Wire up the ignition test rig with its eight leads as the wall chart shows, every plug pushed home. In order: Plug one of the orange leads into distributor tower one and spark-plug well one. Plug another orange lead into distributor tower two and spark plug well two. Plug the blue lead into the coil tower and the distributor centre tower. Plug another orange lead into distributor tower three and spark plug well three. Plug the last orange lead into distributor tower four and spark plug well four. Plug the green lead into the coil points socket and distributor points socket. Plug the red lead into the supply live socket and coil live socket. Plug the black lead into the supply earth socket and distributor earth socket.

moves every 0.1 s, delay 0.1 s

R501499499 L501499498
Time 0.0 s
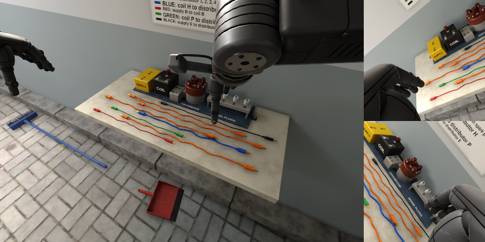C545 R520561324500600500517500599080t513490603i518589604m503590605r489590602l476588586e589509278 L420551334500600500484500401080t513510603i518411604m503410605r489410602l476412586e381522246

R501498499 L501497498
R501493499e500494500 L501493499e500494501
R501487498e500487500 L501487499e500487501
R501479498e500480501 L501479499e500479501
R501473498e500475500 L501473498e500475501
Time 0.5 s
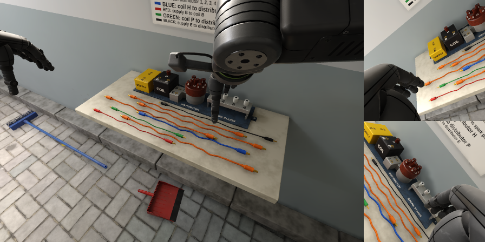C545 R520560324500600500517500599080t513490603i518589604m503590605r489590602l476588586e589509277 L420551334500600500484500401080t513510603i518411604m503410605r489410602l476412586e382522246

R501467499e500473499 L501467498e501472501
R501469499e499473499 L501468498e501473501
R501472499e500475500 L501471499e501474501
R501476498e500476501 L501475499e500475501
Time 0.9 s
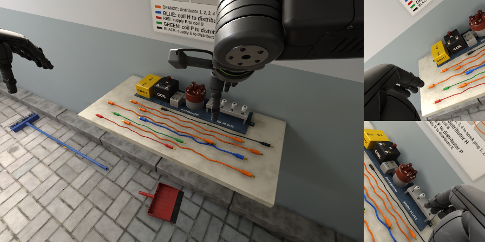C545 R520559325500600500517500599080t513490603i518589604m503590605r489590602l476588586e589508277 L421549334500600500484500401080t513510603i518411604m503410605r489410602l476412586e382521247

R501475498e500475501 L501475499e500475501
R501474498e500475501 L501474498e500474501
R501473499e500474501 L501473498e500474501
R501473499e500474501 L501473498e500473501
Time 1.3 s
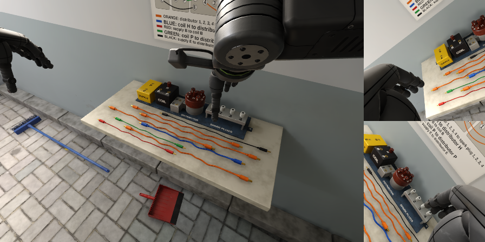C545 R520559324500600500517500599080t513490603i518589604m503590605r489590602l476588586e589508277 L421549334500600500484500401080t513510603i518411604m503410605r489410602l476412586e382520246

R501473499e499473501 L501473498e500473501
R501472498e499473500 L501472499e500473501
R501473498e500474500 L501473499e500474501
R501474498e500475500 L501473499e500474501
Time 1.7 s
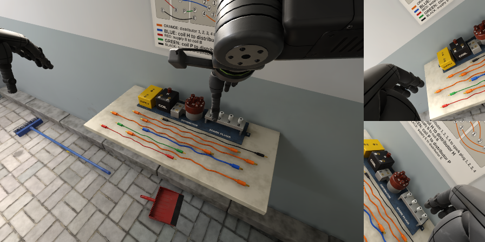C545 R520559324500600500517500599080t513490603i518589604m503590605r489590602l476588586e589507277 L421550334500600500484500401080t513510603i518411604m503410605r489410602l476412586e382520246

R501476499e500476501 L501475498e500475500
R501476499e500476501 L501475498e500475500
R501476499e500476501 L501476498e500476500
R501479498e500477502 L501479498e499477500
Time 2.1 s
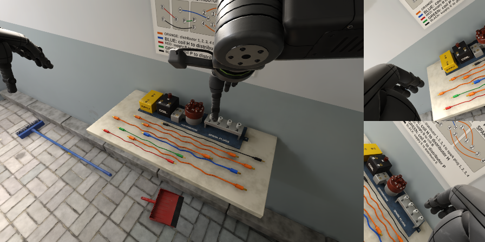C545 R520559324500600500517500599080t513490603i518589604m503590605r489590602l476588586e589508277 L421550334500600500484500401080t513510603i518411604m503410605r489410602l476412586e382520246

R501485498e500482502 L501485498e499482500
hold
hold
R501499499
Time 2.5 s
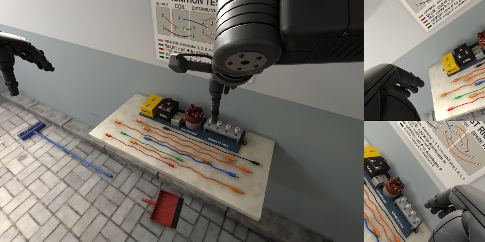C545 R520561324500600500517500599080t513490603i518589604m503590605r489590602l476588586e589509278 L420551334500600500484500401080t513510603i518411604m503410605r489410602l476412586e381522246

hold
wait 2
B501501499
B504507495
B511517488
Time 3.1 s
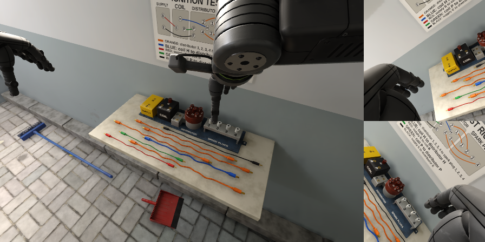C545 R520561325500600500517500599080t513490603i518589604m503590605r489590602l476588586e588509278 L420551334500600500484500401080t513510603i518411604m503410605r489410602l476412586e381522247

B518527479
B525536472
B530544466
B535550462
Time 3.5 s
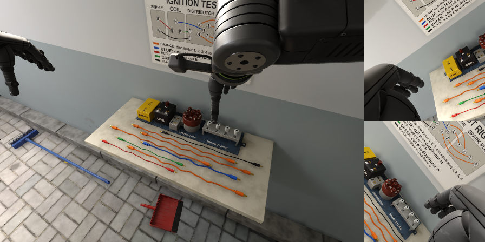C545 R520561325500600500517500599080t513490603i518589604m503590605r489590602l476588586e586509280 L420551335500600500484500401080t513510603i518411604m503410605r489410602l476412586e379522251

B537554458
B538556457
B538555457
B537552460
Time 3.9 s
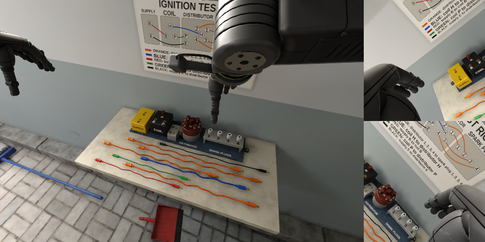C545 R520561325500600500517500599080t513490603i518589604m503590605r489590602l476588586e588509279 L421551335500600500484500401080t513510603i518411604m503410605r489410602l476412586e380522251

B533548463
B528542468
B522533474
B516523482
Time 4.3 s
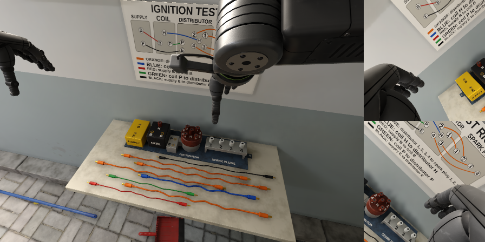C545 R521561324500600500517500599080t513490603i518589604m503590605r489590602l476588586e590509276 L421552334500600500484500401080t513510603i518411604m503410605r489410602l476412586e382522247

B509513490
hold
hold
hold
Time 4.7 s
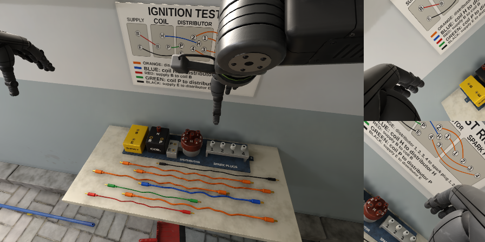C545 R521561324500600500517500599080t513490603i518589604m503590605r489590602l476588586e590509277 L421551334500600500483500401080t513510603i518411604m503410605r489410602l476412586e382522245

hold
hold
hold
hold
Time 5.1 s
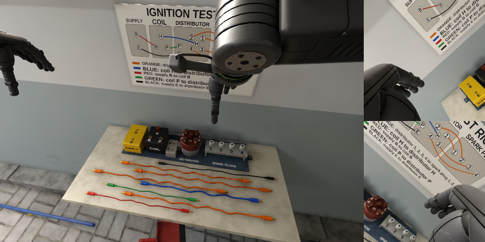C545 R520561325500600500517500599080t513490603i518589604m503590605r489590602l476588586e589509278 L420551334500600500484500401080t513510603i518411604m503410605r489410602l476412586e381522246

hold
hold
Lm500501500
Li498500500m500513500r500507501l500501501
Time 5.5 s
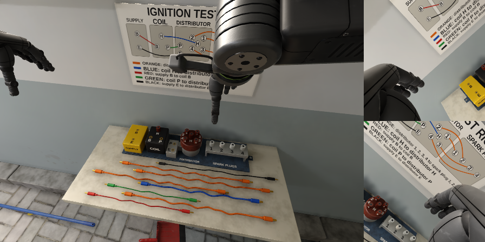C545 R520561324500600500517500599080t513490603i518589604m503590605r489590602l476588586e589509278 L421551334500600500484500401080t513510603i518411604m503410605r489410602l476412586e381522246

Li497500500m500540488r500532497l501517506
Li496500500m501547471r501553476l505544499
Li497500500m502537460r502548460l506553476
Li498500500m502517468r502526458l504537460
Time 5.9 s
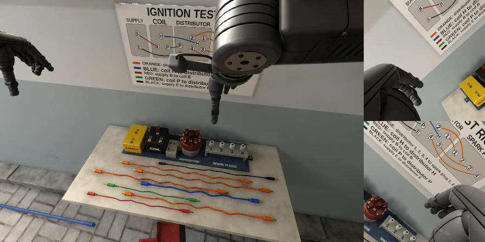C545 R520561324500600500517500599080t513490603i518589604m503590605r489590602l476588586e589509277 L420551334500600500484500401065t513510603i514411604m504454587r491453592l479442591e382522246

Lr501505474
Lr500500492l500500484
Lr500499496l501499495
Rm500499500 Lm500500499r500500498
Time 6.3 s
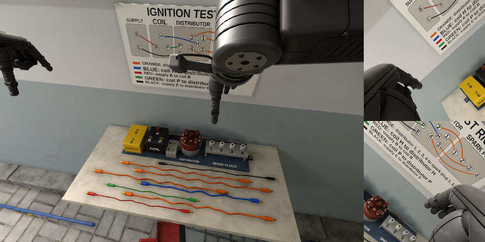C545 R520561324500600500517500599080t513490603i518589604m503590605r489590602l476588586e589509278 L420551334500600500484500401061t513511603i513411604m505463563r491466557l482467551e381522246

Ri498500500m500487500r500493501l500499501
Ri497500500m500460488r500468497l501483506
Ri496500500m501453471r501447476l505456499
Ri497500500m502463460r502453458l506447476
Ri498500500m502483468r502474460l504463460
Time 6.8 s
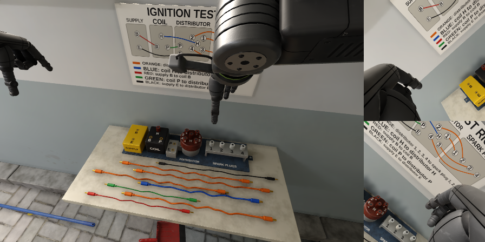C545 R520561324500600500517500599065t513490603i514589604m504546587r491547592l479558591e589509278 L421551334500600500484500401061t513511603i513411604m505463562r492466556l482467550e382522246

Rr500495476l501486465
Rr500499493
Rr500500495l501500496
R500500499m500500499r501500498l501500498
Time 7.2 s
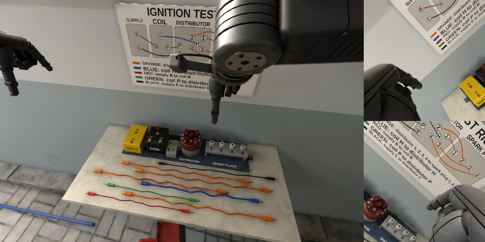C545 R520561324500600500517500599061t513489603i513589604m505537563r491533557l482532551e589509278 L420551334500600500484500401061t513511603i513411604m505463562r492466556l482467550e382522246

R499501499500499501500
R495503499499496502500r500500499e501509507
R491506499498493503500e503516511
R486509499498490505500r500500499e504525516
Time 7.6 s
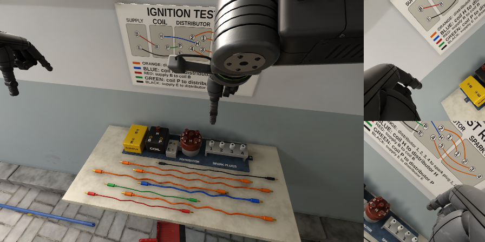C545 R518562325498600498512502599061t513489603i513589604m505537562r492533556l482532550e589512279 L421551334500600500484500401061t513511603i513411604m505463562r492466556l482467550e382522246

R482511499498488507500e505532518
R479512500497486510500e506540521
R478513501497485512500e507548521
R478513502498484514500e508557521
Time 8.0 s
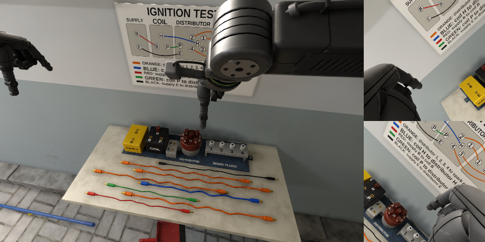C545 R510566325487599494495506600061t513489603i513589604m505537562r492533556l482532550e591524286 L421551334500600500484500401061t513511603i513411604m505463562r492466556l482467550e382522246

R480513504499484516500e508564518
R484512507500486518500e507571514
R490513511501489519500e508577508
R498514515502492520500e506583501
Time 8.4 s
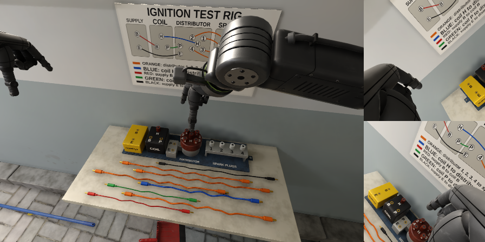C545 R504570327471595490479504598061t513489603i513589604m505537562r492533556l482532550e593547291 L421551334500600500484500401061t513511603i513411604m505463562r492466556l482467550e382522246

R507517519503495520500e506587492
R518523522504500520500e506587482
R529530525504504518500e504585473
R540538526504508515500e503582464
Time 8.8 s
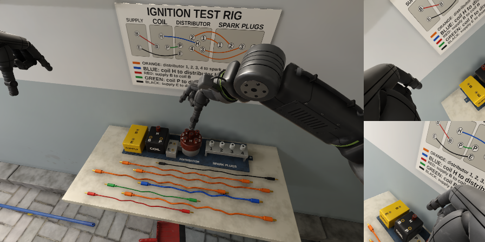C545 R509578336448585493477494597061t513489603i513589604m505537562r492533556l482532550e595576287 L420551334500600500484500401061t513511603i513411604m505463562r492466556l482467550e381522246

R550546524503511511500e501577456
R558555520502515508500e500571449
R565563513501517504500e499563444
R569569505500518500500e498555440
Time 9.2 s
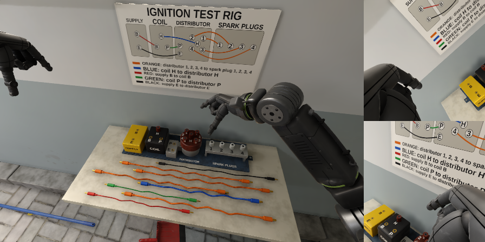C545 R525594343440580502492491599061t513489603i513589604m505537562r492533556l482532550e596601270 L420551334500600500484500401061t513511603i513411604m505463562r492466556l482467550e381522246

R571571497498517496500e497546439
R570571489497516493500e497537441
R568568482495515491500e497529444
R563563476495514490500e497522447
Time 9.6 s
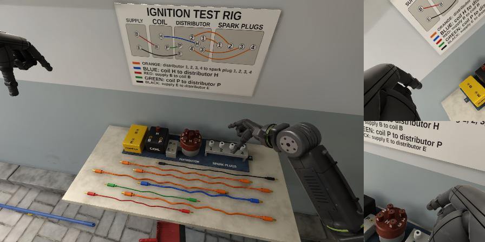C545 R552621341448584511513495599061t513489603i513589604m505537562r492533556l482532550e595615250 L420551334500600500483500401061t513511603i513411604m505463562r492466556l482467550e381522246

R557555473494512490500e497516453
R549547473495510491500e497511460
R540537476495507492500e498507468
R529527480496505493500e498504477
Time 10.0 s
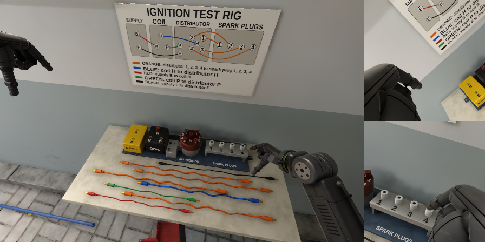C545 R569637333457590511523499597061t513489603i513589604m505537562r492533556l482532550e594620235 L420551334500600500484500401061t513511603i513411604m505463562r492466556l482467550e381522247

R519517486497503495500
L500500499
hold
R501500499
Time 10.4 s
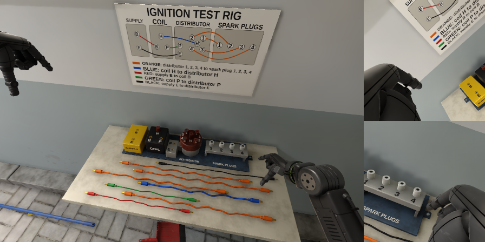C545 R573640330461591510525500597061t513489603i513589604m505537562r492533556l482532550e594620231 L420551335500600500484500401061t513511603i513411604m505463562r492466556l482467550e381522247

hold
hold
hold
hold
R500499498
hold
R501499498
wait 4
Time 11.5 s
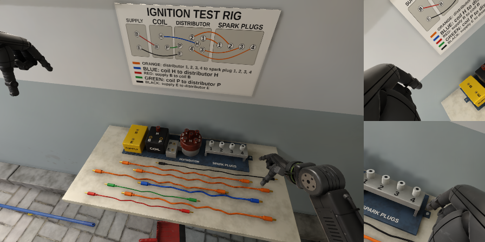C545 R573640330461591510525500597061t513489603i513589604m505537562r492533556l482532550e595620230 L420551334500600500484500401061t513511603i513411604m505463562r492466556l482467550e381522247

L501503501
L501510505500501499500e496510508
L501519510500502498500e493521515
L502530516500502497500e490534523
L504542521500503495500e489545527
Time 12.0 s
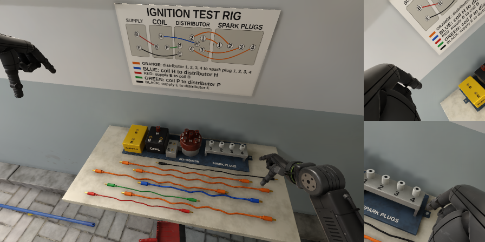C545 R573640330461591510525500597061t513489603i513589604m505537562r492533556l482532550e594620231 L420555337502600500482500402061t513511603i513411604m505463562r492466556l482467550e379528251

L508552524500503494500e490558531
L513562525500503493500e494569533
L519570524500502492500e499577532
L525577522500501491500e507587527
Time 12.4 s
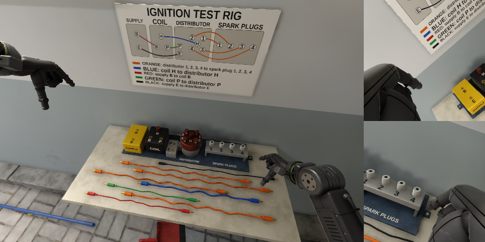C545 R573640330461591510525500597061t513489603i513589604m505537562r492533556l482532550e595620230 L424574346509600499479501402061t513511603i513411604m505463562r492466556l482467550e377550262

L533581519500500490500e516592523
L540583514500498490500e526595518
L546582508500497490500e536594511
L551578502499496490500e543590503
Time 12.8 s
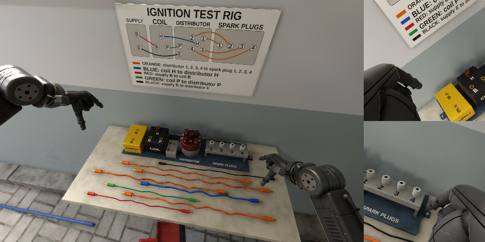C545 R573640330461591510525500597061t513489603i513589604m505537562r492533556l482532550e595620230 L435602352521598498479502402061t513511603i513411604m505463562r492466556l482467550e384581268

L553572497498495490500e549582496
L554564493498495490500e552572491
L551555490498494492500e553562487
L547545488498494493500e550551485
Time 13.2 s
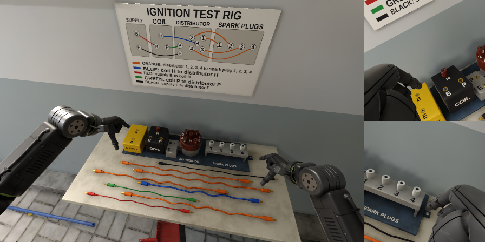C545 R573640330461591510525500597061t513489603i513589604m505537562r492533556l482532550e595620230 L455629352534594497486502401061t513511603i513411604m505463562r492466556l482467550e401607266

L540535488498495494500e544539486
L532526489498496495500e535528487
L522517492499497497500e525519491
L513510495e515510495
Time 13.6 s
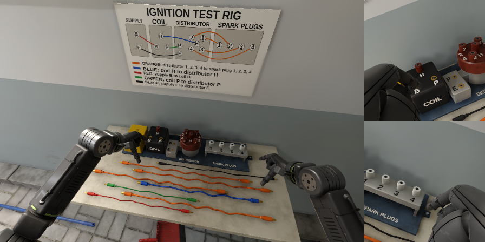C545 R573640330461591510525500597061t513489603i513589604m505537562r492533556l482532550e594620230 L467639348540592496491500400061t513511603i513411604m505463562r492466556l482467550e414619262

R499499499 Le507505498
hold
hold
hold
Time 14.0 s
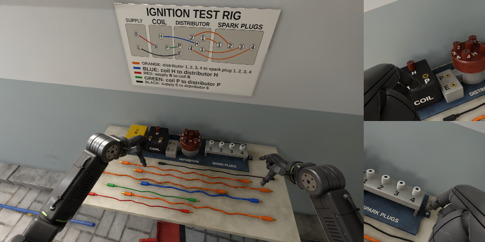C545 R572640330461591510525500597061t513489603i513589604m505537562r492533556l482532550e594620230 L469640348540592497492500400061t513511603i513411604m505463562r492466556l482467550e415620261

hold
hold
L499499498
L499498498
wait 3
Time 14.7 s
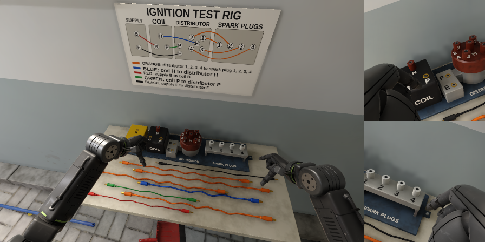C545 R573640330461591510525500597061t513489603i513589604m505537562r492533556l482532550e594620230 L468640348540592497492500400061t513511603i513411604m505463562r492466556l482467550e415620261

R501501499502500493500t500505501i500495501 L500501498504500506500t500495501i500505501
R501504498503500485500t500510501i500490501 L499504498508500513500t500490501i500510501
R504510497504500474500t500511501i500489501 L497510498512500522500t500489501i500511501
R506516497504501467500t500513500i500488500 L494516498514499529500t500487500i500512500
R509523497502501461500t500512500i500487500 L491524498514499536500t500488500i500513500
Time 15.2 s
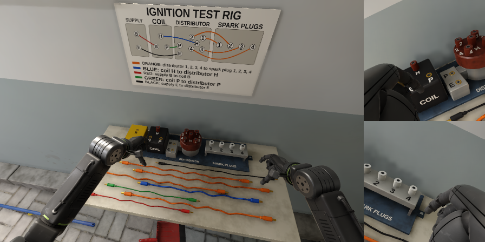C545 R574643329479597513524492597045t513499605i513578605m505537562r492533556l482532550e593621229 L467643348524597506491508401045t513501605i513422605m505463562r492466556l482467550e416621259

R511528498498502458500t500512500i500487500 L490529499512498540500t500488500i500513500
R513533499493502457500t500513500i500487500 L489533500507497543500t500487500i500513500
R513536499489503458500t500511500i500488500 L488536501503497543500t500489500i500512500
R513537500485502461500t500509500i500495500e475508521 L488536502499498542500t500491500i500505500e535511507
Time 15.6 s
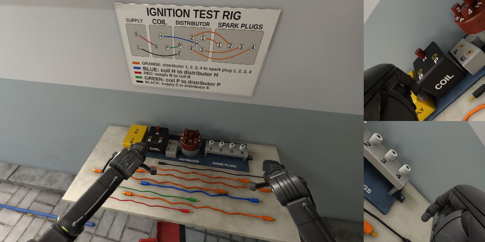C545 R581654329533594508520485597020t513516605i513561605m505537562r492533556l482532550e588623232 L461654348472594517487514402020t513484605i513439605m505463562r492466556l482467550e422624260

R512536500483501465500t500507500i500495500e466511519 L489536502496499538500t500493500i500504500e543513501
R509533499485500473500t501506499i501491498m500500499r500500499e464511514 L492533500495500530500t500497500i500502500e543513497
R506529498488499482500t499500500i500498500m499500500e469509509 L495529499495500522500i500503499e535509497
R503519498493500490500t500506499i500494499m500500499e480505506 L497520498t501486496i502515496m500500498r500500498l500500498e522505498
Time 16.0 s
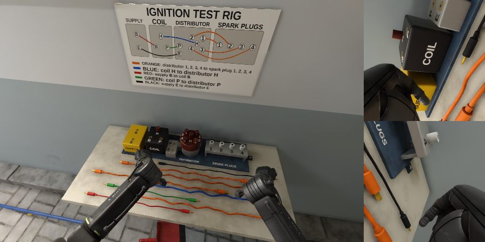C545 R585665328562578494517495598010t513523604i514554605m505537562r492533555l482532550e577627237 L457664349440579514484505401013t513479605i513443605m505463562r492466556l482467550e435628259

Rt501518495i502486495m500500498r500501498l500501498e490502504 L499510498498500506500t500496499i500504499m499500500r500500499l500500499
Rt501504499i500497499m501500500r500501500l500501500 Lt501486496i501512497m500500498r500500498l500500498
R500500499t500495501i499506501m500500501r500500501l500500501 Lt499507502i498492502m500500501r500500501l500501501
Rl500500501
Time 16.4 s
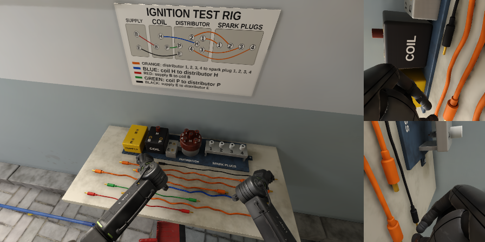C545 R586668328566574490517498599001t513529603i514549603m506537561r492534555l482533549e574627238 L457668349434574512484501401000t513468602i514453603m505463561r492466554l482467549e438628259

R500501499 L499501500l500500501
R500507499500499500500 L498507501e504502498
R500514499 L497514501500501499500t500501500e505502498
R500519498500498500500 L498518501
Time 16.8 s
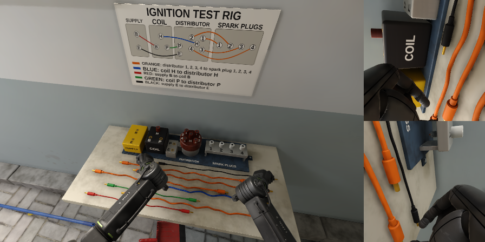C545 R586669328566574490516498599011t513523604i513555605m505537562r492534556l482533550e574628238 L456669349434574512484501401011t512477605i513444605m505463562r492466555l482467550e439629259

R499519498 L499518500
R499515498 L499514500
R499510499 L499510499
R500505499 L500505499
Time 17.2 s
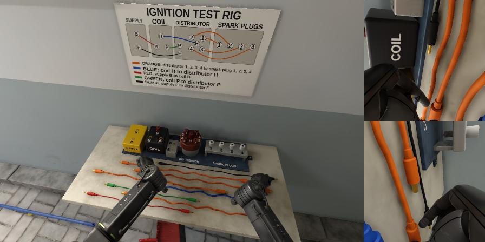C545 R586676328566574491515498599011t513522604i513555605m505537562r492534556l482533550e573628238 L456675350435575512483501401011t512477604i513444605m505463562r492466555l482467550e440629259

hold
hold
hold
Rt501505500i500497500 Lt501495500i500504500
hold
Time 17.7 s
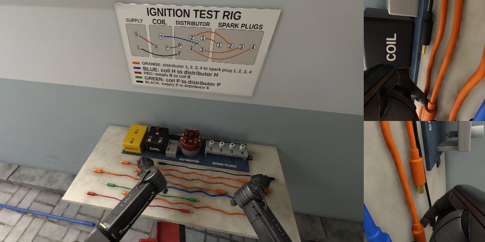C545 R586676328566574491515498599010t512523604i513555605m505537562r492534556l482533550e574628238 L456676350435575512483501401010t511477604i513444605m505463562r492466555l482467550e440629259

Rt501505500
Rt501505500i500497500 Lt501495500i500504500
Rt501505500i500497500 Lt501495500i501504500
Rt501505500i500497500 Lt501500500i501505500
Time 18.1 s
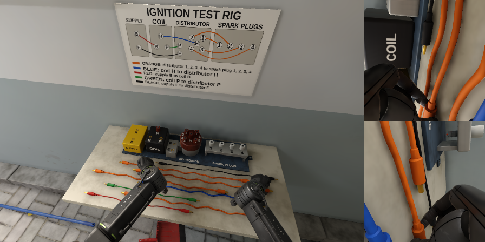C545 R586676328566574491515498599005t511527605i513553605m505537562r492534556l482533550e573628238 L456676350435575512483501401004t512473605i513448606m505463562r492466555l482467550e440629259

Rt501503499i500499499 Lt501496499i500504499
Rt502507498i501494498m500500499r500500499l500500499 Lt501492497i501508497m500500498r500500498l500500499
Rt502511496i501490497m500500497r500500497l500500498 Lt502486495i502511495m500500497l501500498
Rt502510497l501500498 Li502511496r500500497
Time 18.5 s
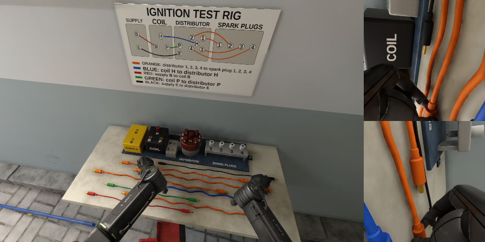C545 R586676328566574491515498599003t512529604i513552605m505537561r492534554l482533549e573628238 L456676350435575512483501401003t512471604i513449605m505463560r492466554l482467549e440629259

Rt502511496m500500497l501500498 Lt501491498i501508498m500500497l501500498
Ri502490496m500500497r500500498l501500498 Lt501493498i501507498m500500497r500500498l500500498
Rt502507498i501493498r500500498 Lt501492498i501508498r500500498l500500498
Rt501504499i500496499m500500497r500500498l500500498 Lt501495499i501506499m500500497r500500498l500500498
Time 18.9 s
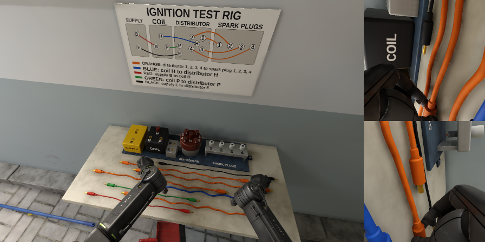C545 R586676328566574491515498599002t512529604i513552605m505537558r492533552l483533547e573628238 L456676350435575512483501401003t512472604i513449605m505463557r492466552l482467547e440629259

Rr500500498 Lt501494498i501506498r500499498
Rt501504499i501496499r499501498l500501499 Lt501492498i501507498l500499499
R500498500500500502500i501495499 L499499500500500498500t502489497i502510497m500500498r500499498l500499499
R500496500501500506500t501505499 L499496500500500494500t501493498i501506498l500499499
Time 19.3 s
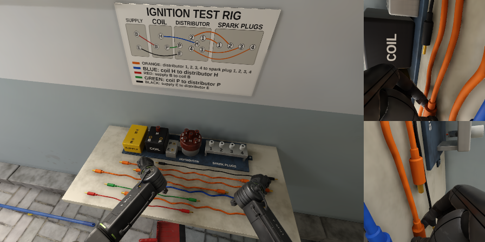C545 R586676328566575491515498599003t512528604i513552605m505537556r492534550l482534545e574628238 L456676350435575512483502401003t512472604i513449605m505463555r492466550l482466545e440629259

R501493499502500512500r500501500 L499493499499500488500m500500499r500499499
R501491499503500518500 L498491499497500482500t501494498m500500501
R501489499504500523500 L499489499496500477500
R499488499504500527500 L500487499496500474500
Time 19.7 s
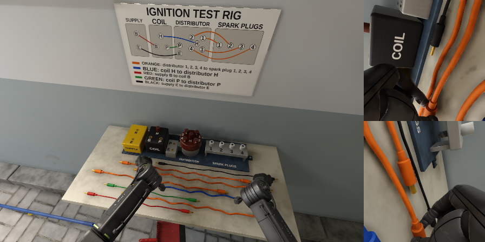C545 R585674328548588494515498599003t512528605i513552605m505537556r492535550l482534545e577627235 L456674349453588509484502401003t512472604i513449605m506463555r492465549l482466544e436628257

R498486500504500528500 L502485499497500472500
R497484501503499529500 L503483499498499471500
R497481502501498529500t501506498i500494498 L504481500499498471500
R496479503500497529500 L504479500499497471500
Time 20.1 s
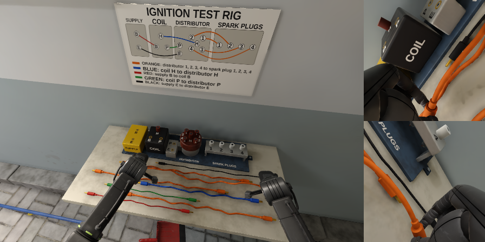C545 R583670329520598497515500599003t512528604i513552605m505537556r492535550l482534545e582626233 L458669349481598507485504401003t512472604i513449605m506463555r492465549l482466544e431628255

R497476505499496529500t501507498i501493498m500500499r500501499l500500499 L504476503500497471500
R498474508499496529500t501509497i501492497m500501498r500501498 L504474505500496471500t501493498i501507498
R499472512500495530500t502510497i502490497l500500498 L505472509500496471500t501492498i501508498
R499470516500495529500t502511496i502489496r500501498l500501499 L506470514500495471500t501490497i501510497m500499499r499499499l500500499
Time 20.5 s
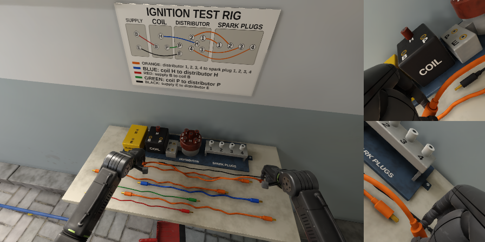C545 R581660332481598496508506600003t512529604i513551605m505538554r492536548l482534544e589623235 L461660352520598507493508401003t512472604i513449605m506463555r492465549l482466544e428627254

R492468518501495528500t502512496i502488496m500500499l500501499 L514467520499496473500t501494498i501506498
R482469519501498526500 L526466527499499474500
R469473519502501524500 L538467531498502477500m500500501r500501501l500500501
R460478520502504520500t501508498i501492498m500500499 L547470532498505480500m500501501
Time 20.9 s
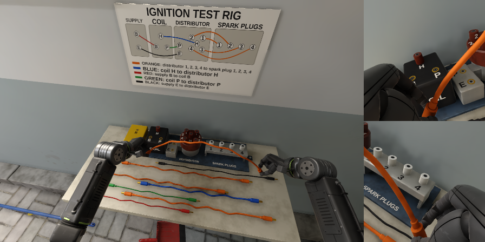C545 R573650339453588497504506600003t512529604i513551605m505538553r492536547l482535543e589621243 L472648361548588505496508400004t512472604i513449605m506462555r491465549l482466544e430626262

R454482521503505517500t501504499i500496499m500500501 L553472529497506483500t501492498i501508498
R451484524504506515500r500499501l500499501 L556474526497506485500t501491498i501509498m500500499r500500499l501500500
R449486528504506514500t502506498i501495498 L559476522497506486500t501490497i501510497r500499499l501500499e526487538
R448487533504506513500t501505498m500500501 L561478518497506487500t501488497i502512496m500499498r500499498e521484536
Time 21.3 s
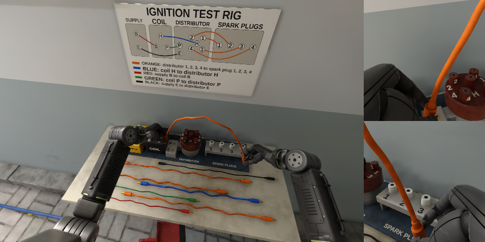C545 R558645347439579503509504599004t512528604i513552605m505538554r492535548l482534544e580623248 L489640369562579499491505401003t512472604i513449605m506463554r491465548l482466544e440623276

R447489538504506513500t501506498r500500501e477496529 L562481514497506488500t501487496i502513495l500499499e514482535
R448491542505505512500t501507498i501493498e488490533 L561484511496505489500e511480534
R456494546505504510500t501509498i501492498r500501500e498482538 L554488515497504491500t502486495e510476536
R470498550t501510497i501491497m500500499r499501499l500501499e503473546 L543493525498503494500e512470540
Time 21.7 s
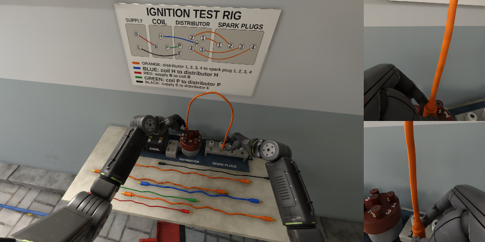C545 R539642363428568510515501599003t512529604i513552605m506538554r492536549l482534544e574620259 L512634375572568490484502401003t512471604i513449605m506462553r491464547l482465543e444616288

R485506545502502503500t501511497i502489497e504470545 L528502529499502496500e516470536
R496516533501502501500t501512496i502488496r500500499e500476534 L514514525e517477526
R502518518m500500499r500500499e497485520 L505518515
R503512506 L501513506
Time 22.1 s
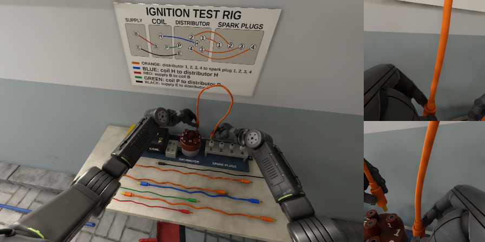C545 R536646374426567512516500599003t512529604i513551605m506538553r492536548l481535543e574612271 L518637383574566488483501401003t512471604i513449605m506462553r491464547l482465543e449608296

Ri502488496
Rt501510497i501490497 Lt502489496i502511496
R500500499t501506498i501494498 L499500498500499501500t501493498i501507498
Rt500505499i500495499m500500501r500500501 Lt502495499i501506499m500500501
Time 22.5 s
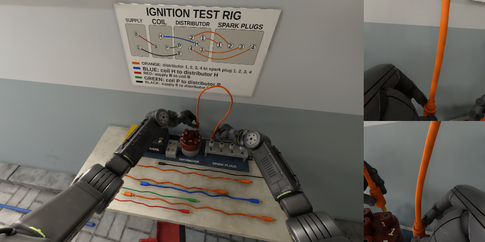C545 R537647375427567512516500599003t512529604i513551605m506538553r491536547l481535543e574612272 L518639384574567489483502401003t512471604i513449605m506462553r491464547l482465543e450608298

Rt501505499l501499501 Lm500501501r500500501l500501501
Rm500500502r500499501 Lm500501502
Rr500499501 Lt501494498
hold
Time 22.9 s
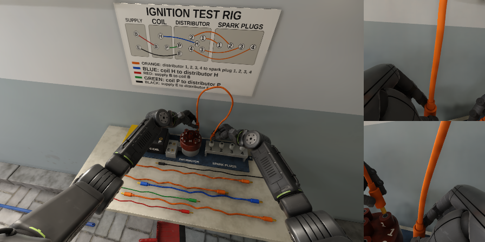C545 R536647375427567512517500599004t512528604i513552605m506537554r492535548l482534544e574612272 L518639384573567489484502401003t513472605i513449606m506463555r491464548l481466544e449608297

hold
hold
hold
hold
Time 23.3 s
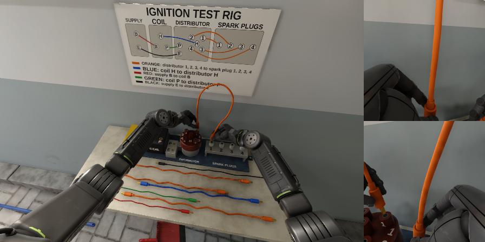C545 R537647375427567512517500599004t512528604i513552605m506537555r492535549l482534544e574612272 L518639384573567489484502401003t513472604i513449606m506463555r491464548l481466544e449608297

hold
R503499498 L499501500
R505501498 L499504501
R505503498 L499508501
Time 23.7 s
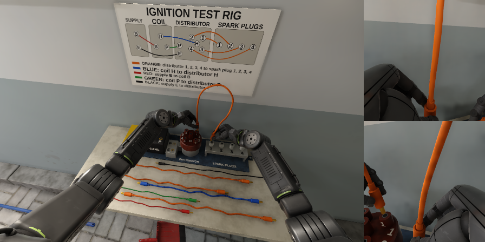C545 R538648375427567512516500599004t512528604i513552605m506537555r492535549l482534544e574612272 L518640384574567489484501401003t513472604i513449606m506463555r491464548l481466544e450608297

R503505498 L499510500
R501507498 L499507499
R500507498
R499505499 L500501498t499494499i501507498r500501501
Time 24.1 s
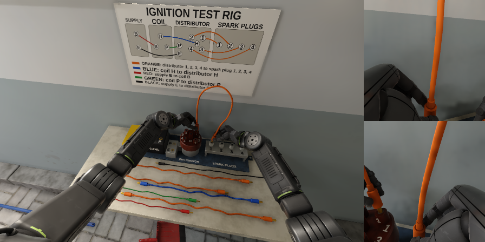C545 R538650375427567513517500599004t512528604i513552605m506537555r492535549l482534544e574612272 L517642384574567489484502401003t513472604i513449606m506463555r491464548l481466544e451607298

Li501508497
Rt499505499i501494498m500500501l500500501 Lt499492498i501509497
Rt499506498i502493497 Lt499490497i501510496m500500499r500499499
Rt499508498i502491497m500500499l500501500 Lt500488496i502510496m500499498l501499499
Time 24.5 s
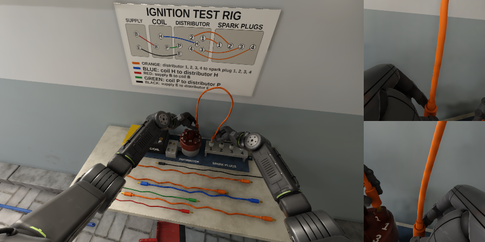C545 R538650375427567513517500599004t512528605i514551605m506537555r492535549l482534545e573611273 L517642385574567489484502401003t512472605i513450605m506463555r492465549l481466544e451607298

Rt499510497i501491497r500501499l500501499 Lt500487496i502511496r500499498
Rt499511496i501490497m500500498 Lt500486495i502513495
Rt499512496i501489496r500501498l500500499 Ll500500499
Rt500513496i502488496
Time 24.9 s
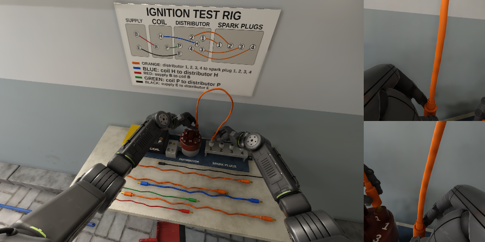C545 R538650375427567513517500599003t512529604i513551605m506537553r492536548l482535543e573611273 L517642385573567489484502401003t512472604i513450605m506462553r492464547l482465543e451607298

Rt500512496
hold
R498500499500500495500t501519493i503482493 L501500499501500502500t501480492i504519492
R494501499500500486500t502527488i504474487 L502501498502500505500t502472487i505526486
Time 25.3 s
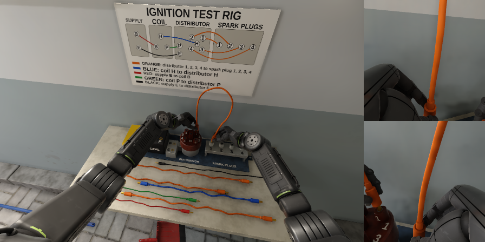C545 R538650375429569512517499599002t512529604i514551605m506537553r492536547l481535543e573611273 L517642385573568489484502401003t513471604i513450605m506462553r492464547l482465543e451607298

R492501499501500481500t502527487 L502501498502500506500i505527486
R494503499t502528487i504474487 L501503498
R497504500t503528487 L501505499i505527486
R499507500500500498500t503527487 L501507500
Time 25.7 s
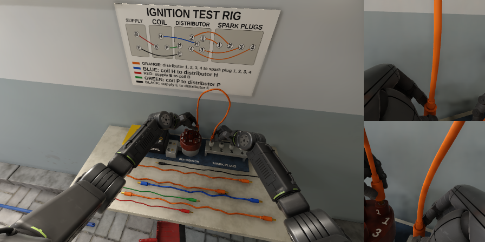C545 R537651375439579513516496599002t512529604i514550605m506537553r492536547l481535543e573611273 L518643385570571490484503401002t512471604i514450605m506462553r492464547l482465543e451607299

R499509500 L501509500
R499510500 L501509500
R499512499 L501512499
R499515500 L501515499
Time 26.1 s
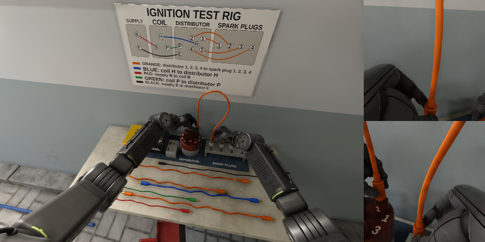C545 R537653376439578514516495599001t513530604i514551605m506537553r492536547l481535543e573611275 L518645385570571491484503401002t513471604i514450605m506462553r492464547l482465543e453607300

R499516500 L501517500
R499514501
Rt503527487m500500499 Lt503472487i505526487
hold
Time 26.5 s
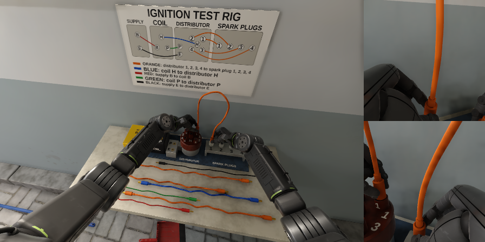C545 R537654377439578514516495599001t514530604i514551605m506537553r492536547l481535543e572611276 L518646386570571491484504401002t514470604i514450605m506462553r492464547l482465543e454607301

R499508500 L501508500
R499501500 L501501500
R499497500 L501497500
L500497500
hold
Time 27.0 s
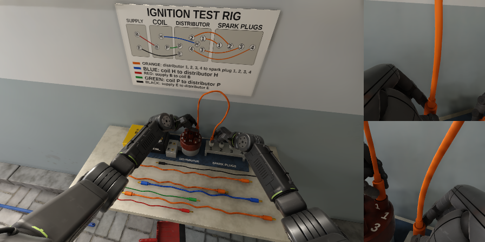C545 R537653375440579513516496599001t513530604i514551605m506537552r492536547l481535543e573611274 L518645385570571490484503401002t513471604i513450605m506462553r492464547l482465543e452607299

hold
R500499499 L500499499
Lt504471486
Rt502516494i502485494 Lt502483494i503515494
Rt500502500i500498500 Lt500498500i500502500
Rt500499500i500501500 Lt500501500i500499500
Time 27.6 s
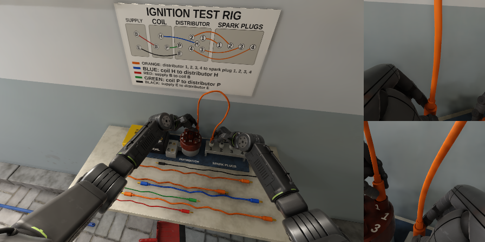C545 R536653375440579513516496599004t512528604i513552605m506537552r492536547l481535543e573612273 L518645384570571490484502401004t513473605i514449605m506462553r492464547l482465543e452607298

Rt500499500i500502500 Lt500501500i499499500
Rt500499499 Lt500501499i499498499
Rt500498500i500502500 Lt500502500i500498500
Rt500497500i500503500 Lt500503500i500496500
Ri500502500 Lt500503500i500498500
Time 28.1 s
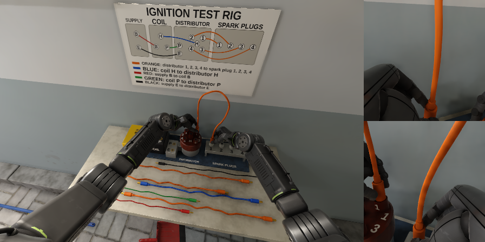C545 R536653375440579513516496599007t512526604i513554605m506537552r492536547l481535543e573612272 L518645384570571490484502401008t513475605i513447605m506462553r492464547l482465543e452607298

Rt500497500m500500502r500500501l500500501 Lt500503500m500500501r500501501l500500501
Rt501498500m500499505r500498503 Li500499500m500501504r500501504
R503498497m500498506r500498505l501498505 L496498498t500501500m500502506r500501503l500501503
R509496495i500501500m500499506r500499503l500499503 L489496498m500501506r500501506l501502505
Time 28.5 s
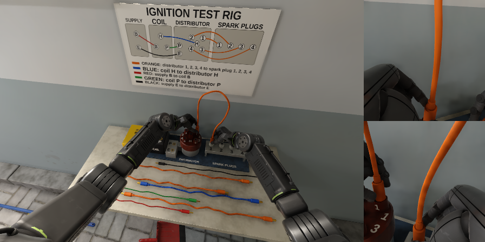C545 R536653375440579513516496599010t512523604i513555605m506537555r492535549l481535544e573612272 L518645384570571490484502401011t512478605i513445605m506463555r492465549l481465543e452608297

R518493489m500499503r500500502l501498503 L478495495
R527492480m500500502r500500502l501499502 L466495489m499499503r500501504l500500503
R535491468500500498500m500500502l501499502 L454497479501500502500r500500502l500500501
R539493455501500493500 L445498468504500507500m500500502l500500501
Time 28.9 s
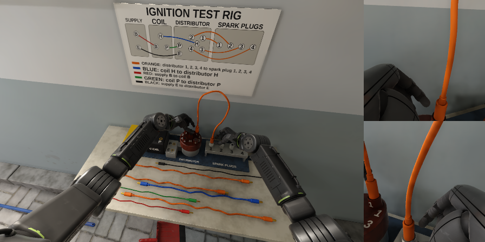C545 R543651370440579513516496599010t513523604i513556605m506535560r492534552l482532548e580614266 L510644382569571491484503401011t512478605i513444605m505463560r492466554l482467548e443611293

R539495445503500486500r500500502l500500501 L441501458507500514500r500500501l500500501
R536499439503501478500m499501501 L442504450511499521500m500500501l500500501
R532501437503502471500l500500501 L445507447513498528500
R529504437502503467500r500500501 L449510445514497533500
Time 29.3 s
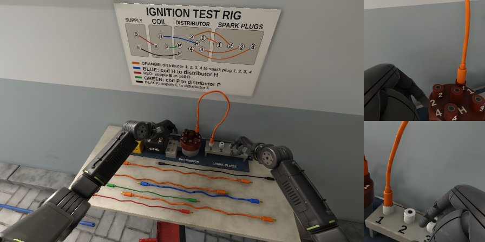C545 R557650353456588516516490598011t513523604i513556605m505536561r492534554l482532549e592617247 L490645369555583499484509402011t512478605i513444605m505463562r492466555l482467549e423616278

R526506439500504464500 L453513445512496536500
R523509441498505464500m500500501 L456515446511495538500
R521510443496506463500 L459517448508495539500
R519512445494507464500 L461518450506494540500
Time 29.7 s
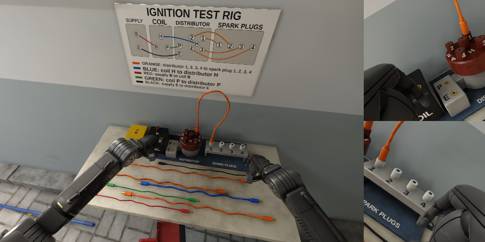C545 R567653332496598518515483597011t513523604i513556605m505536562r492534555l482532550e596619231 L472650351516598514484517403012t512478605i513444605m505463562r492466556l482467549e412618263

R517514448491507464500 L464520452504494540500
R515517450488506464500e484510478 L466522454502494540500
R513520454486505465500e472515478 L470525457499495540500e507509478
R511523459485504468500e462518478 L474527462497496538500e519515474
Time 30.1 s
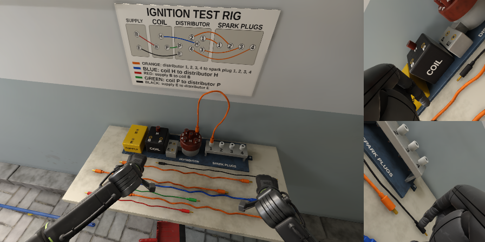C545 R575658313542590505516488598011t513523604i513556605m505536562r492534555l482532550e591622222 L457658334464592518483513402012t512478605i513444605m505463562r492466556l482467549e411619253

R509525467486503473500e457518479 L479528469496497533500e529519469
R506526476488502479500e461514483 L485528477497498525500e531518469
R503522485492501487500e470510489 L491523484497499516500e525512477
R501514492 L496515491498500509500
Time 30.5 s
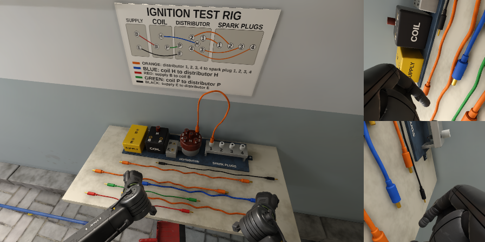C545 R579666304563577492516497599011t513523604i513556605m505536562r492534555l482532550e579627216 L450666326438577514483504402012t512478605i513444605m505463562r492466556l482467549e420625244

R500506496498500497500 L499507496499500504500
L500502499
hold
hold
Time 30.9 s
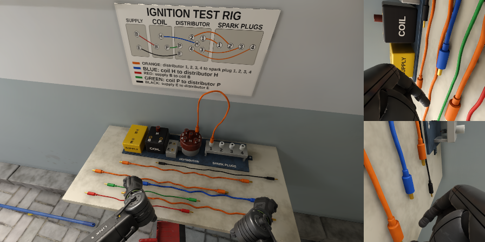C545 R579668302566574490516499599011t513523604i513556605m505536562r492534555l482532550e577627215 L449668324434574513483502401012t512478605i513444605m505463562r492466556l482467549e421625242

R500507499501500500500e492502497 L500506499e507503494
R500514499e484504494 L500514499e513505489
R500519498e478505492 L500519499e518506486
R499519498e478504493 L501519498e518506486
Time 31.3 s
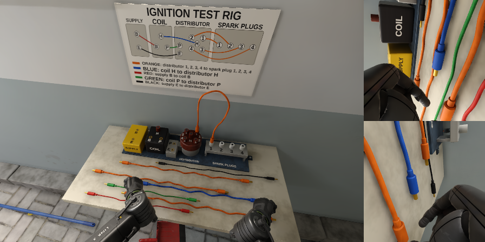C545 R579672302566574490516498599011t513523604i513556605m505536562r492534555l482532550e573628214 L449672324434574513483502401012t512478605i513444605m505463562r492466556l482467549e425627240

R499515498e484503496 L501515498e516504488
R499511499 L500510499e512503491
R500506499 L500505499e507502494
Le503501497
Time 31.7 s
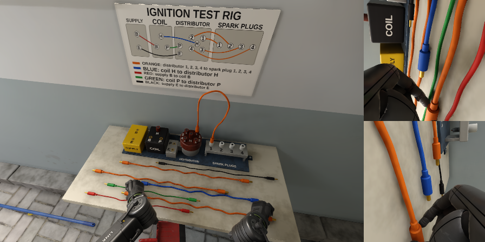C545 R579676302567574490516498599011t512523604i513556605m505536562r492534555l482532550e569629213 L450676324434574513483502401012t512478605i513444605m505463562r492466556l482467549e430628237

Lt500499500
hold
hold
Rt501504500i500496500 Lt501495500i500504500
hold
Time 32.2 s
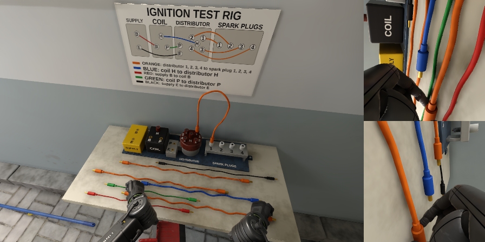C545 R579676302566574490516498599009t512524604i513555605m505536562r492534555l482532550e569629213 L450676324434574513483502401009t512476605i513445605m505463562r492466556l482467549e430628237

L500499500t501495500i500504500
Rt501504500i500495500 Lt501495500i500504500
Rt501504500 Lt500495500i500504500
Ri500495500 Lt501498500i500501500
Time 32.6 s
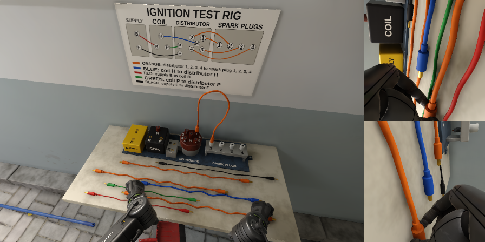C545 R579676302567574490516498599005t512527605i513552606m505536562r492534555l482532550e569629213 L450676324434574513483502401004t512473605i513448606m505463562r492466556l482467549e430628237

Rt501502499i500497499 Lt501494498i501505498m500500499r500500499
R500499499500500501500t501506498i501493498m500500499r500500499l500501499 L500499499500500499500t502490496i502510496m500500497r500500497l501500498
R501497499501500505500t502511497i502489496m500500497r500500497l501500498 L499497499499500495500t501486495i502513495
R501494499502500510500t501510497i501491497 L499494499499500490500m500500497
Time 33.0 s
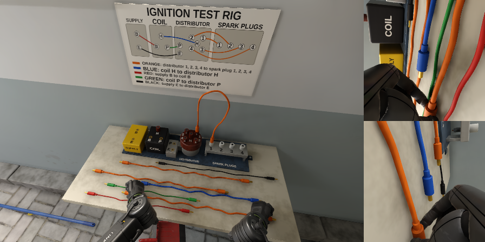C545 R579676302564576491516498599003t512528604i513550605m505536561r492534553l482533549e569629213 L450676324436576512483502401003t512472604i513449605m505463560r492466553l482467548e430628236

R501492499503500516500t501506498i501495498m500500497l501500498 L499492499498500484500m500500497r500500498l500500498
R501490499504500521500m500500497r500500498l500500498 L499490499497500478500r500500498
R500488500505500525500r500500498 L499488499496500474500t502487496m500500497r500500498l500500498
R499487500505500527500m500500497r500500498l500501498 L501486500495500472500
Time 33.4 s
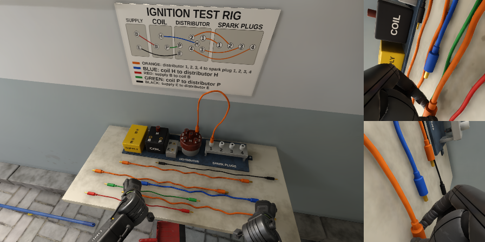C545 R578673302543590495517498599003t512527604i513551605m505536558r492534551l482533546e573627209 L450673324458590509484502401003t512472604i513449605m505463556r492466551l482467546e424626235

R497484501505500529500 L503484500496500471500m500500498r500500498l500499498
R496482502504499530500 L504481500496500470500m500500498r500500498
R496479504503499530500t501505499m500501499r500501499l500501499 L505478502497499470500
R498476507503498530500t501507498i501493498e530488502 L506476505497499469500
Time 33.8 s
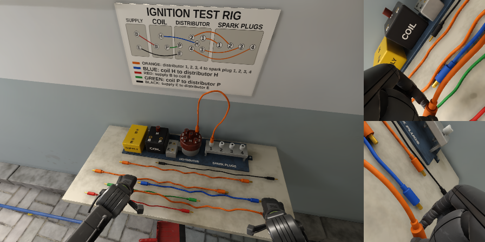C545 R576667303510600499517499599004t512527604i513551605m505537556r492535550l482534545e580624207 L453667324492600505485503401003t512471604i513449605m505463554r492466549l482466544e417622234

R499473512503498530500t501508498i501492498m500501498r500501499l500501499 L506474510497499469500m500499498r500499499l500499499
R501471517503497530500t501510497i501490497r500501498l500501499 L506471516497499469500
R501469526503497530500t501511497i501489496m500500498 L509468525497498470500
R500467533503497529500t502512497i502488496l500500499 L514465533496498470500
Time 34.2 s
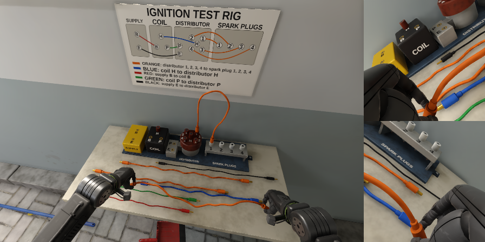C545 R575658310474597502513501599003t512528604i513550605m505538554r492536548l482535544e591621211 L457657331528596501488505401003t512471604i513449605m505462553r492466548l482465543e410619238

R494469539504499527500t502513496m500500499r499501499l500500499 L523465540496500473500r499499499l500500499
R486472542504500524500i502488496 L532465544497501475500
R478477543504501521500 L540468545497502479500
R472480544503502518500i502487495 L545471544497503482500
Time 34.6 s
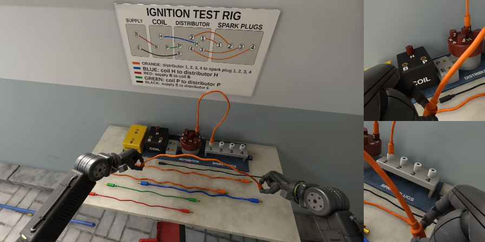C545 R569648325448585506513501599003t512528604i513551605m505538553r491536547l482535543e592621223 L468645345554584497488503401003t512471604i513449605m505462553r491465547l481465543e412620253

R469483546503502516500 L549474543497503484500
R467485548503503515500 L552476542497503485500
R464487550504503514500 L555478540497503486500
R463489553504503512500 L557480539498503487500
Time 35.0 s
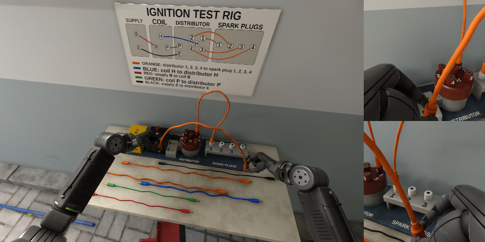C545 R558643339435576509515501599003t512528604i513550605m505538553r491536547l482535543e585624238 L484638358566574491485502401003t512471604i513449605m505462553r491465547l481465543e424621270

R464491556504502511500 L556483539498502488500
R468493559503502509500 L552486541498502490500
R481497560503501506500e486481557 L541493547
R494503558e494473556 L529500552500500497500
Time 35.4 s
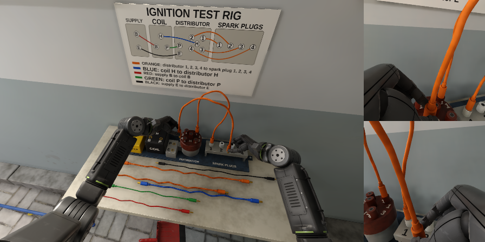C545 R547641360427567513516499599003t512528604i513550605m505538553r491536547l482535543e576621256 L502633373575565487482501402003t512471604i513449605m505462553r491465547l481465542e439617286

R504512546e500473546 L517511543
R506519531e500478533 L510518530e518477528
R504516514500501499500 L504517514
R502509504
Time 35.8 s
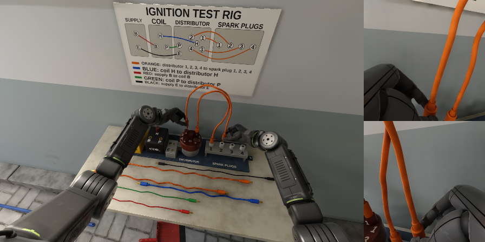C545 R548646372426566513516499599003t512528604i513550605m505538553r491536547l482535543e576613268 L506637385576564487482501402003t512471604i513449605m505462553r491465547l481465542e446609295

hold
Rt501508497i501492497m500500499
Rt501505499i501495499m501500500
Rm500500501r500499501l501500501
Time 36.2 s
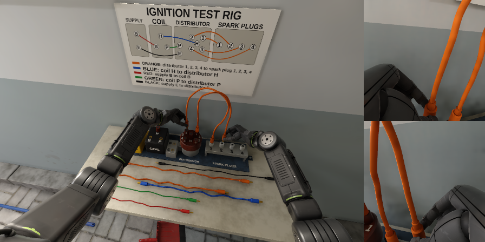C545 R548646373427566513517498599004t512528604i513550605m505538553r491536547l482535543e576613269 L506638386576564488483502401003t512471604i513449605m505462553r491465547l481465542e446609296

R500499499
Rm500500502
hold
hold
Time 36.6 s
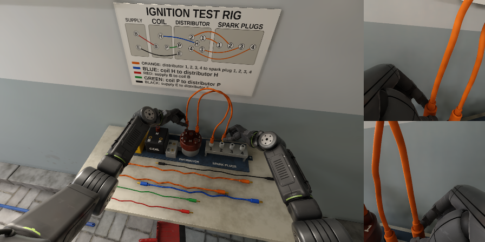C545 R548646373427567514517498599004t512528604i513551606m506538555r491535548l482535544e576613269 L506638386575564488483502401003t512471604i513449605m505462553r491465547l481465542e446609296

hold
hold
hold
hold
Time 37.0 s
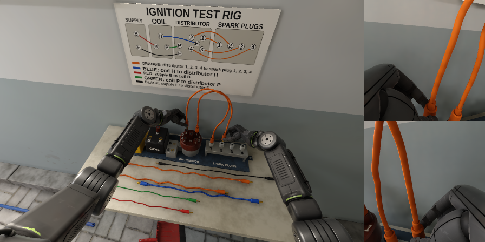C545 R548646373427567514517499599004t512527604i513551606m506538555r491535548l482535544e576613269 L506638386575565488483501401003t512471604i513449605m505462553r491465547l481465542e446609296

hold
R499502498 L499503498
R499506497 L498507499
R499510498 L498511499
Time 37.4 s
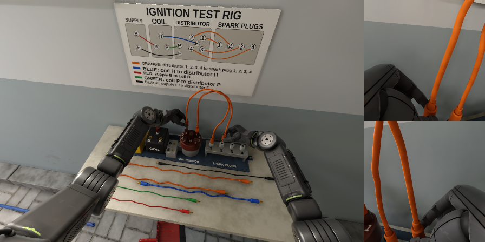C545 R548647373427567514517499599004t512527604i513551606m506538555r491535548l482535544e576613269 L506639386575565488483501401003t512471604i513449605m505462553r491465547l481465542e447609296

R499511498 L499510499
L500507498
R500503498 L500503498
hold
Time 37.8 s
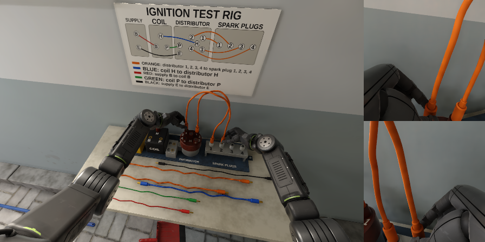C545 R548650373427567514517498599004t513527605i513551606m506538555r491535548l482535544e575613269 L506642386576564488483502401003t513472604i513449605m505462553r491465547l481465542e447609296

hold
hold
Rt500507498i501493498l500499501
Rt500509497i501491497 Lt501486495i502512496r500499500
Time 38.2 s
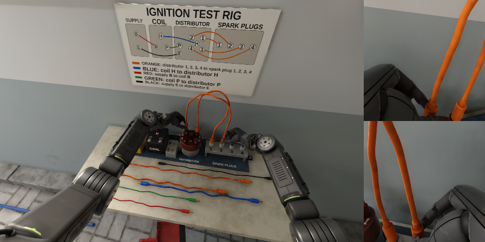C545 R548650373427567514517498599004t513528604i514551606m506538555r491535548l482535544e575613270 L506642386576564488483502401003t513472604i513449605m505462553r491465547l481465542e447609297

R499502499499500499500t500515495i502485494 L501502499498500502500t503477490i504520491m500500501l500500501
R499504500497500498500t502523490i504477489m500500499l500500499 L502504500497500505500t503472486i505526487
R499506500497500497500t503527487i505474486r500501499l500501499 L503506500497500505500
R499507500t503528487i505474486m500500498 L502508499498500504500t503473487l501500500
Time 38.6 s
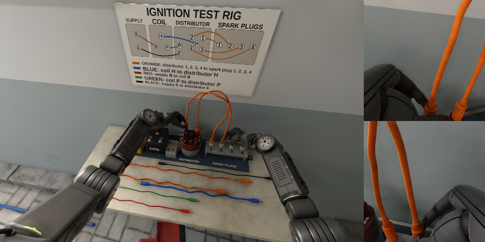C545 R548651373428568512517500599002t513529604i513550605m506538554r491536548l481534544e575612271 L506643386573567487483499401002t513470604i513449605m505462553r491464547l481465543e448607298

R499509499t502527487l500501499 L501510499m500500499
R498510499499500500500r500500499 L501511499r500500499
R498513499 L501513499
R498516500 L502516499
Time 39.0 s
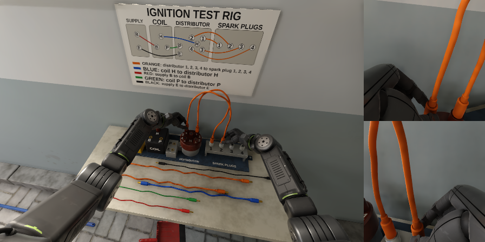C545 R548653374428568512517501599002t514529604i514550605m506538553r491536547l481535543e574612273 L506645387573568487483498401002t515470604i514449605m505462552r491464547l482465543e450607300

R499516500 L502516499
L502514499
hold
Rt502526488i504473486
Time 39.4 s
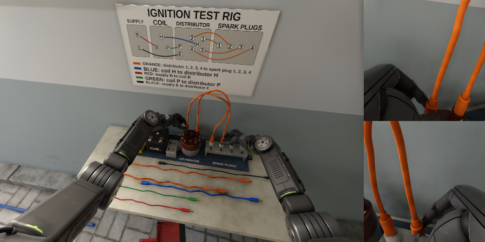C545 R549654375428568512517500599002t515530604i515550605m506538553r491536547l481535543e574612275 L506646388573567487483499401002t516470604i514449605m505462552r491464547l482465543e451606301

R499505500 L502506499
R499498500 L501499499
R499496500 L501497499
hold
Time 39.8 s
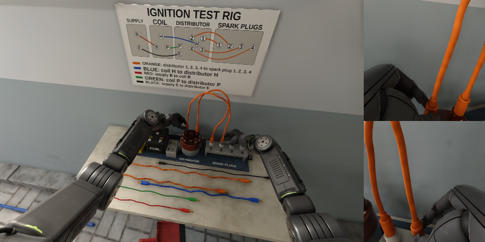C545 R548653374428569511517501599002t513529604i514550605m506538553r491536547l481535543e574612272 L506645387572568486483498401002t514471604i514450605m505462552r491464547l482465543e449607299

hold
hold
L500499498
hold
hold
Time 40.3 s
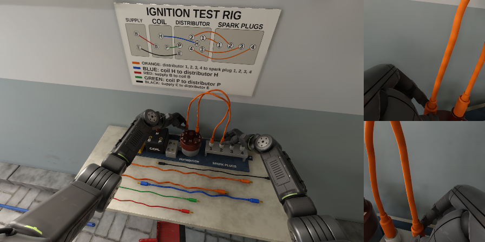C545 R548653373428569511517502599002t513529604i514550605m506538553r491536547l481535543e574612271 L506645386572568486483497401002t514470604i515449605m505462552r491464547l482465543e449607298

Rt505527487i505474487 Lt504473487
Rt503521491i503480491 Lt503479491i503520491
Rt501507498i501493498 Lt501493498i501507498
Rt500499500i500501500 Lt500501500i499500500
Rt500499500 Lt499501500i499499500
Rt500499500i499502500 Lt500502500i500498500
Rt500498500i500502500 Lt500502500i500498500
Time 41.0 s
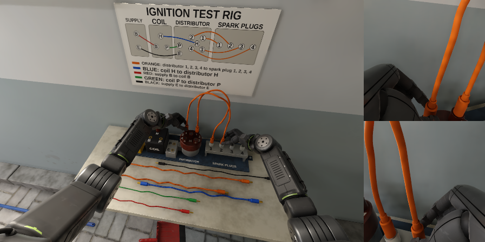C545 R548653373428569511517502599006t513526604i513552605m506538553r491536547l481535543e574612271 L506645386572568486483497401006t514473604i514447605m505462552r491464547l482465543e449607298

Rt500497500i500503500 Lt500503500i500497500
Rt500497500
Rt500497500m500500502r500500501l500500501 Lt500503500m500501504r500501503l500501502
Ri499501500m500500505r500498503l501498502 Li499500500m500502506l501502503
R501498498t500499500m500498506r500498505l501498505 L498499499t499502500i499500500m500501507r500502506l501502505
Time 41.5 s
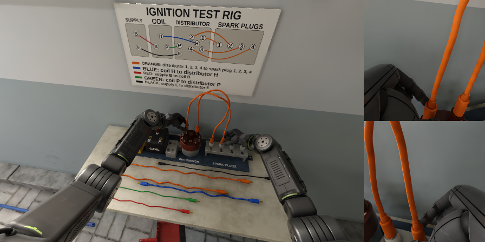C545 R548653373428569511517502599011t512523604i513555605m506537555r491536548l481535544e574612271 L506645386572568486483497401010t513476604i514444605m505463555r491465549l482466544e449607298

R508497496i499501500m499499506r500499503l501499503 L492497499m500500506l500500503
R516495492m499500504r500500502l500500502 L483496498m500500502r500500503l500500503
R526494482r500500502l500500501 L469495491m500500502r500500502l500500502
R533494470501500498500m500500502 L457497481501500502500m500500502r500500502
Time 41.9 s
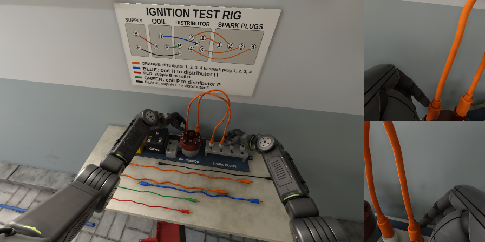C545 R551652372428569511517502599011t512522604i513556605m505536560r491534552l482534547e577613268 L503644386572568486483497401011t513477604i513444605m505464560r491466553l482466548e445608296

R534495456502500487500m500500502l500500501 L450500466506500512500l500500501
R530497446504501474500r500500502l500500501 L450504453512500523500l500500501
R522499442504502463500l500500501 L457507446516499533500r500500501
R515502443503502459500r500500502l501500501 L466509444517498537500
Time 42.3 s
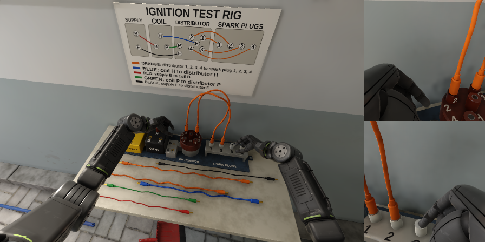C545 R564652355448584515518494598011t512522604i513556605m505536562r491534554l481533548e588618250 L484646372555583495484505401011t513477604i513444605m505464562r491466555l482467550e427616282

R509505448501503458500l501500501 L473512447515497540500
R506508452499504457500 L477515450513496541500
R505510456496506457500 L479517453510495542500
R503511457493506457500l500499501 L481518455508494543500
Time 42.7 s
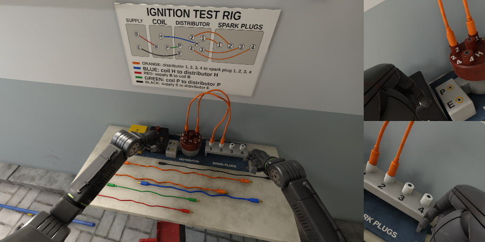C545 R569655338496599516516485598011t512522604i513556605m505536562r491534555l482533549e589622237 L474651356510599512484513402011t512477604i513444605m505464562r492466556l482467550e420620268

R502514459490506458500 L484520456505494544500
R501517461488505458500e473513491 L486523458503495544500e520515480
R499520466486504461500e460516492 L488526463500496542500e532519476
R499522470485503464500e451517491 L491528467498497539500e544522468
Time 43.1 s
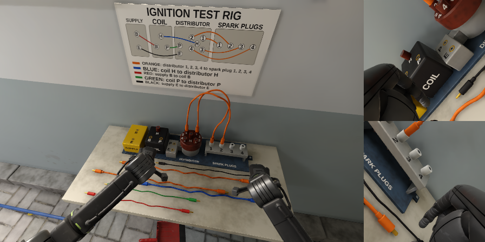C545 R571659326538592505516488598011t512522604i513556605m505536562r491534555l482532550e581626232 L467658344466593516484511402011t512477604i513444605m505464562r492466556l482467550e425625260

R498523478487502472500e455513492 L493528475497498531500e544518469
R498523484490501480500e469508496 L496527482497499522500e535512476
R498517491 L498519489498500513500e521506486
R499509496498500495500 L500510495
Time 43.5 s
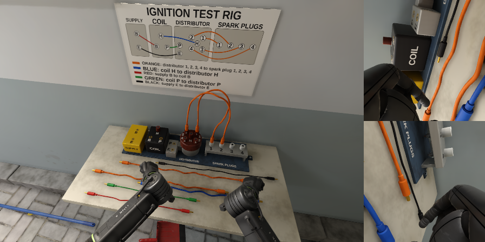C545 R571667318565575491516498599011t512522604i513556605m505536562r491534555l482532550e569630230 L464667335435575512484502401011t512477604i513444605m505464562r492466556l482467550e437630251

hold
hold
hold
R500504498 L492504500t500497500i500502500e500501495
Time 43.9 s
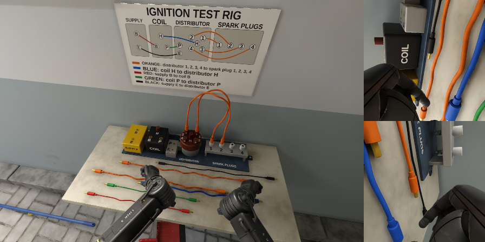C545 R571668318566574491516498599011t512522604i513556605m505536562r491534555l482532550e569630230 L464668335434574512484501401011t512477604i513444605m505464562r492466556l482467550e438630251

R500509498499500500500 L484509501t500495500i500504500e500501491
R500513498 L477513502i500505500e496500490
R500514499499499500500 L476513502t500496500i500505500e496500490
R500513499 L481513502t500496500i500505500e496500494
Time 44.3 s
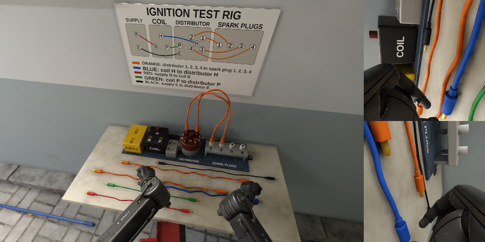C545 R572672318567574490516499599011t512522604i513556605m505536562r491534555l482532550e568630230 L456672336434574512484501401003t513472604i513449605m505464562r492466556l482467550e437630248

R500513499 L487513501t500496500e498500496
R500511499 L494511500t500498499i500503499
R500508499 L497508500t500493498i501508498m500500498r500500498l500500499
R500505499 L499504499t500499500i500501500m499500500r501500500l501500500
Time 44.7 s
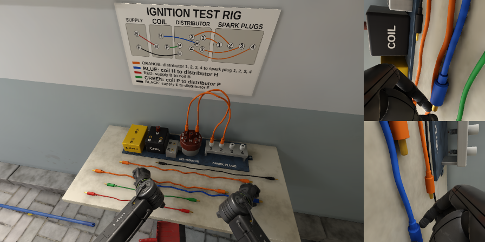C545 R572676318567574491515499599011t512522604i513556605m505536562r491534555l482532550e568630230 L454676336434574512484501401000t513467603i514455604m505463561r492466555l482467550e437630247

Lt500496499i500504499m500500499r500500499
Lt501493498i501506497m500500498r500500498l500500498
L500500499t500501501i500497501m500500501r500500501l500500501
Lr500500501l500500501
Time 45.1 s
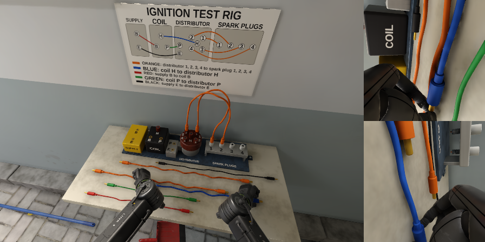C545 R572676318567574491515499599011t512522604i513556605m505536562r491534555l482532550e568630230 L454676336434574512484501401000t513466604i514457604m505464561r492466554l482467549e437630247

Rt501500500 Lt500502501i500498501
Lt500502500i499497501
Lt500507500i498491501
Lt500511500i498485500
Rt502500501 Li498484500
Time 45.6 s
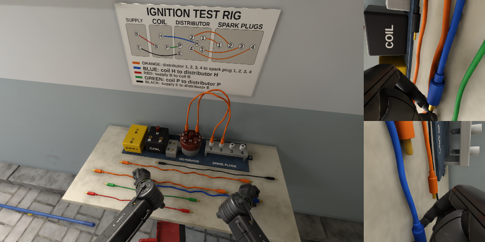C545 R572676318566574491515499599011t512522604i513556605m505536562r491534555l482532550e568630230 L454676336434574512484501401000t512471604i513452605m505464563r492466555l482467550e437630247

Li499487499
Li500496500
Rt502501500 Li500503500
Lt501502501i500505501
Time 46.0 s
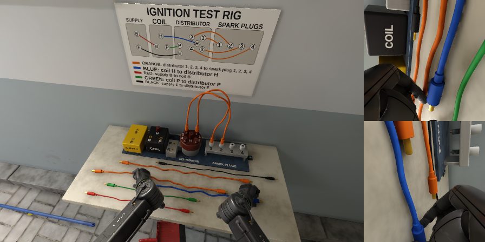C545 R572676318566574491515499599011t512522605i513556605m505536562r491534555l482532550e568630230 L454676336434574512484501401014t512477604i512438605m505464563r492466555l482467550e437630247

hold
hold
hold
L502500499i500501500
Rt503500500 L506500498
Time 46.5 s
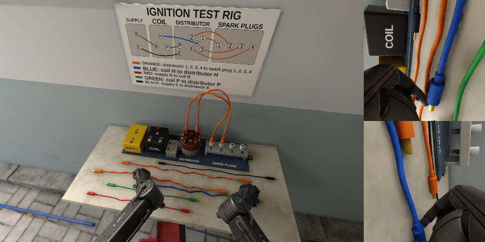C545 R572676318566574491515499599011t512523605i513556605m505536562r491534555l482532550e568630230 L454676336434574512484501401012t512478605i512442606m505464562r492466555l482467550e437630247

L512500497t502501500
L517500496
Rt503500499 L521500496
L523500496t503500500
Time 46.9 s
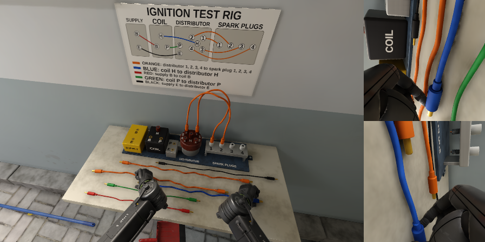C545 R572676318567574491515499599011t512523605i513556605m505536562r491534555l482532550e568630230 L458676336434574512484501401013t512479605i513443606m505464562r492466555l482467550e441630247

L519500496
L511500497
hold
Rt503501501 L501500499t503499500
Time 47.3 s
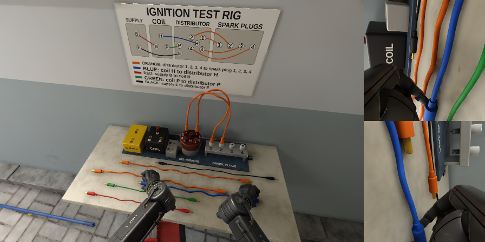C545 R572676318566574491515499599011t513522604i513556605m505536562r491534555l482532550e568630230 L464676335434574512484501401013t512479605i513443606m505464562r492466555l482467550e444631247

hold
Lt504499500
Rt501504500i501495500 Lt502495500i501506500
Rt500505500 Lt501495500
Ri500495500 Lt501495500i501507500
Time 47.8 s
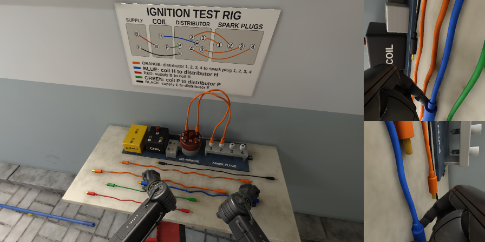C545 R572676318566574491515499599008t512524605i513553606m505536562r491534555l482532550e568630231 L464676335434574512484501401009t512476605i513445606m505464562r492466555l482467550e444631248

Rt500505500i500494500 Lt501495500i501508500
Rt500505500i500494500 L499500499t501495500i501508499
Rt501502499i501497499 Lt500495500i501509499
Rt501507498i501493497m500500499r500500499l500501499 Lt500497499i501507498
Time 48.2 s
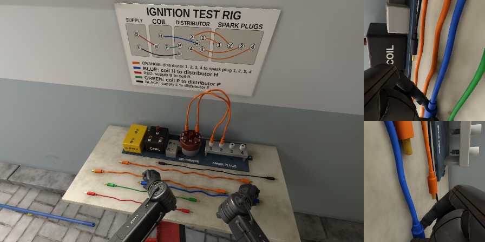C545 R571676318566574491515499599004t512527605i513551606m505537562r491534555l482532550e568630230 L464676335434574512484502401004t512473605i513449607m505464562r492466555l482467550e444631247

Rt502511496i502489495m500500497r500500497l501500498 Lt501493497i502511496m500500499r500500499l500500499
Rt501512496i502487495 Lt502488496i503515495m500500497r500500497l500500498
Rt502513496i502488496m500500497l501500498 Lt502486495i503515494
Rt502510497i502490497m500500497r500500498l501500498 Li502515495m500500497l501500498
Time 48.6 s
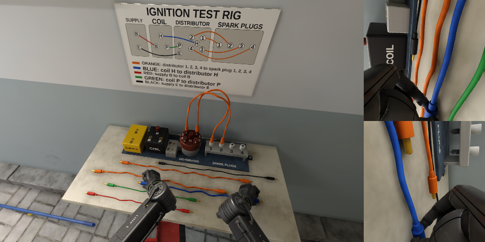C545 R572676318566574491515499599003t512528604i513550605m505537560r492534553l482533548e568630230 L464676335434574512484502401003t513473604i514450606m505463561r492466554l482467549e444631247

Rt501506498i501494498r500500498 Lt501487496m500500497r500500498l501500498
Rm500500497r500500498l500500498 Lt501488496r500500498
Rt501507498i501493498r500500498 Lt501490497i502513496m500500497r500500498l500500498
Rt501507499i501494499m500500498 Lt501489497i502514495r500500498l500500498
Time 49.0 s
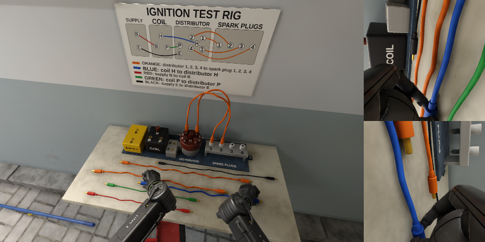C545 R572676318566574491515499599004t512527604i513550605m505537556r492534550l482533546e568630230 L464676335434574512484502401003t512473604i513451606m505463557r492466551l483467546e444631247

Rr500501499l500501499 Lt502488496m500500497r500500498
R500498499501500503500t501509497i501492497m500500499r500501499 L499499499500500497500t502486495i503516494r500500498l500500498
R501496499501500507500t502511496i502490496m500501498r500501498l500501499 L499496500499500493500t502485495m500500498r500499498
R501493499502500513500t501510497i501491497l500501499e503500490 L499493500498500487500m500499498l500499498
R501491499503500519500t501506498i501494498r500501499e498501486 L499490500497500481500t501490497i502511496
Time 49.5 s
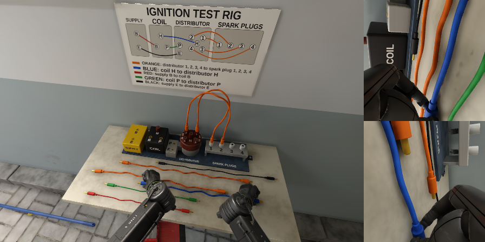C545 R572675318561579492515499599004t512528604i513550605m505538554r492535549l482534544e569630229 L464675335439579511484502401003t513473604i514451606m505463554r492466548l482467544e442631246

R500489499504500524500m500500501 L499489499497500476500t501494498i501508497r499499499
R500487499505500527500m500499501 L499487499496500472500t501493498m500500501r499499500l500499500
R499484499507501527500r500500501 L500485499497500471500l500500501
R499483500511503527500 L500483500498499471500i500507498m500501502r500500501
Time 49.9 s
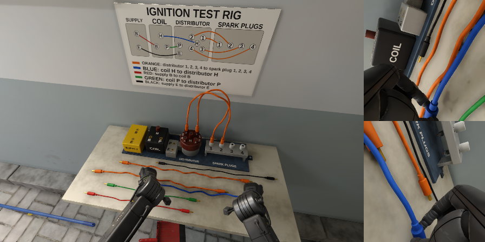C545 R571672318535594496516498599004t512527604i513551605m505537555r492535549l482535544e570630224 L465672335466594507484502401004t512474604i514451606m505462554r491465548l482465543e437630244

R499481501514506525500 L500481501499498472500
R498481501516508524500 L498480502500498473500e480495496
R496479503517510523500 L499478504500497474500e482495499
R491477506517511523500t501507498l500500501e493500487 L501477506500497474500
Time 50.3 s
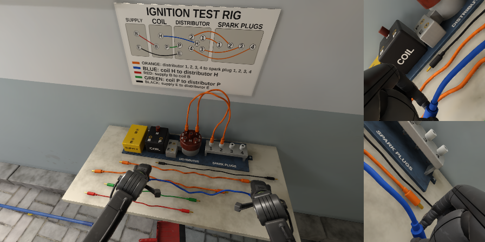C545 R569666319506599512526487596004t512527604i513550605m505537555r492535549l482535544e571629217 L466665336498600507488506401004t512473604i513450606m505463555r492465549l482466544e431629242

R483476511517513522500e491501494 L506476509500496475500
R472474517516514522500e492502503 L513474512500496475500r500500501
R463472523514515522500m500500501e490503512 L518472516500496476500l500500501
R456471527513516521500t501508498i501493498e486504521 L521471520499497477500
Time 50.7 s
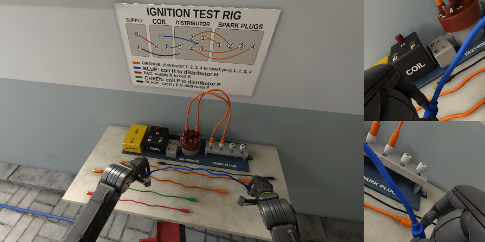C545 R562658324486595529543479588004t512527604i513550605m505537555r492535549l482535545e568630217 L469658339524597507494508401004t513473604i513450606m505463555r492465549l482466544e430628244

R453470531512518520500t501509498i501491498m500500499r500500499l500500499e481504529 L519471527499498478500
R453469534511520520500t502511497i502490497r500501498e478504535 L514471535499500478500
R454468537510520519500t502512496i502488496l500500498e478501543 L509471542498501479500t501491498i501510497
R454467540509520518500t502513496i502487495m500501499e481498552 L505472546498502480500t502489497i502511496m500499499r500499499l500500499
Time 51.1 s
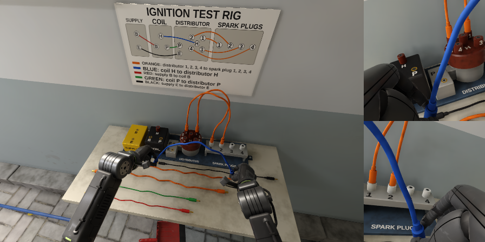C545 R544646337472583548568483571003t512528604i514550606m505537554r492536548l481535544e561631229 L477647351551586505498507400004t513473604i513450606m505463555r492465550l482466545e432628255

R455469543508520517500i502487495m500501499e476493556 L503474548498502482500t502488497i502512496r500499498
R455472546507519517500t502513496e474488560 L502476549498502483500t502487496i503514495m500499498l500499498
R455475548506518516500m500500499l500501500e477481565 L501478549497502484500t501485495i502515495
R456477550505517515500e484474570 L499481550497502485500r500500499
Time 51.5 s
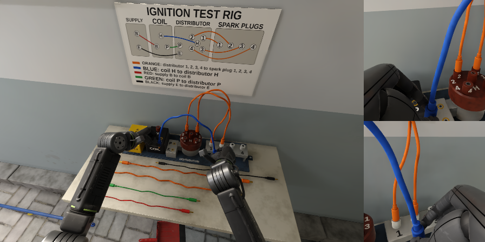C545 R528636354469572561585493552003t512528604i514550605m505538553r492536547l481535543e553627248 L478638368568573501496504400004t513473604i514451606m505462553r492464548l481465543e434623272

R460482552504515511500e487465572 L494486551497501489500i502515494
R466489555503513507500e486457571 L488493554
R475500548501509503500e486457560 L484502549500499498500
R484511535500505501500e489465543 L486513537
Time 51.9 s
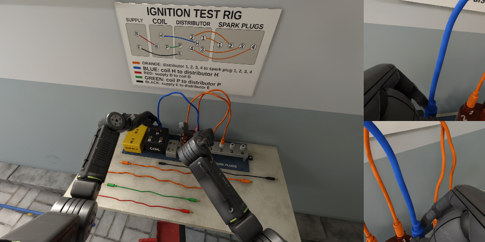C545 R516632370472567569593500538003t512528604i514550605m505538553r492536547l481535543e548614272 L476635384576565497495502400003t513473604i513451606m505462553r492464547l481465543e437614289

R493516519e494478524 L491517521
R499511507e498489512
hold
Rt502512496i501489496 Lt501488496i502513495
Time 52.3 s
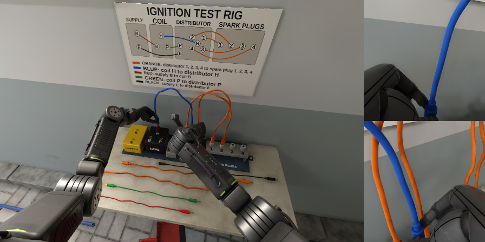C545 R513636378474567570594500535003t512528604i514550605m505538553r492536547l481535543e547609277 L473639391576565498496502400003t513473604i513451606m505462553r492464547l481465543e438609294

Rt502508498i500493498 Lt501492498i501509497
Rt502506498i500495498m500500501l501499501 Lt501494498i501508498m500500501
Rm500500502r500499501 Lt501492498r500500501l501501501
Rt501506498i501494498 Lm500501502
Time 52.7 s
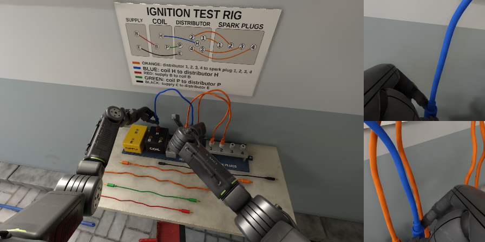C545 R513636378474567569594500535004t513528604i513551605m505538553r492536547l482535543e547609278 L473639391576565499496502400004t513473604i513450606m505462553r492464547l481465543e438609294

Rl500500501 L502499498t501492498
hold
hold
hold
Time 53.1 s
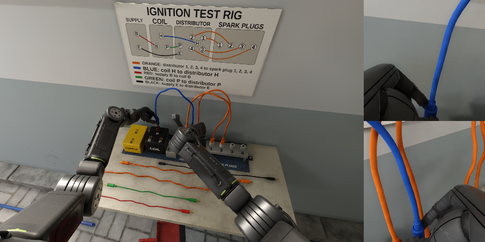C545 R513636378474567569594500535004t513528604i513551605m505538554r492535548l482535544e547609278 L473640391576566499496502400004t513473604i513450606m505463555r492464548l482466544e438610294

hold
hold
R502503499 L500502499
R503508499t499506499i501493498m500499501r500500501e502497503 L499505499
R503512499e503497504 L499509499
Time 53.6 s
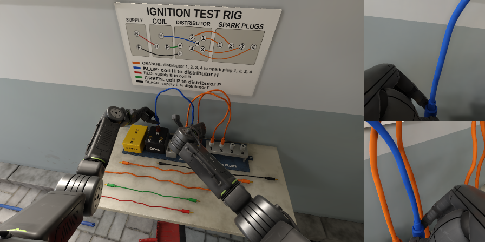C545 R513637378474567569594500535004t513528604i513551605m505538554r492535548l482535544e547609278 L473640392576566499496502400004t513473604i513450606m505463555r492464548l482466544e439609294

R503512499e503496505 L500510499
Re501497503
L501503498
R501501499t500507498i501493498 Lt499492498r500501501l500500501
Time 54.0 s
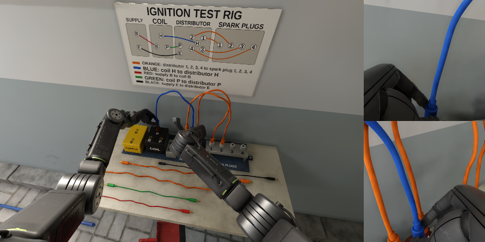C545 R513641378474567569594500535003t513528605i513551605m506537555r492535549l482535545e548609279 L472643392576565499496503400004t514473604i513450606m505463555r492464548l482466544e439609295

Rt500508498i501491498r499500499 Lt499490497i502511496
Rt500510497i502490497m500501499l500500499 Lt499489497i502512496m500499499r500500499l500499500
Rt500511496i502488496m500501498r500501498 Lt499488496i502513495m500499498l500499499
Rt500512496i502487495 L501500499t499486496i502514495
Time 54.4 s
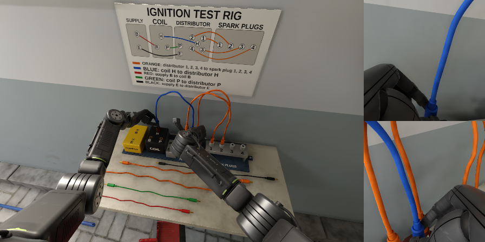C545 R513641378474567569594500535003t513528604i513551606m506537555r491535549l482535544e548608279 L472643392576565499496503400004t514473604i513451606m505463555r492465549l482465544e439609295

Rt500513495i502486495 Lt500485495i503515494r500499499l500500499
Ri502487495m500500499l500501499 Lt500486495
hold
R500501499500501499500t500518494i503482493 L501500499501500501500t500480493i502520492
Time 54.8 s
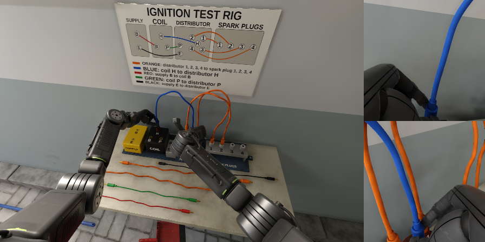C545 R513641378474567569594500535003t513528604i513550605m506538553r492536547l481535543e548608279 L472643392576565499496502400004t514473604i514451606m505462553r492464547l482465543e439609295

R499503499499501495500t502527488i505474487l501500500e497493507 L502502498503500503500t502472487i504528486
R498505500498500493500t502528487i506473486 L503504498504500504500t502470486i504529484
R499507500498500494500e497490510 L503506498i502529484
R500508500e498492507 L503509499t502472487
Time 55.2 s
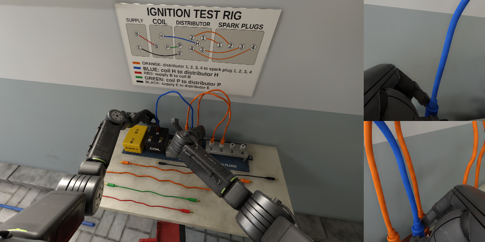C545 R513642379477569569594496535002t513529604i513550605m506538553r492536547l482535543e547606282 L473644392574568501496505400003t513472604i514451606m505462553r492464547l482465543e439610295

R501509500i506472485e499494505 L502510499
R501512500e498495504 L502512499
R501515501e497496504 L502515499
R501516501e496497503 L503516499
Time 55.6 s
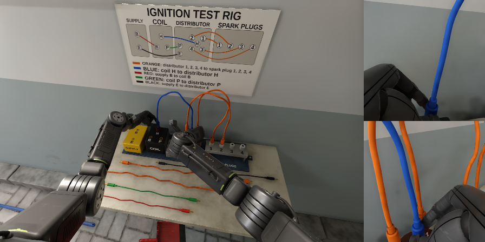C545 R513643379479569569594494535002t515529604i513550605m506538553r492536547l482535543e547604284 L473646393573568502496507400002t515472604i514451606m505462553r492464547l482465543e440610296

R501513502e497498502 L503516499t502472487i506530483
hold
hold
R501508502 L503509500
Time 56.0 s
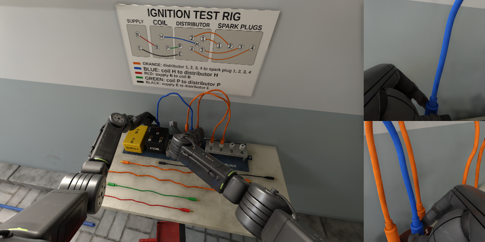C545 R513645380479569569594494535001t517530604i514550605m506538553r492536547l482535543e547604285 L473647394574568502496507400002t516471604i514451606m505462553r492464547l482465543e440609297

R501501502e504498503 L502502500
R501496501e507496505 L502497500
Re506495505 L502497500
Rt502527487i506473486
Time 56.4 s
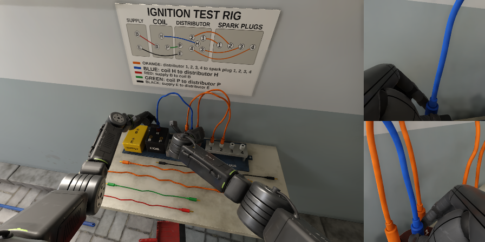C545 R513644379479570568594494535002t515529604i513550605m506538553r492536547l482535543e549603285 L473646392573568501496506400003t515472604i514452606m505462553r492464547l482465543e440610295

hold
hold
Rt501519493i503481492 Lt502481493i504520491
Rt500505499i501495499 Lt501495499i501505499
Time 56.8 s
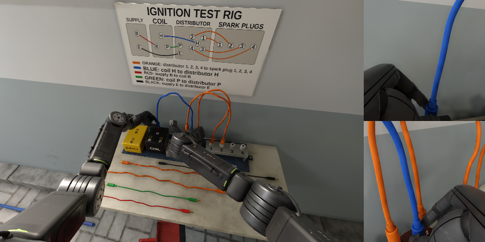C545 R513644378479570568594495535002t515529604i513550605m506538553r492536547l482535543e549602285 L473646392573568501496506400003t514472604i513452606m505462553r492464547l482465543e440610294

R501498500t500499500i499501500 Lt500501500i500499500
Rt500499500i493502500 Lt500501500i500499500
Rt500498499i497502499 Lt500502499i500498499
Rt501498500i499502500 Li500498500
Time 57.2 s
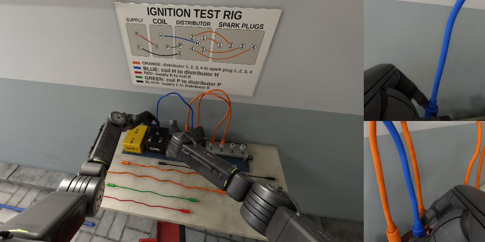C545 R513643378479570568594495535005t514527604i514552606m506538553r492536547l482535543e549602284 L473646392573568501496506400006t514475605i513450606m505462553r492464547l482465543e440610294

Rt500496499i498504499 Lt500505499i499492499m500500502r500500501l500500501
Lt499505500i499494500m500499503r500500503l500501503
Rt500498500i499502500m500500501r500500501l500500501 Lt499504501m500500504r500501504
Rt499499501m500499505r500498503l500498502 Lt499499501i500499500m500501506r500502506l501502504
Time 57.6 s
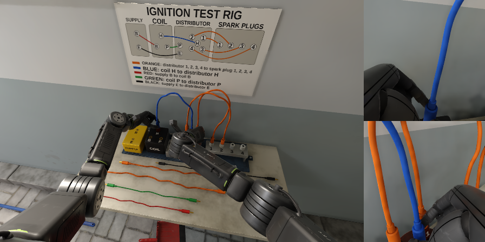C545 R513643378479570568594495535011t514523603i513555605m506538553r492536547l482535543e549602284 L473646391573568501496506400014t514479604i513443605m505462555r492464549l481466545e440610293

R502499496m500498506r500499502l500499502 L499498498i500501500m500502504l500500503
R505497490m500499506r500498505l500498504e511502500 L493497497m500501503
R510496481t499500500m500500504r500500503l500499503e523506496 L486496495m500500503r500500502l500500501
R518496470m500501503r500500503e536514488 L476495489m500500502l501501502
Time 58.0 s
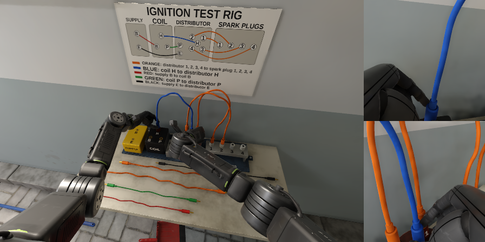C545 R514643377479570568594495535011t514523604i513556606m506536559r492534551l482533546e553603284 L472646391573568501496506400012t513478605i513443606m505464560r492466554l481466548e438610293

R529498460501498497500m500500502r500500503l500500501e538530469 L468495481502500503500m500500502r500500501
R542502454503495489500m500500502r500500502l500500501e543538454 L463497471505500511500
R551505452504491479500r500499502l501500502e546534449 L462499463509500520500
R553510456503489470500e544525453 L467502460511499529500
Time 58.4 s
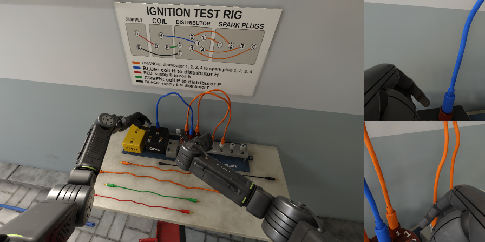C545 R524643364481570568592488538011t513523604i513556605m506536562r492534554l482533548e568614270 L460645385568573504496509400011t513478605i513444606m505464562r492466555l482467550e430615283

R550512462500489464500e535518458 L473505461512499535500
R545515469494490462500l500500501e524515462 L479507464511498538500
R542515474488492462500e514513466 L483509467509497538500
R538516478482493463500e506512470 L486510470507496537500
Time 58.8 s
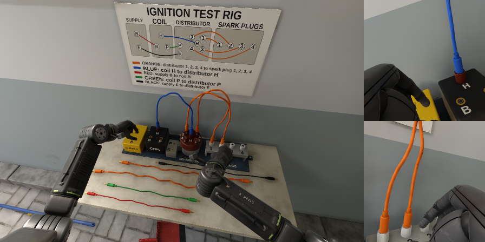C545 R541647352502576565574455550011t513523604i513556605m506536562r492534555l482533550e578620258 L449647373533593516492520402011t513478605i513444606m505464562r492466555l482467550e422621268

R534516481478494466500e499511475 L488512473504496537500
R531516484474495469500e494511480 L490514476502496536500
R529516486472495471500e489510484 L492515480500496534500
R526516489469494474500e484509488 L493515483499497532500
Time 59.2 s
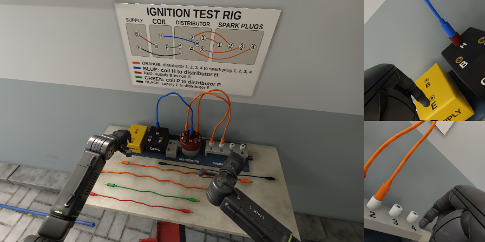C545 R554653345530584545549446569011t513523604i513556605m506536562r492534555l482533550e577624250 L443652364491597521488520403011t513478605i513444606m505464562r492466555l482467550e423624260

R523516491467494476500e480508492 L495516486497497531500
R521517492466493478500e477507497 L496518488496498529500
R518519492465492480500e481503505 L497520491496498528500
R516520494466491483500 L498522494495499525500
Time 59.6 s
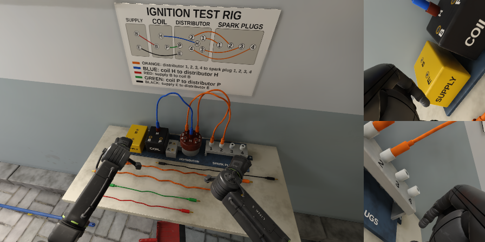C545 R563659341552584515529466589011t513523604i513556605m506536562r492534555l482533550e571626248 L440657359456588517485512402011t513478605i513444606m505464562r492466555l482467550e428626260

R513519495470492486500 L499523498495500522500
R510519497478494490500 L500524502496500516500
R506517497486496494500 L501522504498500510500
R503511498 L501514503
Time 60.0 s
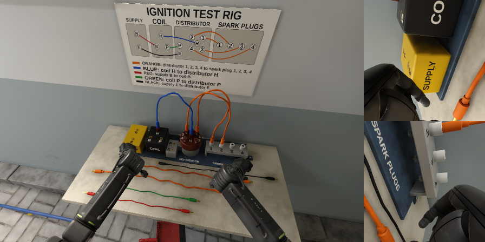C545 R567666339565575493517494598011t513523604i513556605m506536562r492534555l482533550e569625252 L439666359436576513484503401011t513478605i513444606m505464562r492466555l482467550e432626262

hold
hold
hold
R500507498 L499506499500501500500
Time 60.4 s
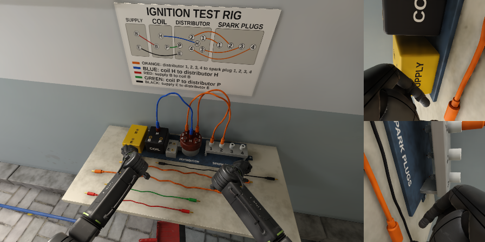C545 R568668339566574491516498599011t513523604i513556605m506536562r492534555l482533550e569624253 L439668360434574513484502401011t513478605i513444606m505464562r492466555l482467550e433626263

R500514497499500500500 L498513499
R499519496 L498518499
R499518497 L499518499
R500514498 L500514499500500499500
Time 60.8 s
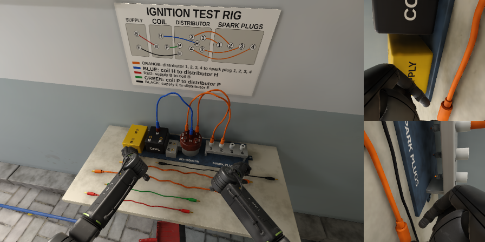C545 R568673338566574490516499599011t513523604i513556605m506536562r492534555l482533550e568625253 L438673360434574513483502401011t513478605i513444606m505464562r492466555l482467550e434626263

R501510498 L500510499
L500505499
R500502499
hold
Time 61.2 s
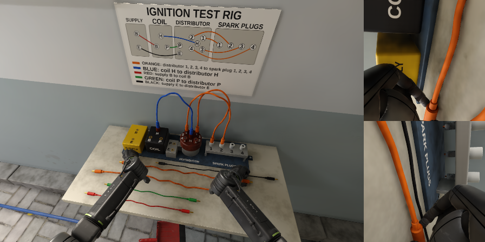C545 R568676338566574490516499599011t513523604i513556605m506536562r492534555l482533550e567625253 L438676360435575513483502401011t512477605i513444606m505464562r492466555l482467550e434626263

hold
hold
Rt500505500i500494500 Lt501494500i501506500
L500499499
Ri501494500 Li501506500
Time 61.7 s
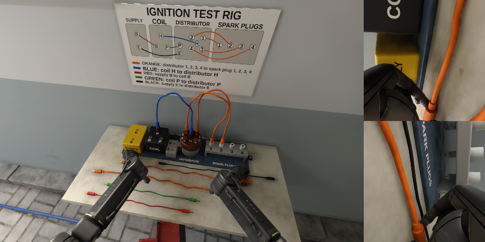C545 R568676338566574490516499599005t512526604i513552606m506536562r492534555l482533550e567625253 L438676360435575513483502401005t512474605i513448606m505464562r492466555l482467550e434626263

Rt500504500i501494500 Lt501494500i501507500
Rt501502500i501496499 Lt500497499i500505499
Rt501506498i501492497m500500499r500500499l500500499 Lt501492498i501509497m500500499r500500499l500500499
Rt501511496i502488495m500500497r500500497l500500498 Lt501489496i501512495m500500497r500500497l500500498
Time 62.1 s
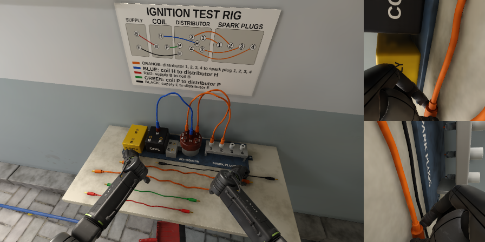C545 R568676338566574490516499599004t513526605i513550606m506536562r492534555l482533550e567625253 L438676360435575513483502401004t512473605i513450606m505464562r492466555l482467550e434626263

Rt501512496l501500498 Lt501492497i501507497
Rt501511497i501490497m500500497l501500498 Lt501494498i501505498m500500497l501500498
Rt501507498i501494498m500500497r500500498l501500498 Lm500500497r500500498l500500498
Rt501506499i501495499r500500498l500500498 Lr500500498
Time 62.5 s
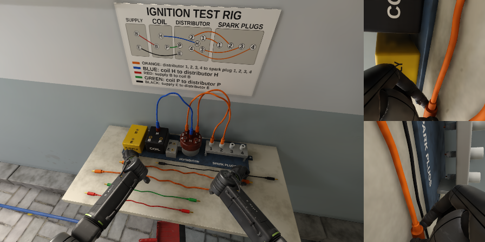C545 R568676338566574490516499599004t513527604i513550606m506536557r492533551l483533547e567625253 L438676359435575513483502401004t512473604i513450605m506463558r492466552l482467547e434626263

Rm500500498l500500498 Lm500500498
Rm500501498r499501499
Rl500501499 Lr499499499l500499499
R501498499501500503500 L500498499499500498500
R501495499502500507500i501493498r500501499 L500495499498500494500t501493498i501506498m500500499
R501492499503500514500 L499492499497500487500
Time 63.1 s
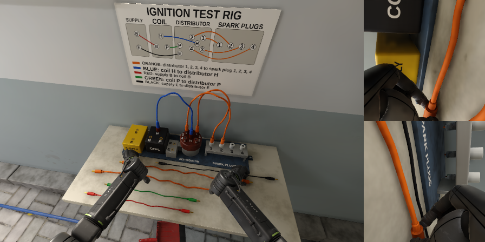C545 R568676338565575490516499599004t513527605i513550606m506537556r491534550l482534545e568625252 L438676359436576512483502401004t512473604i513450605m506463557r491465550l482466546e434626263

R501491498503500519500 L499491499497500481500r500500499
R501489498504500524500t501507498i501494498 L500489499496500476500
R500487499505500527500 L501487499495500472500
R499485500506500529500 L503484499498499470500
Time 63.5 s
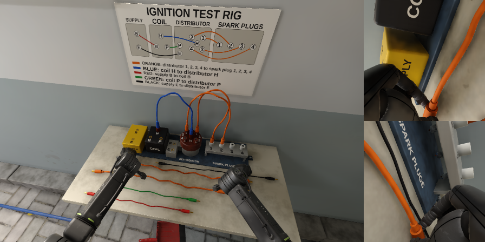C545 R567673338546589494517499599004t513527605i513550606m506537556r492535550l482534545e573626247 L439674359454589509483501401004t512473604i513449605m506463556r491465550l482466545e429625262

R498483500506500528500 L504483499502497470500t501492498i501508498l500499499
R497482499506501527500 L505482498507494471500t501494498i501507498m500499499r500499499
R498481499506501525500i501493498e516498488 L506481498509491472500
R500479499507501524500t501506498 L507479499510489473500
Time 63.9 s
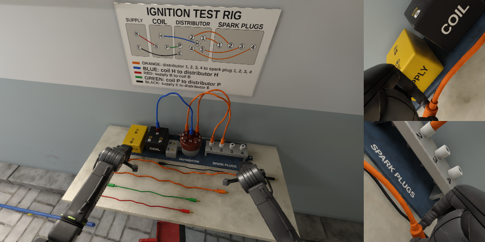C545 R565668338514599500518497598004t513527604i514550606m506537556r492535550l482534545e578625242 L441668359488599511489509401004t512473604i513449605m506463555r491465549l481465545e425625258

R502478499507502524500 L508478500510487474500t501492498i501508498
R505476499506502524500t501508498i501492497l500500499 L510478501509486474500t501493498i501507498
R507475499506502523500t501509498i501491497m500500499r500501499 L511476502509484475500t501491498i501508498
R508474501505502523500t501508498i500492498 L516475503508483475500t501490498i501510497m500500499r500500499l501500499
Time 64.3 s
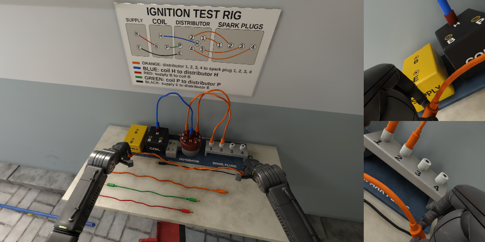C545 R565660338486599508521495598004t513527604i514550606m506537556r492535550l482534545e583624238 L445661360516596522509521403004t512473604i513450606m506462555r491464549l481465544e429627253

R507474502505502522500t501507498i500494498 L522473504507482476500t501492498i501508497e532509493
R504473507505501522500t501506498i501494498 L532472503506481477500t501491497i501510496m500500498e534508496
R499474511505499521500 L543471501505479478500t502489496i502511496r500499499l500500499e536506497
R493476515504497520500m500500501 L553470500504478480500t502490497i502509497e540505499
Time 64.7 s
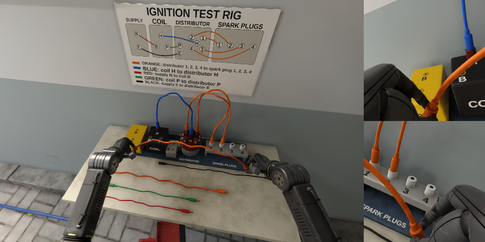C545 R566650341458590514524496597004t513527604i513550606m506537555r492536549l482534544e587623238 L456650362538585537540521411004t512473604i513450605m506462553r491464548l482465543e440630251

R488479517503497518500 L561470500503479481500t502488497i502510497e540502503
R484481518503496516500 L566472501502480483500t502487496i502511496e538500509
R481484518502497515500 L569475502501482484500t502486495i502513495e533498515
R478486517502497514500 L570478503501483486500t502487496e528496522
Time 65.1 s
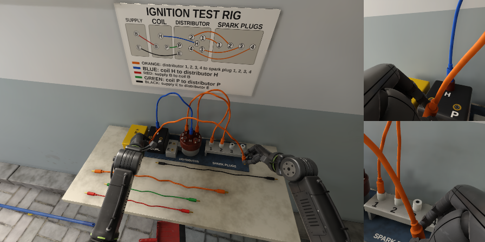C545 R561644347442580515521497598004t513527604i513550606m506537556r492536549l482534544e586622244 L475641363544576548562513423003t512472604i514450605m506462553r492464547l482465543e453630253

R476488517501497513500 L570481504501485487500e524493530
R480490518501497511500 L570484507501485488500e523489538
R488492522501498510500 L569486511500485489500e525483546
R501498530501498507500 L562492514500486492500e523480549
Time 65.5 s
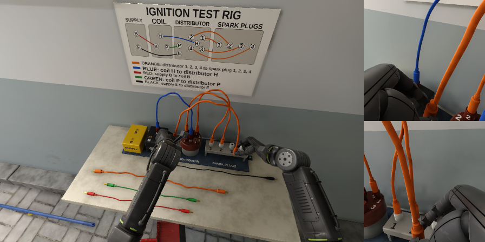C545 R554640353430570513518499598004t513527604i513550606m506537556r492536549l482534544e582621251 L500635365545569557577504436003t512472604i514450605m506462553r492464547l482465543e462627265

R515508539 L548501516500489496500e517479546
R521515542500500501500t501508498i501492498 L531510513e508482536
R518519538500501500500t501509497i501491497m500500499 L515515509500497499500e499488525
R510516526t501510497i502489497m500500498r500500499l500501499 L505514503e494493515
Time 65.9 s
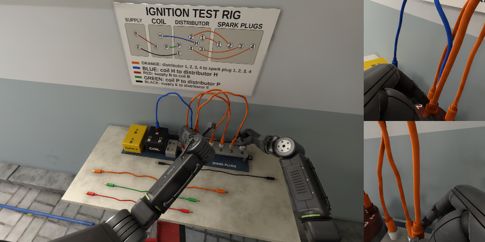C545 R558643366426566512516500599004t513527604i513550606m506537556r492536549l482534544e580615264 L516636371540567563584500446003t512472604i514450605m506462553r492464547l482465543e465621277

R503509513t501512497i502488496 L500508500
Rt501513496i502487495r500500498 Lt503488496i501511496
Rt501511497i502488496m500500499 Lt503493498i500507498
R500500499t500507498i501493497 Lt502494498i499505498m500500501r500501500l500500501
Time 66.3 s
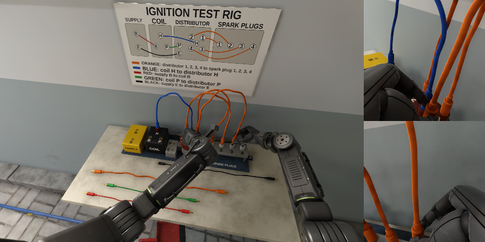C545 R560646371426566513517499599004t513527604i513549606m506538554r492536547l482535543e579612268 L517639371540566563585499447003t513472604i514450605m506462553r492464547l482465543e465620279

Rt500506498i501494498r500500501 Lm500500502r500501501
Rm499500501l500500501
Lr500500501l501500501
Rm500500502r500500501
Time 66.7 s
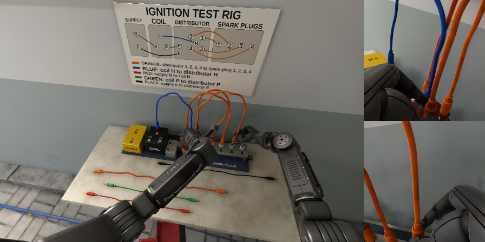C545 R560646371426566513517499599004t513527604i513550606m505538554r492536548l481535544e579612268 L517639371541566563584499446004t513472604i513449605m506462555r492465548l482465544e464620279

L497499499
R499498499
hold
hold
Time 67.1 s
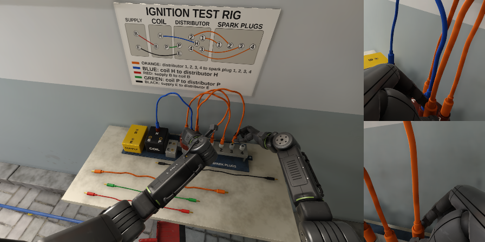C545 R560646371426567513517499599004t513527604i513550606m506537555r492536549l481535544e579612268 L516639372541566563584499446004t513472604i513449605m506462555r492464549l482465544e464620279

Lt500495499i501507498m500501501
hold
hold
hold
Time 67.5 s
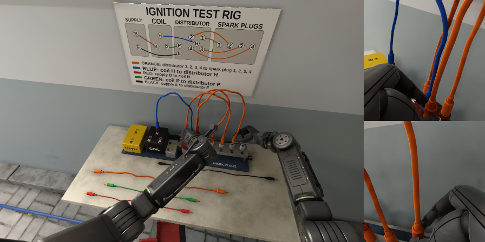C545 R560646371426567513517499599004t513527604i513550606m506538555r492536549l481535544e579612268 L516639371541566563584499446004t513473604i513449605m506463555r492464549l482465544e464620279

hold
hold
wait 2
Lt499494498
R499501498 L499500499
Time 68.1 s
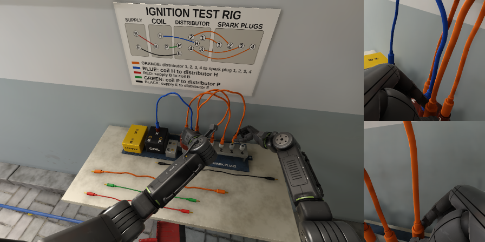C545 R560646371426567513517499599004t513527604i513550606m506538555r492536549l481535544e579612268 L516639371541566563584499446004t513473604i513449605m506463555r492464549l482465544e464620279

R500504498 L498503498
R500507498 L497506498
R500509499 L497509498
R499508499 L498509499
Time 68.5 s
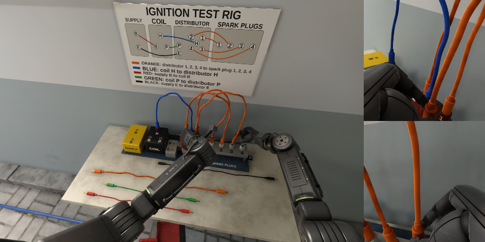C545 R560648371426566513517499599004t513527604i513550606m506538555r492536549l481535544e579612269 L516641371541566563584499446003t512472604i513449605m506463555r492464549l482465544e464621279

R499506499
L499502499
Ri501492498l501499501
Rt499507498i501491497l501499500
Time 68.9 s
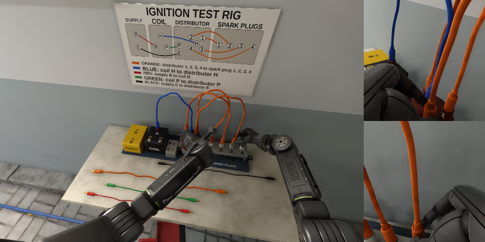C545 R560650371426566513517499599004t514527604i513550606m506538555r492536549l482534545e578612270 L516642371541566563584499446003t512472604i513449605m506463555r492464549l482465544e464621279

Rt499509498i501489497m500500499r500500499l501500499 Lt501493498i501507498
Rt499510497i502488496m500500498 Lt501492498i502509498m500499499
R499501498500500498500t500514495i503484494l500501499 L500500500500500501500t501489497i502512496
R496501498502500492500t501523490i505476488 L501501500497500502500t501481493i503519492e502496507
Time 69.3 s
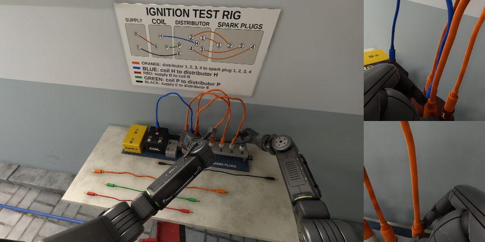C545 R560650371427567513517499599003t513528604i513550606m506538554r492536548l482535543e578612269 L516642371540566563584499446003t513472604i514450605m506463555r492464549l482465544e464621279

R494502497503500487500t502527488i506472485 L501501500495500504500t502474489i504525488m500500499r500500499l500500499e502494511
R494503497503500489500i505472485 L500503500t501482494i503517493m500500499
R496504498t502527488i506472485r499501499 L500504500t501486495i502514495m500500498r500499498e498495509
R498506498500500498500 L500506500t502483494i503517493
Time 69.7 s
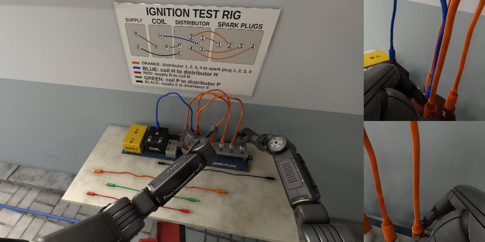C545 R559650371435574516517494598002t513528604i513549605m506538553r492536548l482535543e579614267 L516643372538570560584500446003t512472604i513450605m506462554r492464548l482465543e464619282

R499508499 L499508500499500500500t502480492i504520492
R499510499 L499509500t502477490i504523489
R498511499 L500511500t502475489i505525488
R498514499 L500514500t502472487i505527486
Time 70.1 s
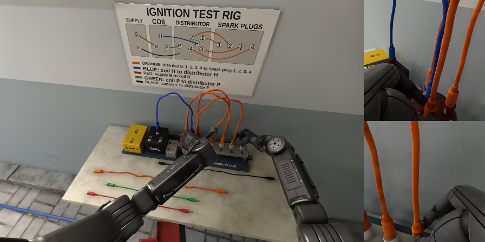C545 R559652372435574516517493598002t514529604i513549605m506538553r491536547l482535543e578614269 L516645372538570560584500447002t514471604i514450605m506462552r492463547l482465543e464619283

R498517499 L500516501
Lt501473487
Lt502473487i504528485
hold
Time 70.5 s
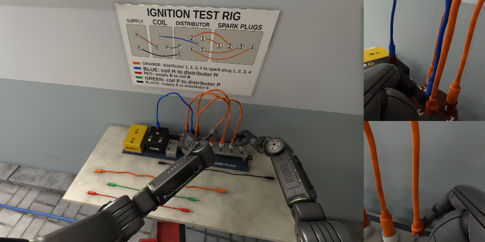C545 R560654373435574517517493598002t515529604i513550605m506538553r491536547l482535543e578613271 L516646373538570561584500446002t515470604i515450605m506462552r492463547l482465543e464619284

R497509499 L501508502
R498503499 L500502501
R498497499 L500496501
R499497499 L500496501
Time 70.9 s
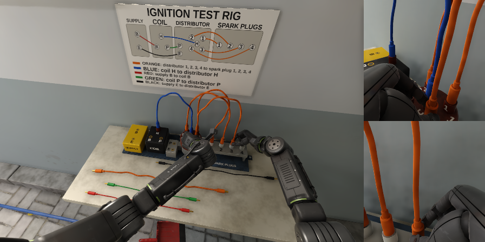C545 R559653372435575516517494598002t514529604i513550605m506538553r491536547l482535543e578613269 L516645372538571560584500446002t514471604i514450605m506462552r492463547l482465543e464619282

Rt503526487m500500499 L500497500
R499498498
Rt503523490i505475488l500500499
Rt501515495i503483494
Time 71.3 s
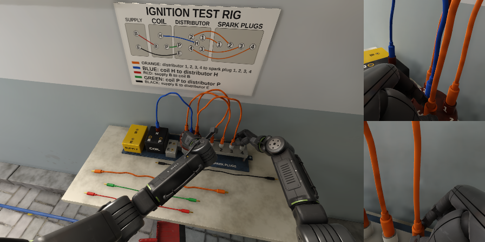C545 R559653371435575515517494598002t514529604i513550605m506538553r491536547l482535543e578614267 L516645371538571559584500446002t513471604i514450605m506462552r492463547l482465543e464619281

Rt501514495i503484494
Rt501511497i502488496 Lt503480492i503520491
Rt500503499i500496499 Lt501494498i501506498
Rt500499500i499500500 Lt500501500i500499500
Ri500501500l500500501 Lt500501500i500499500
Rt500498499i500501499 Lt500502500i500499500
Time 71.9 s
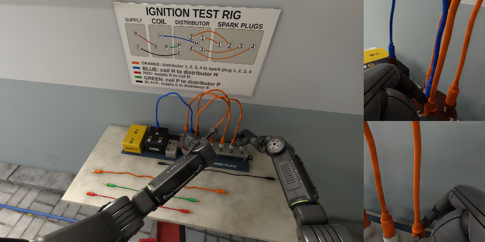C545 R559652371435575515517494598005t513527604i513552606m506538552r491536547l481535543e578614267 L516645371538571560584500446005t512473604i514447606m506462552r492463547l482465543e464619281

Rt501498500i500502499 Lt500502500i500499500
Rt501495500i500504499m500500502r500500501l500500501 Lt501505500i500496500m500500502r500500501l500500501
Rt500496501i500504500m500499504r500498503l501499503 Lm500500505r500502503
Rm499499507r501498506l501498505 Lt500503500i499498499m500500506r500502506l500501504
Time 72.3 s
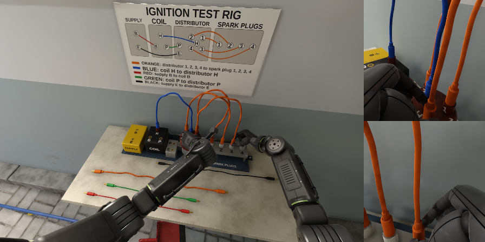C545 R559653371435575515517494598011t514523604i513556605m506537555r491535549l481534545e578614267 L516645371538571560584500446011t513477604i514444606m506463555r492465549l482465544e464619281

Rt499499500i500501500m499499506r500499503l501499503 Lr500501503l500501503
R500499498m500500502 L498499498i499500500m499500505r500502503
R506497496i500499500m500500502r500500502l500500501 L497498495m499500502r500501503l500500501
R513494492m500500502r500500502 L494497491501502500500m500500502l500500501
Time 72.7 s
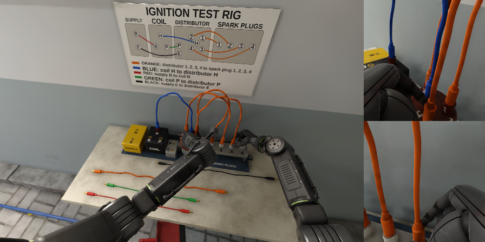C545 R560652370435575515517494598011t513522604i513557605m505536559r491535552l482534547e578614267 L516644371538571560584500446012t512478604i513443605m505463560r492467553l482466547e463619281

R521489484499501498500m500500502 L489497483503508502500m500500501l500500501
R524486474498503497500m500500502r500500502l500500501 L484496475506515504500r500500501l500500501
R521484463497504494500l500500501 L480496469507524507500m500500501r500500501l501501503e441511483
R513485456497505493500 L478496465506530509500m500500501e431504486
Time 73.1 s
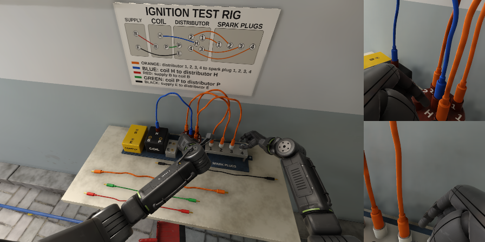C545 R567649363438577516519495598011t513522604i513556606m505536561r491535554l482533549e584616258 L512643364544569557576506435012t512478604i513444606m505463561r492467555l482467548e451623276

R503487452496506493500m500501501r500499501l501500501 L479497465503534511500e428495492
R495489452496506493500 L481498467500535512500e432487499
R490492454496506493500 L483499471495535513500e438479508
R487494456496506493500l500499501 L485500474491534514500e446472515
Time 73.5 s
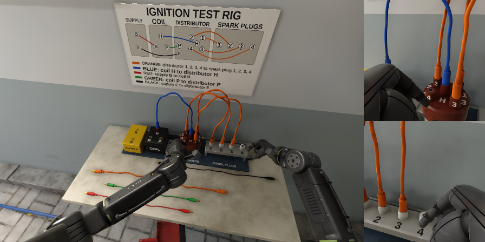C545 R568645348447583517526497596012t513522604i513556606m505537562r492534555l482533549e589621243 L506643353553576538543515411012t512478604i513444606m505463562r492467555l482467550e428620275

R486495460496505494500 L487499478488532513500e455468521
R486496465496505495500 L489499481487528511500e465468523
R488497472497504496500 L491499486488522508500
R490498480498503497500 L494499489490516506500
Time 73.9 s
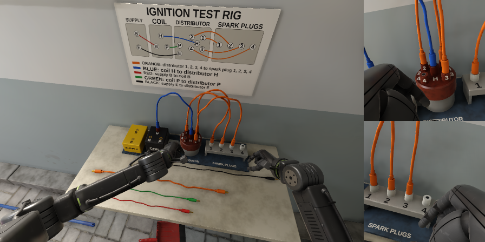C545 R564643334455588517533499594012t513522604i513556606m505537562r492534556l482532550e588623233 L502643344549587507507505400012t512478604i513444606m505463562r492467555l482467550e415610281

R494499488 L497499494493510504500
R497500494499500499500
L499499499
hold
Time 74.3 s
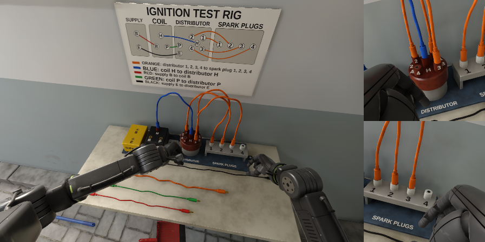C545 R563643332456588516534500594012t513522604i513556606m505537562r492534556l482532550e587624231 L501643343547588500500500400012t512478604i513444606m505463562r492467555l482467550e413607284

hold
R499499499
hold
L501500499
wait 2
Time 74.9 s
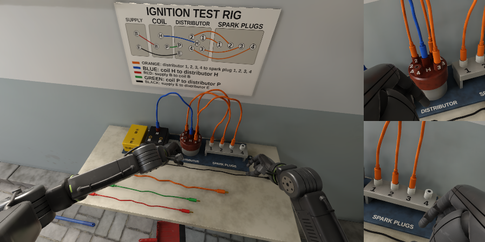C545 R562643332456588516534500594012t513522604i513556606m505537562r492534556l482532550e587624231 L501643343547588500500500400012t512478604i513444606m505463562r492467555l482467550e413607284

hold
hold
B500504500
B500514500
B501528500
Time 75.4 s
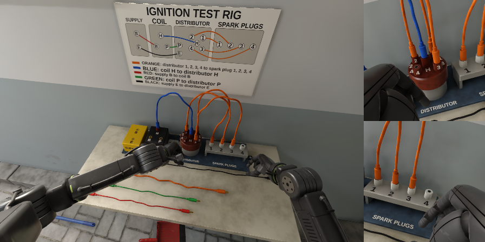C545 R562643332456588516533500594012t513522604i513556606m505537562r492534556l482532550e585624231 L501643343547588500500500400012t512478604i513444606m505463562r492467555l482467550e411607284

B502542500
B502552500
B502558499
B502559499
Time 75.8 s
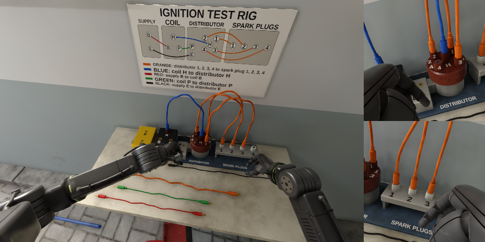C545 R562643332456588516533500594012t513522604i513556606m505537562r492534556l482532550e587624231 L501643343547588500500500400012t512478604i513444606m505463562r492467555l482467550e413607283

B502556500
B501550500
B501540500
B501527500
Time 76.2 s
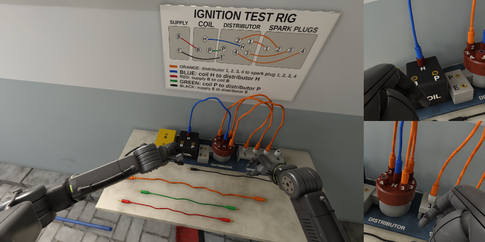C545 R563643332456589516534500594012t513522604i513556606m505537562r492534556l482532550e586624231 L502643343547588500500500400012t512478604i513444606m505463562r492467555l482467550e413607284

B501512500
hold
hold
hold
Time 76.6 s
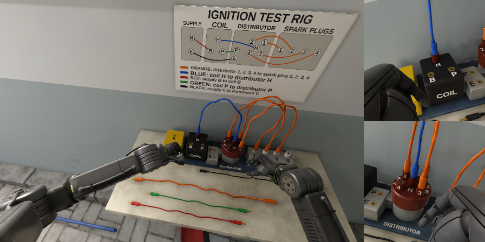C545 R563643332456588516534500594012t513522604i513556606m505537562r492534556l482532550e588624231 L502643343547588500500500400012t512478604i513444606m505463562r492467555l482467550e415607284

hold
hold
hold
hold
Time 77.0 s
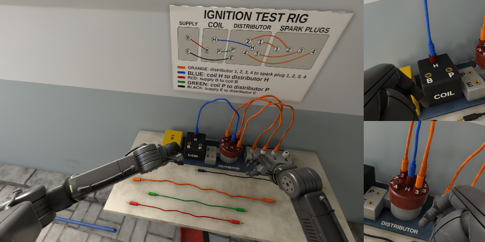C545 R563643332456588516534500594012t513522604i513556606m505537562r492534556l482532550e587624231 L501643343547588500500500400012t512478604i513444606m505463562r492467555l482467550e414607284

hold
R501500498501500496500 L499499498506500503500
R501501497502499490500 L496500497512500507500
R503503494503499483500 L488503495519500513500
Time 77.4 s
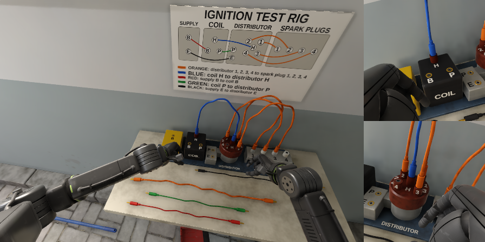C545 R562643332458589516533499594012t513522604i513556606m505537562r492534556l482532550e586624231 L501643343545589503500503400012t512478604i513444606m505463562r492467555l482467550e413608283

R507506492503498477500 L481506494523499518500
R512510489502499472500 L473509492525498524500
R515513487500499468500 L466512492524495528500
R518517485497500465500 L460515493519493532500
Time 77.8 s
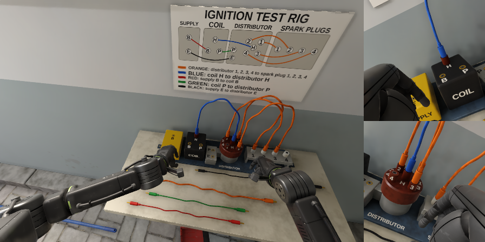C545 R566646330484597518530487595012t513522604i513556606m505537562r492534556l482532550e587624228 L494646342525593528498529404012t512478604i513444606m505463562r492467555l482467550e412611277

R521520484494501463500 L455518494513491535500e501510484
R522522484491501464500 L453520495504491537500e506514481
R522524484489501465500 L453522495497491537500e512520476
R521524485487500468500e489505502 L456523496489493536500e523527467
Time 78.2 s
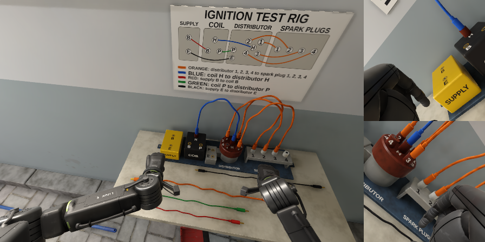C545 R575653325526596511523483596012t513522604i513556606m505537562r492534556l482532550e587624227 L477652341484590541492540409012t512478604i513444606m505463562r492467555l482467550e413615271

R519525486485499470500e479508501 L459525497484494535500e534532460
R516524488485499474500e471511500 L464526497480496533500e541531462
R513524490486499478500e469511500 L469527497480498529500e542525470
R510523492489499485500e472509498 L477527497483500521500e535518479
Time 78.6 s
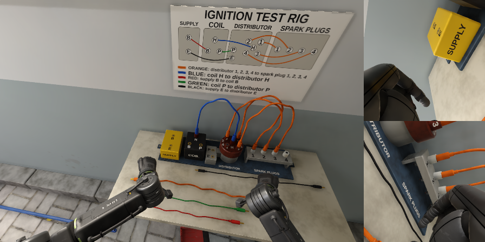C545 R583662320559580495517493598012t513522604i513556606m505537562r492534555l482532550e579627228 L461661340443580520485514402012t512478604i513444606m505463562r492467555l482467550e424625259

R507521494492499490500e476507497 L484525498489500513500e526511485
R504514496e484504498 L491517498494500507500e515506492
hold
hold
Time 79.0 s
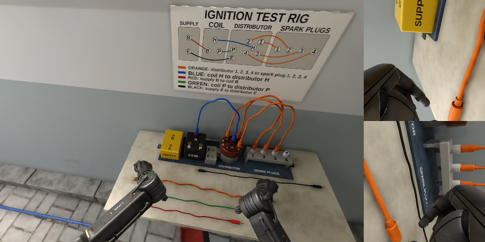C545 R585668318566574490516498599012t513522604i513556606m505537562r492534555l482532550e572629227 L456667339434574512484502401012t512478604i513444606m505463562r492467555l482467550e431628255

hold
L500500499
hold
hold
hold
R500500499
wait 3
R500506499 L499507501500495500500e513504498
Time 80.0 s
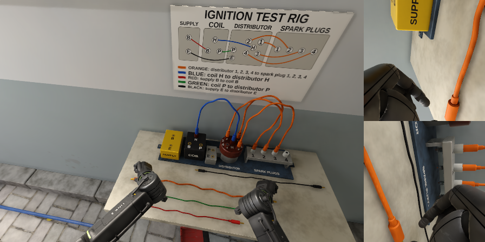C545 R586668318566574490516498599012t513522604i513556606m505537562r492534555l482532550e572629227 L456668339434574512484502401012t512478604i513444606m505463562r492467555l482467550e431628255

R499513498500499500500 L499514502500491500500e525506496
R499518498 L499519502500490500500e531507494
R499518498 L500518500500493500500e527505493
R500514499 L500515499e518503495
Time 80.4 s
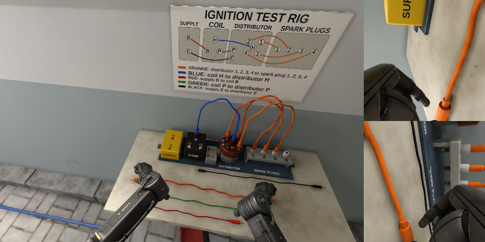C545 R585673318566574491515498599012t513522604i513556606m505537562r492534555l482532550e572629226 L456673340433574505494501400012t512478604i513444606m505463562r492467555l482467550e439630253

R499510499 L500510499
R499505499 L499506499
R499502499
hold
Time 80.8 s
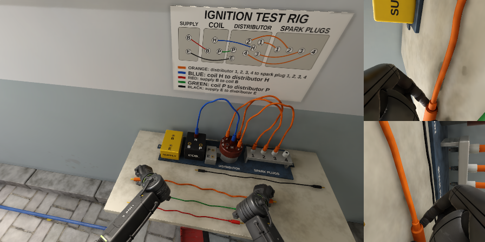C545 R585676318566574491515498599011t512522604i513556606m505537562r492534555l482532550e571629227 L456676340433574505495502400011t512477604i513444606m505463562r492467555l482467550e442630253

L500500499
hold
Rt500502501i500497500 Lt501498501i500504500
Rt500504501i500494500 Lt501496501i501506500
Rt500504500 Lt501496500
Rt501506500i501494500 Lt501494500i501507500
Rt501507500i501494500 Lt501493500i501507500
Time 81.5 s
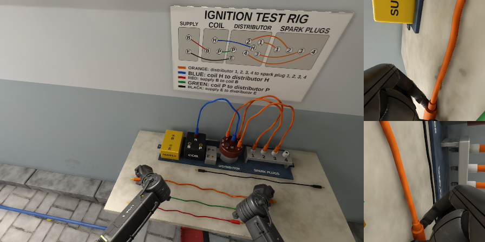C545 R585676318566574491515498599006t512525605i513551606m505537562r492534555l482532550e571629227 L456676340433574505495502400007t512475605i513447606m505463562r492467555l482467550e442630253

Rt501502499i501497499 Li501508500
Rt501506498i501493497m500500499r500500499l500501499 L499500499t501496499i501506498
Rt502510496i502489495m500500497r500500497l501500498 Lt502492497i502510496m500500499r500500499l500500498
Rt501509497i501491497 Lt502487495i503514494m500500497r500500497
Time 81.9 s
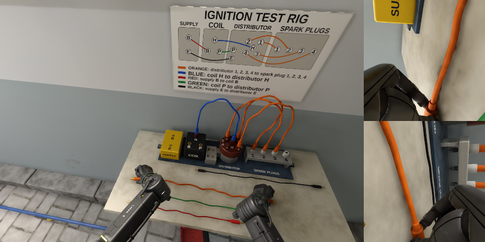C545 R585676318566574491515498599004t512526605i513550605m505537562r492534555l482533550e571629227 L456676340433574505494502400004t512473605i513450607m505463562r492467555l482467550e442630253

Rt501506499i501495499m500500497l501500498 Ll501500498
Rm500500497r500500498l500500498 Lt501486496i502515495m500500497l501500498
Rr500500498l500500498 Lm500500497r500500498l501500498
Rt501506498m500500497l500500498 Lr500500498l500500498
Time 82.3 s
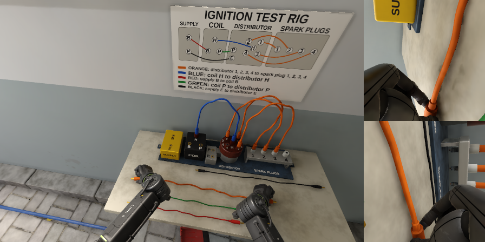C545 R585676318566574491515498599004t512526605i513550606m506537558r492534552l482533547e571629227 L456676340433574505494502400003t512472605i514450606m505463559r492467553l483467548e442630253

Rt501507498i501493498r500501498 Lt502488496i502513495m500500497r500500498l500500498
Rt501508497i501492497m500500498l500501499 Lt502489497i502512496r500500498l500500498
Rt501510497i501491497m500500498r500501498l500501499 Lt502491497i502511497m500500498r500500498
R500499499500500501500t501507498i501494498l500501498 L500500499500500499500i501509497m500500498r500499498l500499499
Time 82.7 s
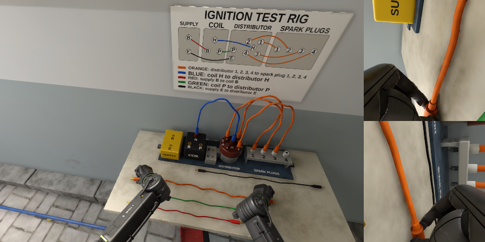C545 R585676318566574491515498599004t512527604i513550605m506537556r492534550l482533546e571629227 L456676340433574505494502400003t512473605i513450606m505463555r492467550l482467545e442630253

R500497499501500505500t501506498r500501499l500501499 L499497499500500495500t502490497i502511497l500499499
R501494499502500510500 L499494499500500490500t501488496i502512496
R501491499503500516500m500500501 L499492499500500484500t501489497i502511497r499499499l500499499
R501490499504500521500 L499490499499500478500t500491498i501508497
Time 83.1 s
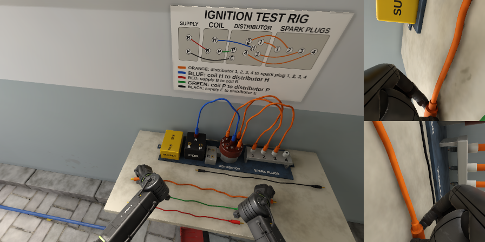C545 R585675317561579492515498599004t512526604i514550605m506537554r492535549l482534544e573629225 L456675339439579505495502400004t512473605i513450606m505463554r492466549l482466544e440630251

R500488499504500525500 L500488499499500474500t501492498m500500501
R498487500505500528500 L501486499499500471500i501509497r500499501l500500501
R498483500508501529500t501507499 L503484498498500470500
R497481500510502529500 L505481498498500470500
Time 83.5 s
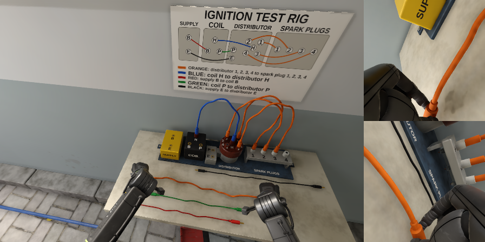C545 R584672318535594496516498599004t512526604i514550605m506537555r492535549l482534544e578628222 L457672339466594504495502400004t512473605i513450606m506463555r491465549l482466544e435629248

R499479499512504528500 L507478499497501470500
R501477500513505527500t501507498 L510476500497501471500t501491497
R506474500513507527500i501493498 L513474500497502471500
R511472502512508527500t501506498i500494498 L517471501498502471500t501489497i502511497r500500499
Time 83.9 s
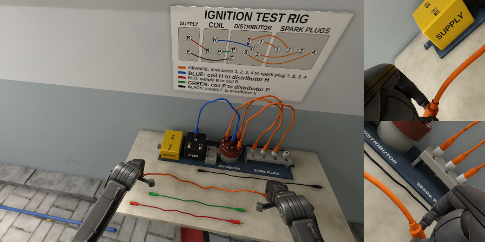C545 R583665319502600509523490597004t512527605i514550605m506537555r492535549l482534544e582626216 L461665339500600500495500400004t512473605i513450606m506463555r492465549l482466545e430628247

R518469503511509527500 L524468502498502471500t501488497i502512496m500500499l500500499
R523468506511509527500i501494498 L532466504497502471500t501487496i502514495r500499498
R526469510510508526500 L543465503497501473500t502486495i503515494m500500498l500499498
R526471515509507524500t501507498i501493498 L552464503498500475500t502484495i503516494e520504512
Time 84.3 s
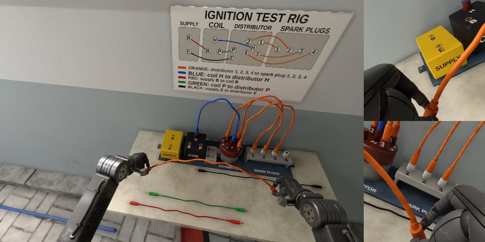C545 R589653321469592525538488592004t512526604i513550605m506537555r492535549l482534544e587623215 L473652341537593497493499400003t512473605i513451606m506463554r492464548l482465544e431628249

R523475518507506521500i501494498 L559466502499499478500e518503514
R519478520505505518500 L562468502500498480500e514501517
R515482520504504515500t501506499 L564473502500498483500e512500520
R513484521503503514500 L565476504500498485500e509497526
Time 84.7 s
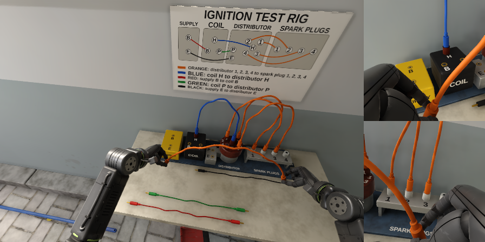C545 R595645327452581533545491589004t512527604i513550605m506537555r492535549l482534544e592621220 L492642341557582497494500400003t512472605i514451606m506463553r492464547l481465543e437629255

R509487521503502513500 L567479505500499486500e511495530
R506489521502502512500 L568481506500499487500e512493535
R504491521502502511500 L569485508500499488500e514490539
R505493523501503510500 L569488511501499489500e516486544
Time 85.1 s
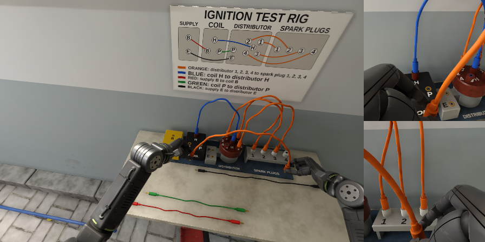C545 R598641335441572536549496587004t512526605i514550605m506537555r492535549l482534544e593621228 L516634344569572497496500400003t512472605i514451606m506463553r492464547l481465543e441627266

R518495528501503507500 L565491519501499492500e520481550
R533499533501504503500 L559495528e525476553
R542505539t502508498i501493498 L550503537t504485495m500499500e532475548
R541512543500502500500t502509497i501492497m500500499 L542511542e537475539
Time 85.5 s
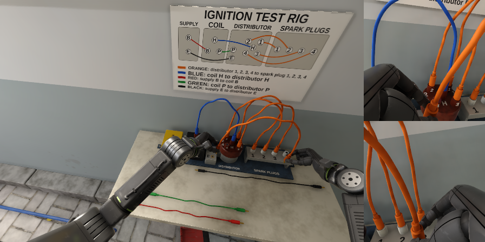C545 R605640345437567539552499586004t512526605i514550605m506537555r492535549l482534544e595617241 L539632351575566498497501400003t512472605i514451606m506463553r492464547l481465543e450620283

R530516540t502511497i501490497m500500498r500501499l500500499 L529517540
R518517532t502512496i502489496 L516518533
R507512519t501513496i502488496r500501498 L505512520
Ri502487495l500501499 L500506509
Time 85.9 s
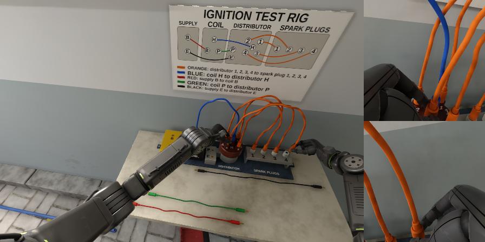C545 R615646359436566540552500585003t513527604i514550605m506537554r492536548l482534543e595611256 L549638364575566498496501400004t513473605i514451606m506462553r492464547l481465543e458613290

Rm500501499
Rt501509497i501491497 Lt501488496i501511496
Rt502505498i501494498 Lt500492498i500508498
Rm500499501r500499501l501499501 Lm500501501r500501501l501501501
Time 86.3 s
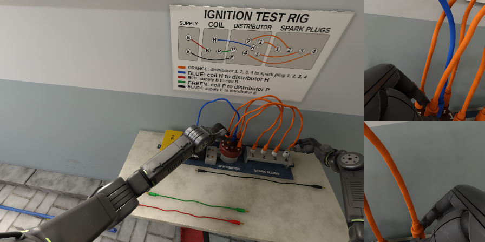C545 R616646360437566540553499585004t512527604i513549605m506538553r492536547l481535543e596610257 L549638365575566498497501400004t513473605i513450606m506462553r492464547l481465543e459613291

Rm500499502 Lm500501502
R498498499t501507499i501495499r500499502l501499502 L497499499l501501502
R497498499 L497499499
hold
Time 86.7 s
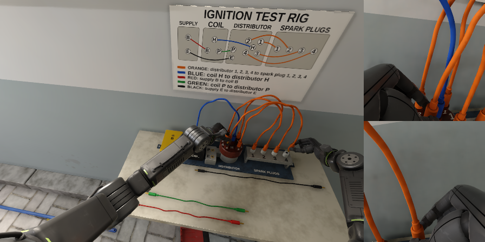C545 R616646360437567540553499585004t513526604i513550605m506537554r492535549l482534544e595610257 L549638365575566499497501400004t513473605i513450607m506463554r492465548l482466544e459613291

hold
Ri501493498m500500501
hold
hold
R499501499 L499502498
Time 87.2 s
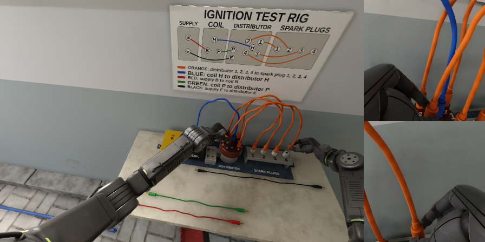C545 R615646360437567540553499585004t513527605i513550606m506537555r492535549l482534545e595610257 L549638365575566499497501400004t513473605i513450607m506463555r492465548l482466545e459613291

R499504499 L500505498
R498508499 L500509498
R498510499t500506498 L500510499
L499508499
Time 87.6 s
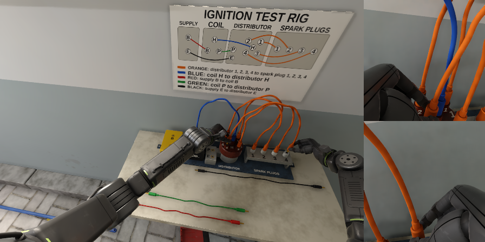C545 R615649360437566540553499585004t513527605i513550606m506537555r492535549l482534545e595610258 L549641365575566498497501400004t513473605i513450607m506463555r492465548l482466545e460613290

R499503499
hold
Lt500490497i502510496r500500501
R499500499 Lt500489497i502512496r499500500l500500499
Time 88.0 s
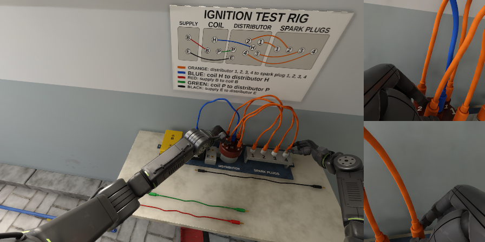C545 R615650360437567540553499585004t513527604i514550606m506537555r492535549l482534545e595610259 L549642365575566499497502400004t513473605i513450606m506463555r492465549l482466545e460614291

Rt500507498i501491497 L498501499500500499500t500485495i503515494r500500499
R499502499t500512496i502487495m500500499 L497503499500500495500t501477491i504522490r500500499
R498505498t501517494i503482492r500501499l500500499 L496507499500500491500t503469485i506530484m500500499
R498507499t501520492i503480491m500500498 L496509499500500492500r500499499l500499499
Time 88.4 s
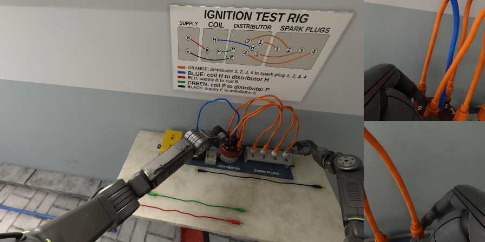C545 R615650360437566540553499585003t513527604i514549605m506537555r492535549l482534545e594610259 L549642365577564499497502400003t513472605i514451606m506463555r492465548l482466544e459614290

R498508499t501523491i503478489r499501498 L497510499i506530484
R498509500t502526489i502476487l500501499 L499510500m500499499
R498510500t503528487i503473485m500501499 L499512500t502471486
R498513501r500500499 L500514499
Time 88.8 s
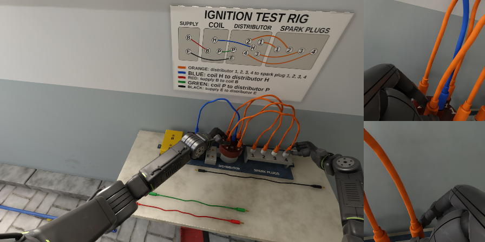C545 R616652361437566541553498585002t513528604i515549605m506537553r491536547l482535543e594610261 L549644366581559499497503400002t515471604i513451606m506462553r492464547l482465543e460614291

R497516501 L500517499
R497515500
R497511500
hold
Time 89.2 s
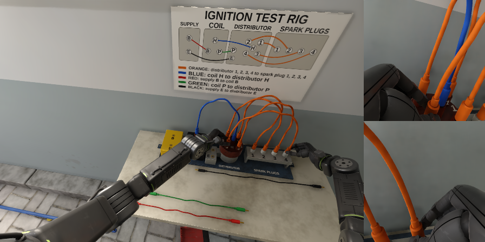C545 R616654362437566541553498585002t515528604i514549605m506538553r491536547l482535543e594609263 L549646367581558499497503400002t516471604i514450606m506462553r492464547l482465543e461614292

R498509501 L501510500
R498503500 L500504500
R498497500 L500498500
R498496500 L500497500
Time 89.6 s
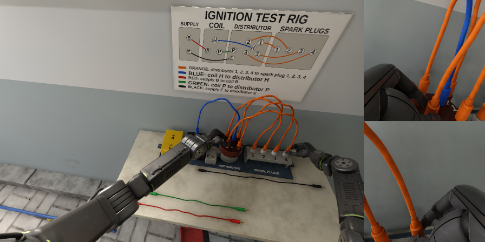C545 R616653361437566541553498585003t514528604i514549605m506538553r491536547l482535543e594610262 L549645366581559499497503400002t515471604i514451606m506462553r492464547l482465543e460614291

Lt502471486
hold
hold
Rt503520492i504480491
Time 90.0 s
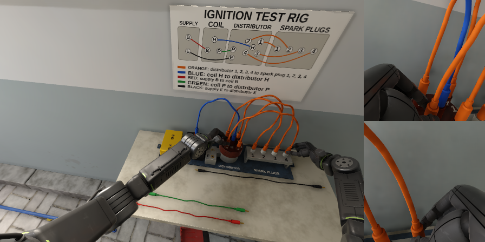C545 R615653360437567540553499585004t513527604i513549605m506538552r491536547l482535543e594610259 L548645365581559499497502400003t514472605i513451606m506462553r492464547l482465543e459615289

Rt502512496i502487495m500500499
Rt501506498i501493498 Lt502484495i503516494
Rt500501500i500499500m500500501 Lt500501500i500501500
Rt500499500i500501500m500500501 Li500499500
Lt500501500i499499500
Rt500499499i500501499 Lt500501499i500498499
Rt500498500i500502500 Lt500502499i500498499
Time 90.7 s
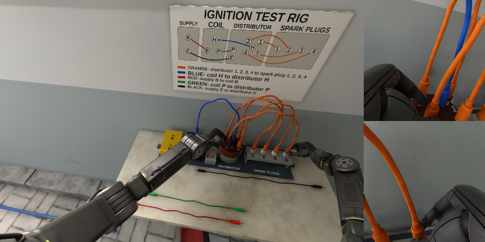C545 R615653360437567540553499585006t513526604i513551605m506538553r491536547l482535543e594610259 L548645365581559499497502400006t514474605i513449606m506462553r492464547l482465543e459615289

Rt501497500i500503500 Lt499505499i499494499m500501503r500502502l500501502
Lt499504500i499495500m500500504r500502503l501502503
Rt500499500m500500502r500500502l500500502 Lt499501500i499497500m500501506r500502506l500502504
Rm500499505r500499503l500498504 Lm500500504
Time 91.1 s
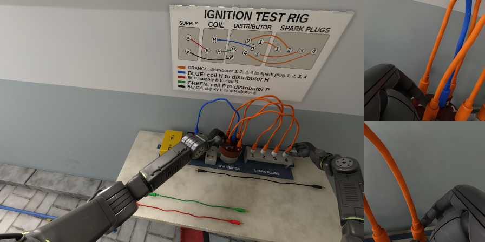C545 R615653360437567540553499585010t513523604i513554605m506538553r491536547l482535543e594610259 L548645365581559499497502400013t513478604i512444605m506462556r492466549l482466545e459615289

R501498496m500499504r500498506l500499503 L494498498i500501500m500502504r500500503
R506496492i500501500m499499506l501498504 L486497498m500501503r500500502l501500501
R507494484m499500503r500500503l501499503 L473496495r500500502l501500501
R503493475r500500502 L458496489l501500501
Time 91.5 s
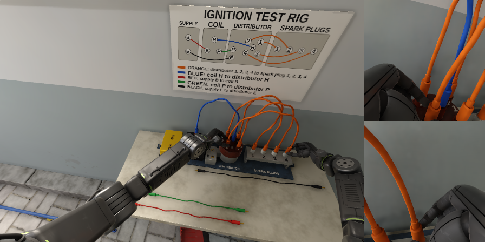C545 R616652359437567540553499585010t513523604i513555605m505537559r491534553l482533547e595611257 L546645365581559499497502400010t513477604i512444606m506464561r492466554l482467547e455616288

R491494465500500495500m500500502r500500502 L445498480502500504500m499499501l500500501
R474495457500498488500l500500501 L434501471505501512500r500500501l500500502e440509477
R457497452499497478500l500500501 L430503465509501522500e440507473
R445499452497496469500m500500501 L432506461512500531500e447503472
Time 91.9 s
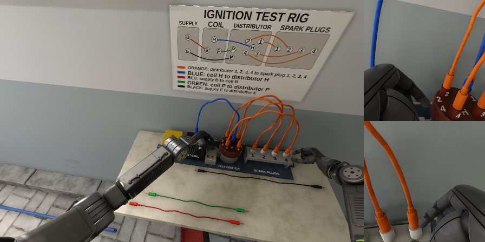C545 R613651347443572539552495585010t513523604i513556605m505537561r492534555l482533549e594618239 L527645358575566501497505400011t513477604i513444606m505463562r492466555l482467549e436620280

R438502456495496464500m500500501 L439509461513499538500
R437503460494496461500 L445511462512498542500
R438505464492497460500 L450512464510497543500
R439507467489498460500 L454513466507496544500
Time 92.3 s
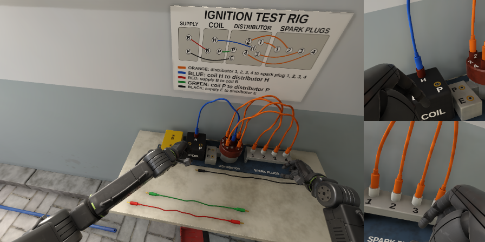C545 R594653332477592532543480588010t513523604i513556605m505537562r492534555l482533550e583626222 L506649346540591513493518402011t513477604i513444606m505463562r492466556l482467550e424620272

R440508469486499460500 L457514467505495544500
R441510470484499460500e459510493 L462516469504496545500e519518469
R443512472482499461500e470507501 L464518471502496545500e548533438
R445515473480498461500e472505508 L466522470499496546500e565534422
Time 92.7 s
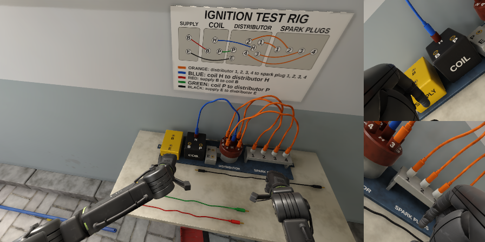C545 R574657319528595514529478593010t513523604i513556605m505537562r492534555l482533550e568630218 L489654335484596521487519403011t513477604i513444606m505463562r492466556l482467550e429625262

R449518476479498463500e459505511 L468525470496496545500e562522431
R454520479478497465500e444503509 L472527473495497543500e550510451
R460522485481497471500e448501508 L477528480495498537500e538504467
R470523489485497479500e467500508 L484528486496499527500e529502478
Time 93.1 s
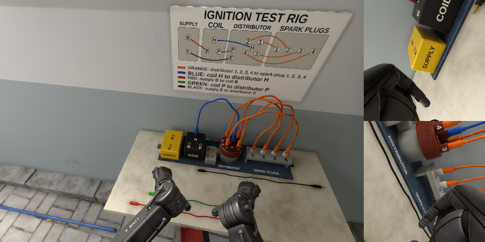C545 R560663313561579496521489597010t513523604i513556605m505537562r492534555l482533550e552631221 L477661327443581516484509402011t513477604i513444606m505463562r492466556l482467550e446631243

R481519493490497487500 L490522490497500517500e519500486
R492512496 L497513494e511500492
hold
hold
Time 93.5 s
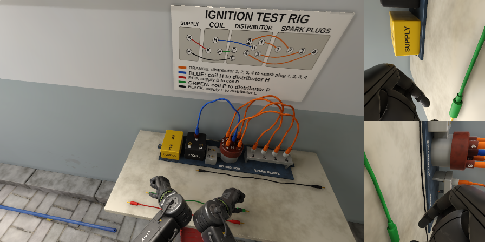C545 R554668310573568489517498599010t513523604i513556605m505537562r492534555l482533550e548631223 L474668324429569513483502401011t513477604i513444606m505463562r492466556l482467550e451631238

L500500499500500501500
hold
hold
hold
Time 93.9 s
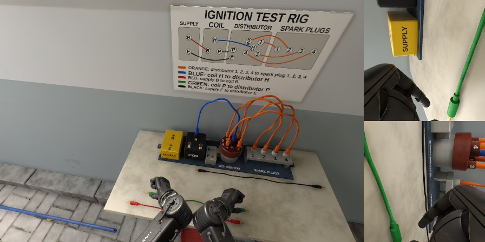C545 R554668310573568489517498599010t513523604i513556605m505537562r492534555l482533550e548631223 L474668324428568513483502401011t513477604i513444606m505463562r492466556l482467550e452631239

hold
hold
R501500498 L502499498
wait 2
R501500499
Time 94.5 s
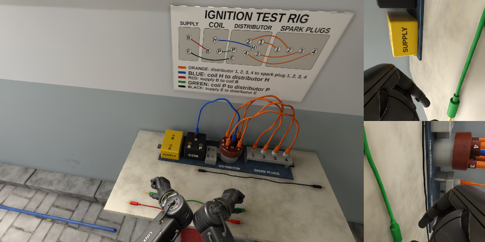C545 R555668310573568489517498599010t513523604i513556605m505537562r492534555l482533550e549631223 L474668324428568513483502401011t513477604i513444606m505463562r492466556l482467550e452631239

hold
hold
R500506498 L500507500500501499500e503500496
R500513498 L500514500500502499500e507499493
R500518497 L500519499e507499494
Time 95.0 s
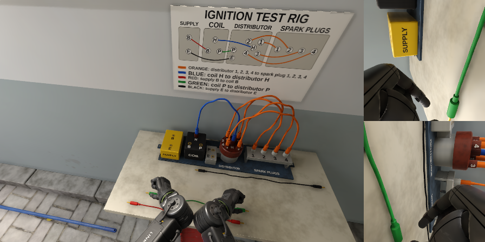C545 R555670310573568489517498599010t513523604i513556605m505537562r492534555l482533550e549631223 L474669324428568514483502402011t513477604i513444606m505463562r492466556l482467550e453631238

R500517498500500501500 L500518499
R500514498 L500515499501501500500
R500510499 L500511499
hold
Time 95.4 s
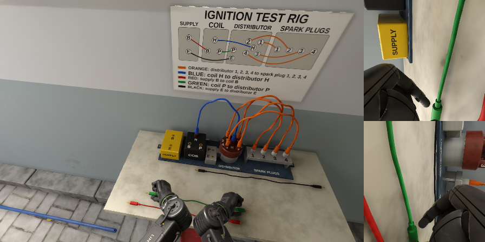C545 R555675309572568489517498599010t513523604i513556605m505537562r492534555l482533550e549631223 L474675324429568515481502402011t513477604i513444606m505463562r492466556l482467550e454631237

hold
R500500499 Lt501499501
hold
Rt501502500i500497499
Rt501504500i500495499m500500498r500500499l500500499 Lt501498500i500504500
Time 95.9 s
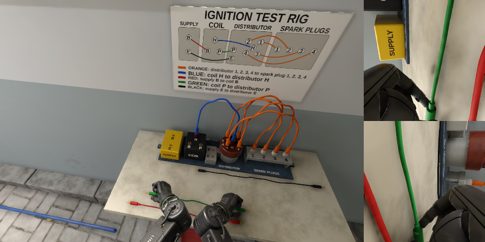C545 R555676309572569489517498599010t512523604i513555605m505537562r492534555l482533550e549631223 L474676324429568515481502402010t511476605i513444606m505463562r492466556l482467550e454631237

Ri500496499m500500497r500500498l501500498 Lt501494500i500506500
Rt501504499i500497499
Rt501505499i500496499m500500497r500500498l501500498 Lt501494500i501507500
Rt501505499i501495499m500500497r500500498l500500498 Lt501494500i501508500
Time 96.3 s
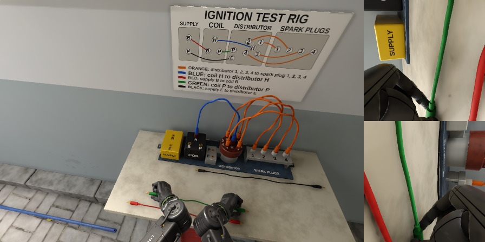C545 R555676309572569489517498599004t512527604i513551604m505537559r492534553l483533548e549631223 L474676324429568515481502402003t512472605i513448606m505463562r492466556l482467550e454631237

Ri501497499r500500498 Li501508499
Rt501501500i500499500m500500498r500500498l500501498 L500500499t501495498i501507497
Rt501502500i500499500r500501498 Lt502491496i502511495m500500498r500500498l500500498
Lt502489496m500500497
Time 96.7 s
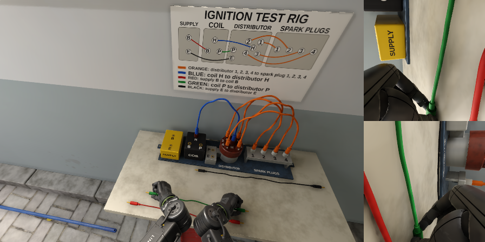C545 R555676309572569489517498599003t512528604i513550604m505537556r492535550l482534545e549631223 L474676324429568515481502402001t512471605i513451606m505463561r492466555l482467549e454631237

Ri500498500 Li502511496r500500497l501500498
Ri500497499 Lm500500497l501499498
Rm500500501 Lr500500498
Rr500500501
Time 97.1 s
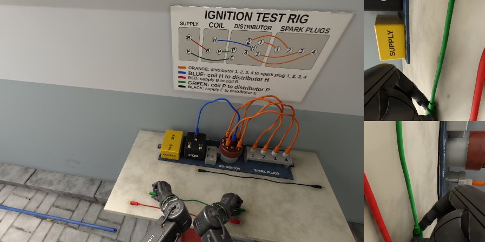C545 R555676309572569489517498599002t512528604i513550604m505537556r492535550l482534545e549631223 L474676324429568515481502402001t512470605i513451606m505463558r492466552l483466547e454631237

Ri500498500l500500501 Lm500500497r500500498l500500498
Rt501503499
hold
Ri501497499 Lm501500498r500500498l500500498
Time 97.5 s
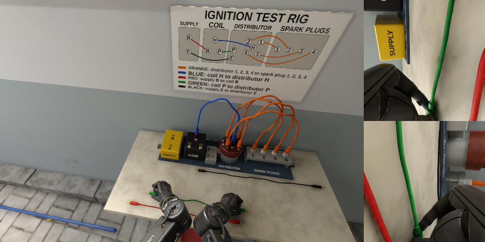C545 R555676309572569489517498599002t512528604i513550605m505537557r492535551l482534546e549631223 L475676324429568515481502402001t512470605i513451606m505463556r492466551l482466545e454631237

hold
Lm500500498r500500498
Lt501489496i502512496m500500498r500499498l500499499
R500498499501500503500 L499497499500500497500t501488496
R501495499501500507500 L499495500499500493500i502513496
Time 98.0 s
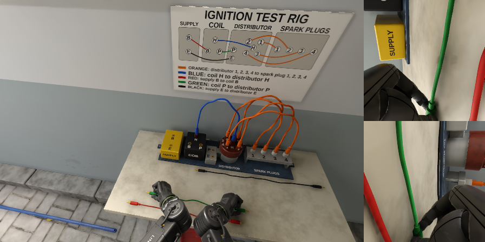C545 R555676309572569489517498599002t513528604i514550605m505537557r492535551l482534546e549631223 L474676324429569515481502402001t512470604i513451606m506462553r492466548l482466543e454631237

R501492499502500514500 L499492500497500486500t502491497i502510497r499499499
R501490499503500519500 L499490500496500481500t501494498i501507498m500500501r499499500
R501488499505500524500 L499488499496500476500t501494499m500500502r500499501l500500501
R501486499505500526500 L498487499495500474500m500500503r500500502l500501502e481499494
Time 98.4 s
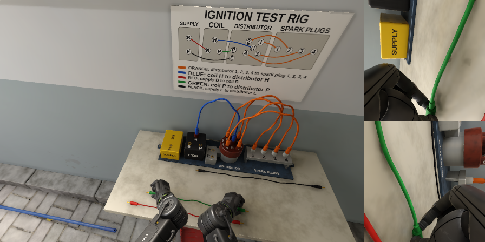C545 R555674309559580491517499599002t513528604i514550605m505537557r492535551l482534546e551631219 L475674324441580513482502402001t512471604i513451606m506463553r491465547l482465543e451631234

R501483499506501528500 L499484500496500472500t501493498r500500502e470499501
R502481499508501528500e518498486 L500482500498499471500e460497507
R501479500510503527500e529498488 L503480500499497471500t501492498i501508498r500500501e457496509
R500477501511503527500e539497492 L508478499499496471500t501491497i501509497e464495508
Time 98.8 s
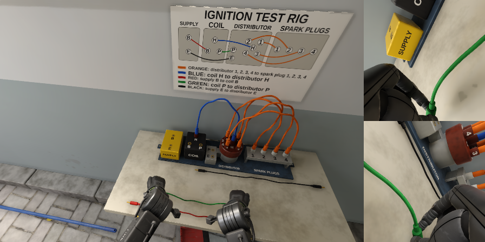C545 R554669310530595497519497598002t513528604i514550605m505537557r492535551l482534546e557630214 L475669324471595509483504402001t512471605i513451606m506463556r491465550l482466545e440630235

R496475503510504527500t500504499i500495499m500500499r500500499l500500499e539496496 L518476498499496471500t502490497i502510497m500500499r500500499e482497503
R494473505510505527500t500505499i500494499e527496497 L528473499500495471500t502489496i502511496l500499499e495499501
R497470508510506527500t501506498i501493498m500500498r500500498l500501498 L536470500500494472500m500500498r500499498e502500505
R504467510510507527500t501508498i501492497 L540467503500493472500t501491497i501509497e505502510
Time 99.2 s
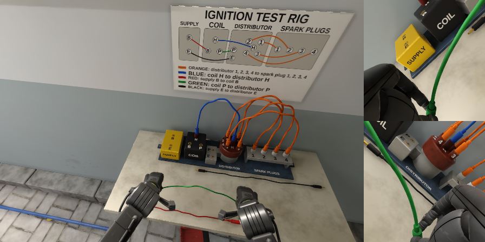C545 R552661311498600509526492596002t513528604i513549605m505537556r492535550l482534545e567629213 L483661324504600508491508401001t512471605i514451606m506462555r492465549l482466544e435629237

R514465512509507527500t501507498i501493497m500500498r500501498e520496501 L544465506499493472500t501493498i501507498e505502520
R522464514508507526500t500504499i500497499m500501498e526495504 L549464509499493473500t501491498i501508498m500500501r500500501e509502526
R530466516507506524500i500498499m500501500e529494508 L553465511498493475500t501490497i501509497m500500501e513502532
R534467518506506522500t500503499m500500501r500500501l501499501e526494510 L556466513498493477500t501489497i502511497m499500500r499500500e516501537
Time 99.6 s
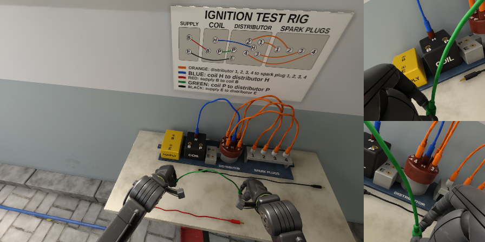C545 R556649316469593520536492593002t513528604i513549605m506537554r492536548l482535544e575628214 L500649326535593509502509400001t512471605i513451606m506462555r492464549l481465544e439630245

R538470519505506520500m500500502r500499502 L557469514498494479500t501488496i502512495m500500499r500500499e517499542
R540472519505505519500 L558471514498494480500i502513495m500500498r500500498l500500499e518496545
R542476519504505517500 L559475515497495482500e521493546
R543479519504505516500 L561479515497495483500t502488496i502512496e524489547
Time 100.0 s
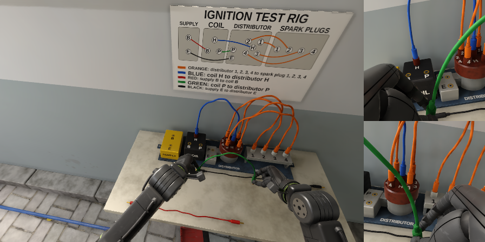C545 R570637324447580529544497590002t513528604i513549604m506537556r492535550l482534545e583625218 L523637332558581510513503401001t512470605i513451606m506462553r492464547l481465543e445629259

R547486520503505512500 L560486517498496487500r500499499e527486548
R551493520502504507500 L558493518500496493500e534485541
R545505516 L546504516e533488527
R533515510t501504499i501495499 L532514511e526493512
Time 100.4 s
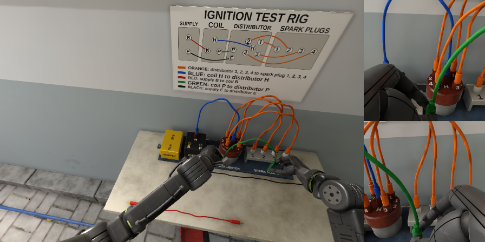C545 R584634331440573533548500588002t513528604i513549604m506537556r492535550l482534545e591622224 L542634337566574512517500401001t512470605i513451606m506462553r492464547l481465543e455625273

R517517504t501505499i501494499 L516516505500499500500e514498503
R506510500500501499500t501506498i501493498m500500499r500501499l500501499
R500503499i501494498r500501498 Lt502489497i502512496
Rt500503499i500498499 Lt501492498i501509498
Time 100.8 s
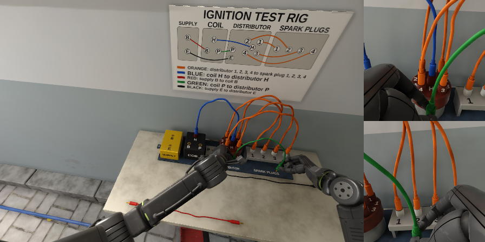C545 R590638333440573534549500587002t513528604i513548605m506537555r492535550l482534545e591622225 L548638340566574512518500402001t512470605i513451606m506462553r492464547l481465543e458624274

Rr499500500 Lt501494498i501507498m500500501r500501501l501500501
Rm500500501l500499501 Lm500500502r500501502l501500502
Rr500499502 Lm500500503r500501503l501501502
Rm500499502 Lt501493498
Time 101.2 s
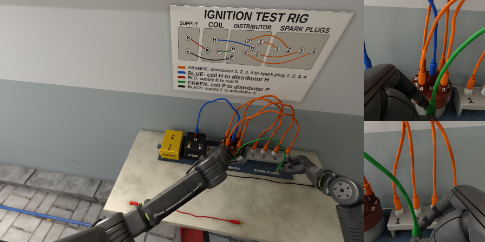C545 R591639333440573534549500587002t513528604i513549605m506537555r491535549l482534545e591622225 L548638340566574512518500402002t512471605i513451606m506463554r492464548l482465544e459624274

R497498500 L498499500
hold
L498499500
hold
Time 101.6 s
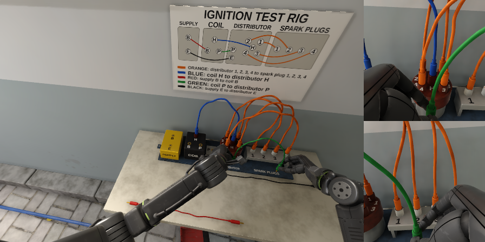C545 R590638333441573534549500587002t513528604i513549605m506536557r492535550l482534545e591622225 L548638340566574512518500402002t512471605i513451606m506462556r492465550l482466545e459624274

hold
B500502500
B500510500
B500524500
B500539500
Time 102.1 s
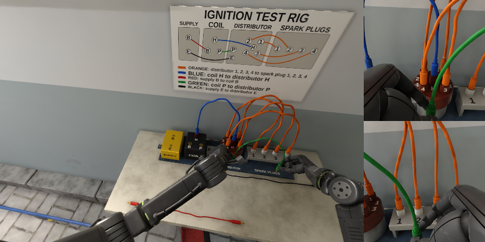C545 R589639333440573534549500587002t513528604i513549605m506536557r492535550l482534545e590622225 L546638340566574512518500402002t512471605i513451606m506462556r492465550l482466545e457624274

B500551501
B499558501
B499561501
B500558500
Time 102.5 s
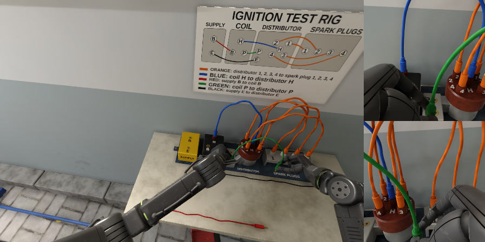C545 R590638333441573534549500587002t513528604i513549605m506536557r492535550l482534545e592622225 L547638340566574512518500402002t512471605i513451606m506462556r492465550l482466545e459624274

B500551500
B500540500
B500526501
hold
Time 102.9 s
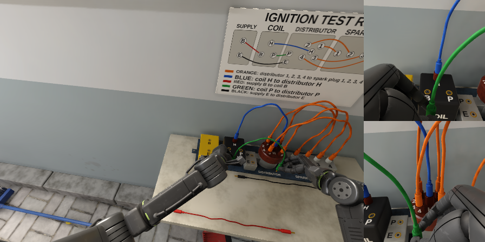C545 R591638333441573534549500587002t513528604i513549605m506536557r492535550l482534545e593622225 L548638340567574512518500402002t512471605i513451606m506462556r492465550l482466545e461624274

hold
hold
hold
hold
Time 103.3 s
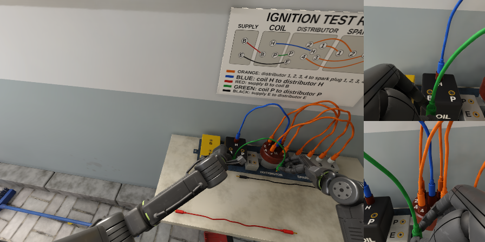C545 R590639333440573534549500587002t513528604i513549605m506536557r492535550l482534545e590622225 L547638340566574512518500402002t512471605i513451606m506462556r492465550l482466545e458624274

hold
hold
hold
hold
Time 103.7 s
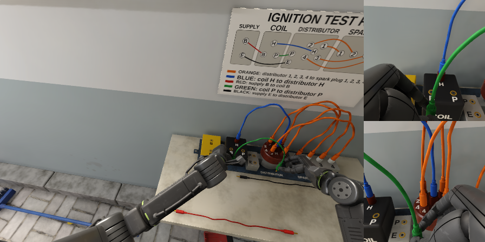C545 R591638333441573534549500587002t513528604i513549605m506536557r492535550l482534545e592622225 L548638340566574512518500402002t512471605i513451606m506462556r492465550l482466545e459624274

hold
hold
hold
R498500499500505500500 L499500500
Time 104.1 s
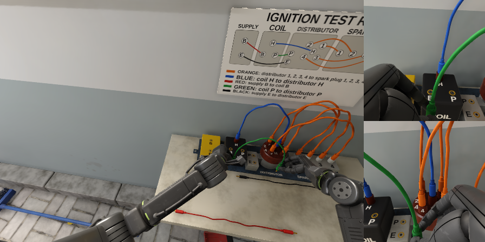C545 R590638333441573534549500587002t513528604i513549605m506536557r492535550l482534545e591622225 L548638340566574512518500402002t512471605i513451606m506462556r492465550l482466545e459624274

R498501500500510500500 L502500502
R497504502501517500500 L505501506500499499500
R496507504501522499500 L508502510
R494509506501525499500i501496499l500500501 L511504514
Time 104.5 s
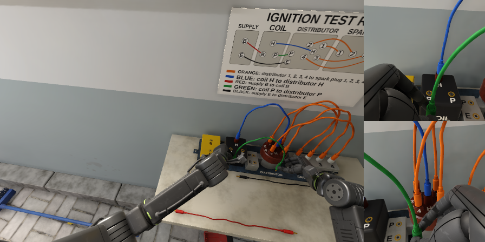C545 R590640334447573543563500578002t513528604i513549605m506536557r492535550l482534545e584625225 L549639342566574513519500402002t512471605i513451606m506462556r492465550l482466545e461623275

R494511507501527499500t500504499i501495498e450516508 L513504517500499500500e513489516
R493512509501528500500t500505499i501494498m500501499r500500499l500501500e454512509 L515504519500499499500t501492498i501508498m500501501l500500501e512486522
R493514510501529499500t501506499i501493498m500501498r500501498l500501499e459509511 L516505520t501491497i501509497m500501500e511483526
R492514511501529499500t501508498i501493498m500500498l501501498e462506514 L517506521500499499500t502490497i502510496m500500499r500500499l500499499e513481526
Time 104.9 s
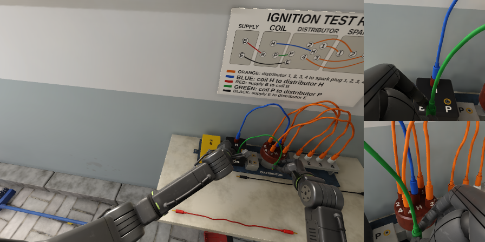C545 R589645338466573560587499550002t512528604i514548604m506537556r492535549l482534545e568630227 L556641349567573513520499402001t512471605i513451606m506463556r492465550l482466546e465619281

R492515511501529499500t501509497i501492497m500500498r500501498l500501498e464504517 L518506522t502489497i502511496m500500498r500500498e516479526
R492515512501528499500m500500498e469501520 L518505522500498500500t502488496i502512496m500500498e518477524
R492515512501525499500i501491497r499501498e476499521 L517505522t501487496m500500498r500499498l500499499e520475523
R493513512501519499500l500500499e485498520 L517505521e521475520
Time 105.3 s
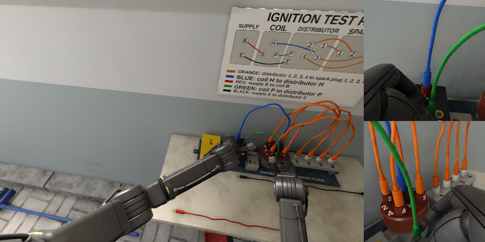C545 R588650342487572568598498520001t513529604i513548604m506537553r491536547l481535543e558631233 L562643357567573514522499402001t512470605i513451606m506463554r492464548l482465544e471612289

R494512510500512499500e492498516 L514505519t501488496l500500499e520476517
R496507506500506500500t501507498i501493497m500501499e497499511 L510502512e514483511
R498503502t501504500i501496499m500501500r500500501 L504500505e507491506
Rt500503500i500497499m500500502r500499502l501499501 Le502497502
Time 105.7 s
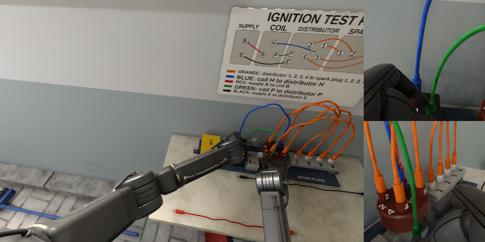C545 R587653344493572569599498513002t513528604i513548604m506538553r491536547l481535543e556630236 L566645361567573514522499402001t512470604i513451606m506463554r492464547l482465543e476605294

R499499499l501499502 Lt502492498i502510497m500499499
Rm500499503r500499502 Lt501494499i501507498m500500501r500501501l501500501
Rr500499502l500500502 Lm500500502r500501502
L499499499500500499500t501493498l501501502
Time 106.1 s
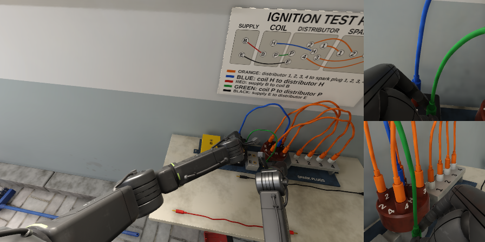C545 R587653345493572569599498513002t512528605i513549605m506537556r491535549l482534545e556630236 L566644362567573514522499402002t512471605i513451606m506463554r492465548l482465544e476605294

Rt501505499 L499500499m500500502r500500502
L499502499
L499505499e502496502
L499508499e503495503
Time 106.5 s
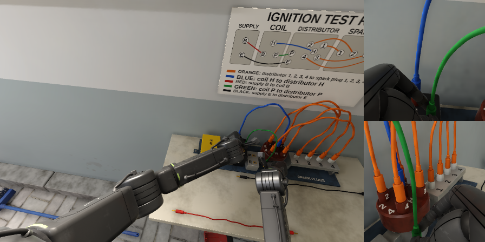C545 R587653345493572569599498513002t513528605i513549605m506537556r491535550l482534546e556630236 L566646362567573514522499402001t512471605i513451606m506463556r492465550l482466545e476605294

L499510499e503495503
L499508499e503497502
hold
hold
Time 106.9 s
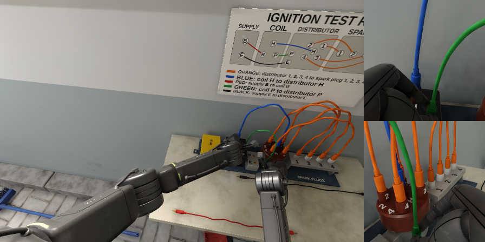C545 R587653345493572569599498513002t513529605i513549605m506537556r491535550l482534546e556630236 L566648362567572514522499402001t513471605i513451606m506463556r492465550l482466545e477604295

Lt500492498i501508498
Lt500491497i501509497
Lt501488496i502512496m500500499r500500499
L499503499t502480492i504520491
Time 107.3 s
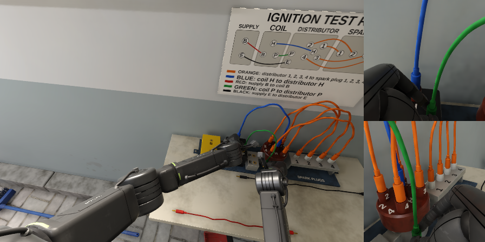C545 R587653345493572569599498513002t513529605i513549605m506537556r491535550l482534546e556630237 L566648362567572514522499402001t512471605i513451606m506463556r492465550l482466545e477604295

L499505499t503472487i505527486l500499499e503497502
L499507499t503471486i506528485m500500498r499499498e503496503
L499508499l500499498e503495503
L500509500t503474488i504525487m500500498e505495502
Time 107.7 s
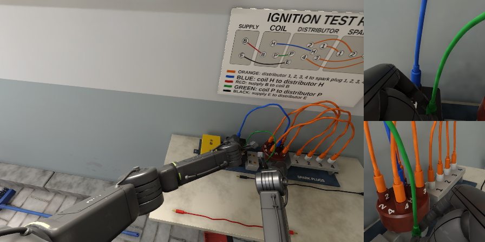C545 R587653345493572569599498513002t513529605i513549605m506537556r491535550l482534546e556630237 L566650362568572514522499402000t512470604i513452606m506463554r491464548l482465544e477603296

L499511499t503473487i505527486r500500499l500500499e506496501
L499513499t503472487i505528485e507497501
L500514500e507497500
L501511500
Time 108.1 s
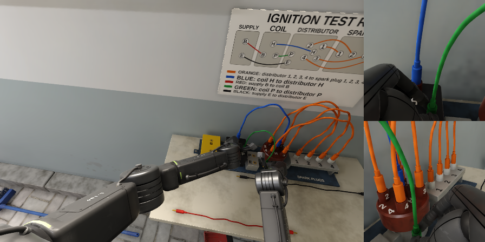C545 R587653345493572569599498513002t513529605i513549605m506537556r491535550l482534546e557630238 L567652363568572515522499402000t514470604i514452606m506463553r491464547l482465543e479602297

hold
hold
L501508500
L501502500e501497502
L500497500e497494506
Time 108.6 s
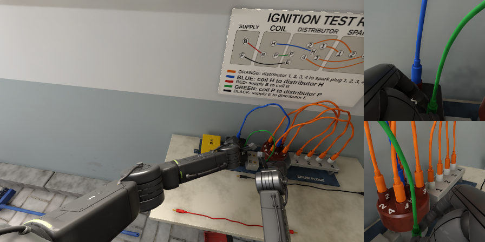C545 R587653346493572569599498513002t513529605i513549605m506537556r491535550l482534546e557630238 L566652363568572515522499402000t514470604i514452606m506463553r491464547l482465543e479601298

L500497500e497494506
L500498499
hold
Lt504471486
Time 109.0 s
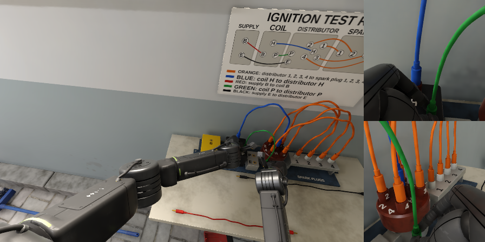C545 R587653345493572569599498513002t513529605i513549605m506537556r491535550l482534546e556630237 L566651362567572514522499402000t513470605i514452606m506463553r491464547l482465543e477600298

Rt500504499i501495499
Lt503480492i503519491
Lt501493498i501507498
Lt500501500i500499500
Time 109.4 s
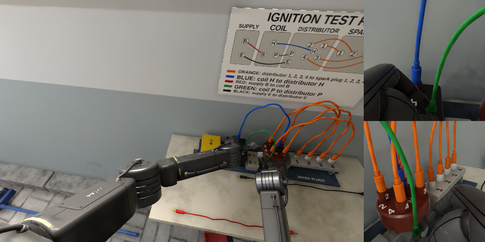C545 R587653345493572569599498513002t513528605i514549605m506537556r491535550l482534546e556630236 L566651362567573514522499402000t513470605i514452606m506463553r491464547l482465543e477600298

Lt500501500i500499500
Lt500502500i500499500
Lt500502500i500499500
L499499499t500505500i499495499m500500501r500501501l500500501
Lt500505500i499493499m500501504r500501504l500501503
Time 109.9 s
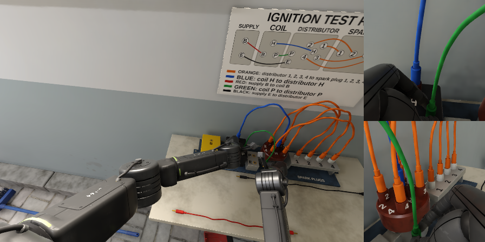C545 R587653345493572569599498513002t513528605i514549605m506537556r491535550l482534546e556630236 L566651362567573514522499402005t512474605i514449606m506463553r491464547l482465543e477600298

Lt500503500i499495499r500501503
Li499498500m499501506r500502503l501501504
L497498499i500501500r500501504l500500503
L491492498i500501500m500500504e488498507
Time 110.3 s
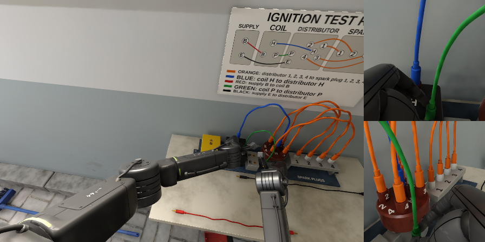C545 R587653345493572569599498513002t513528605i514549605m506537556r491535550l482534546e556630236 L566651362567573514522499402010t512477605i513444605m505464559r492466552l482466547e477600298

L482485497m500499503e474496514
L469479495m500500502r500500502l500500501e457496518
R498499500500501499500 L458475494m500500502e447496517
R495496504500506498500e497498510 L452476493m500500501e443497513
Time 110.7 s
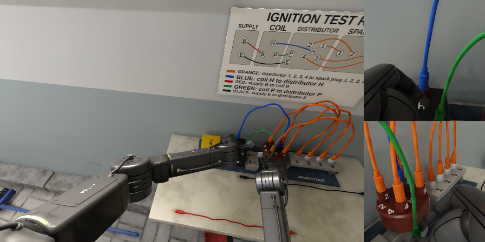C545 R587653345493572569599498512002t513528605i514549605m506537556r491535550l482534546e555630236 L557645361567573515522499403010t512477605i513444605m505464562r492466555l481466549e464599303

R492492510500511497500e495496520 L452478494e447500506
R489490518500518496500e495493533 L460483495l501501501
R487489524501522496500e495489544 L469488496
R487493528501524495500e495484551 L478492497
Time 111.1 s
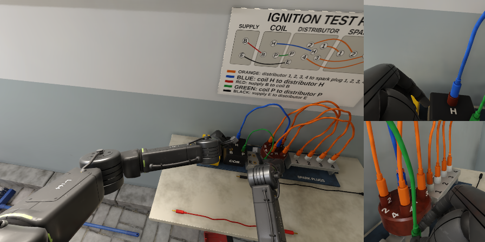C545 R585651350508572569600494495002t513528605i514549605m506537556r491535550l482534546e554628246 L543638359567573515522499402010t512477605i513444605m505464562r492466555l482467550e448599305

R488497528501523495500t500505498i501494498e495480553 L483494498
R491504524500517496500i501496498e499479547 L489496498
R495509519500511497500i501495498e503481537 L493497498
R498509510500506499500t500506498i500494498e505488522
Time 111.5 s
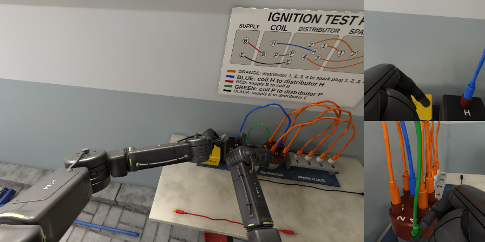C545 R582652359527571565595489472002t512529604i514549605m506537556r491535550l482534546e554622261 L539637358567573514522499402010t512477605i513444605m505464562r492466555l482467550e443599304

Rt500507498i500493498m500500499r500501499l501500499e503494511
Rt501508498i501492497r500501498
R500499499t501504499i501495498
Ri501496499r500499500 L499499499
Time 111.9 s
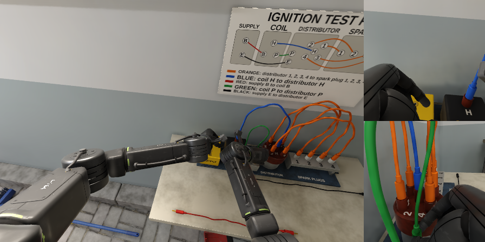C545 R582653360529570565595489470001t512529604i513548605m506537556r491535549l482534545e554621263 L538637358567573514522499402010t512477605i513444605m505464562r492466555l482467550e443599305

Rm500500501l500500501
Rt500504499
Rr500500501
hold
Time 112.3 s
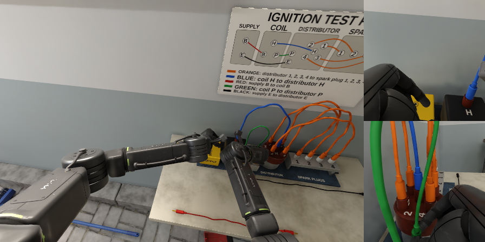C545 R582653360529571565595489470002t513528604i514549605m506537556r491534550l482534545e554620264 L538637358567573514522499402010t512477605i513444605m505464562r492466555l482467550e443598304

R498501497
R496503496e503500500
R496505496e506499501
R498506498e507498502
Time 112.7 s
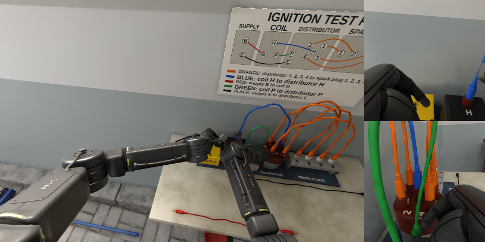C545 R581654359529571565595489470002t512528604i514549605m506537556r491535550l482534546e555621263 L538637358567573514522499402010t512477605i513444605m505464562r492466555l482467550e443598305

R500508499e505498503
R500508499e502498503
R500506499
hold
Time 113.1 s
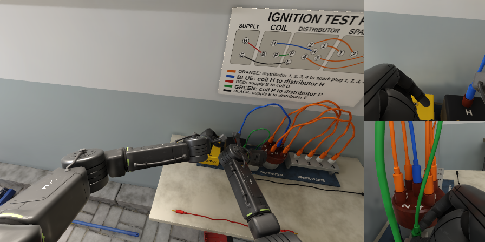C545 R581657359529570565595489470002t513528604i514549605m506537556r491535550l482534546e556620264 L538637358567573514522499402010t512477605i513444605m505464562r492466555l482467550e442598305

hold
Rt500505499i500494498
R500500499t501506499i501493498r500500499
R501500499499500502500t501508498i501492497m500500499r500501499l500500499
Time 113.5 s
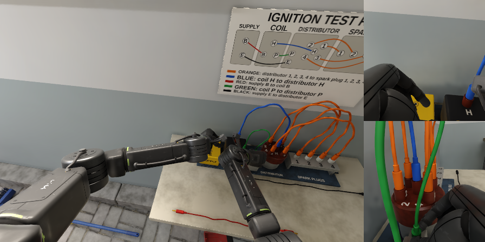C545 R581657360529570565595489470002t513528604i513549605m506537556r491535550l482534546e556620264 L538637358567572514522499402010t512477605i513444605m505464562r492466555l482467550e443599305

R503500501495500509500t501509497i502491497m500500498r500501498l500500498e505496505
R506500503491500515500t500510497
R505500503492500514500i501491497m500500498r500501498l500501498
R503500502t500506498i500494498
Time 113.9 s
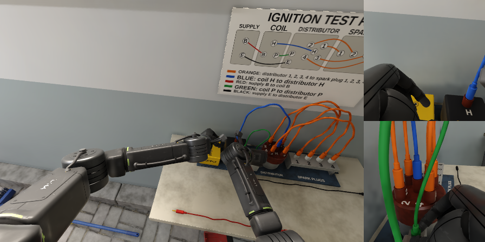C545 R582657360521577560595497470001t513529604i514548605m506537555r492536548l482534544e558619266 L538637359567572514522499402010t512477605i513444605m505464562r492466555l482467550e443599305

R501502500t500505498i500495498l501500500
R500503499t500506498i501494498r500500501
R500505499t500508498i501493498
R500506499t500509497i501492497r499500500
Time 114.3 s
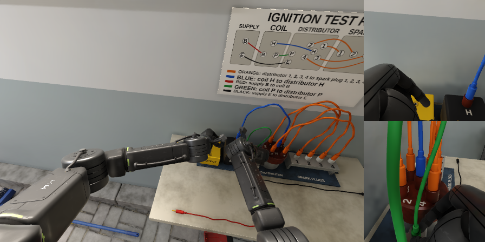C545 R582658361517579558596501471001t513528604i514548605m506537554r492536548l482535544e558619267 L538637358567572514522499402010t512477605i513444605m505464562r492466555l482467550e443599305

Rt500510497i501491497r500500499
Rm499501499l500501499
R500500499
R500498499
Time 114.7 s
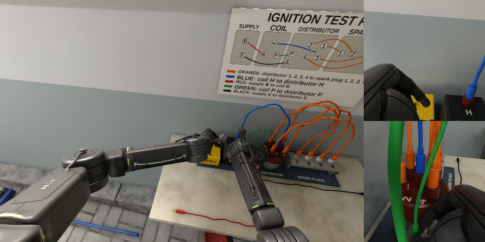C545 R582658361517579558596501471001t513529604i513548605m505538553r492536547l482535543e558619267 L538637359567573514522499402010t512477605i513444605m505464562r492466555l482467550e443599305

R500497499
hold
Rt500508498i501492497
Rt500505499i501495498
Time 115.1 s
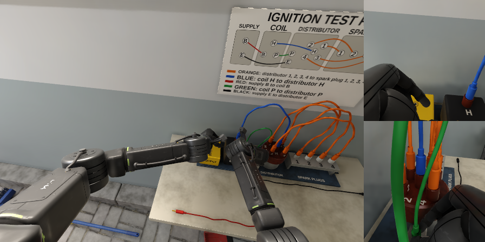C545 R582658360517579558596501471002t513529604i513548605m505538553r492536547l482535543e557619266 L538637358567573514522499402010t512477605i513444605m505464562r492466555l482467550e442599304

Rt500504499i501496499m500499502r500500501l500499502
Rm500499503r500499502
hold
R500499499m500500502r500499502l501499502
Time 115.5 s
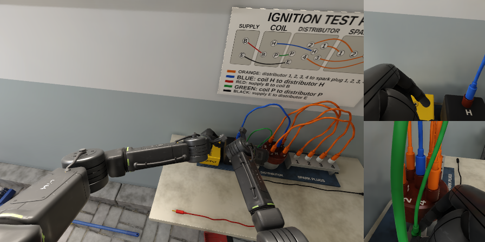C545 R582658360517579558596501471002t513528604i514549605m505537556r492535549l482534545e558619266 L538637358567573514522499402010t512477605i513444605m505464562r492466555l482467550e442599304

hold
R501499499
hold
hold
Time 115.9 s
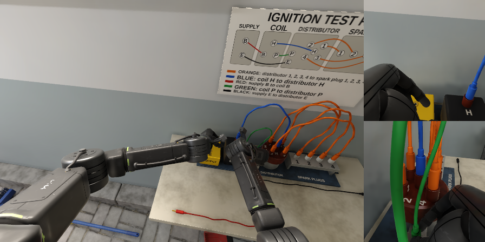C545 R582658360517579558596501471002t513528604i514549605m505537556r492535550l482534546e558619266 L538637358567573514522499402010t512477605i513444605m505464562r492466555l482467550e443599304

hold
Rt500503499i500497499
Rt500501500i500499500
Rt500499500i500501500
Rt500499500i500501500
Rt500498500i500502500
Rt500497500i500503500
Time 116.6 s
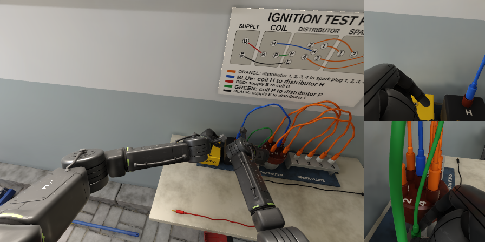C545 R582658360517579558596501471004t512527604i514550605m505537556r492535550l482534546e558619266 L538637358567573514522499402010t512477605i513444605m505464562r492466555l482467550e443599305

Rt500495500i499506500m500500501r500500501l500500501
Rm500500502r500499502
Rr500499504
Rm500500502l500500501
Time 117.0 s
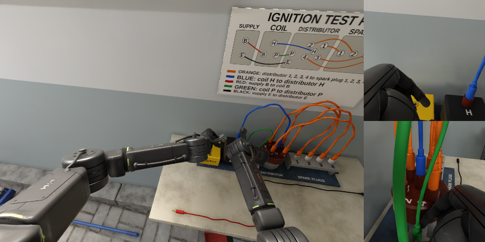C545 R582658360517579558596501471011t512522604i513556605m505537558r492534552l482534547e558619266 L538637358567573514522499402010t512477605i513444605m505464562r492466555l482467550e443599304

Rm500500502r500500502l500500501
Rr500500502l500500501
Rm500500502l500500501
Rm500500502l500500501
Rl500500501
Rl500500501
R499499499501500500500t500503500i500497500m500500501l500499502
R499499499505500498500t500505500i500494500
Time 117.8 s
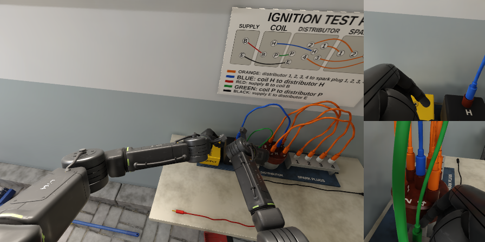C545 R582658360517579559596501471011t512522604i513556606m505537561r492534556l482533549e558619266 L538637358567573514522499402010t512477605i513444605m505464562r492466555l482467550e443599304

R499500498509500497500
R499500498509500497500t500505500i500494500
Rt500504500i501494500
R500499499502500499500t500504500i501494500
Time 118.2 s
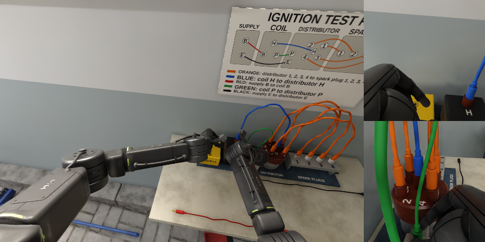C545 R582658361520573565596501471003t512528605i513550606m505537562r492534556l482533550e558620264 L538637358567573514522499402010t512477605i513444605m505464562r492466555l482467550e443599305

Rt500501500i500497499
Rt501506498i501493497m500500499r500500499l501500499
Rt501510497i501490496m500500497r500500497l501500498
hold
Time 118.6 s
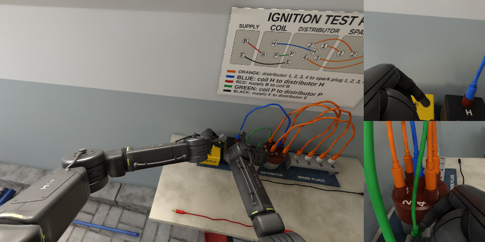C545 R582658361520573565596500470002t512528605i513548606m505537560r492534554l482533549e558620264 L538637358567573514522499402010t512477605i513444605m505464562r492466555l482467550e443599304

Rt501510497m500500497l501500498
Ri502490497m500500497r500500498l501500498
Rr500500498
Rm500500497r500500498l500500498
Rt502512496i502487495r500500498l500500498
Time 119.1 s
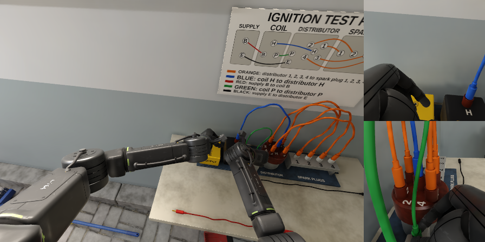C545 R582658361520573565596500470001t512529604i514548606m505537557r492533551l483533547e558620264 L538637358567573514522499402010t512477605i513444605m505464562r492466555l482467550e443599305

R499499499t503521492i504479491m500500498r500500498
R498500499t504527487i505473485m500500498r500501498l500501498
R498502499t504527487m500500498
R499505499t504528487i506473485r499501498
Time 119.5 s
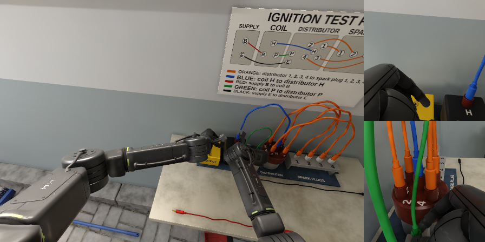C545 R582658361520573565596500470000t512530604i513547606m505537554r492534549l482533544e558620264 L538637358567573514522499402010t512477605i513444605m505464562r492466555l482467550e442599305

R499507500t504527487l500501499
R500510500m500500499
R500513500
R500515501r500501499l500501499
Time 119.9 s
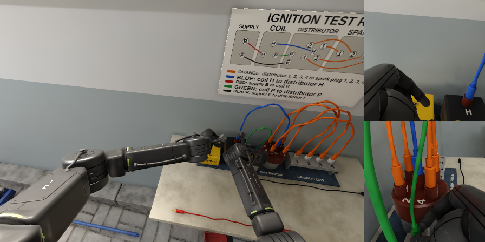C545 R582659362521572566596500470000t515530604i514547605m505537553r491534548l482534543e558620266 L539637359567572514522499402010t512477605i513444605m505464562r492466555l482467550e443599306

hold
R500511501
hold
R500506501
R500501501
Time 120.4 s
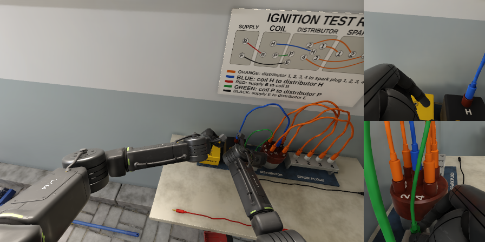C545 R582661362520572566596500470000t516530604i513548606m505537553r492535547l482535543e558620266 L539637359567572514522499402010t512477605i513444605m505464562r492466555l482467550e443599306

R500496501
R499495501
R499496500
hold
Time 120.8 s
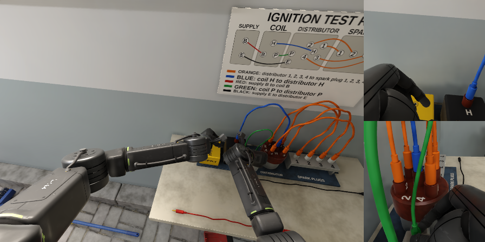C545 R582660361520573565596500470000t514530604i513548606m505537553r492535547l482535543e557620264 L538637359567573514522499402010t512477605i513444605m505464562r492466555l482467550e442598305

hold
hold
Rt502521491i504478490r500501500 Li500499500
Rt501507498i501492498
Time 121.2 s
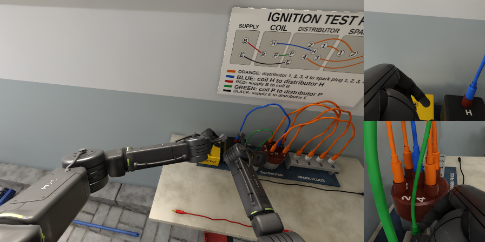C545 R582660360520573565596500470000t513530604i513548606m505537553r492535547l482535543e557620264 L538637358567573514522499402010t512477605i513444605m505464562r492466555l482467550e442598305

Rt500499500i500501500r500499500
Rr500499500
Rt501498500i500501499 Lt500501500
Rt501498500i500501499
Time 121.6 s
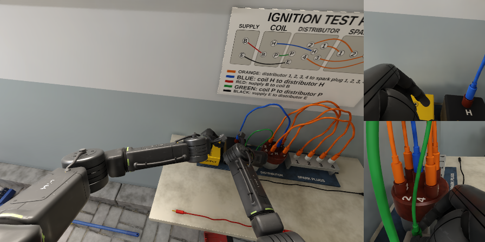C545 R582659361520573565596500470003t513529604i513551606m505537553r492535547l482535543e557620264 L538637358567573514522499402011t512477605i513443605m505464563r492466555l482467550e442599305

Rt501494500i500505499m500500501r500500501l500499501
Rt500494500i500506499m500498503r500499503
Rt499496500m500499506l500498504
Rt499498500i500502500m500500504r500499506
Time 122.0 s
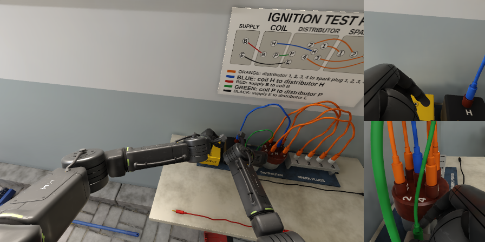C545 R582659361520573565596500471011t513523604i513557605m505536557r492534550l482533545e557620264 L538637358567573514522499402012t512478605i513443605m505464563r492466555l482467550e443599305

R500499498m500500505
R499496492500498500500m500500502l501499502 L499499498500501501500
R498493485501495499500m500500502r500500502l501499502 L498499497500501502500
R499489476502487497500m500500502 L496499493500503504500
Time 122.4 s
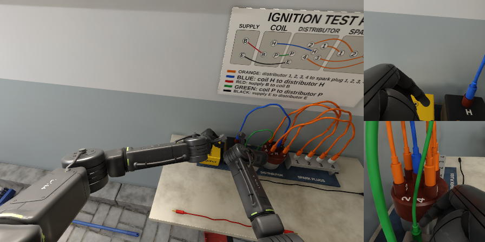C545 R581658358518573566597500474011t513523604i513557605m505536560r492533554l482532548e558622261 L538637358567573514521499402012t512478605i513443605m505464563r492466555l482467550e442598304

R500487471503479496500r500500501e529519450 L494500489500504505500
R503485466503469494500m500500502l500500501e544516439 L492500485500505506500
R505484465503463492500e557507436 L490500482499505507500
R506484465500459491500e566495439 L488500480499506507500
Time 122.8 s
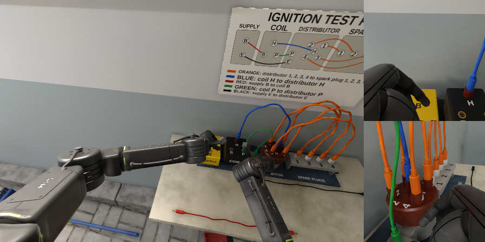C545 R582653347499570571599493509011t513522604i513557605m506536562r492534555l482532549e571627242 L535637353562578510516500401012t512478605i513443605m505464563r492466555l482467550e439597305

R506484468498457490500l500501501e572482448 L487500479499506508500
R507484470495457491500e577469459 L486501479499506507500
R507484472492457491500e580456471 L487500479499506507500
R507485474489458492500e581442484 L487501479499506507500
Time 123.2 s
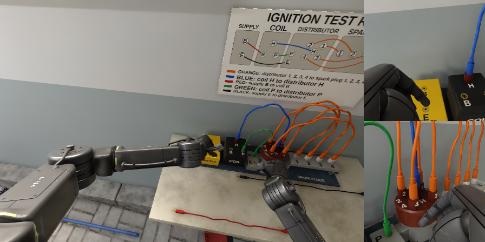C545 R583648337474576559581485556011t513522604i513557605m506536562r492534555l482533550e596619227 L530638346555583505509500400012t512478605i513443605m505464563r492466555l482467550e434595306

R507486476487459493500 L487500480500506507500
R508488479485461495500 L487500481500505506500
R508489482485465496500 L488500483499504506500
R508490485486471498500 L490501486499504505500
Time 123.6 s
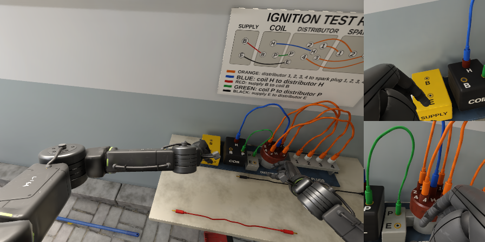C545 R584645331460585534552491585011t513522604i513557605m506536562r492534555l482533550e618597227 L526638340550587502503501400012t512478605i513443605m505464563r492466555l482467550e430594305

R506491488489478499500 L493500489
R504493492493487500500 L495500493
R502495496
hold
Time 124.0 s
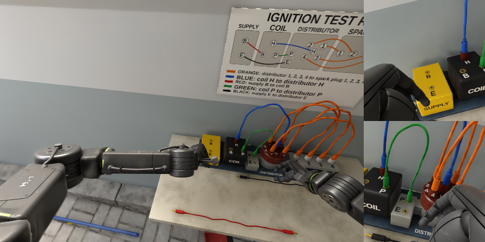C545 R586643327456588517534499594011t513522604i513557605m506536562r492534555l482533550e624586229 L525638337547588500501500400012t512478605i513443605m505464563r492466555l482467550e428594305

hold
L499499499
hold
hold
hold
R498499499
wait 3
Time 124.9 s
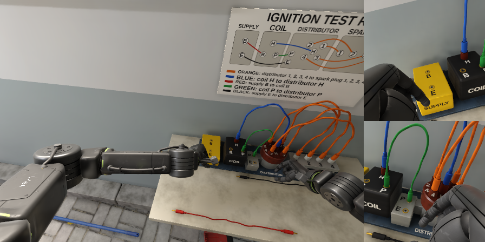C545 R586643327456588516534500594011t513522604i513557605m506536562r492534555l482533550e624586230 L525638337547588500501500400012t512478605i513443605m505464563r492466555l482467550e428594305

B500499500
B500492500
R499500499 B500479500
B500465500
B500455499
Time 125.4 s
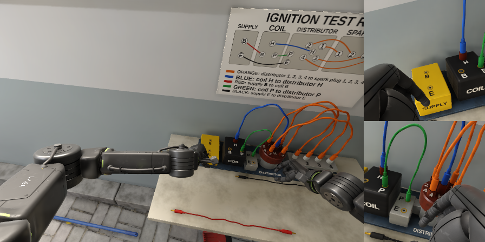C545 R587643327456588516534500594011t513522604i513557605m506536562r492534555l482533550e629586229 L526638337548588500501500400012t512478605i513443605m505464563r492466555l482467550e434594304

B500451499
L502500498500500501500 B500453499
B500461499
L494499500 B500473499
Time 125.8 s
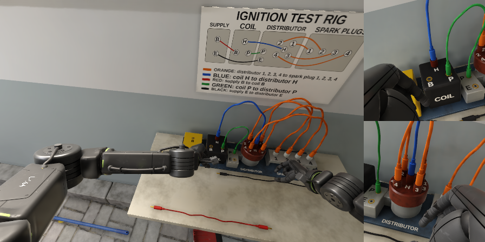C545 R585644327455588516534500594011t513522604i513557605m506536562r492534555l482533550e624586230 L524638337547589500501500400012t512478605i513443605m505464563r492466555l482467550e428594305

hold
hold
hold
hold
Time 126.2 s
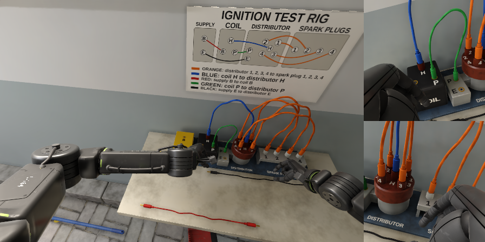C545 R585643327456588516534500594011t513522604i513557605m506536562r492534555l482533550e624586230 L523638338547588500501500400012t512478605i513443605m505464563r492466555l482467550e427593305

hold
hold
hold
hold
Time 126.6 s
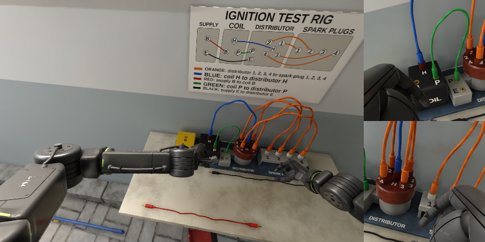C545 R586643327455588516534500594011t513522604i513557605m506536562r492534555l482533550e624586230 L524638337547588500501500400012t512478605i513443605m505464563r492466555l482467550e428594305

hold
R496499498501500495500t500501500i500498500 L496500497506500504500t501498500
R495501495502499489500t500506499i500495499 L494501494512500508500i500501500
R491503490502499481500t500501500i500499500 L487503489520500515500
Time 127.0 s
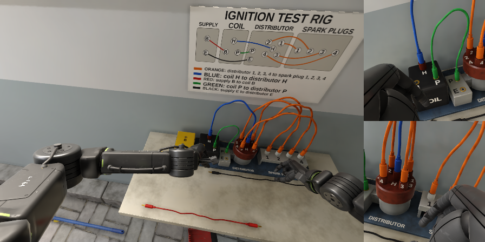C545 R586643327458589517534498594010t513523604i513556605m506536562r492534555l482533550e624586229 L524638337545589503501503400011t513477605i513443605m505464563r492466555l482467550e429594305

R487505485502499477500t500507498i500494498 L483505484523500518500e503513492
R486504486502499479500t501514495i502486495m500500498r500500498l500500498 L488503481520501515500e504547464
R487504488501500484500t500498501i500501501m500501500r500500501l501500500 L484505487514499513500e503573432
R490504490500500487500i499506502r500500501 L480507492509497511500e504573421
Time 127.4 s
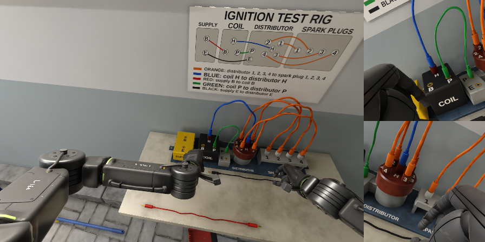C545 R583645323480596519531488594000t513533602i514546602m506536561r492534554l482533549e622591228 L520639333529593524497526404009t513476605i513444605m505464563r492466555l482467550e430607295

R491504491499500489500t499490503l500500501 L475509495507495511500e505553431
R492503491499500490500 L479508493507496510500e506533449
R492504492499500490500 L483507493507496510500e505522462
R492504492499500490500 L485506493507497509500e504516469
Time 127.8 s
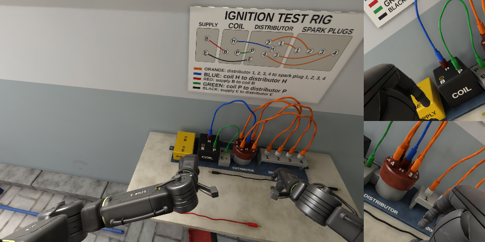C545 R580647320495598518529484594010t513524604i513555605m506537562r492534556l482533550e620594229 L512642331514593534497534406009t513476605i513444605m505464563r492466555l482467550e432621275

R486508486498500483500 L477509488508496515500e507519455
R478513477495501474500 L462515479508493524500e510522434
R470515474494500469500e451558493 L453520475505492530500e513520426
R472514475493500471500e417578467 L454520476501492530500e514514434
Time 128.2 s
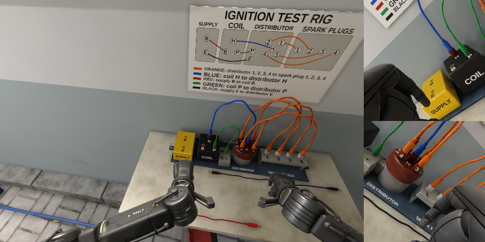C545 R575651314520597514525481595010t512524604i513555605m506537562r492534556l482533550e612604230 L500647326490591541494541409009t513476605i513444605m505464563r492466555l482467550e434628256

R478515476492501474500e399577452 L459519479497493528500e515508448
R484519475489503475500e398558454 L462520481494494527500e517504455
R482523473487502473500e405537465 L459524481489494530500e520502457
R479525474485501472500e417523476 L458529481484495532500e523500460
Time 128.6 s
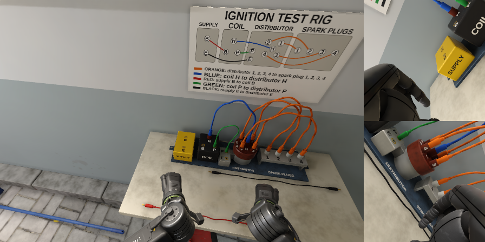C545 R569657306548588503521485597010t512524604i513555605m506537562r492534556l482533550e580626216 L486653320458584534488532406009t513476605i513444605m505464563r492466555l482467550e439630240

R478526476484499473500e432513484 L460532482481497532500e524500468
R482526480486499477500e448507490 L467533484481499528500e522499476
R487525485490499484500e461503491 L476532488485500520500e518499482
R492520491494499491500e472500493 L485527492491500511500e514498487
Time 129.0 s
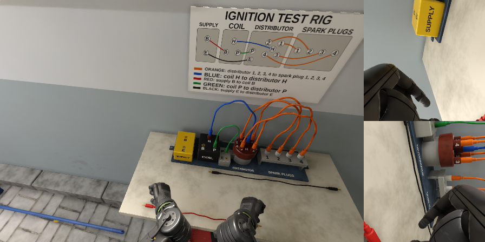C545 R564665298570571490517496598010t512524604i513555605m506537562r492534556l482533550e560630211 L473664314431571516484506402009t513476605i513444605m505464563r492466555l482467550e447630230

R496513495 L493517496e508499492
hold
hold
hold
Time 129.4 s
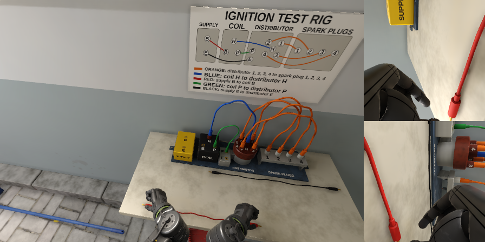C545 R563668297573568489517498599010t512524604i513555605m506537562r492534556l482533550e556630210 L471668313428568513484502401009t513476605i513444605m505464563r492466555l482467550e449630228

hold
hold
hold
L501500499
R501500499
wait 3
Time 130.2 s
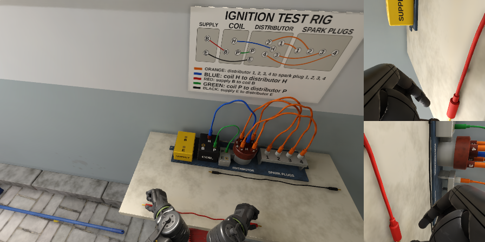C545 R563668297572568489517498599010t512524604i513555605m506537562r492534556l482533550e556630210 L471668313428569513484502401009t513476605i513444605m505464563r492466555l482467550e449630228

R501507499e494499497 L500506499499501501500e506499496
R501514498500499500500e489499495 L501513499e511498493
R502519498e490499496 L502518498e511499494
R501518498 L501518499500501500500
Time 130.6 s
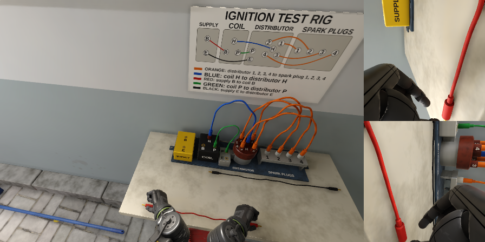C545 R564673297573568489516498599010t512524604i513555605m506537562r492534556l482533550e554629209 L472673312428568513483501402009t513476605i513444605m505464563r492466555l482467550e452629227

R501514499 L501514499
R500510500 L500510500
R500506500
hold
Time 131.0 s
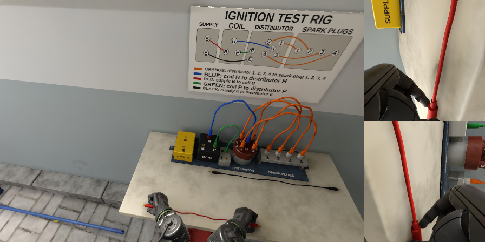C545 R564676297573568490516498599010t512524604i513555605m506537562r492534556l482533550e553630209 L472676312428568514482501402009t512476605i513444605m505464563r492466555l482467550e452630227

L500501499t500501500
hold
Rt501500500
Rt501503500i500498500 Lt501497500i500503500
Rt501505500i500496500 Lt501495500i500505500
Ri500495500 L499499500
Rt501505500i501495500 Lt501494500i501506500
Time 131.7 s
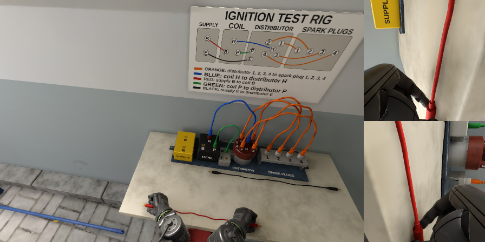C545 R564676297573568490516498599006t512526604i513553605m506537562r492534556l482533550e554630209 L472676313428568514482501402006t512474605i513446606m505464563r492466555l482467550e452630227

Rt501505500i501494500 Lt501495500i501506500
Ri501494500 L500500499t501500500
Rt501500500 L500500499t501495498i501505498m500500499
Rt501504499i501494498r500500499 Lt501491496i501509496m500500497r500500498l500500498
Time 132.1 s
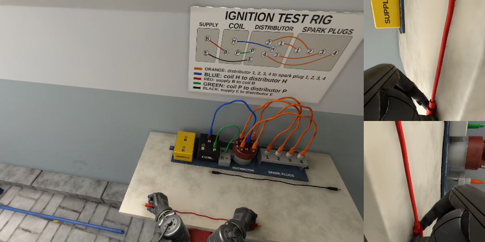C545 R564676297573568490516498599002t512529605i513551607m506537562r492534556l482533550e554630209 L472676313428568514482501402002t512472605i513450606m505464563r492466555l482467550e452630227

Rt501509497i502490496m500500497r500500498l500500498 Lt501490496
Rt501510497i502490496r500500497l501500498 Lt501490497i502509497m500500497r500500497l501500498
Rt501511496i502489496 Lt501493498i501506498m500500497l501500498
Rm500500497r500500498l501501498 Lt500495499i500504499r500500498
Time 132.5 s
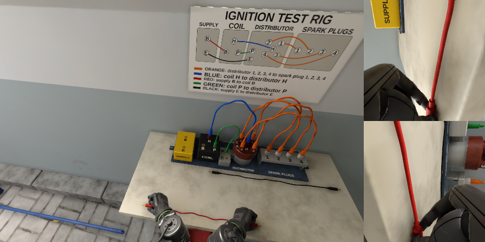C545 R564676297573568490516498599001t512530604i513550606m506537560r492534553l482533548e554630209 L472676312428568514482501402001t513470604i513451605m505463559r492467553l482467548e452630227

Rt501510497r500500498 Li500505499m500500498r500500498l500500498
Rm500500497r500500498l500500498 Lr500499498l500499499
Lr500499499
Rm500500498r500500498l500500498
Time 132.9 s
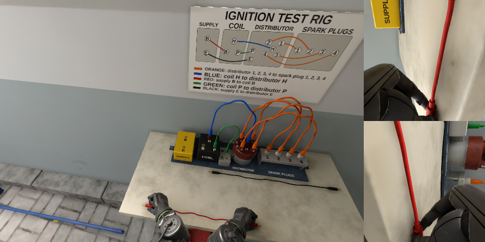C545 R564676297573568490516498599001t512530604i513550606m506537557r492533551l482533546e554630209 L472676312428568514482501402001t512471604i513450606m505463557r492466551l482467546e452630227

R500500499500500501500t501511497i502488496m500500498r500500498
R500497499501500505500m500500498r500500498l500500498 L500497500500500496500
R500495499502500510500m500500498r500501498l500501498 L499494500499500491500
R501492499503500516500t502510497i502489497m500500498 L499491500497500484500
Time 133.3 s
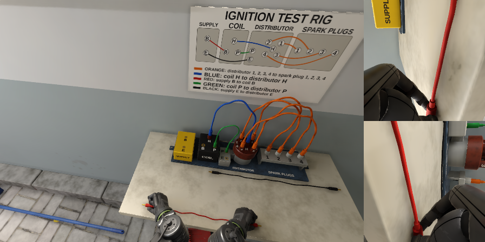C545 R564675297567573491516498599001t512530605i513549606m506537554r492534549l482534544e554629208 L472675312433573513482502402001t512471604i513450606m505463557r492466551l482466546e451629226

R501490499504500521500t501507498i501493498m500500499 L498490499496500478500
R501488499505500525500t501506498i501494498m500500501r499501500l500500501e518496488 L499489499496500474500e481497493
R500486500506500528500m500500502r499501501l500500502e530495490 L499487500497500472500e468497500
R499483500507501528500m500500503r500501502e532494490 L500484500499499471500e459496505
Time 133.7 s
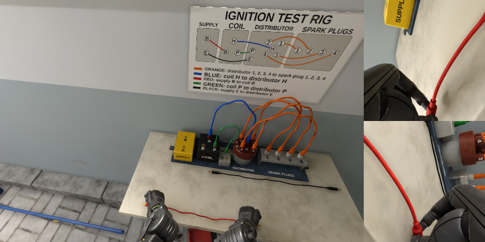C545 R563673297547588495517497599001t512530605i513550606m506537554r491535548l482534544e560628204 L472673312454588510483502402001t512471604i513450606m505463557r492466551l482466546e445629224

R500481501508502528500t501507498i501492498 L500482501502497470500e460495502
R499480503510503527500t501508498i501491498m500500501 L500480502504494470500t501493498i501507498r500499499e470494496
R499479505510504526500t501507498i501492498 L500479504505493470500t501491498i501508497m500499499l500500499e481494491
R496476510511505526500t501506498i501494498 L503477508505491471500t501494499i501505498e491495491
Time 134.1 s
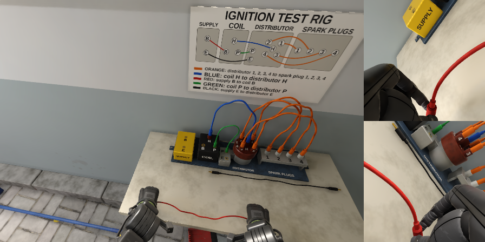C545 R562666298516599504521493598001t512529605i513549606m506537556r492535550l482535545e568626200 L474666313487598512490510401001t512471604i513451606m505463557r492465550l482466546e434627223

R491475515510505526500t501507498 L509475512506490472500e493497499
R481474524510506525500 L518474518505489473500e500501508
R472473531509508525500m500499501e490508521 L526473524505489473500i501506498l500500501e503506519
R467471536509512523500e491510529 L530474534503493474500t502493498i501507498e504508533
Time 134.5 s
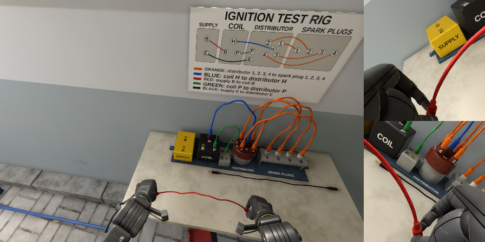C545 R554656308483597517533490594001t512529605i513550606m506537557r492535550l482535545e567627204 L481656321521596519509517402002t512471605i513450605m506462556r492465550l482466545e433627225

R467471537509516522500i501493498e495509532 L530475544501497475500t502492497i501508497l500500499e504509545
R468473537509520520500t501508498i501492498m500500499e493508534 L528478552500503478500t501490497i501509497m500500499r500500499e503507556
R469475538508522518500t501509497i501491497r500500499e488508537 L527480557498506480500i502510497m500500498r500499498e503504563
R469476541508524516500t501510497i501490497m500500498l500500499e483507543 L527483560497509482500t501489496l500499499
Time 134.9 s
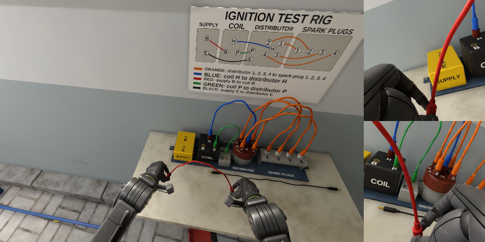C545 R544648319468590530553491584001t512530605i513550606m506537556r492535550l482535545e564630215 L491650335543588518512514402001t512470605i513451605m506462555r492465549l482466544e434629242

R468477546508525515500t501511496i502489496m500500498r499500498e481504549 L526484561496511483500i502511496m500500498r499499498l500499499
R469479552509525514500t501512496i502488496l500500498e473501553 L525486561495511485500i501511496m500500498l500499499
R470482557509523514500m500501498r500501498e469497556 L524487560495511486500
R473485560508521512500e475492561 L521490560494509488500
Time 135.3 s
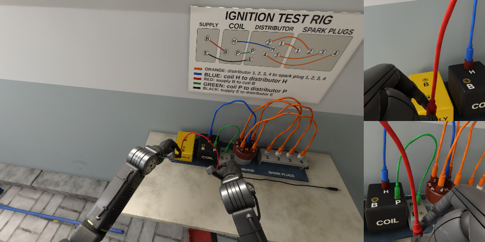C545 R533641337464580548576495564001t512530604i513549606m506537554r491535548l482535543e556631233 L501645356561579506501507400001t512470604i513451605m506462553r491464547l482465543e436626266

R477489563507518510500r500501499l500501499e488486567 L516493560495507490500
R484496563505514506500e502479570 L510499561497503494500
R492504560503510503500e510475567 L505506559
R498514546e512477552 L502515546
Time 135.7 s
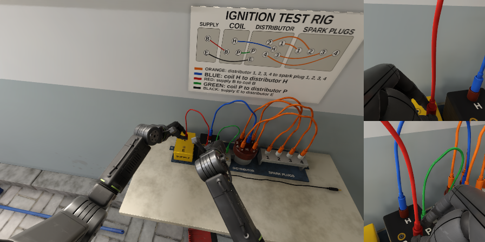C545 R526639359468574560587499549001t512530604i513549606m506538553r491536547l481535543e554625255 L506644377569573498496502400001t512470604i513451605m506462553r491464547l481465543e443617286

R502520530e507484532 L500521530e513479529
R502517514500501500500e503492515 L500517514e506487517
L498509504501499501500e501492509
Le501497504
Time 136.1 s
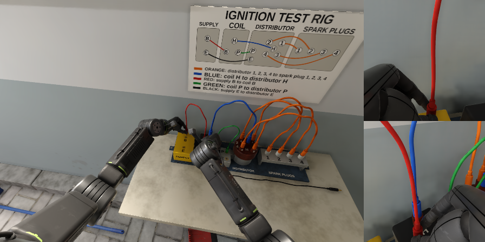C545 R526644367469573561589499546001t512530604i513549606m506538553r491536547l481536543e555621263 L506650385568573499496502400001t512470604i513451605m506462553r491464547l481465543e445612292

R501500498t502508498i502491497
Rt502506499i501494498m500500501r500499501l501499501
Rm500499502r500499502l501499502
Rt501507498
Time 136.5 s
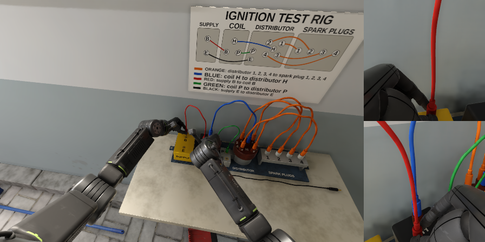C545 R526645368469573561588499547001t513529605i513550606m506537555r492535548l482535544e555621263 L505650385568573499496502400001t512470604i513451605m506462553r491464547l481465543e445612293

Rm499499502r500499502l500499502 L501499499
R501499498
hold
L501498498
hold
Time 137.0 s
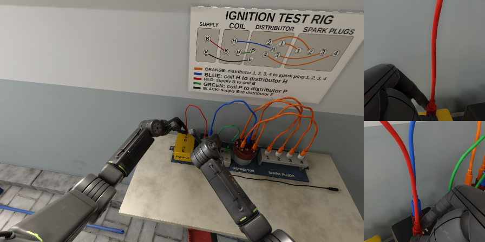C545 R526645367469573561588499547001t513530605i513550606m505536556r492535550l482534545e555621263 L506650385568573499496502400001t512470604i513451605m506462553r491464547l481465543e446612293

hold
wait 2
R501502499 L499501497
R502505499 L499502496
R502509499 L499504496
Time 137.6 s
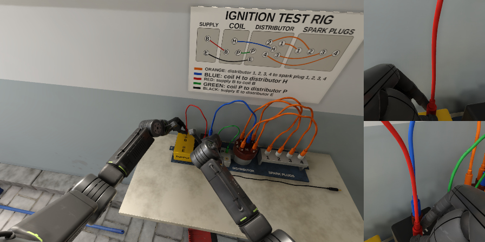C545 R526645367469573561588499547001t513530605i513550606m505536556r492535550l482534545e555621263 L506650385568573499496502400001t512470604i513451605m506462553r491464547l481465543e445612292

R501510498 L499505498
R500508498 L500508498
L500508499
L500506498
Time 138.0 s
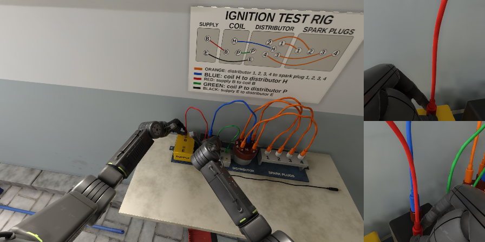C545 R527648367469573561588499547001t513530605i513550606m505536556r492535550l482534545e555621263 L505653384568573499496502400001t512470604i513451605m506462553r491464547l481465543e446612292

Rt499507498i501493498r500500501
Rt499508498i501492498
Rt499509497i501490497m500501499r500501499
Rt500510497i502489497l501501499
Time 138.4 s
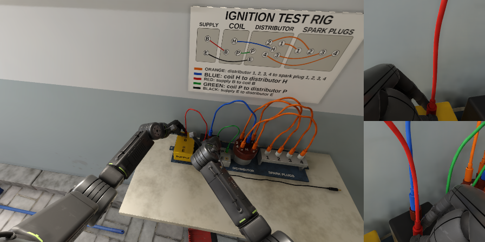C545 R527648367469573561588499547001t513530605i513550606m505536556r492534551l482534545e555621263 L505654384568573499496503400001t512470604i513451605m506462553r491464547l481465543e446612293

Rt501513495i503486495m500501498 L501501499499500500500t502486495i502513495
R500502500497500498500t502522491i504478490r500500499 L502503500496500501500t503478491i504521490m500500501
R499504501494500496500t503528486i505472485r500500499l500500499e500493512 L502504501493500502500t504473487i505526486
R499506501495500496500t502521491i503478490m500500499r500501498e503493513 L502506500494500503500
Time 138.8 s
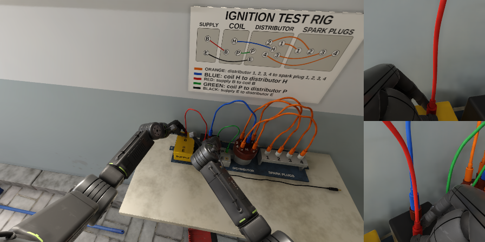C545 R527649368470575560588499547000t513531604i515549606m505538554r492535549l482535544e555620264 L505654385568573498496500400000t513470604i513451605m506462553r491464547l481465543e447611294

R500508501497500497500t502523490i503477489e505494510 L501508500496500502500
R500510500t503525488i505474487m500500499l500501499 L501510499m500500499
R500511500t503528486i506472485 L501510498
R500512500 L501513498
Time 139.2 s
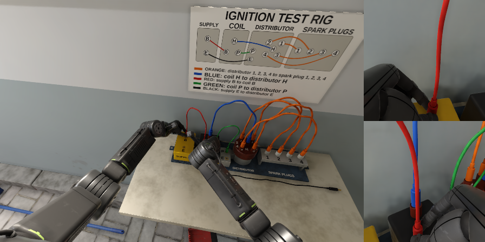C545 R526650368473577557588497547000t513531604i514549606m505538553r492536547l482535543e556619267 L505656385567574495497496400000t514469604i514451605m506462553r491464547l481465543e448610296

R500514501t502527487 L502515499
hold
hold
hold
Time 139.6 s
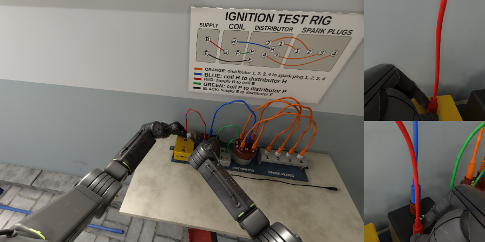C545 R526652369473577558588497547000t514531604i513549606m505538553r492536547l482535543e556619268 L505657386567574495497497400000t514469604i514452605m506462553r491464547l481465543e450610298

hold
R501503500 L502503499
R501498500 L502497499
R501497500 L502497499
L501497498
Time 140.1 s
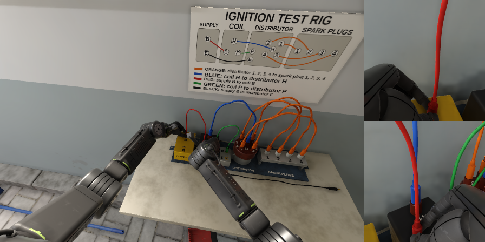C545 R526651368472577557588497547000t513531604i513549606m505538553r492536547l482535543e556619267 L505657385567574495497496400000t513469604i514452605m506462553r491464547l481465543e449610296

L501498498
Rt504527486
hold
Rt504524489i505475488m500500499
Rt502517494i503483493r500500499
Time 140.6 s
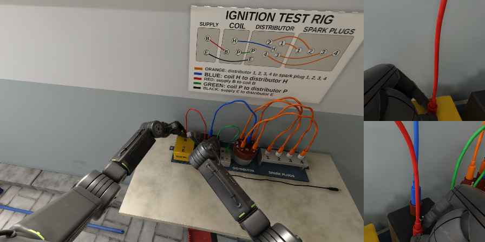C545 R526651368473578557588497547001t513530605i513549606m505538552r492536547l482535543e556619266 L505656385567574494497495400000t513469604i514452605m506462553r491464547l481465543e448610295

Rt502514495i502486495 L501498498
L501498497
hold
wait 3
Rt501507498i501493498 Lt503486495i502514495
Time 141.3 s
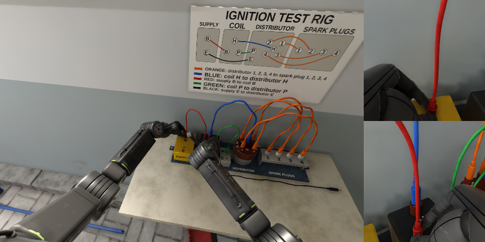C545 R526651367473578557588497547001t513530605i513549606m505538552r492536547l482535543e556619266 L505656384567574494497496400000t512469604i514451605m506462553r491464547l481465543e448611294

Rt499500500i500499500 Lt501500500i500501500
Rt500499500i500501500 Lt500501500i500499500
Rt500498500i500502500 Lt500502500i500499500
Lt500502499i500499499
R500499499t500498500i499503500 L501499499t500503500i500498500
Rt500494499i499506499m500499504r500499503l500498502 Lt500506500i499495499m500501504r500502502l500501502
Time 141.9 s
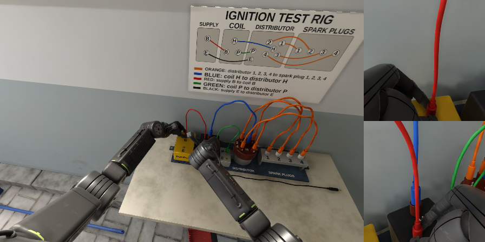C545 R526651368472578557588497547004t513527605i513551606m505538552r492536547l482535543e556619266 L505656384567574494496495400004t512472604i514448605m506462553r491464547l481465543e448611294

Rm500499503l500499502 Li499495500m500500505r500501502
Rt500496500i500503500m500499507r500498506l501498505 Li499497500m500500505r500502506l501502505
Ri500501500m500500504r500500504l500499503 Lm500500505l500500503
R501497497m500500503r500500503 L497497498m500501504r500500503l500500503
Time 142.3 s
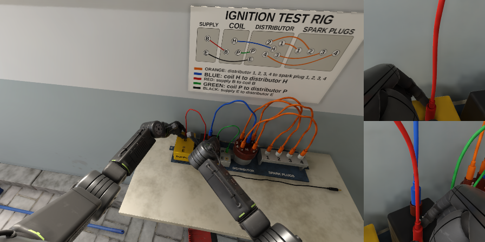C545 R526651368472578557588497547012t512522604i512557606m505536557r492534551l482533546e556619266 L505656384567574494496495400011t512477604i513443605m506463557r491466551l482467546e448610295

R503494493m500500502r500500502l500500501 L490495497r500500502l500500501
R505489485500499500500m500500502l501500501 L481491490501500502500m499500502l501500501
R507485475499498500500r500500502 L473487479501500504500r500500502l501500501
R508484465498491499500m500500502l500500501e528510478 L471483463501499506500
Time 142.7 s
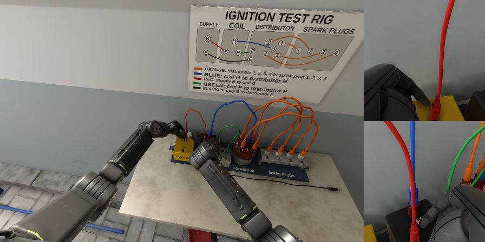C545 R527649365472578556588497547012t512522605i513557605m505536560r492534554l482533548e558621262 L501655383566575495497496400011t512477604i513443605m505464561r491466554l482466548e442613291

R509485458496481497500m500500502r500500501l500500502e542508474 L472480448502499508500m500500501
R509489454495472495500r500499501e554503473 L477480437502499510500l500501501
R508492455493466494500e558496476 L484481433502499511500
R507495459493464494500e557489482 L489484436501499510500
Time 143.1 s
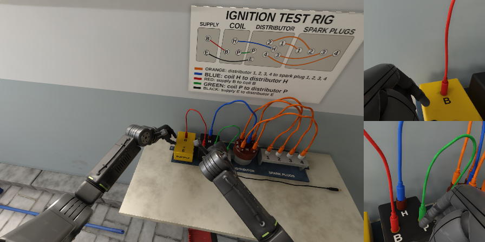C545 R530644349462582543572497569012t512522605i513557605m505536562r492534555l482533550e575623254 L491647363556583498499499400011t512477604i513443605m505464562r491466555l482467550e427619276

R505497465493464494500e553484489 L493487442501499509500
R504498472494468495500 L495490452501499507500
R502499479494475496500 L498493464501500505500
R502499487496483498500 L499495477500500503500
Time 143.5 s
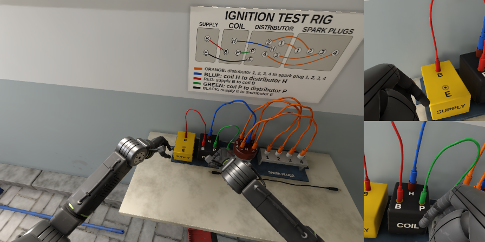C545 R531643338456587521541498591012t512522605i513557605m505536562r492534555l482533550e590618251 L489643346548588501501501400011t512477604i513443605m505464562r491466555l482467550e420621265

R501500493 L500498488
R500499497499496500500
L500500498
hold
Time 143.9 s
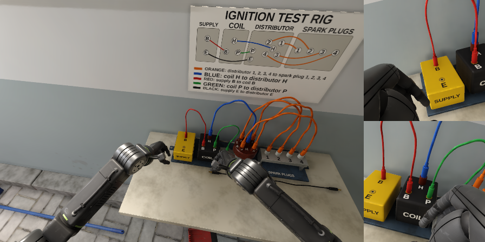C545 R531643336455588516533500594012t512522605i513557605m505536562r492534555l482533550e593616251 L489643344547588501501500400011t512477604i513443605m505464562r491466555l482467550e420621263

hold
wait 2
L499500499
hold
hold
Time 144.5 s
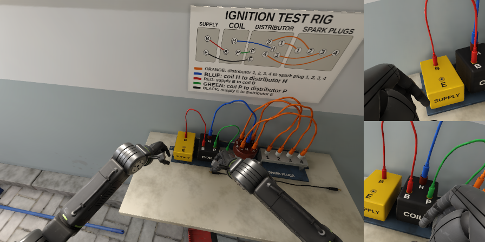C545 R531643336455588515533500594012t512522605i513557605m505536562r492534555l482533550e593616251 L488643344547588500501500400011t512477604i513443605m505464562r491466555l482467550e420621263

hold
B500499500
B500491500
B500476500
B500462501
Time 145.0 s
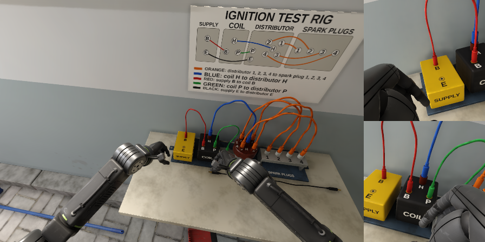C545 R532643336456588515533500594012t512522605i513557605m505536562r492534555l482533550e597616250 L489643343548588500501500400011t512477604i513443605m505464562r491466555l482467550e423621263

R508500498 B500454501
B500454500
B500463500
L495501500500500500500 B500479500
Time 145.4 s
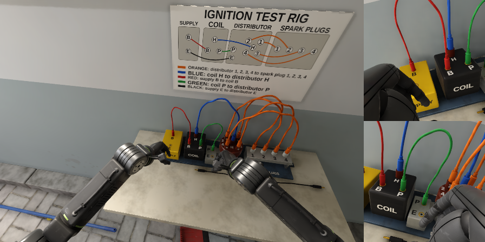C545 R530643337455588516533501594012t512522605i513557605m505536562r492534555l482533550e590616251 L487643344547588501501500400011t512477604i513443605m505464562r491466555l482467550e417621264

hold
hold
hold
hold
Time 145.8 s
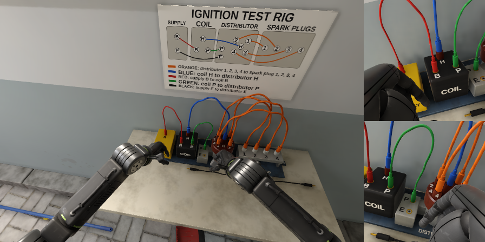C545 R532643336456588515533500594012t512522605i513557605m505536562r492534555l482533550e594616251 L489644344547588500501500400011t512477604i513443605m505464562r491466555l482467550e421621263

hold
L504498498
hold
hold
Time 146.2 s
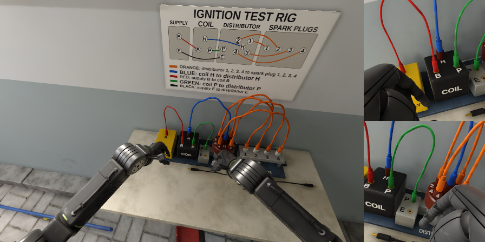C545 R531643337455588515533500594012t512522605i513557605m505536562r492534555l482533550e592616251 L488643344547588501501500400011t512477604i513443605m505464562r491466555l482467550e419621263

hold
hold
hold
R502499499500500499500t500501500i500499500 L501499499501500501500t501501501
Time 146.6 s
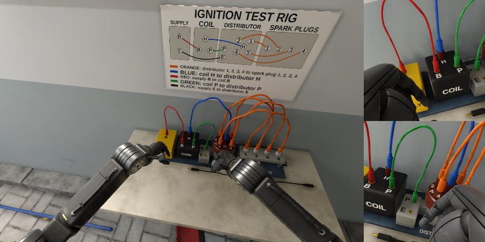C545 R531643337455588515533500594012t512522605i513557605m505536562r492534555l482533550e593616251 L488643344547588500501500400011t512477604i513443605m505464562r491466555l482467550e420621263

R507500499501499494500i500498500 L503500499505502505500t501498500i500503499
R515500498502499487500 L506501499509504511500t501489497i501512497m500500499r500500499l501500499
R532503497503499479500t500501500 L512504500514506519500t500495499i500504499m500499500r501500500l501500500
R551505497503499472500 L519507501517508525500t501489497i502510497m500500498r500500498l501500499
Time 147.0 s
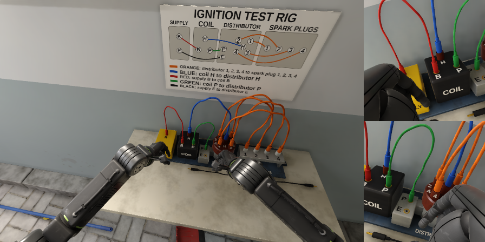C545 R536644336467593517532495595010t513523605i513555606m505536562r492534555l482533550e595615251 L490644344537593507497509400001t513471603i513451604m505464562r491466555l482467549e421622264

R567507497501499469500 L524511502518508528500t500506502i499494502m500500501r500500501l500500501
R575508497499500469500e530478493 L527513502517508529500
R578510497497500470500e530477493 L527514503515507529500
R578511497496501471500e527478493 L527514503513506529500
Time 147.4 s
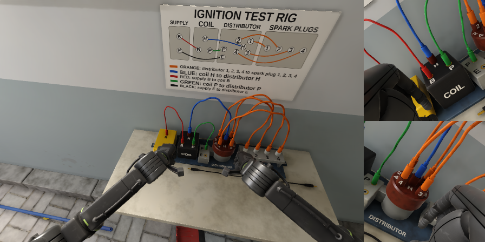C545 R561647336501599517527483595009t513523605i513555605m505536562r492534555l482533550e604608248 L497649346506597524481524405008t513475604i513446605m505464562r492466556l482467550e430624267

R578513497495501471500e523480493 L526514504510506528500
R578513497493501472500 L526515504509506528500
R578515497491501473500 L525516504507506527500
R578516497490501474500 L525518503505506527500
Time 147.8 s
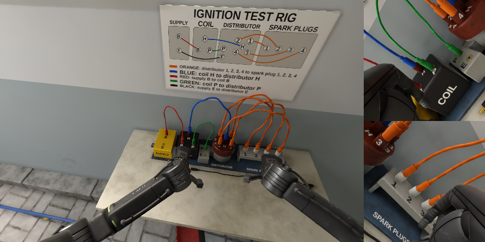C545 R586651335530595511523482596009t513523605i513555605m505536562r492534555l482533550e612601246 L504653348479592534468526409010t513477605i513445605m505464563r492466556l482467550e442625273

R577519497489500474500 L525519504503506527500
R575521497487500474500 L525520504502507527500
R571524498486499475500e499496510 L523521504501508526500
R564526499487499478500e495500514 L520522503500507524500
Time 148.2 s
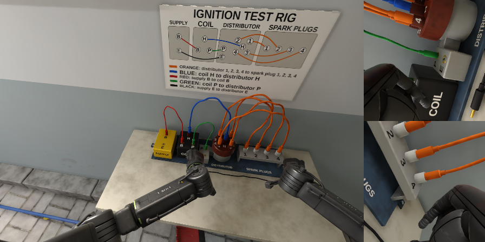C545 R614658334558582498518489598009t513524605i513555606m505536562r492534555l482533550e613599247 L512660350453579540454517413010t513477605i513445605m505464563r492466556l482467550e456623278

R548528498490499484500 L514522502499506518500
R532526498493499490500 L509519501499504511500
R515518498 L504512500
hold
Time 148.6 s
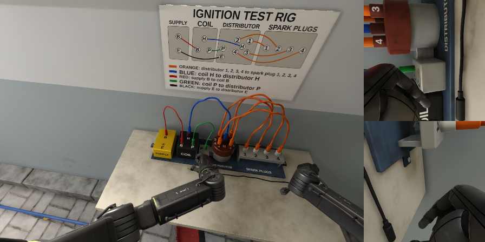C545 R631667333572569490516498599009t513524605i513555605m505536562r492534555l482533550e610600250 L516667351440568543446505416010t513477605i513445605m505464563r492466556l482467550e464620279

hold
hold
R498500500
hold
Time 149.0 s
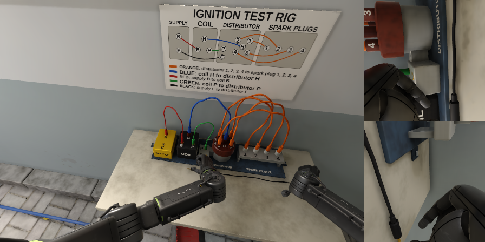C545 R632668333572568489516499599009t513524605i513555606m505536562r492534555l482533550e610600250 L517668351441568543445505416010t513477605i513445605m505464563r492466556l482467550e464620279

hold
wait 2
R498498499
R497498500 L498500500
R497498500
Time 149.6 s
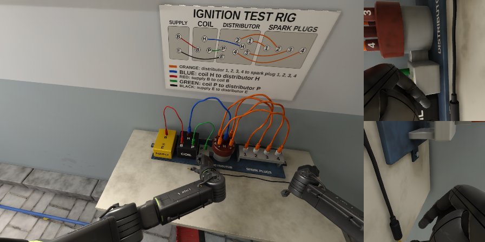C545 R632668333572569490516499599009t513524605i513555605m505536562r492534555l482533550e610600250 L517668351441568543445505416010t513477605i513445605m505464563r492466556l482467550e464620279

hold
L498499499
hold
hold
R500506498500499499500 L498506499
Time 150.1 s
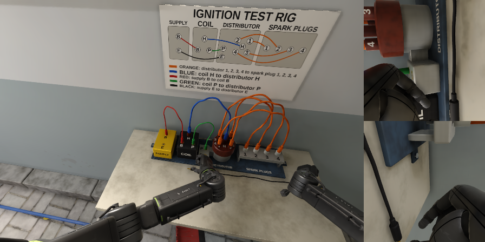C545 R631668334572569490516498599009t513524605i513555605m505536562r492534555l482533550e610601250 L517668351441568543445505416010t513477605i513445605m505464563r492466556l482467550e464620279

R500513497 L498513499500501500500
R500518497 L498518499
R500518497501499499500 L498518499
R499514498 L498515499e504497504
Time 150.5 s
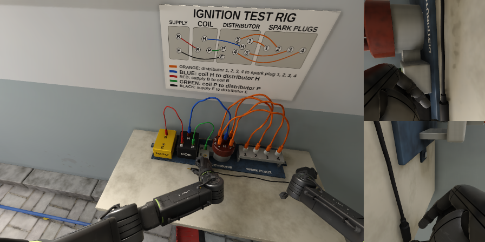C545 R632674333573568491515498599009t513524605i513555605m505536562r492534555l482533550e608603251 L516674351441568544445505417010t513477605i513445605m505464563r492466556l482467550e465620279

R499510498 L499510498499499499500e504495507
R499505499500500500500 L499505497498493500500e512491510
L499502496496485501500e524486511
L499501494497480502500e533483510
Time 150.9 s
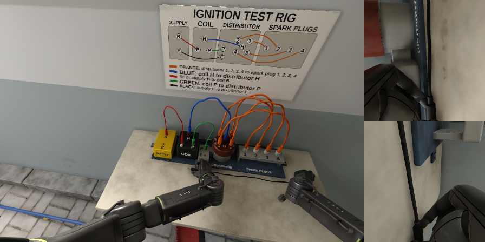C545 R632676333573568491514498599009t512524605i513555605m505536562r492534555l482533550e607604252 L516676350438568538451503413009t511476604i513445606m505464563r492466556l482467550e469618282

L500500494498478501500e537481508
L499499494499480501500
Rt502500500 L499499495500486500500t502501500
R499499500 L498499497500493500500i501502499
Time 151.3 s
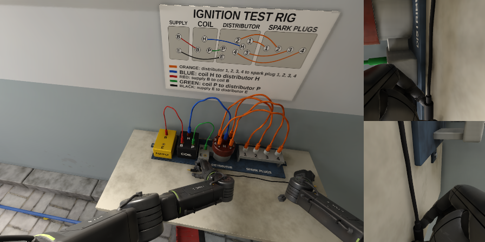C545 R632676333573568491514498599009t511524605i513555605m505536562r492534555l482533550e606604252 L516676348430568521473502404010t512476604i512444606m505464563r492466556l482467550e480613283

Rt502500500 Lt503501500i501502499
hold
Rt503500500 L499500499i500501500
Lt502500500
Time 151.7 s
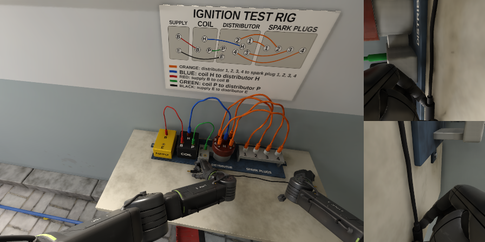C545 R632676333573568491514498599010t512523605i513555605m505536562r492534555l482533550e606604252 L516676348429568520474502403009t512476604i513445605m505464563r492466556l482467550e480612283

Lt501495499i500504499m500500499r500500499l500500499
Rt502503500i500497500 Lt501491498i501508498m500500497r500500497l501500498
R499499499t501505500i500495500 L499499499
Ri501494500 Lm500500497l501500498
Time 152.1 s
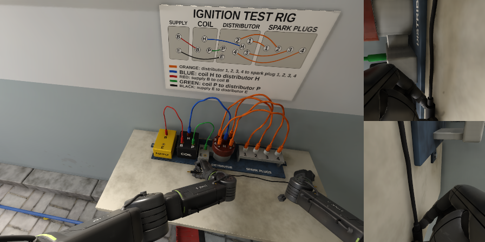C545 R632676333573568491514498599006t512525605i513552606m505536562r492534555l482533550e606604252 L516676348429568520474502403002t512471603i513450604m505463560r492466553l482467548e481612283

Rt501506500i501494500 Lt501497499m500500497r500500498l501500498
Rt501505500i501494500 Lt501499500i500501500r500500498
Rt501500500i501493500 Lm500500497r500500498l500500498
Rt501504499i501495498 Lt500499500r500499498l500499499
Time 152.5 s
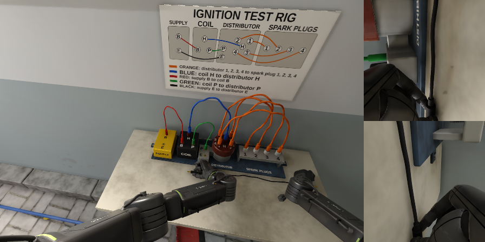C545 R632676333573568491514498599002t512528605i513549607m505536562r492534555l482533550e606604252 L516676348430568520474502403002t513471603i513449604m505463557r492466552l483467547e481612283

Rt501508497i501491496m500500498r500500498l500500499 Lm500500499
Rt501511497i501490496m500500497l501500498 Lm500500501l500499500
Rt501512497i502490497r500500497 Lt500498500
Ri502490497m500500497l501500498
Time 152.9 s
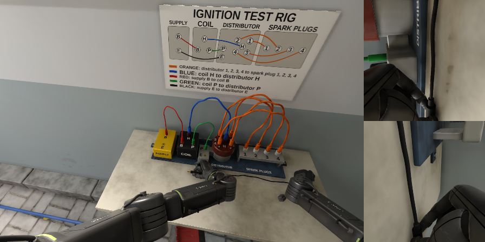C545 R632676333573568491514498599001t512528605i513548606m505536559r492534553l483533548e606604252 L516676348430568520474502403003t512472604i513449604m505463557r492465550l482466546e480612283

Rt501510497m500500497r500500498l500500498
Rr500500498l500500498 Li500502500
hold
R499499499500500501500t501511497i501489496m500500497r500500498l500500498 L499499499500500499500
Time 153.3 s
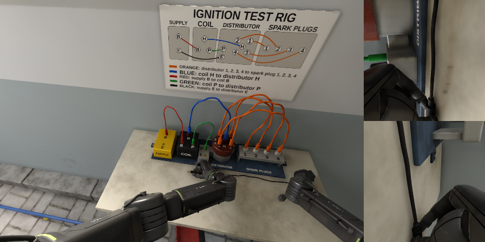C545 R632676333573568491514498599001t512529605i514548606m505536557r492534551l482533546e606604252 L516676348430568520474502403002t512471604i513449605m505463557r492465550l482466546e481612283

R499497499501500505500t502512496i502488495r500500498 L499497499499500495500t500497499i500503499e492506497
R500494499501500510500r500500498l500500498 L498494499497500491500
R500491499502500516500t501508497i501492497m500501498r500501498l500501498 L497491500496500484500
R500488499503500521500t501505498i501495498m500501500l500501499 L497489500495500479500e463508508
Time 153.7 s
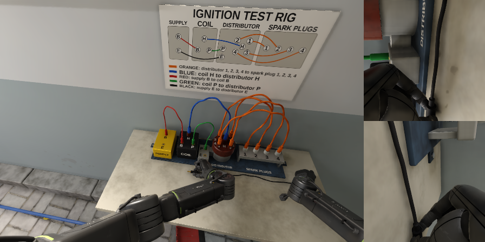C545 R632675333566575491515498599001t512529605i514548606m505537554r492534549l482533544e609602250 L516675347436575518474501403002t512471604i513449605m505463557r492465550l482466546e475615282

R499486499504500525500t501506498i501494498m500501501r499502500l500501500 L498488500493500475500t501497499i501504499e459507509
R498485500505500528500t501508498i501493498 L499486499493499473500t501495499i501505499m500500499e461506506
R496483500507502528500t501509498i501492498 L500484499494498472500t501494499i501506499r500500499l500500499e463506502
R494481500510505528500t501510497i501490497 L500482499496496471500t501493498i501506498m500500498r500499498l500500498e466505500
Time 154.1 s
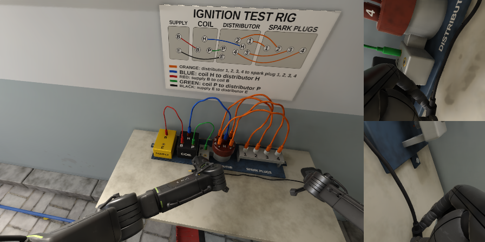C545 R631671333540591496516498599002t513529604i513549606m505538555r491535549l482534544e615596245 L517671347462592511475502403001t512471604i514450605m505463556r492465550l482466546e461618284

R492479499510509527500t501511497i502489496m500500499r500500499l500501499 L497481499496493472500t501492498i501507498m500500498
R490478499509512527500i502488495m500500498 L494479500495490472500t501492497i501508497r500499498l500499498
R488476499508514525500i502488496r500501498 L490477501494488474500m500499498
R484476500508516524500t501510497i501490497 L487477501494486475500t501491497i501509497
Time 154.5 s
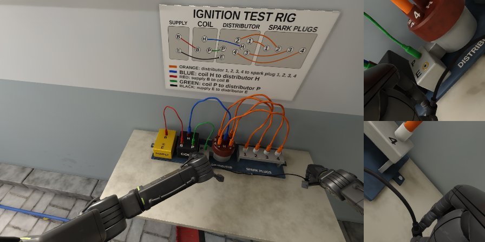C545 R627664333510599503530494595002t512528605i514548605m505538553r491536548l482535543e620591241 L517664347494600504487503401001t512470604i513450605m506463554r492464548l482465543e451620282

R476475500509518523500t501509497i501492497 L483476500496485476500
R468475501510519521500i501492498e504497489 L480476500499484477500
R456476500510520519500t501507498i501493498m500500501r500499501l500499501e500504489 L479476500500485478500e482509480
R446477501510520517500t501508498m500500502 L480477502501486480500
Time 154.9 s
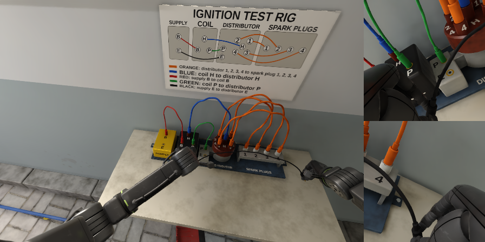C545 R614655334484597517554494584002t512529604i513549606m505538553r491536548l482535543e621590237 L511655348525597503507501400001t512470604i513451605m506462553r492464548l482465543e443623277

R437480501509519515500t501509497i501490496m500500501 L483478503500488482500
R433482502509519513500t502510497i502489496 L485480505500489484500
R430486503508517511500t502511497i502489496m500500499r500501499l501501499 L489482505500491486500t501493498i501507498m500500499r500499499
R429488504508516510500t502512496i502489496e470537511 L492484505501493487500t501496499i501504499m499500500
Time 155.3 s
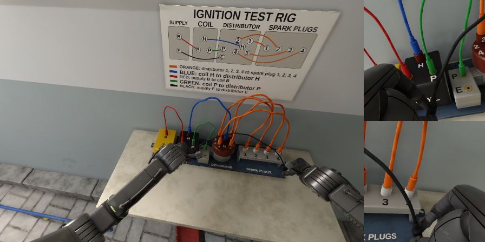C545 R591649336475591531572496569002t513528605i514548606m506538554r491536548l482535543e616599236 L507648350542590507520498402001t512470604i513450605m506462553r492464547l482465543e440624272

R429489505507515509500t501512496m500500499e464537516 L494486504502494488500t500497499i500503499m500500501r500501501l501500501
R428491506507514509500m500500499e459537519 L492487503502495489500m500501503r500501502l501501502
R428491508508514509500e452537521 L485488505502495488500r500501503
R428493509509514509500t501510497i501490496e446536522 L477489507502495488500
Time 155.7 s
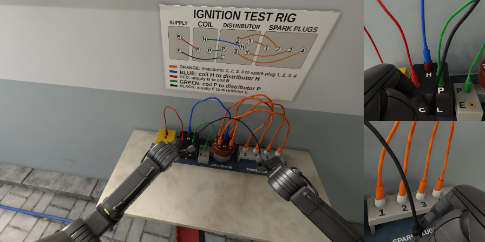C545 R570646338472586542582499557001t513529604i514548606m506538553r492536547l482535543e603612241 L505644351552585511525497403002t512471604i513450605m505463555r492465549l482466545e437625270

R429494511509514509500t501506499i501493498e441532522 L470491511501494487500
R429496514509514509500t501505499i501494498m500500502r500499501l500499501e432531520 L465492514502494488500
R431500520508514507500r500499502l500499502e418529517 L458497519503494491500
R435505525508513504500t501507498m500499503e414522518 L452502525504494494500
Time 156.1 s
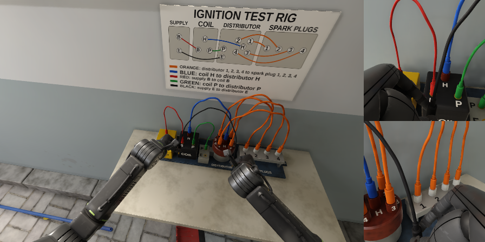C545 R546645344471578556590503542002t513528605i513548606m506538554r492535548l482534544e580623248 L495641356563576517531496405001t512471604i513450605m505463556r492465550l482466545e430624267

R444512532506509501500t500508498i501492498 L453511533505495497500
R456519537505505500500t500509497i501491497 L460518538504497498500
R473522536t501510497i502490497m500501499r500500499l500500499 L475521537i501504499m500500501l500500501
R488522531502500500500t501511496i502489496m500501498r500501498e484488526 L488521531502499500500t501495499i501505498
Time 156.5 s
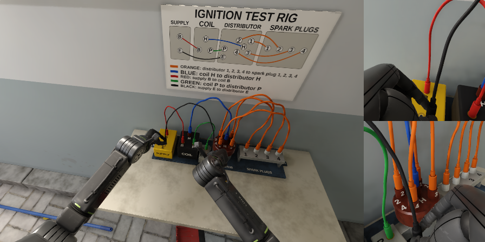C545 R530650356476574562594502534001t512528605i513548606m506537556r492535549l482534545e559624257 L481646369565573522535498406001t512471604i513450605m505463556r492465550l482466545e426621270

R498514519t501512496i502488496l500501499e496491518 L497514519t501494499i501506498m500499500r500500499l500500499
Rm500500498l500501499e502494510 Lt501493498i501507498m500499498
R503501500 Lt501492498i501508498r499500498
Rt501508498i501491497 Lt501495499i501505499l500499499
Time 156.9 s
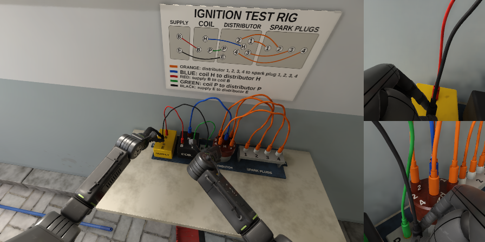C545 R528654361476574563594501535001t512529604i513548606m506538553r492536548l481535543e557622261 L479650374564573524535499406001t512470604i513451605m505463555r492465549l482466544e426620273

Rt501505499i501494498m500500501r500500501l501499501 Lt501497499i500503499
Rm500500502r500499502 Lm500500501r500500501l500500501
Rt501506498l501499502 Lm500501502
R502500500t501507498m500499502 L502499499r500500502
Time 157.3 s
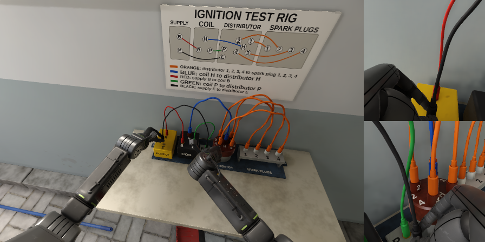C545 R528654361475574563594501535002t512528605i513548606m506538555r492535549l482534544e558622261 L480650374564573524535499406002t512471604i513450605m506463555r491465549l482466545e427620273

R503501499 L503499499
R503500499 L503499499
R503500499
hold
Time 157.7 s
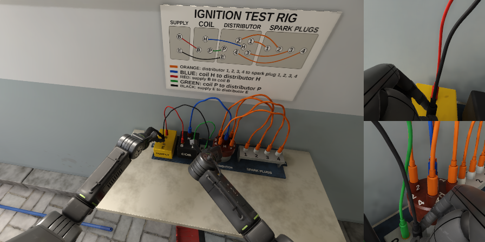C545 R529654361475574563594501535002t512528605i513548606m506537556r492535550l482534545e558622261 L480650374564573524535500406001t512471604i513450605m506464556r491465550l482466545e427621273

L501499499
hold
R500500499
R500502499 L501502499
R500505500 L501505500
R500508500 L501509500
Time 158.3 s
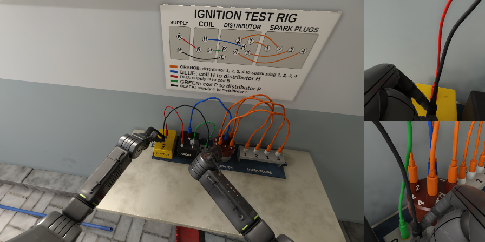C545 R529655361476574563594501535002t512528605i513548606m506537556r492535550l482534545e558622261 L480651374564573524535500406001t512471604i513450605m506464556r491465550l482466545e428621273

R500510500 L501510500
R500508499 L501508499
hold
hold
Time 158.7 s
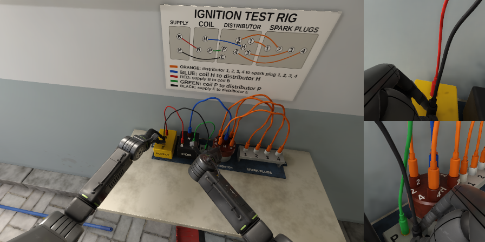C545 R529658361475574563594501535002t513528605i513548606m506537556r492535550l482534545e557622261 L480653374564573524535500406001t513471604i513450605m506464556r491465550l482466545e428621273

Lt499495499i501505499
R501500499 Lt499494499r500500499
Lt499493498i501507498m500499499l501500499
Rt500508498i501493498r500500501 Lm500499498r500500498
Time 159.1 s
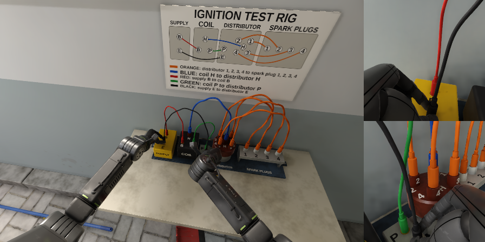C545 R529658361475574563594501535002t513528605i513548606m506537556r492535550l482534545e557622261 L480654374564573524535500406001t513470604i514450605m506463556r491465550l482466545e428621273

Rt500507498i501494498 Lt499492497i501509497r500499498l500499498
Rm500500501l500500501 Lt500491497i502510496m500500498
R500501499t501511497i502489496 L499501498503500497500t501483493i503517492m500500499
Rt501514495i502486494m500501499r500500498l500500499 L498503495507500494500t502475488i505524487
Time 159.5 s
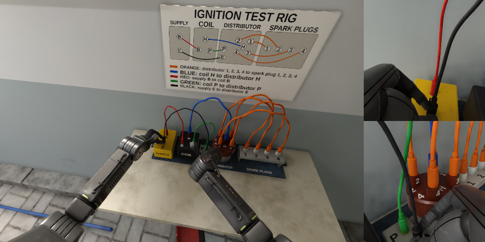C545 R529658361475574563594501535001t513528605i514548606m506537557r492535550l482534546e557622261 L480654374564573524535500406001t513470604i514451605m506463554r491464548l482465543e428621273

R500502498t501515495i502485494m500500498 L498505495508500493500
R500503498t502517494i503483493 L499505496m500500499r500500499
R500505499t502520492i504481492m500500498r500501498l500501498 L500506498
R500507500t502523491i503478490 L501507499
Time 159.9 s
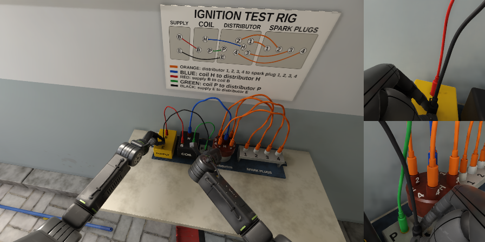C545 R529659361475574563594501535001t513529604i516548606m506537555r492535549l482534544e557622261 L480654374569566529535504407000t513469604i513452604m506463553r491464547l481465543e428622270

R501509500t502525489i502476488m500501498 L502510499
R501511500t504527487i506473486 L502510500
R501512500t504528487i505473485 L502512499
R500513500 L502514500
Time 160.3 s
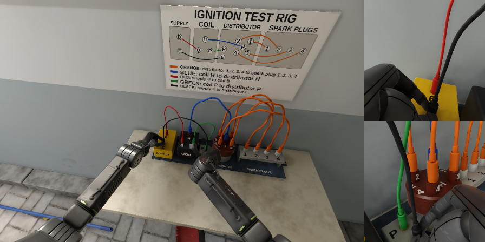C545 R529661362475573563594501535000t514530604i514548606m506538553r492536547l482535543e557622262 L480656374569566530535505407000t513469604i513452604m506463553r491464547l481465543e428622271

R500513501t502527487 L502514500
Lt502476488
R500508501499500500500 L502509500
hold
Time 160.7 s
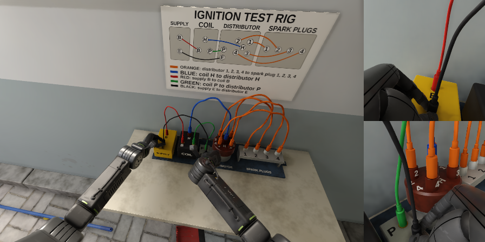C545 R529662363476573564594501535000t515530604i514547605m506538553r492536547l482535543e556622263 L480658375569566530535505407000t515468603i514451604m506463553r491464547l481465543e429622272

R500503501 L502504500
R500497500 L502498500
R500496500 L502496500
hold
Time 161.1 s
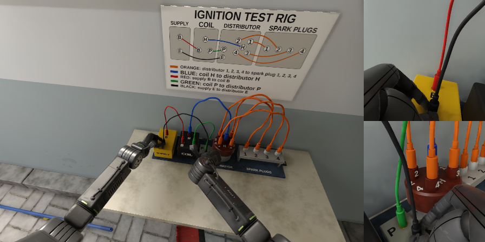C545 R529661362476574563594501535000t514529604i513547605m506538553r492536547l482535543e557622261 L480657374569566529535504407000t514468603i513451604m506463553r491464547l481465543e428622270

R500497499
Ri505474486 L501498499
Rt503519492i504481491r499500499
Rt503519493i503481492
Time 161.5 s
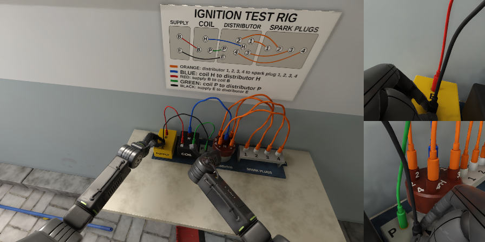C545 R529661361476574563594501535000t513530604i513547605m506538553r492536547l482535543e556622261 L480657373569566529535504407000t513469603i513451604m506463553r491464547l481465543e428622269

Rt504521491i504478490
Rt504521492i504479491 Lt503478490i504521490
Rt501509497i500489496 Lt502490497i502510497
Rt500499500i499500500 Lt500501500i500499500
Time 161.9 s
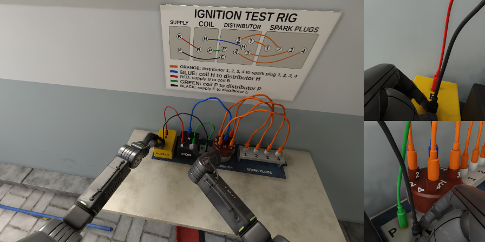C545 R529661361476574563594501535001t512530604i514548606m506538553r491536547l482535543e556622261 L480657373569566529535504407000t513469603i513451604m506463553r491464547l481465543e428622269

Rt500499500i500501500
Rt501498500i500501500 Lt500501500i500499500
Rt501498500i500502499 Lt500501500i500498500
Rt501496500i500503499 Lt500503500i500497500
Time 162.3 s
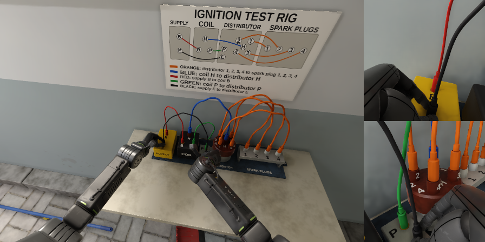C545 R529661361476574563594501535005t512527605i513550606m506538553r491536547l482535543e556622261 L480657373569566529535504407003t513471604i513449605m506463553r491464547l481465543e428622270

Rt500495500i499507499m500499504r501498502l500499503
Ri499506500m500499503r501498505 Li500499500
Rt500498500i500503500m500499506r500499504l501498505 Lt500503500m500501504r500502502l501502502
Rr500500503l500500503 Lt500503500i500499500m500500505r500503503l500501502
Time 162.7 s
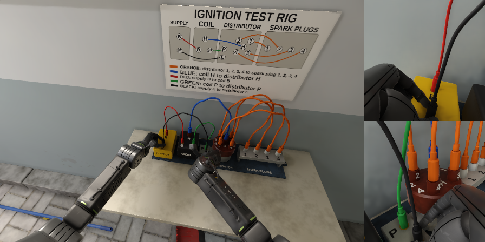C545 R529661361476574563594501535011t512522605i513556605m506536557r492534551l482533547e556622261 L480657373569566529535504407007t513475604i513446605m506463554r491465548l482466544e428622270

R502498494501499500500r500501503 L496497496t500503501i499498501m500500505r500501505l501502505
R505495487502497499500m500500502r500500503l500500501 L490495492m500500503r500500504
R508490479503491497500l500500501e527507481 L484491485500501501500r500500503
R510485472505484494500m499500502r500500502e540507475 L481488478500502502500m500500502
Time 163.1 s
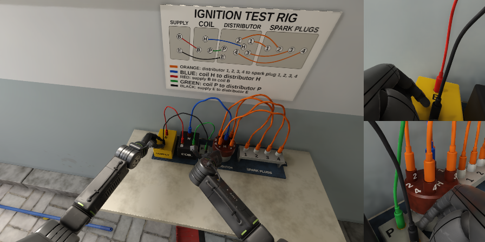C545 R530659358474573563592499538011t512522605i513556605m506536560r492534554l482533548e560624257 L477655371569566529535504407011t513477605i513444606m506463558r492466553l482467548e425622267

R510481467505476491500l500500501e554503472 L479484472498505505500r500500502l500500502
R510477465503469488500m500500502r500500501e562495474 L480481467497510509500r500500502e455480490
R509475465498465488500l501499501e567485482 L483479465496514513500m499500502e451472496
R508475468493464488500e566475493 L486480464495517516500r500500501
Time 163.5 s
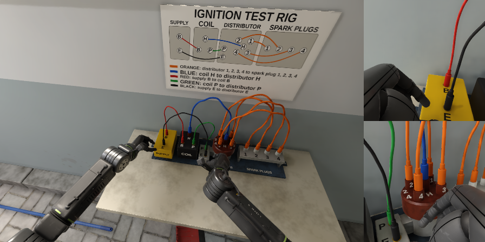C545 R533652347464575556575487565011t512522605i513556605m505536562r492534555l482533549e580623249 L470649361565573521526505404011t513477605i512444606m506463560r492466555l482467550e411617263

R507476473488465490500 L489482467495517516500
R506478478485468492500 L492484471495516515500m500500502
R504482483485474494500 L495487477495514513500
R503487487486480496500 L497490482496512511500
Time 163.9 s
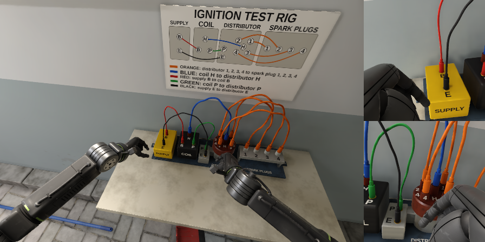C545 R534645337457586526541494591011t512522605i513556605m506536562r492534555l482533550e597613251 L466644350551586505506502400010t513477605i513444606m505464562r492466555l482467550e399607264

R502491492490487498500 L498494488497508507500
hold
hold
hold
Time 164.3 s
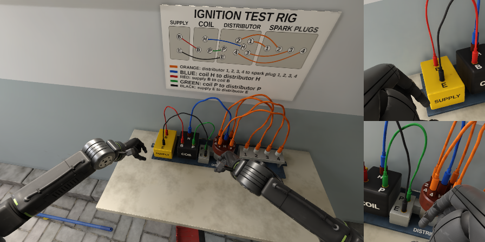C545 R535643336456588516533500594011t512522605i513556605m506536562r492534555l482533550e601608254 L465643348548588501501500400010t513477605i513444606m505464562r492466555l482467550e397604265

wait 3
R500500498
L499499498
hold
hold
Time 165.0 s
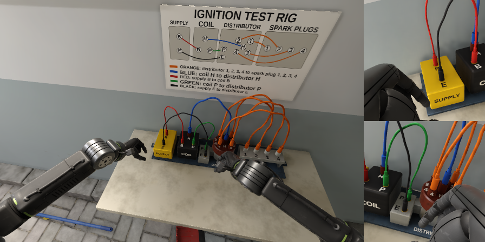C545 R535643335456588516533500594011t512522605i513556605m506536562r492534555l482533550e601608253 L465643347548588500501500400010t513477605i513444606m505464562r492466555l482467550e396604265

R500499499
hold
hold
hold
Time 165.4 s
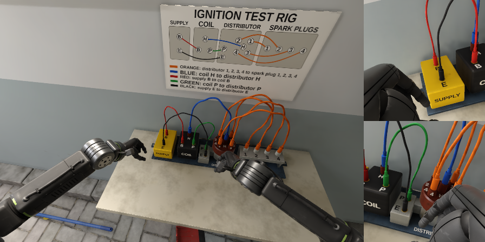C545 R535643336456588516533500594011t512522605i513556605m506536562r492534555l482533550e601608254 L465643347548588500501500400010t513477605i513444606m505464562r492466555l482467550e396604265

hold
hold
hold
hold
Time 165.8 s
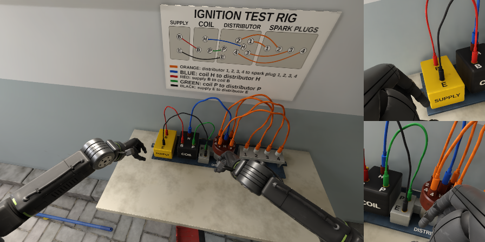C545 R535643336456588516533500594011t512522605i513556605m506536562r492534555l482533550e601608254 L465643347548588500501500400010t513477605i513444606m505464562r492466555l482467550e396603265

done
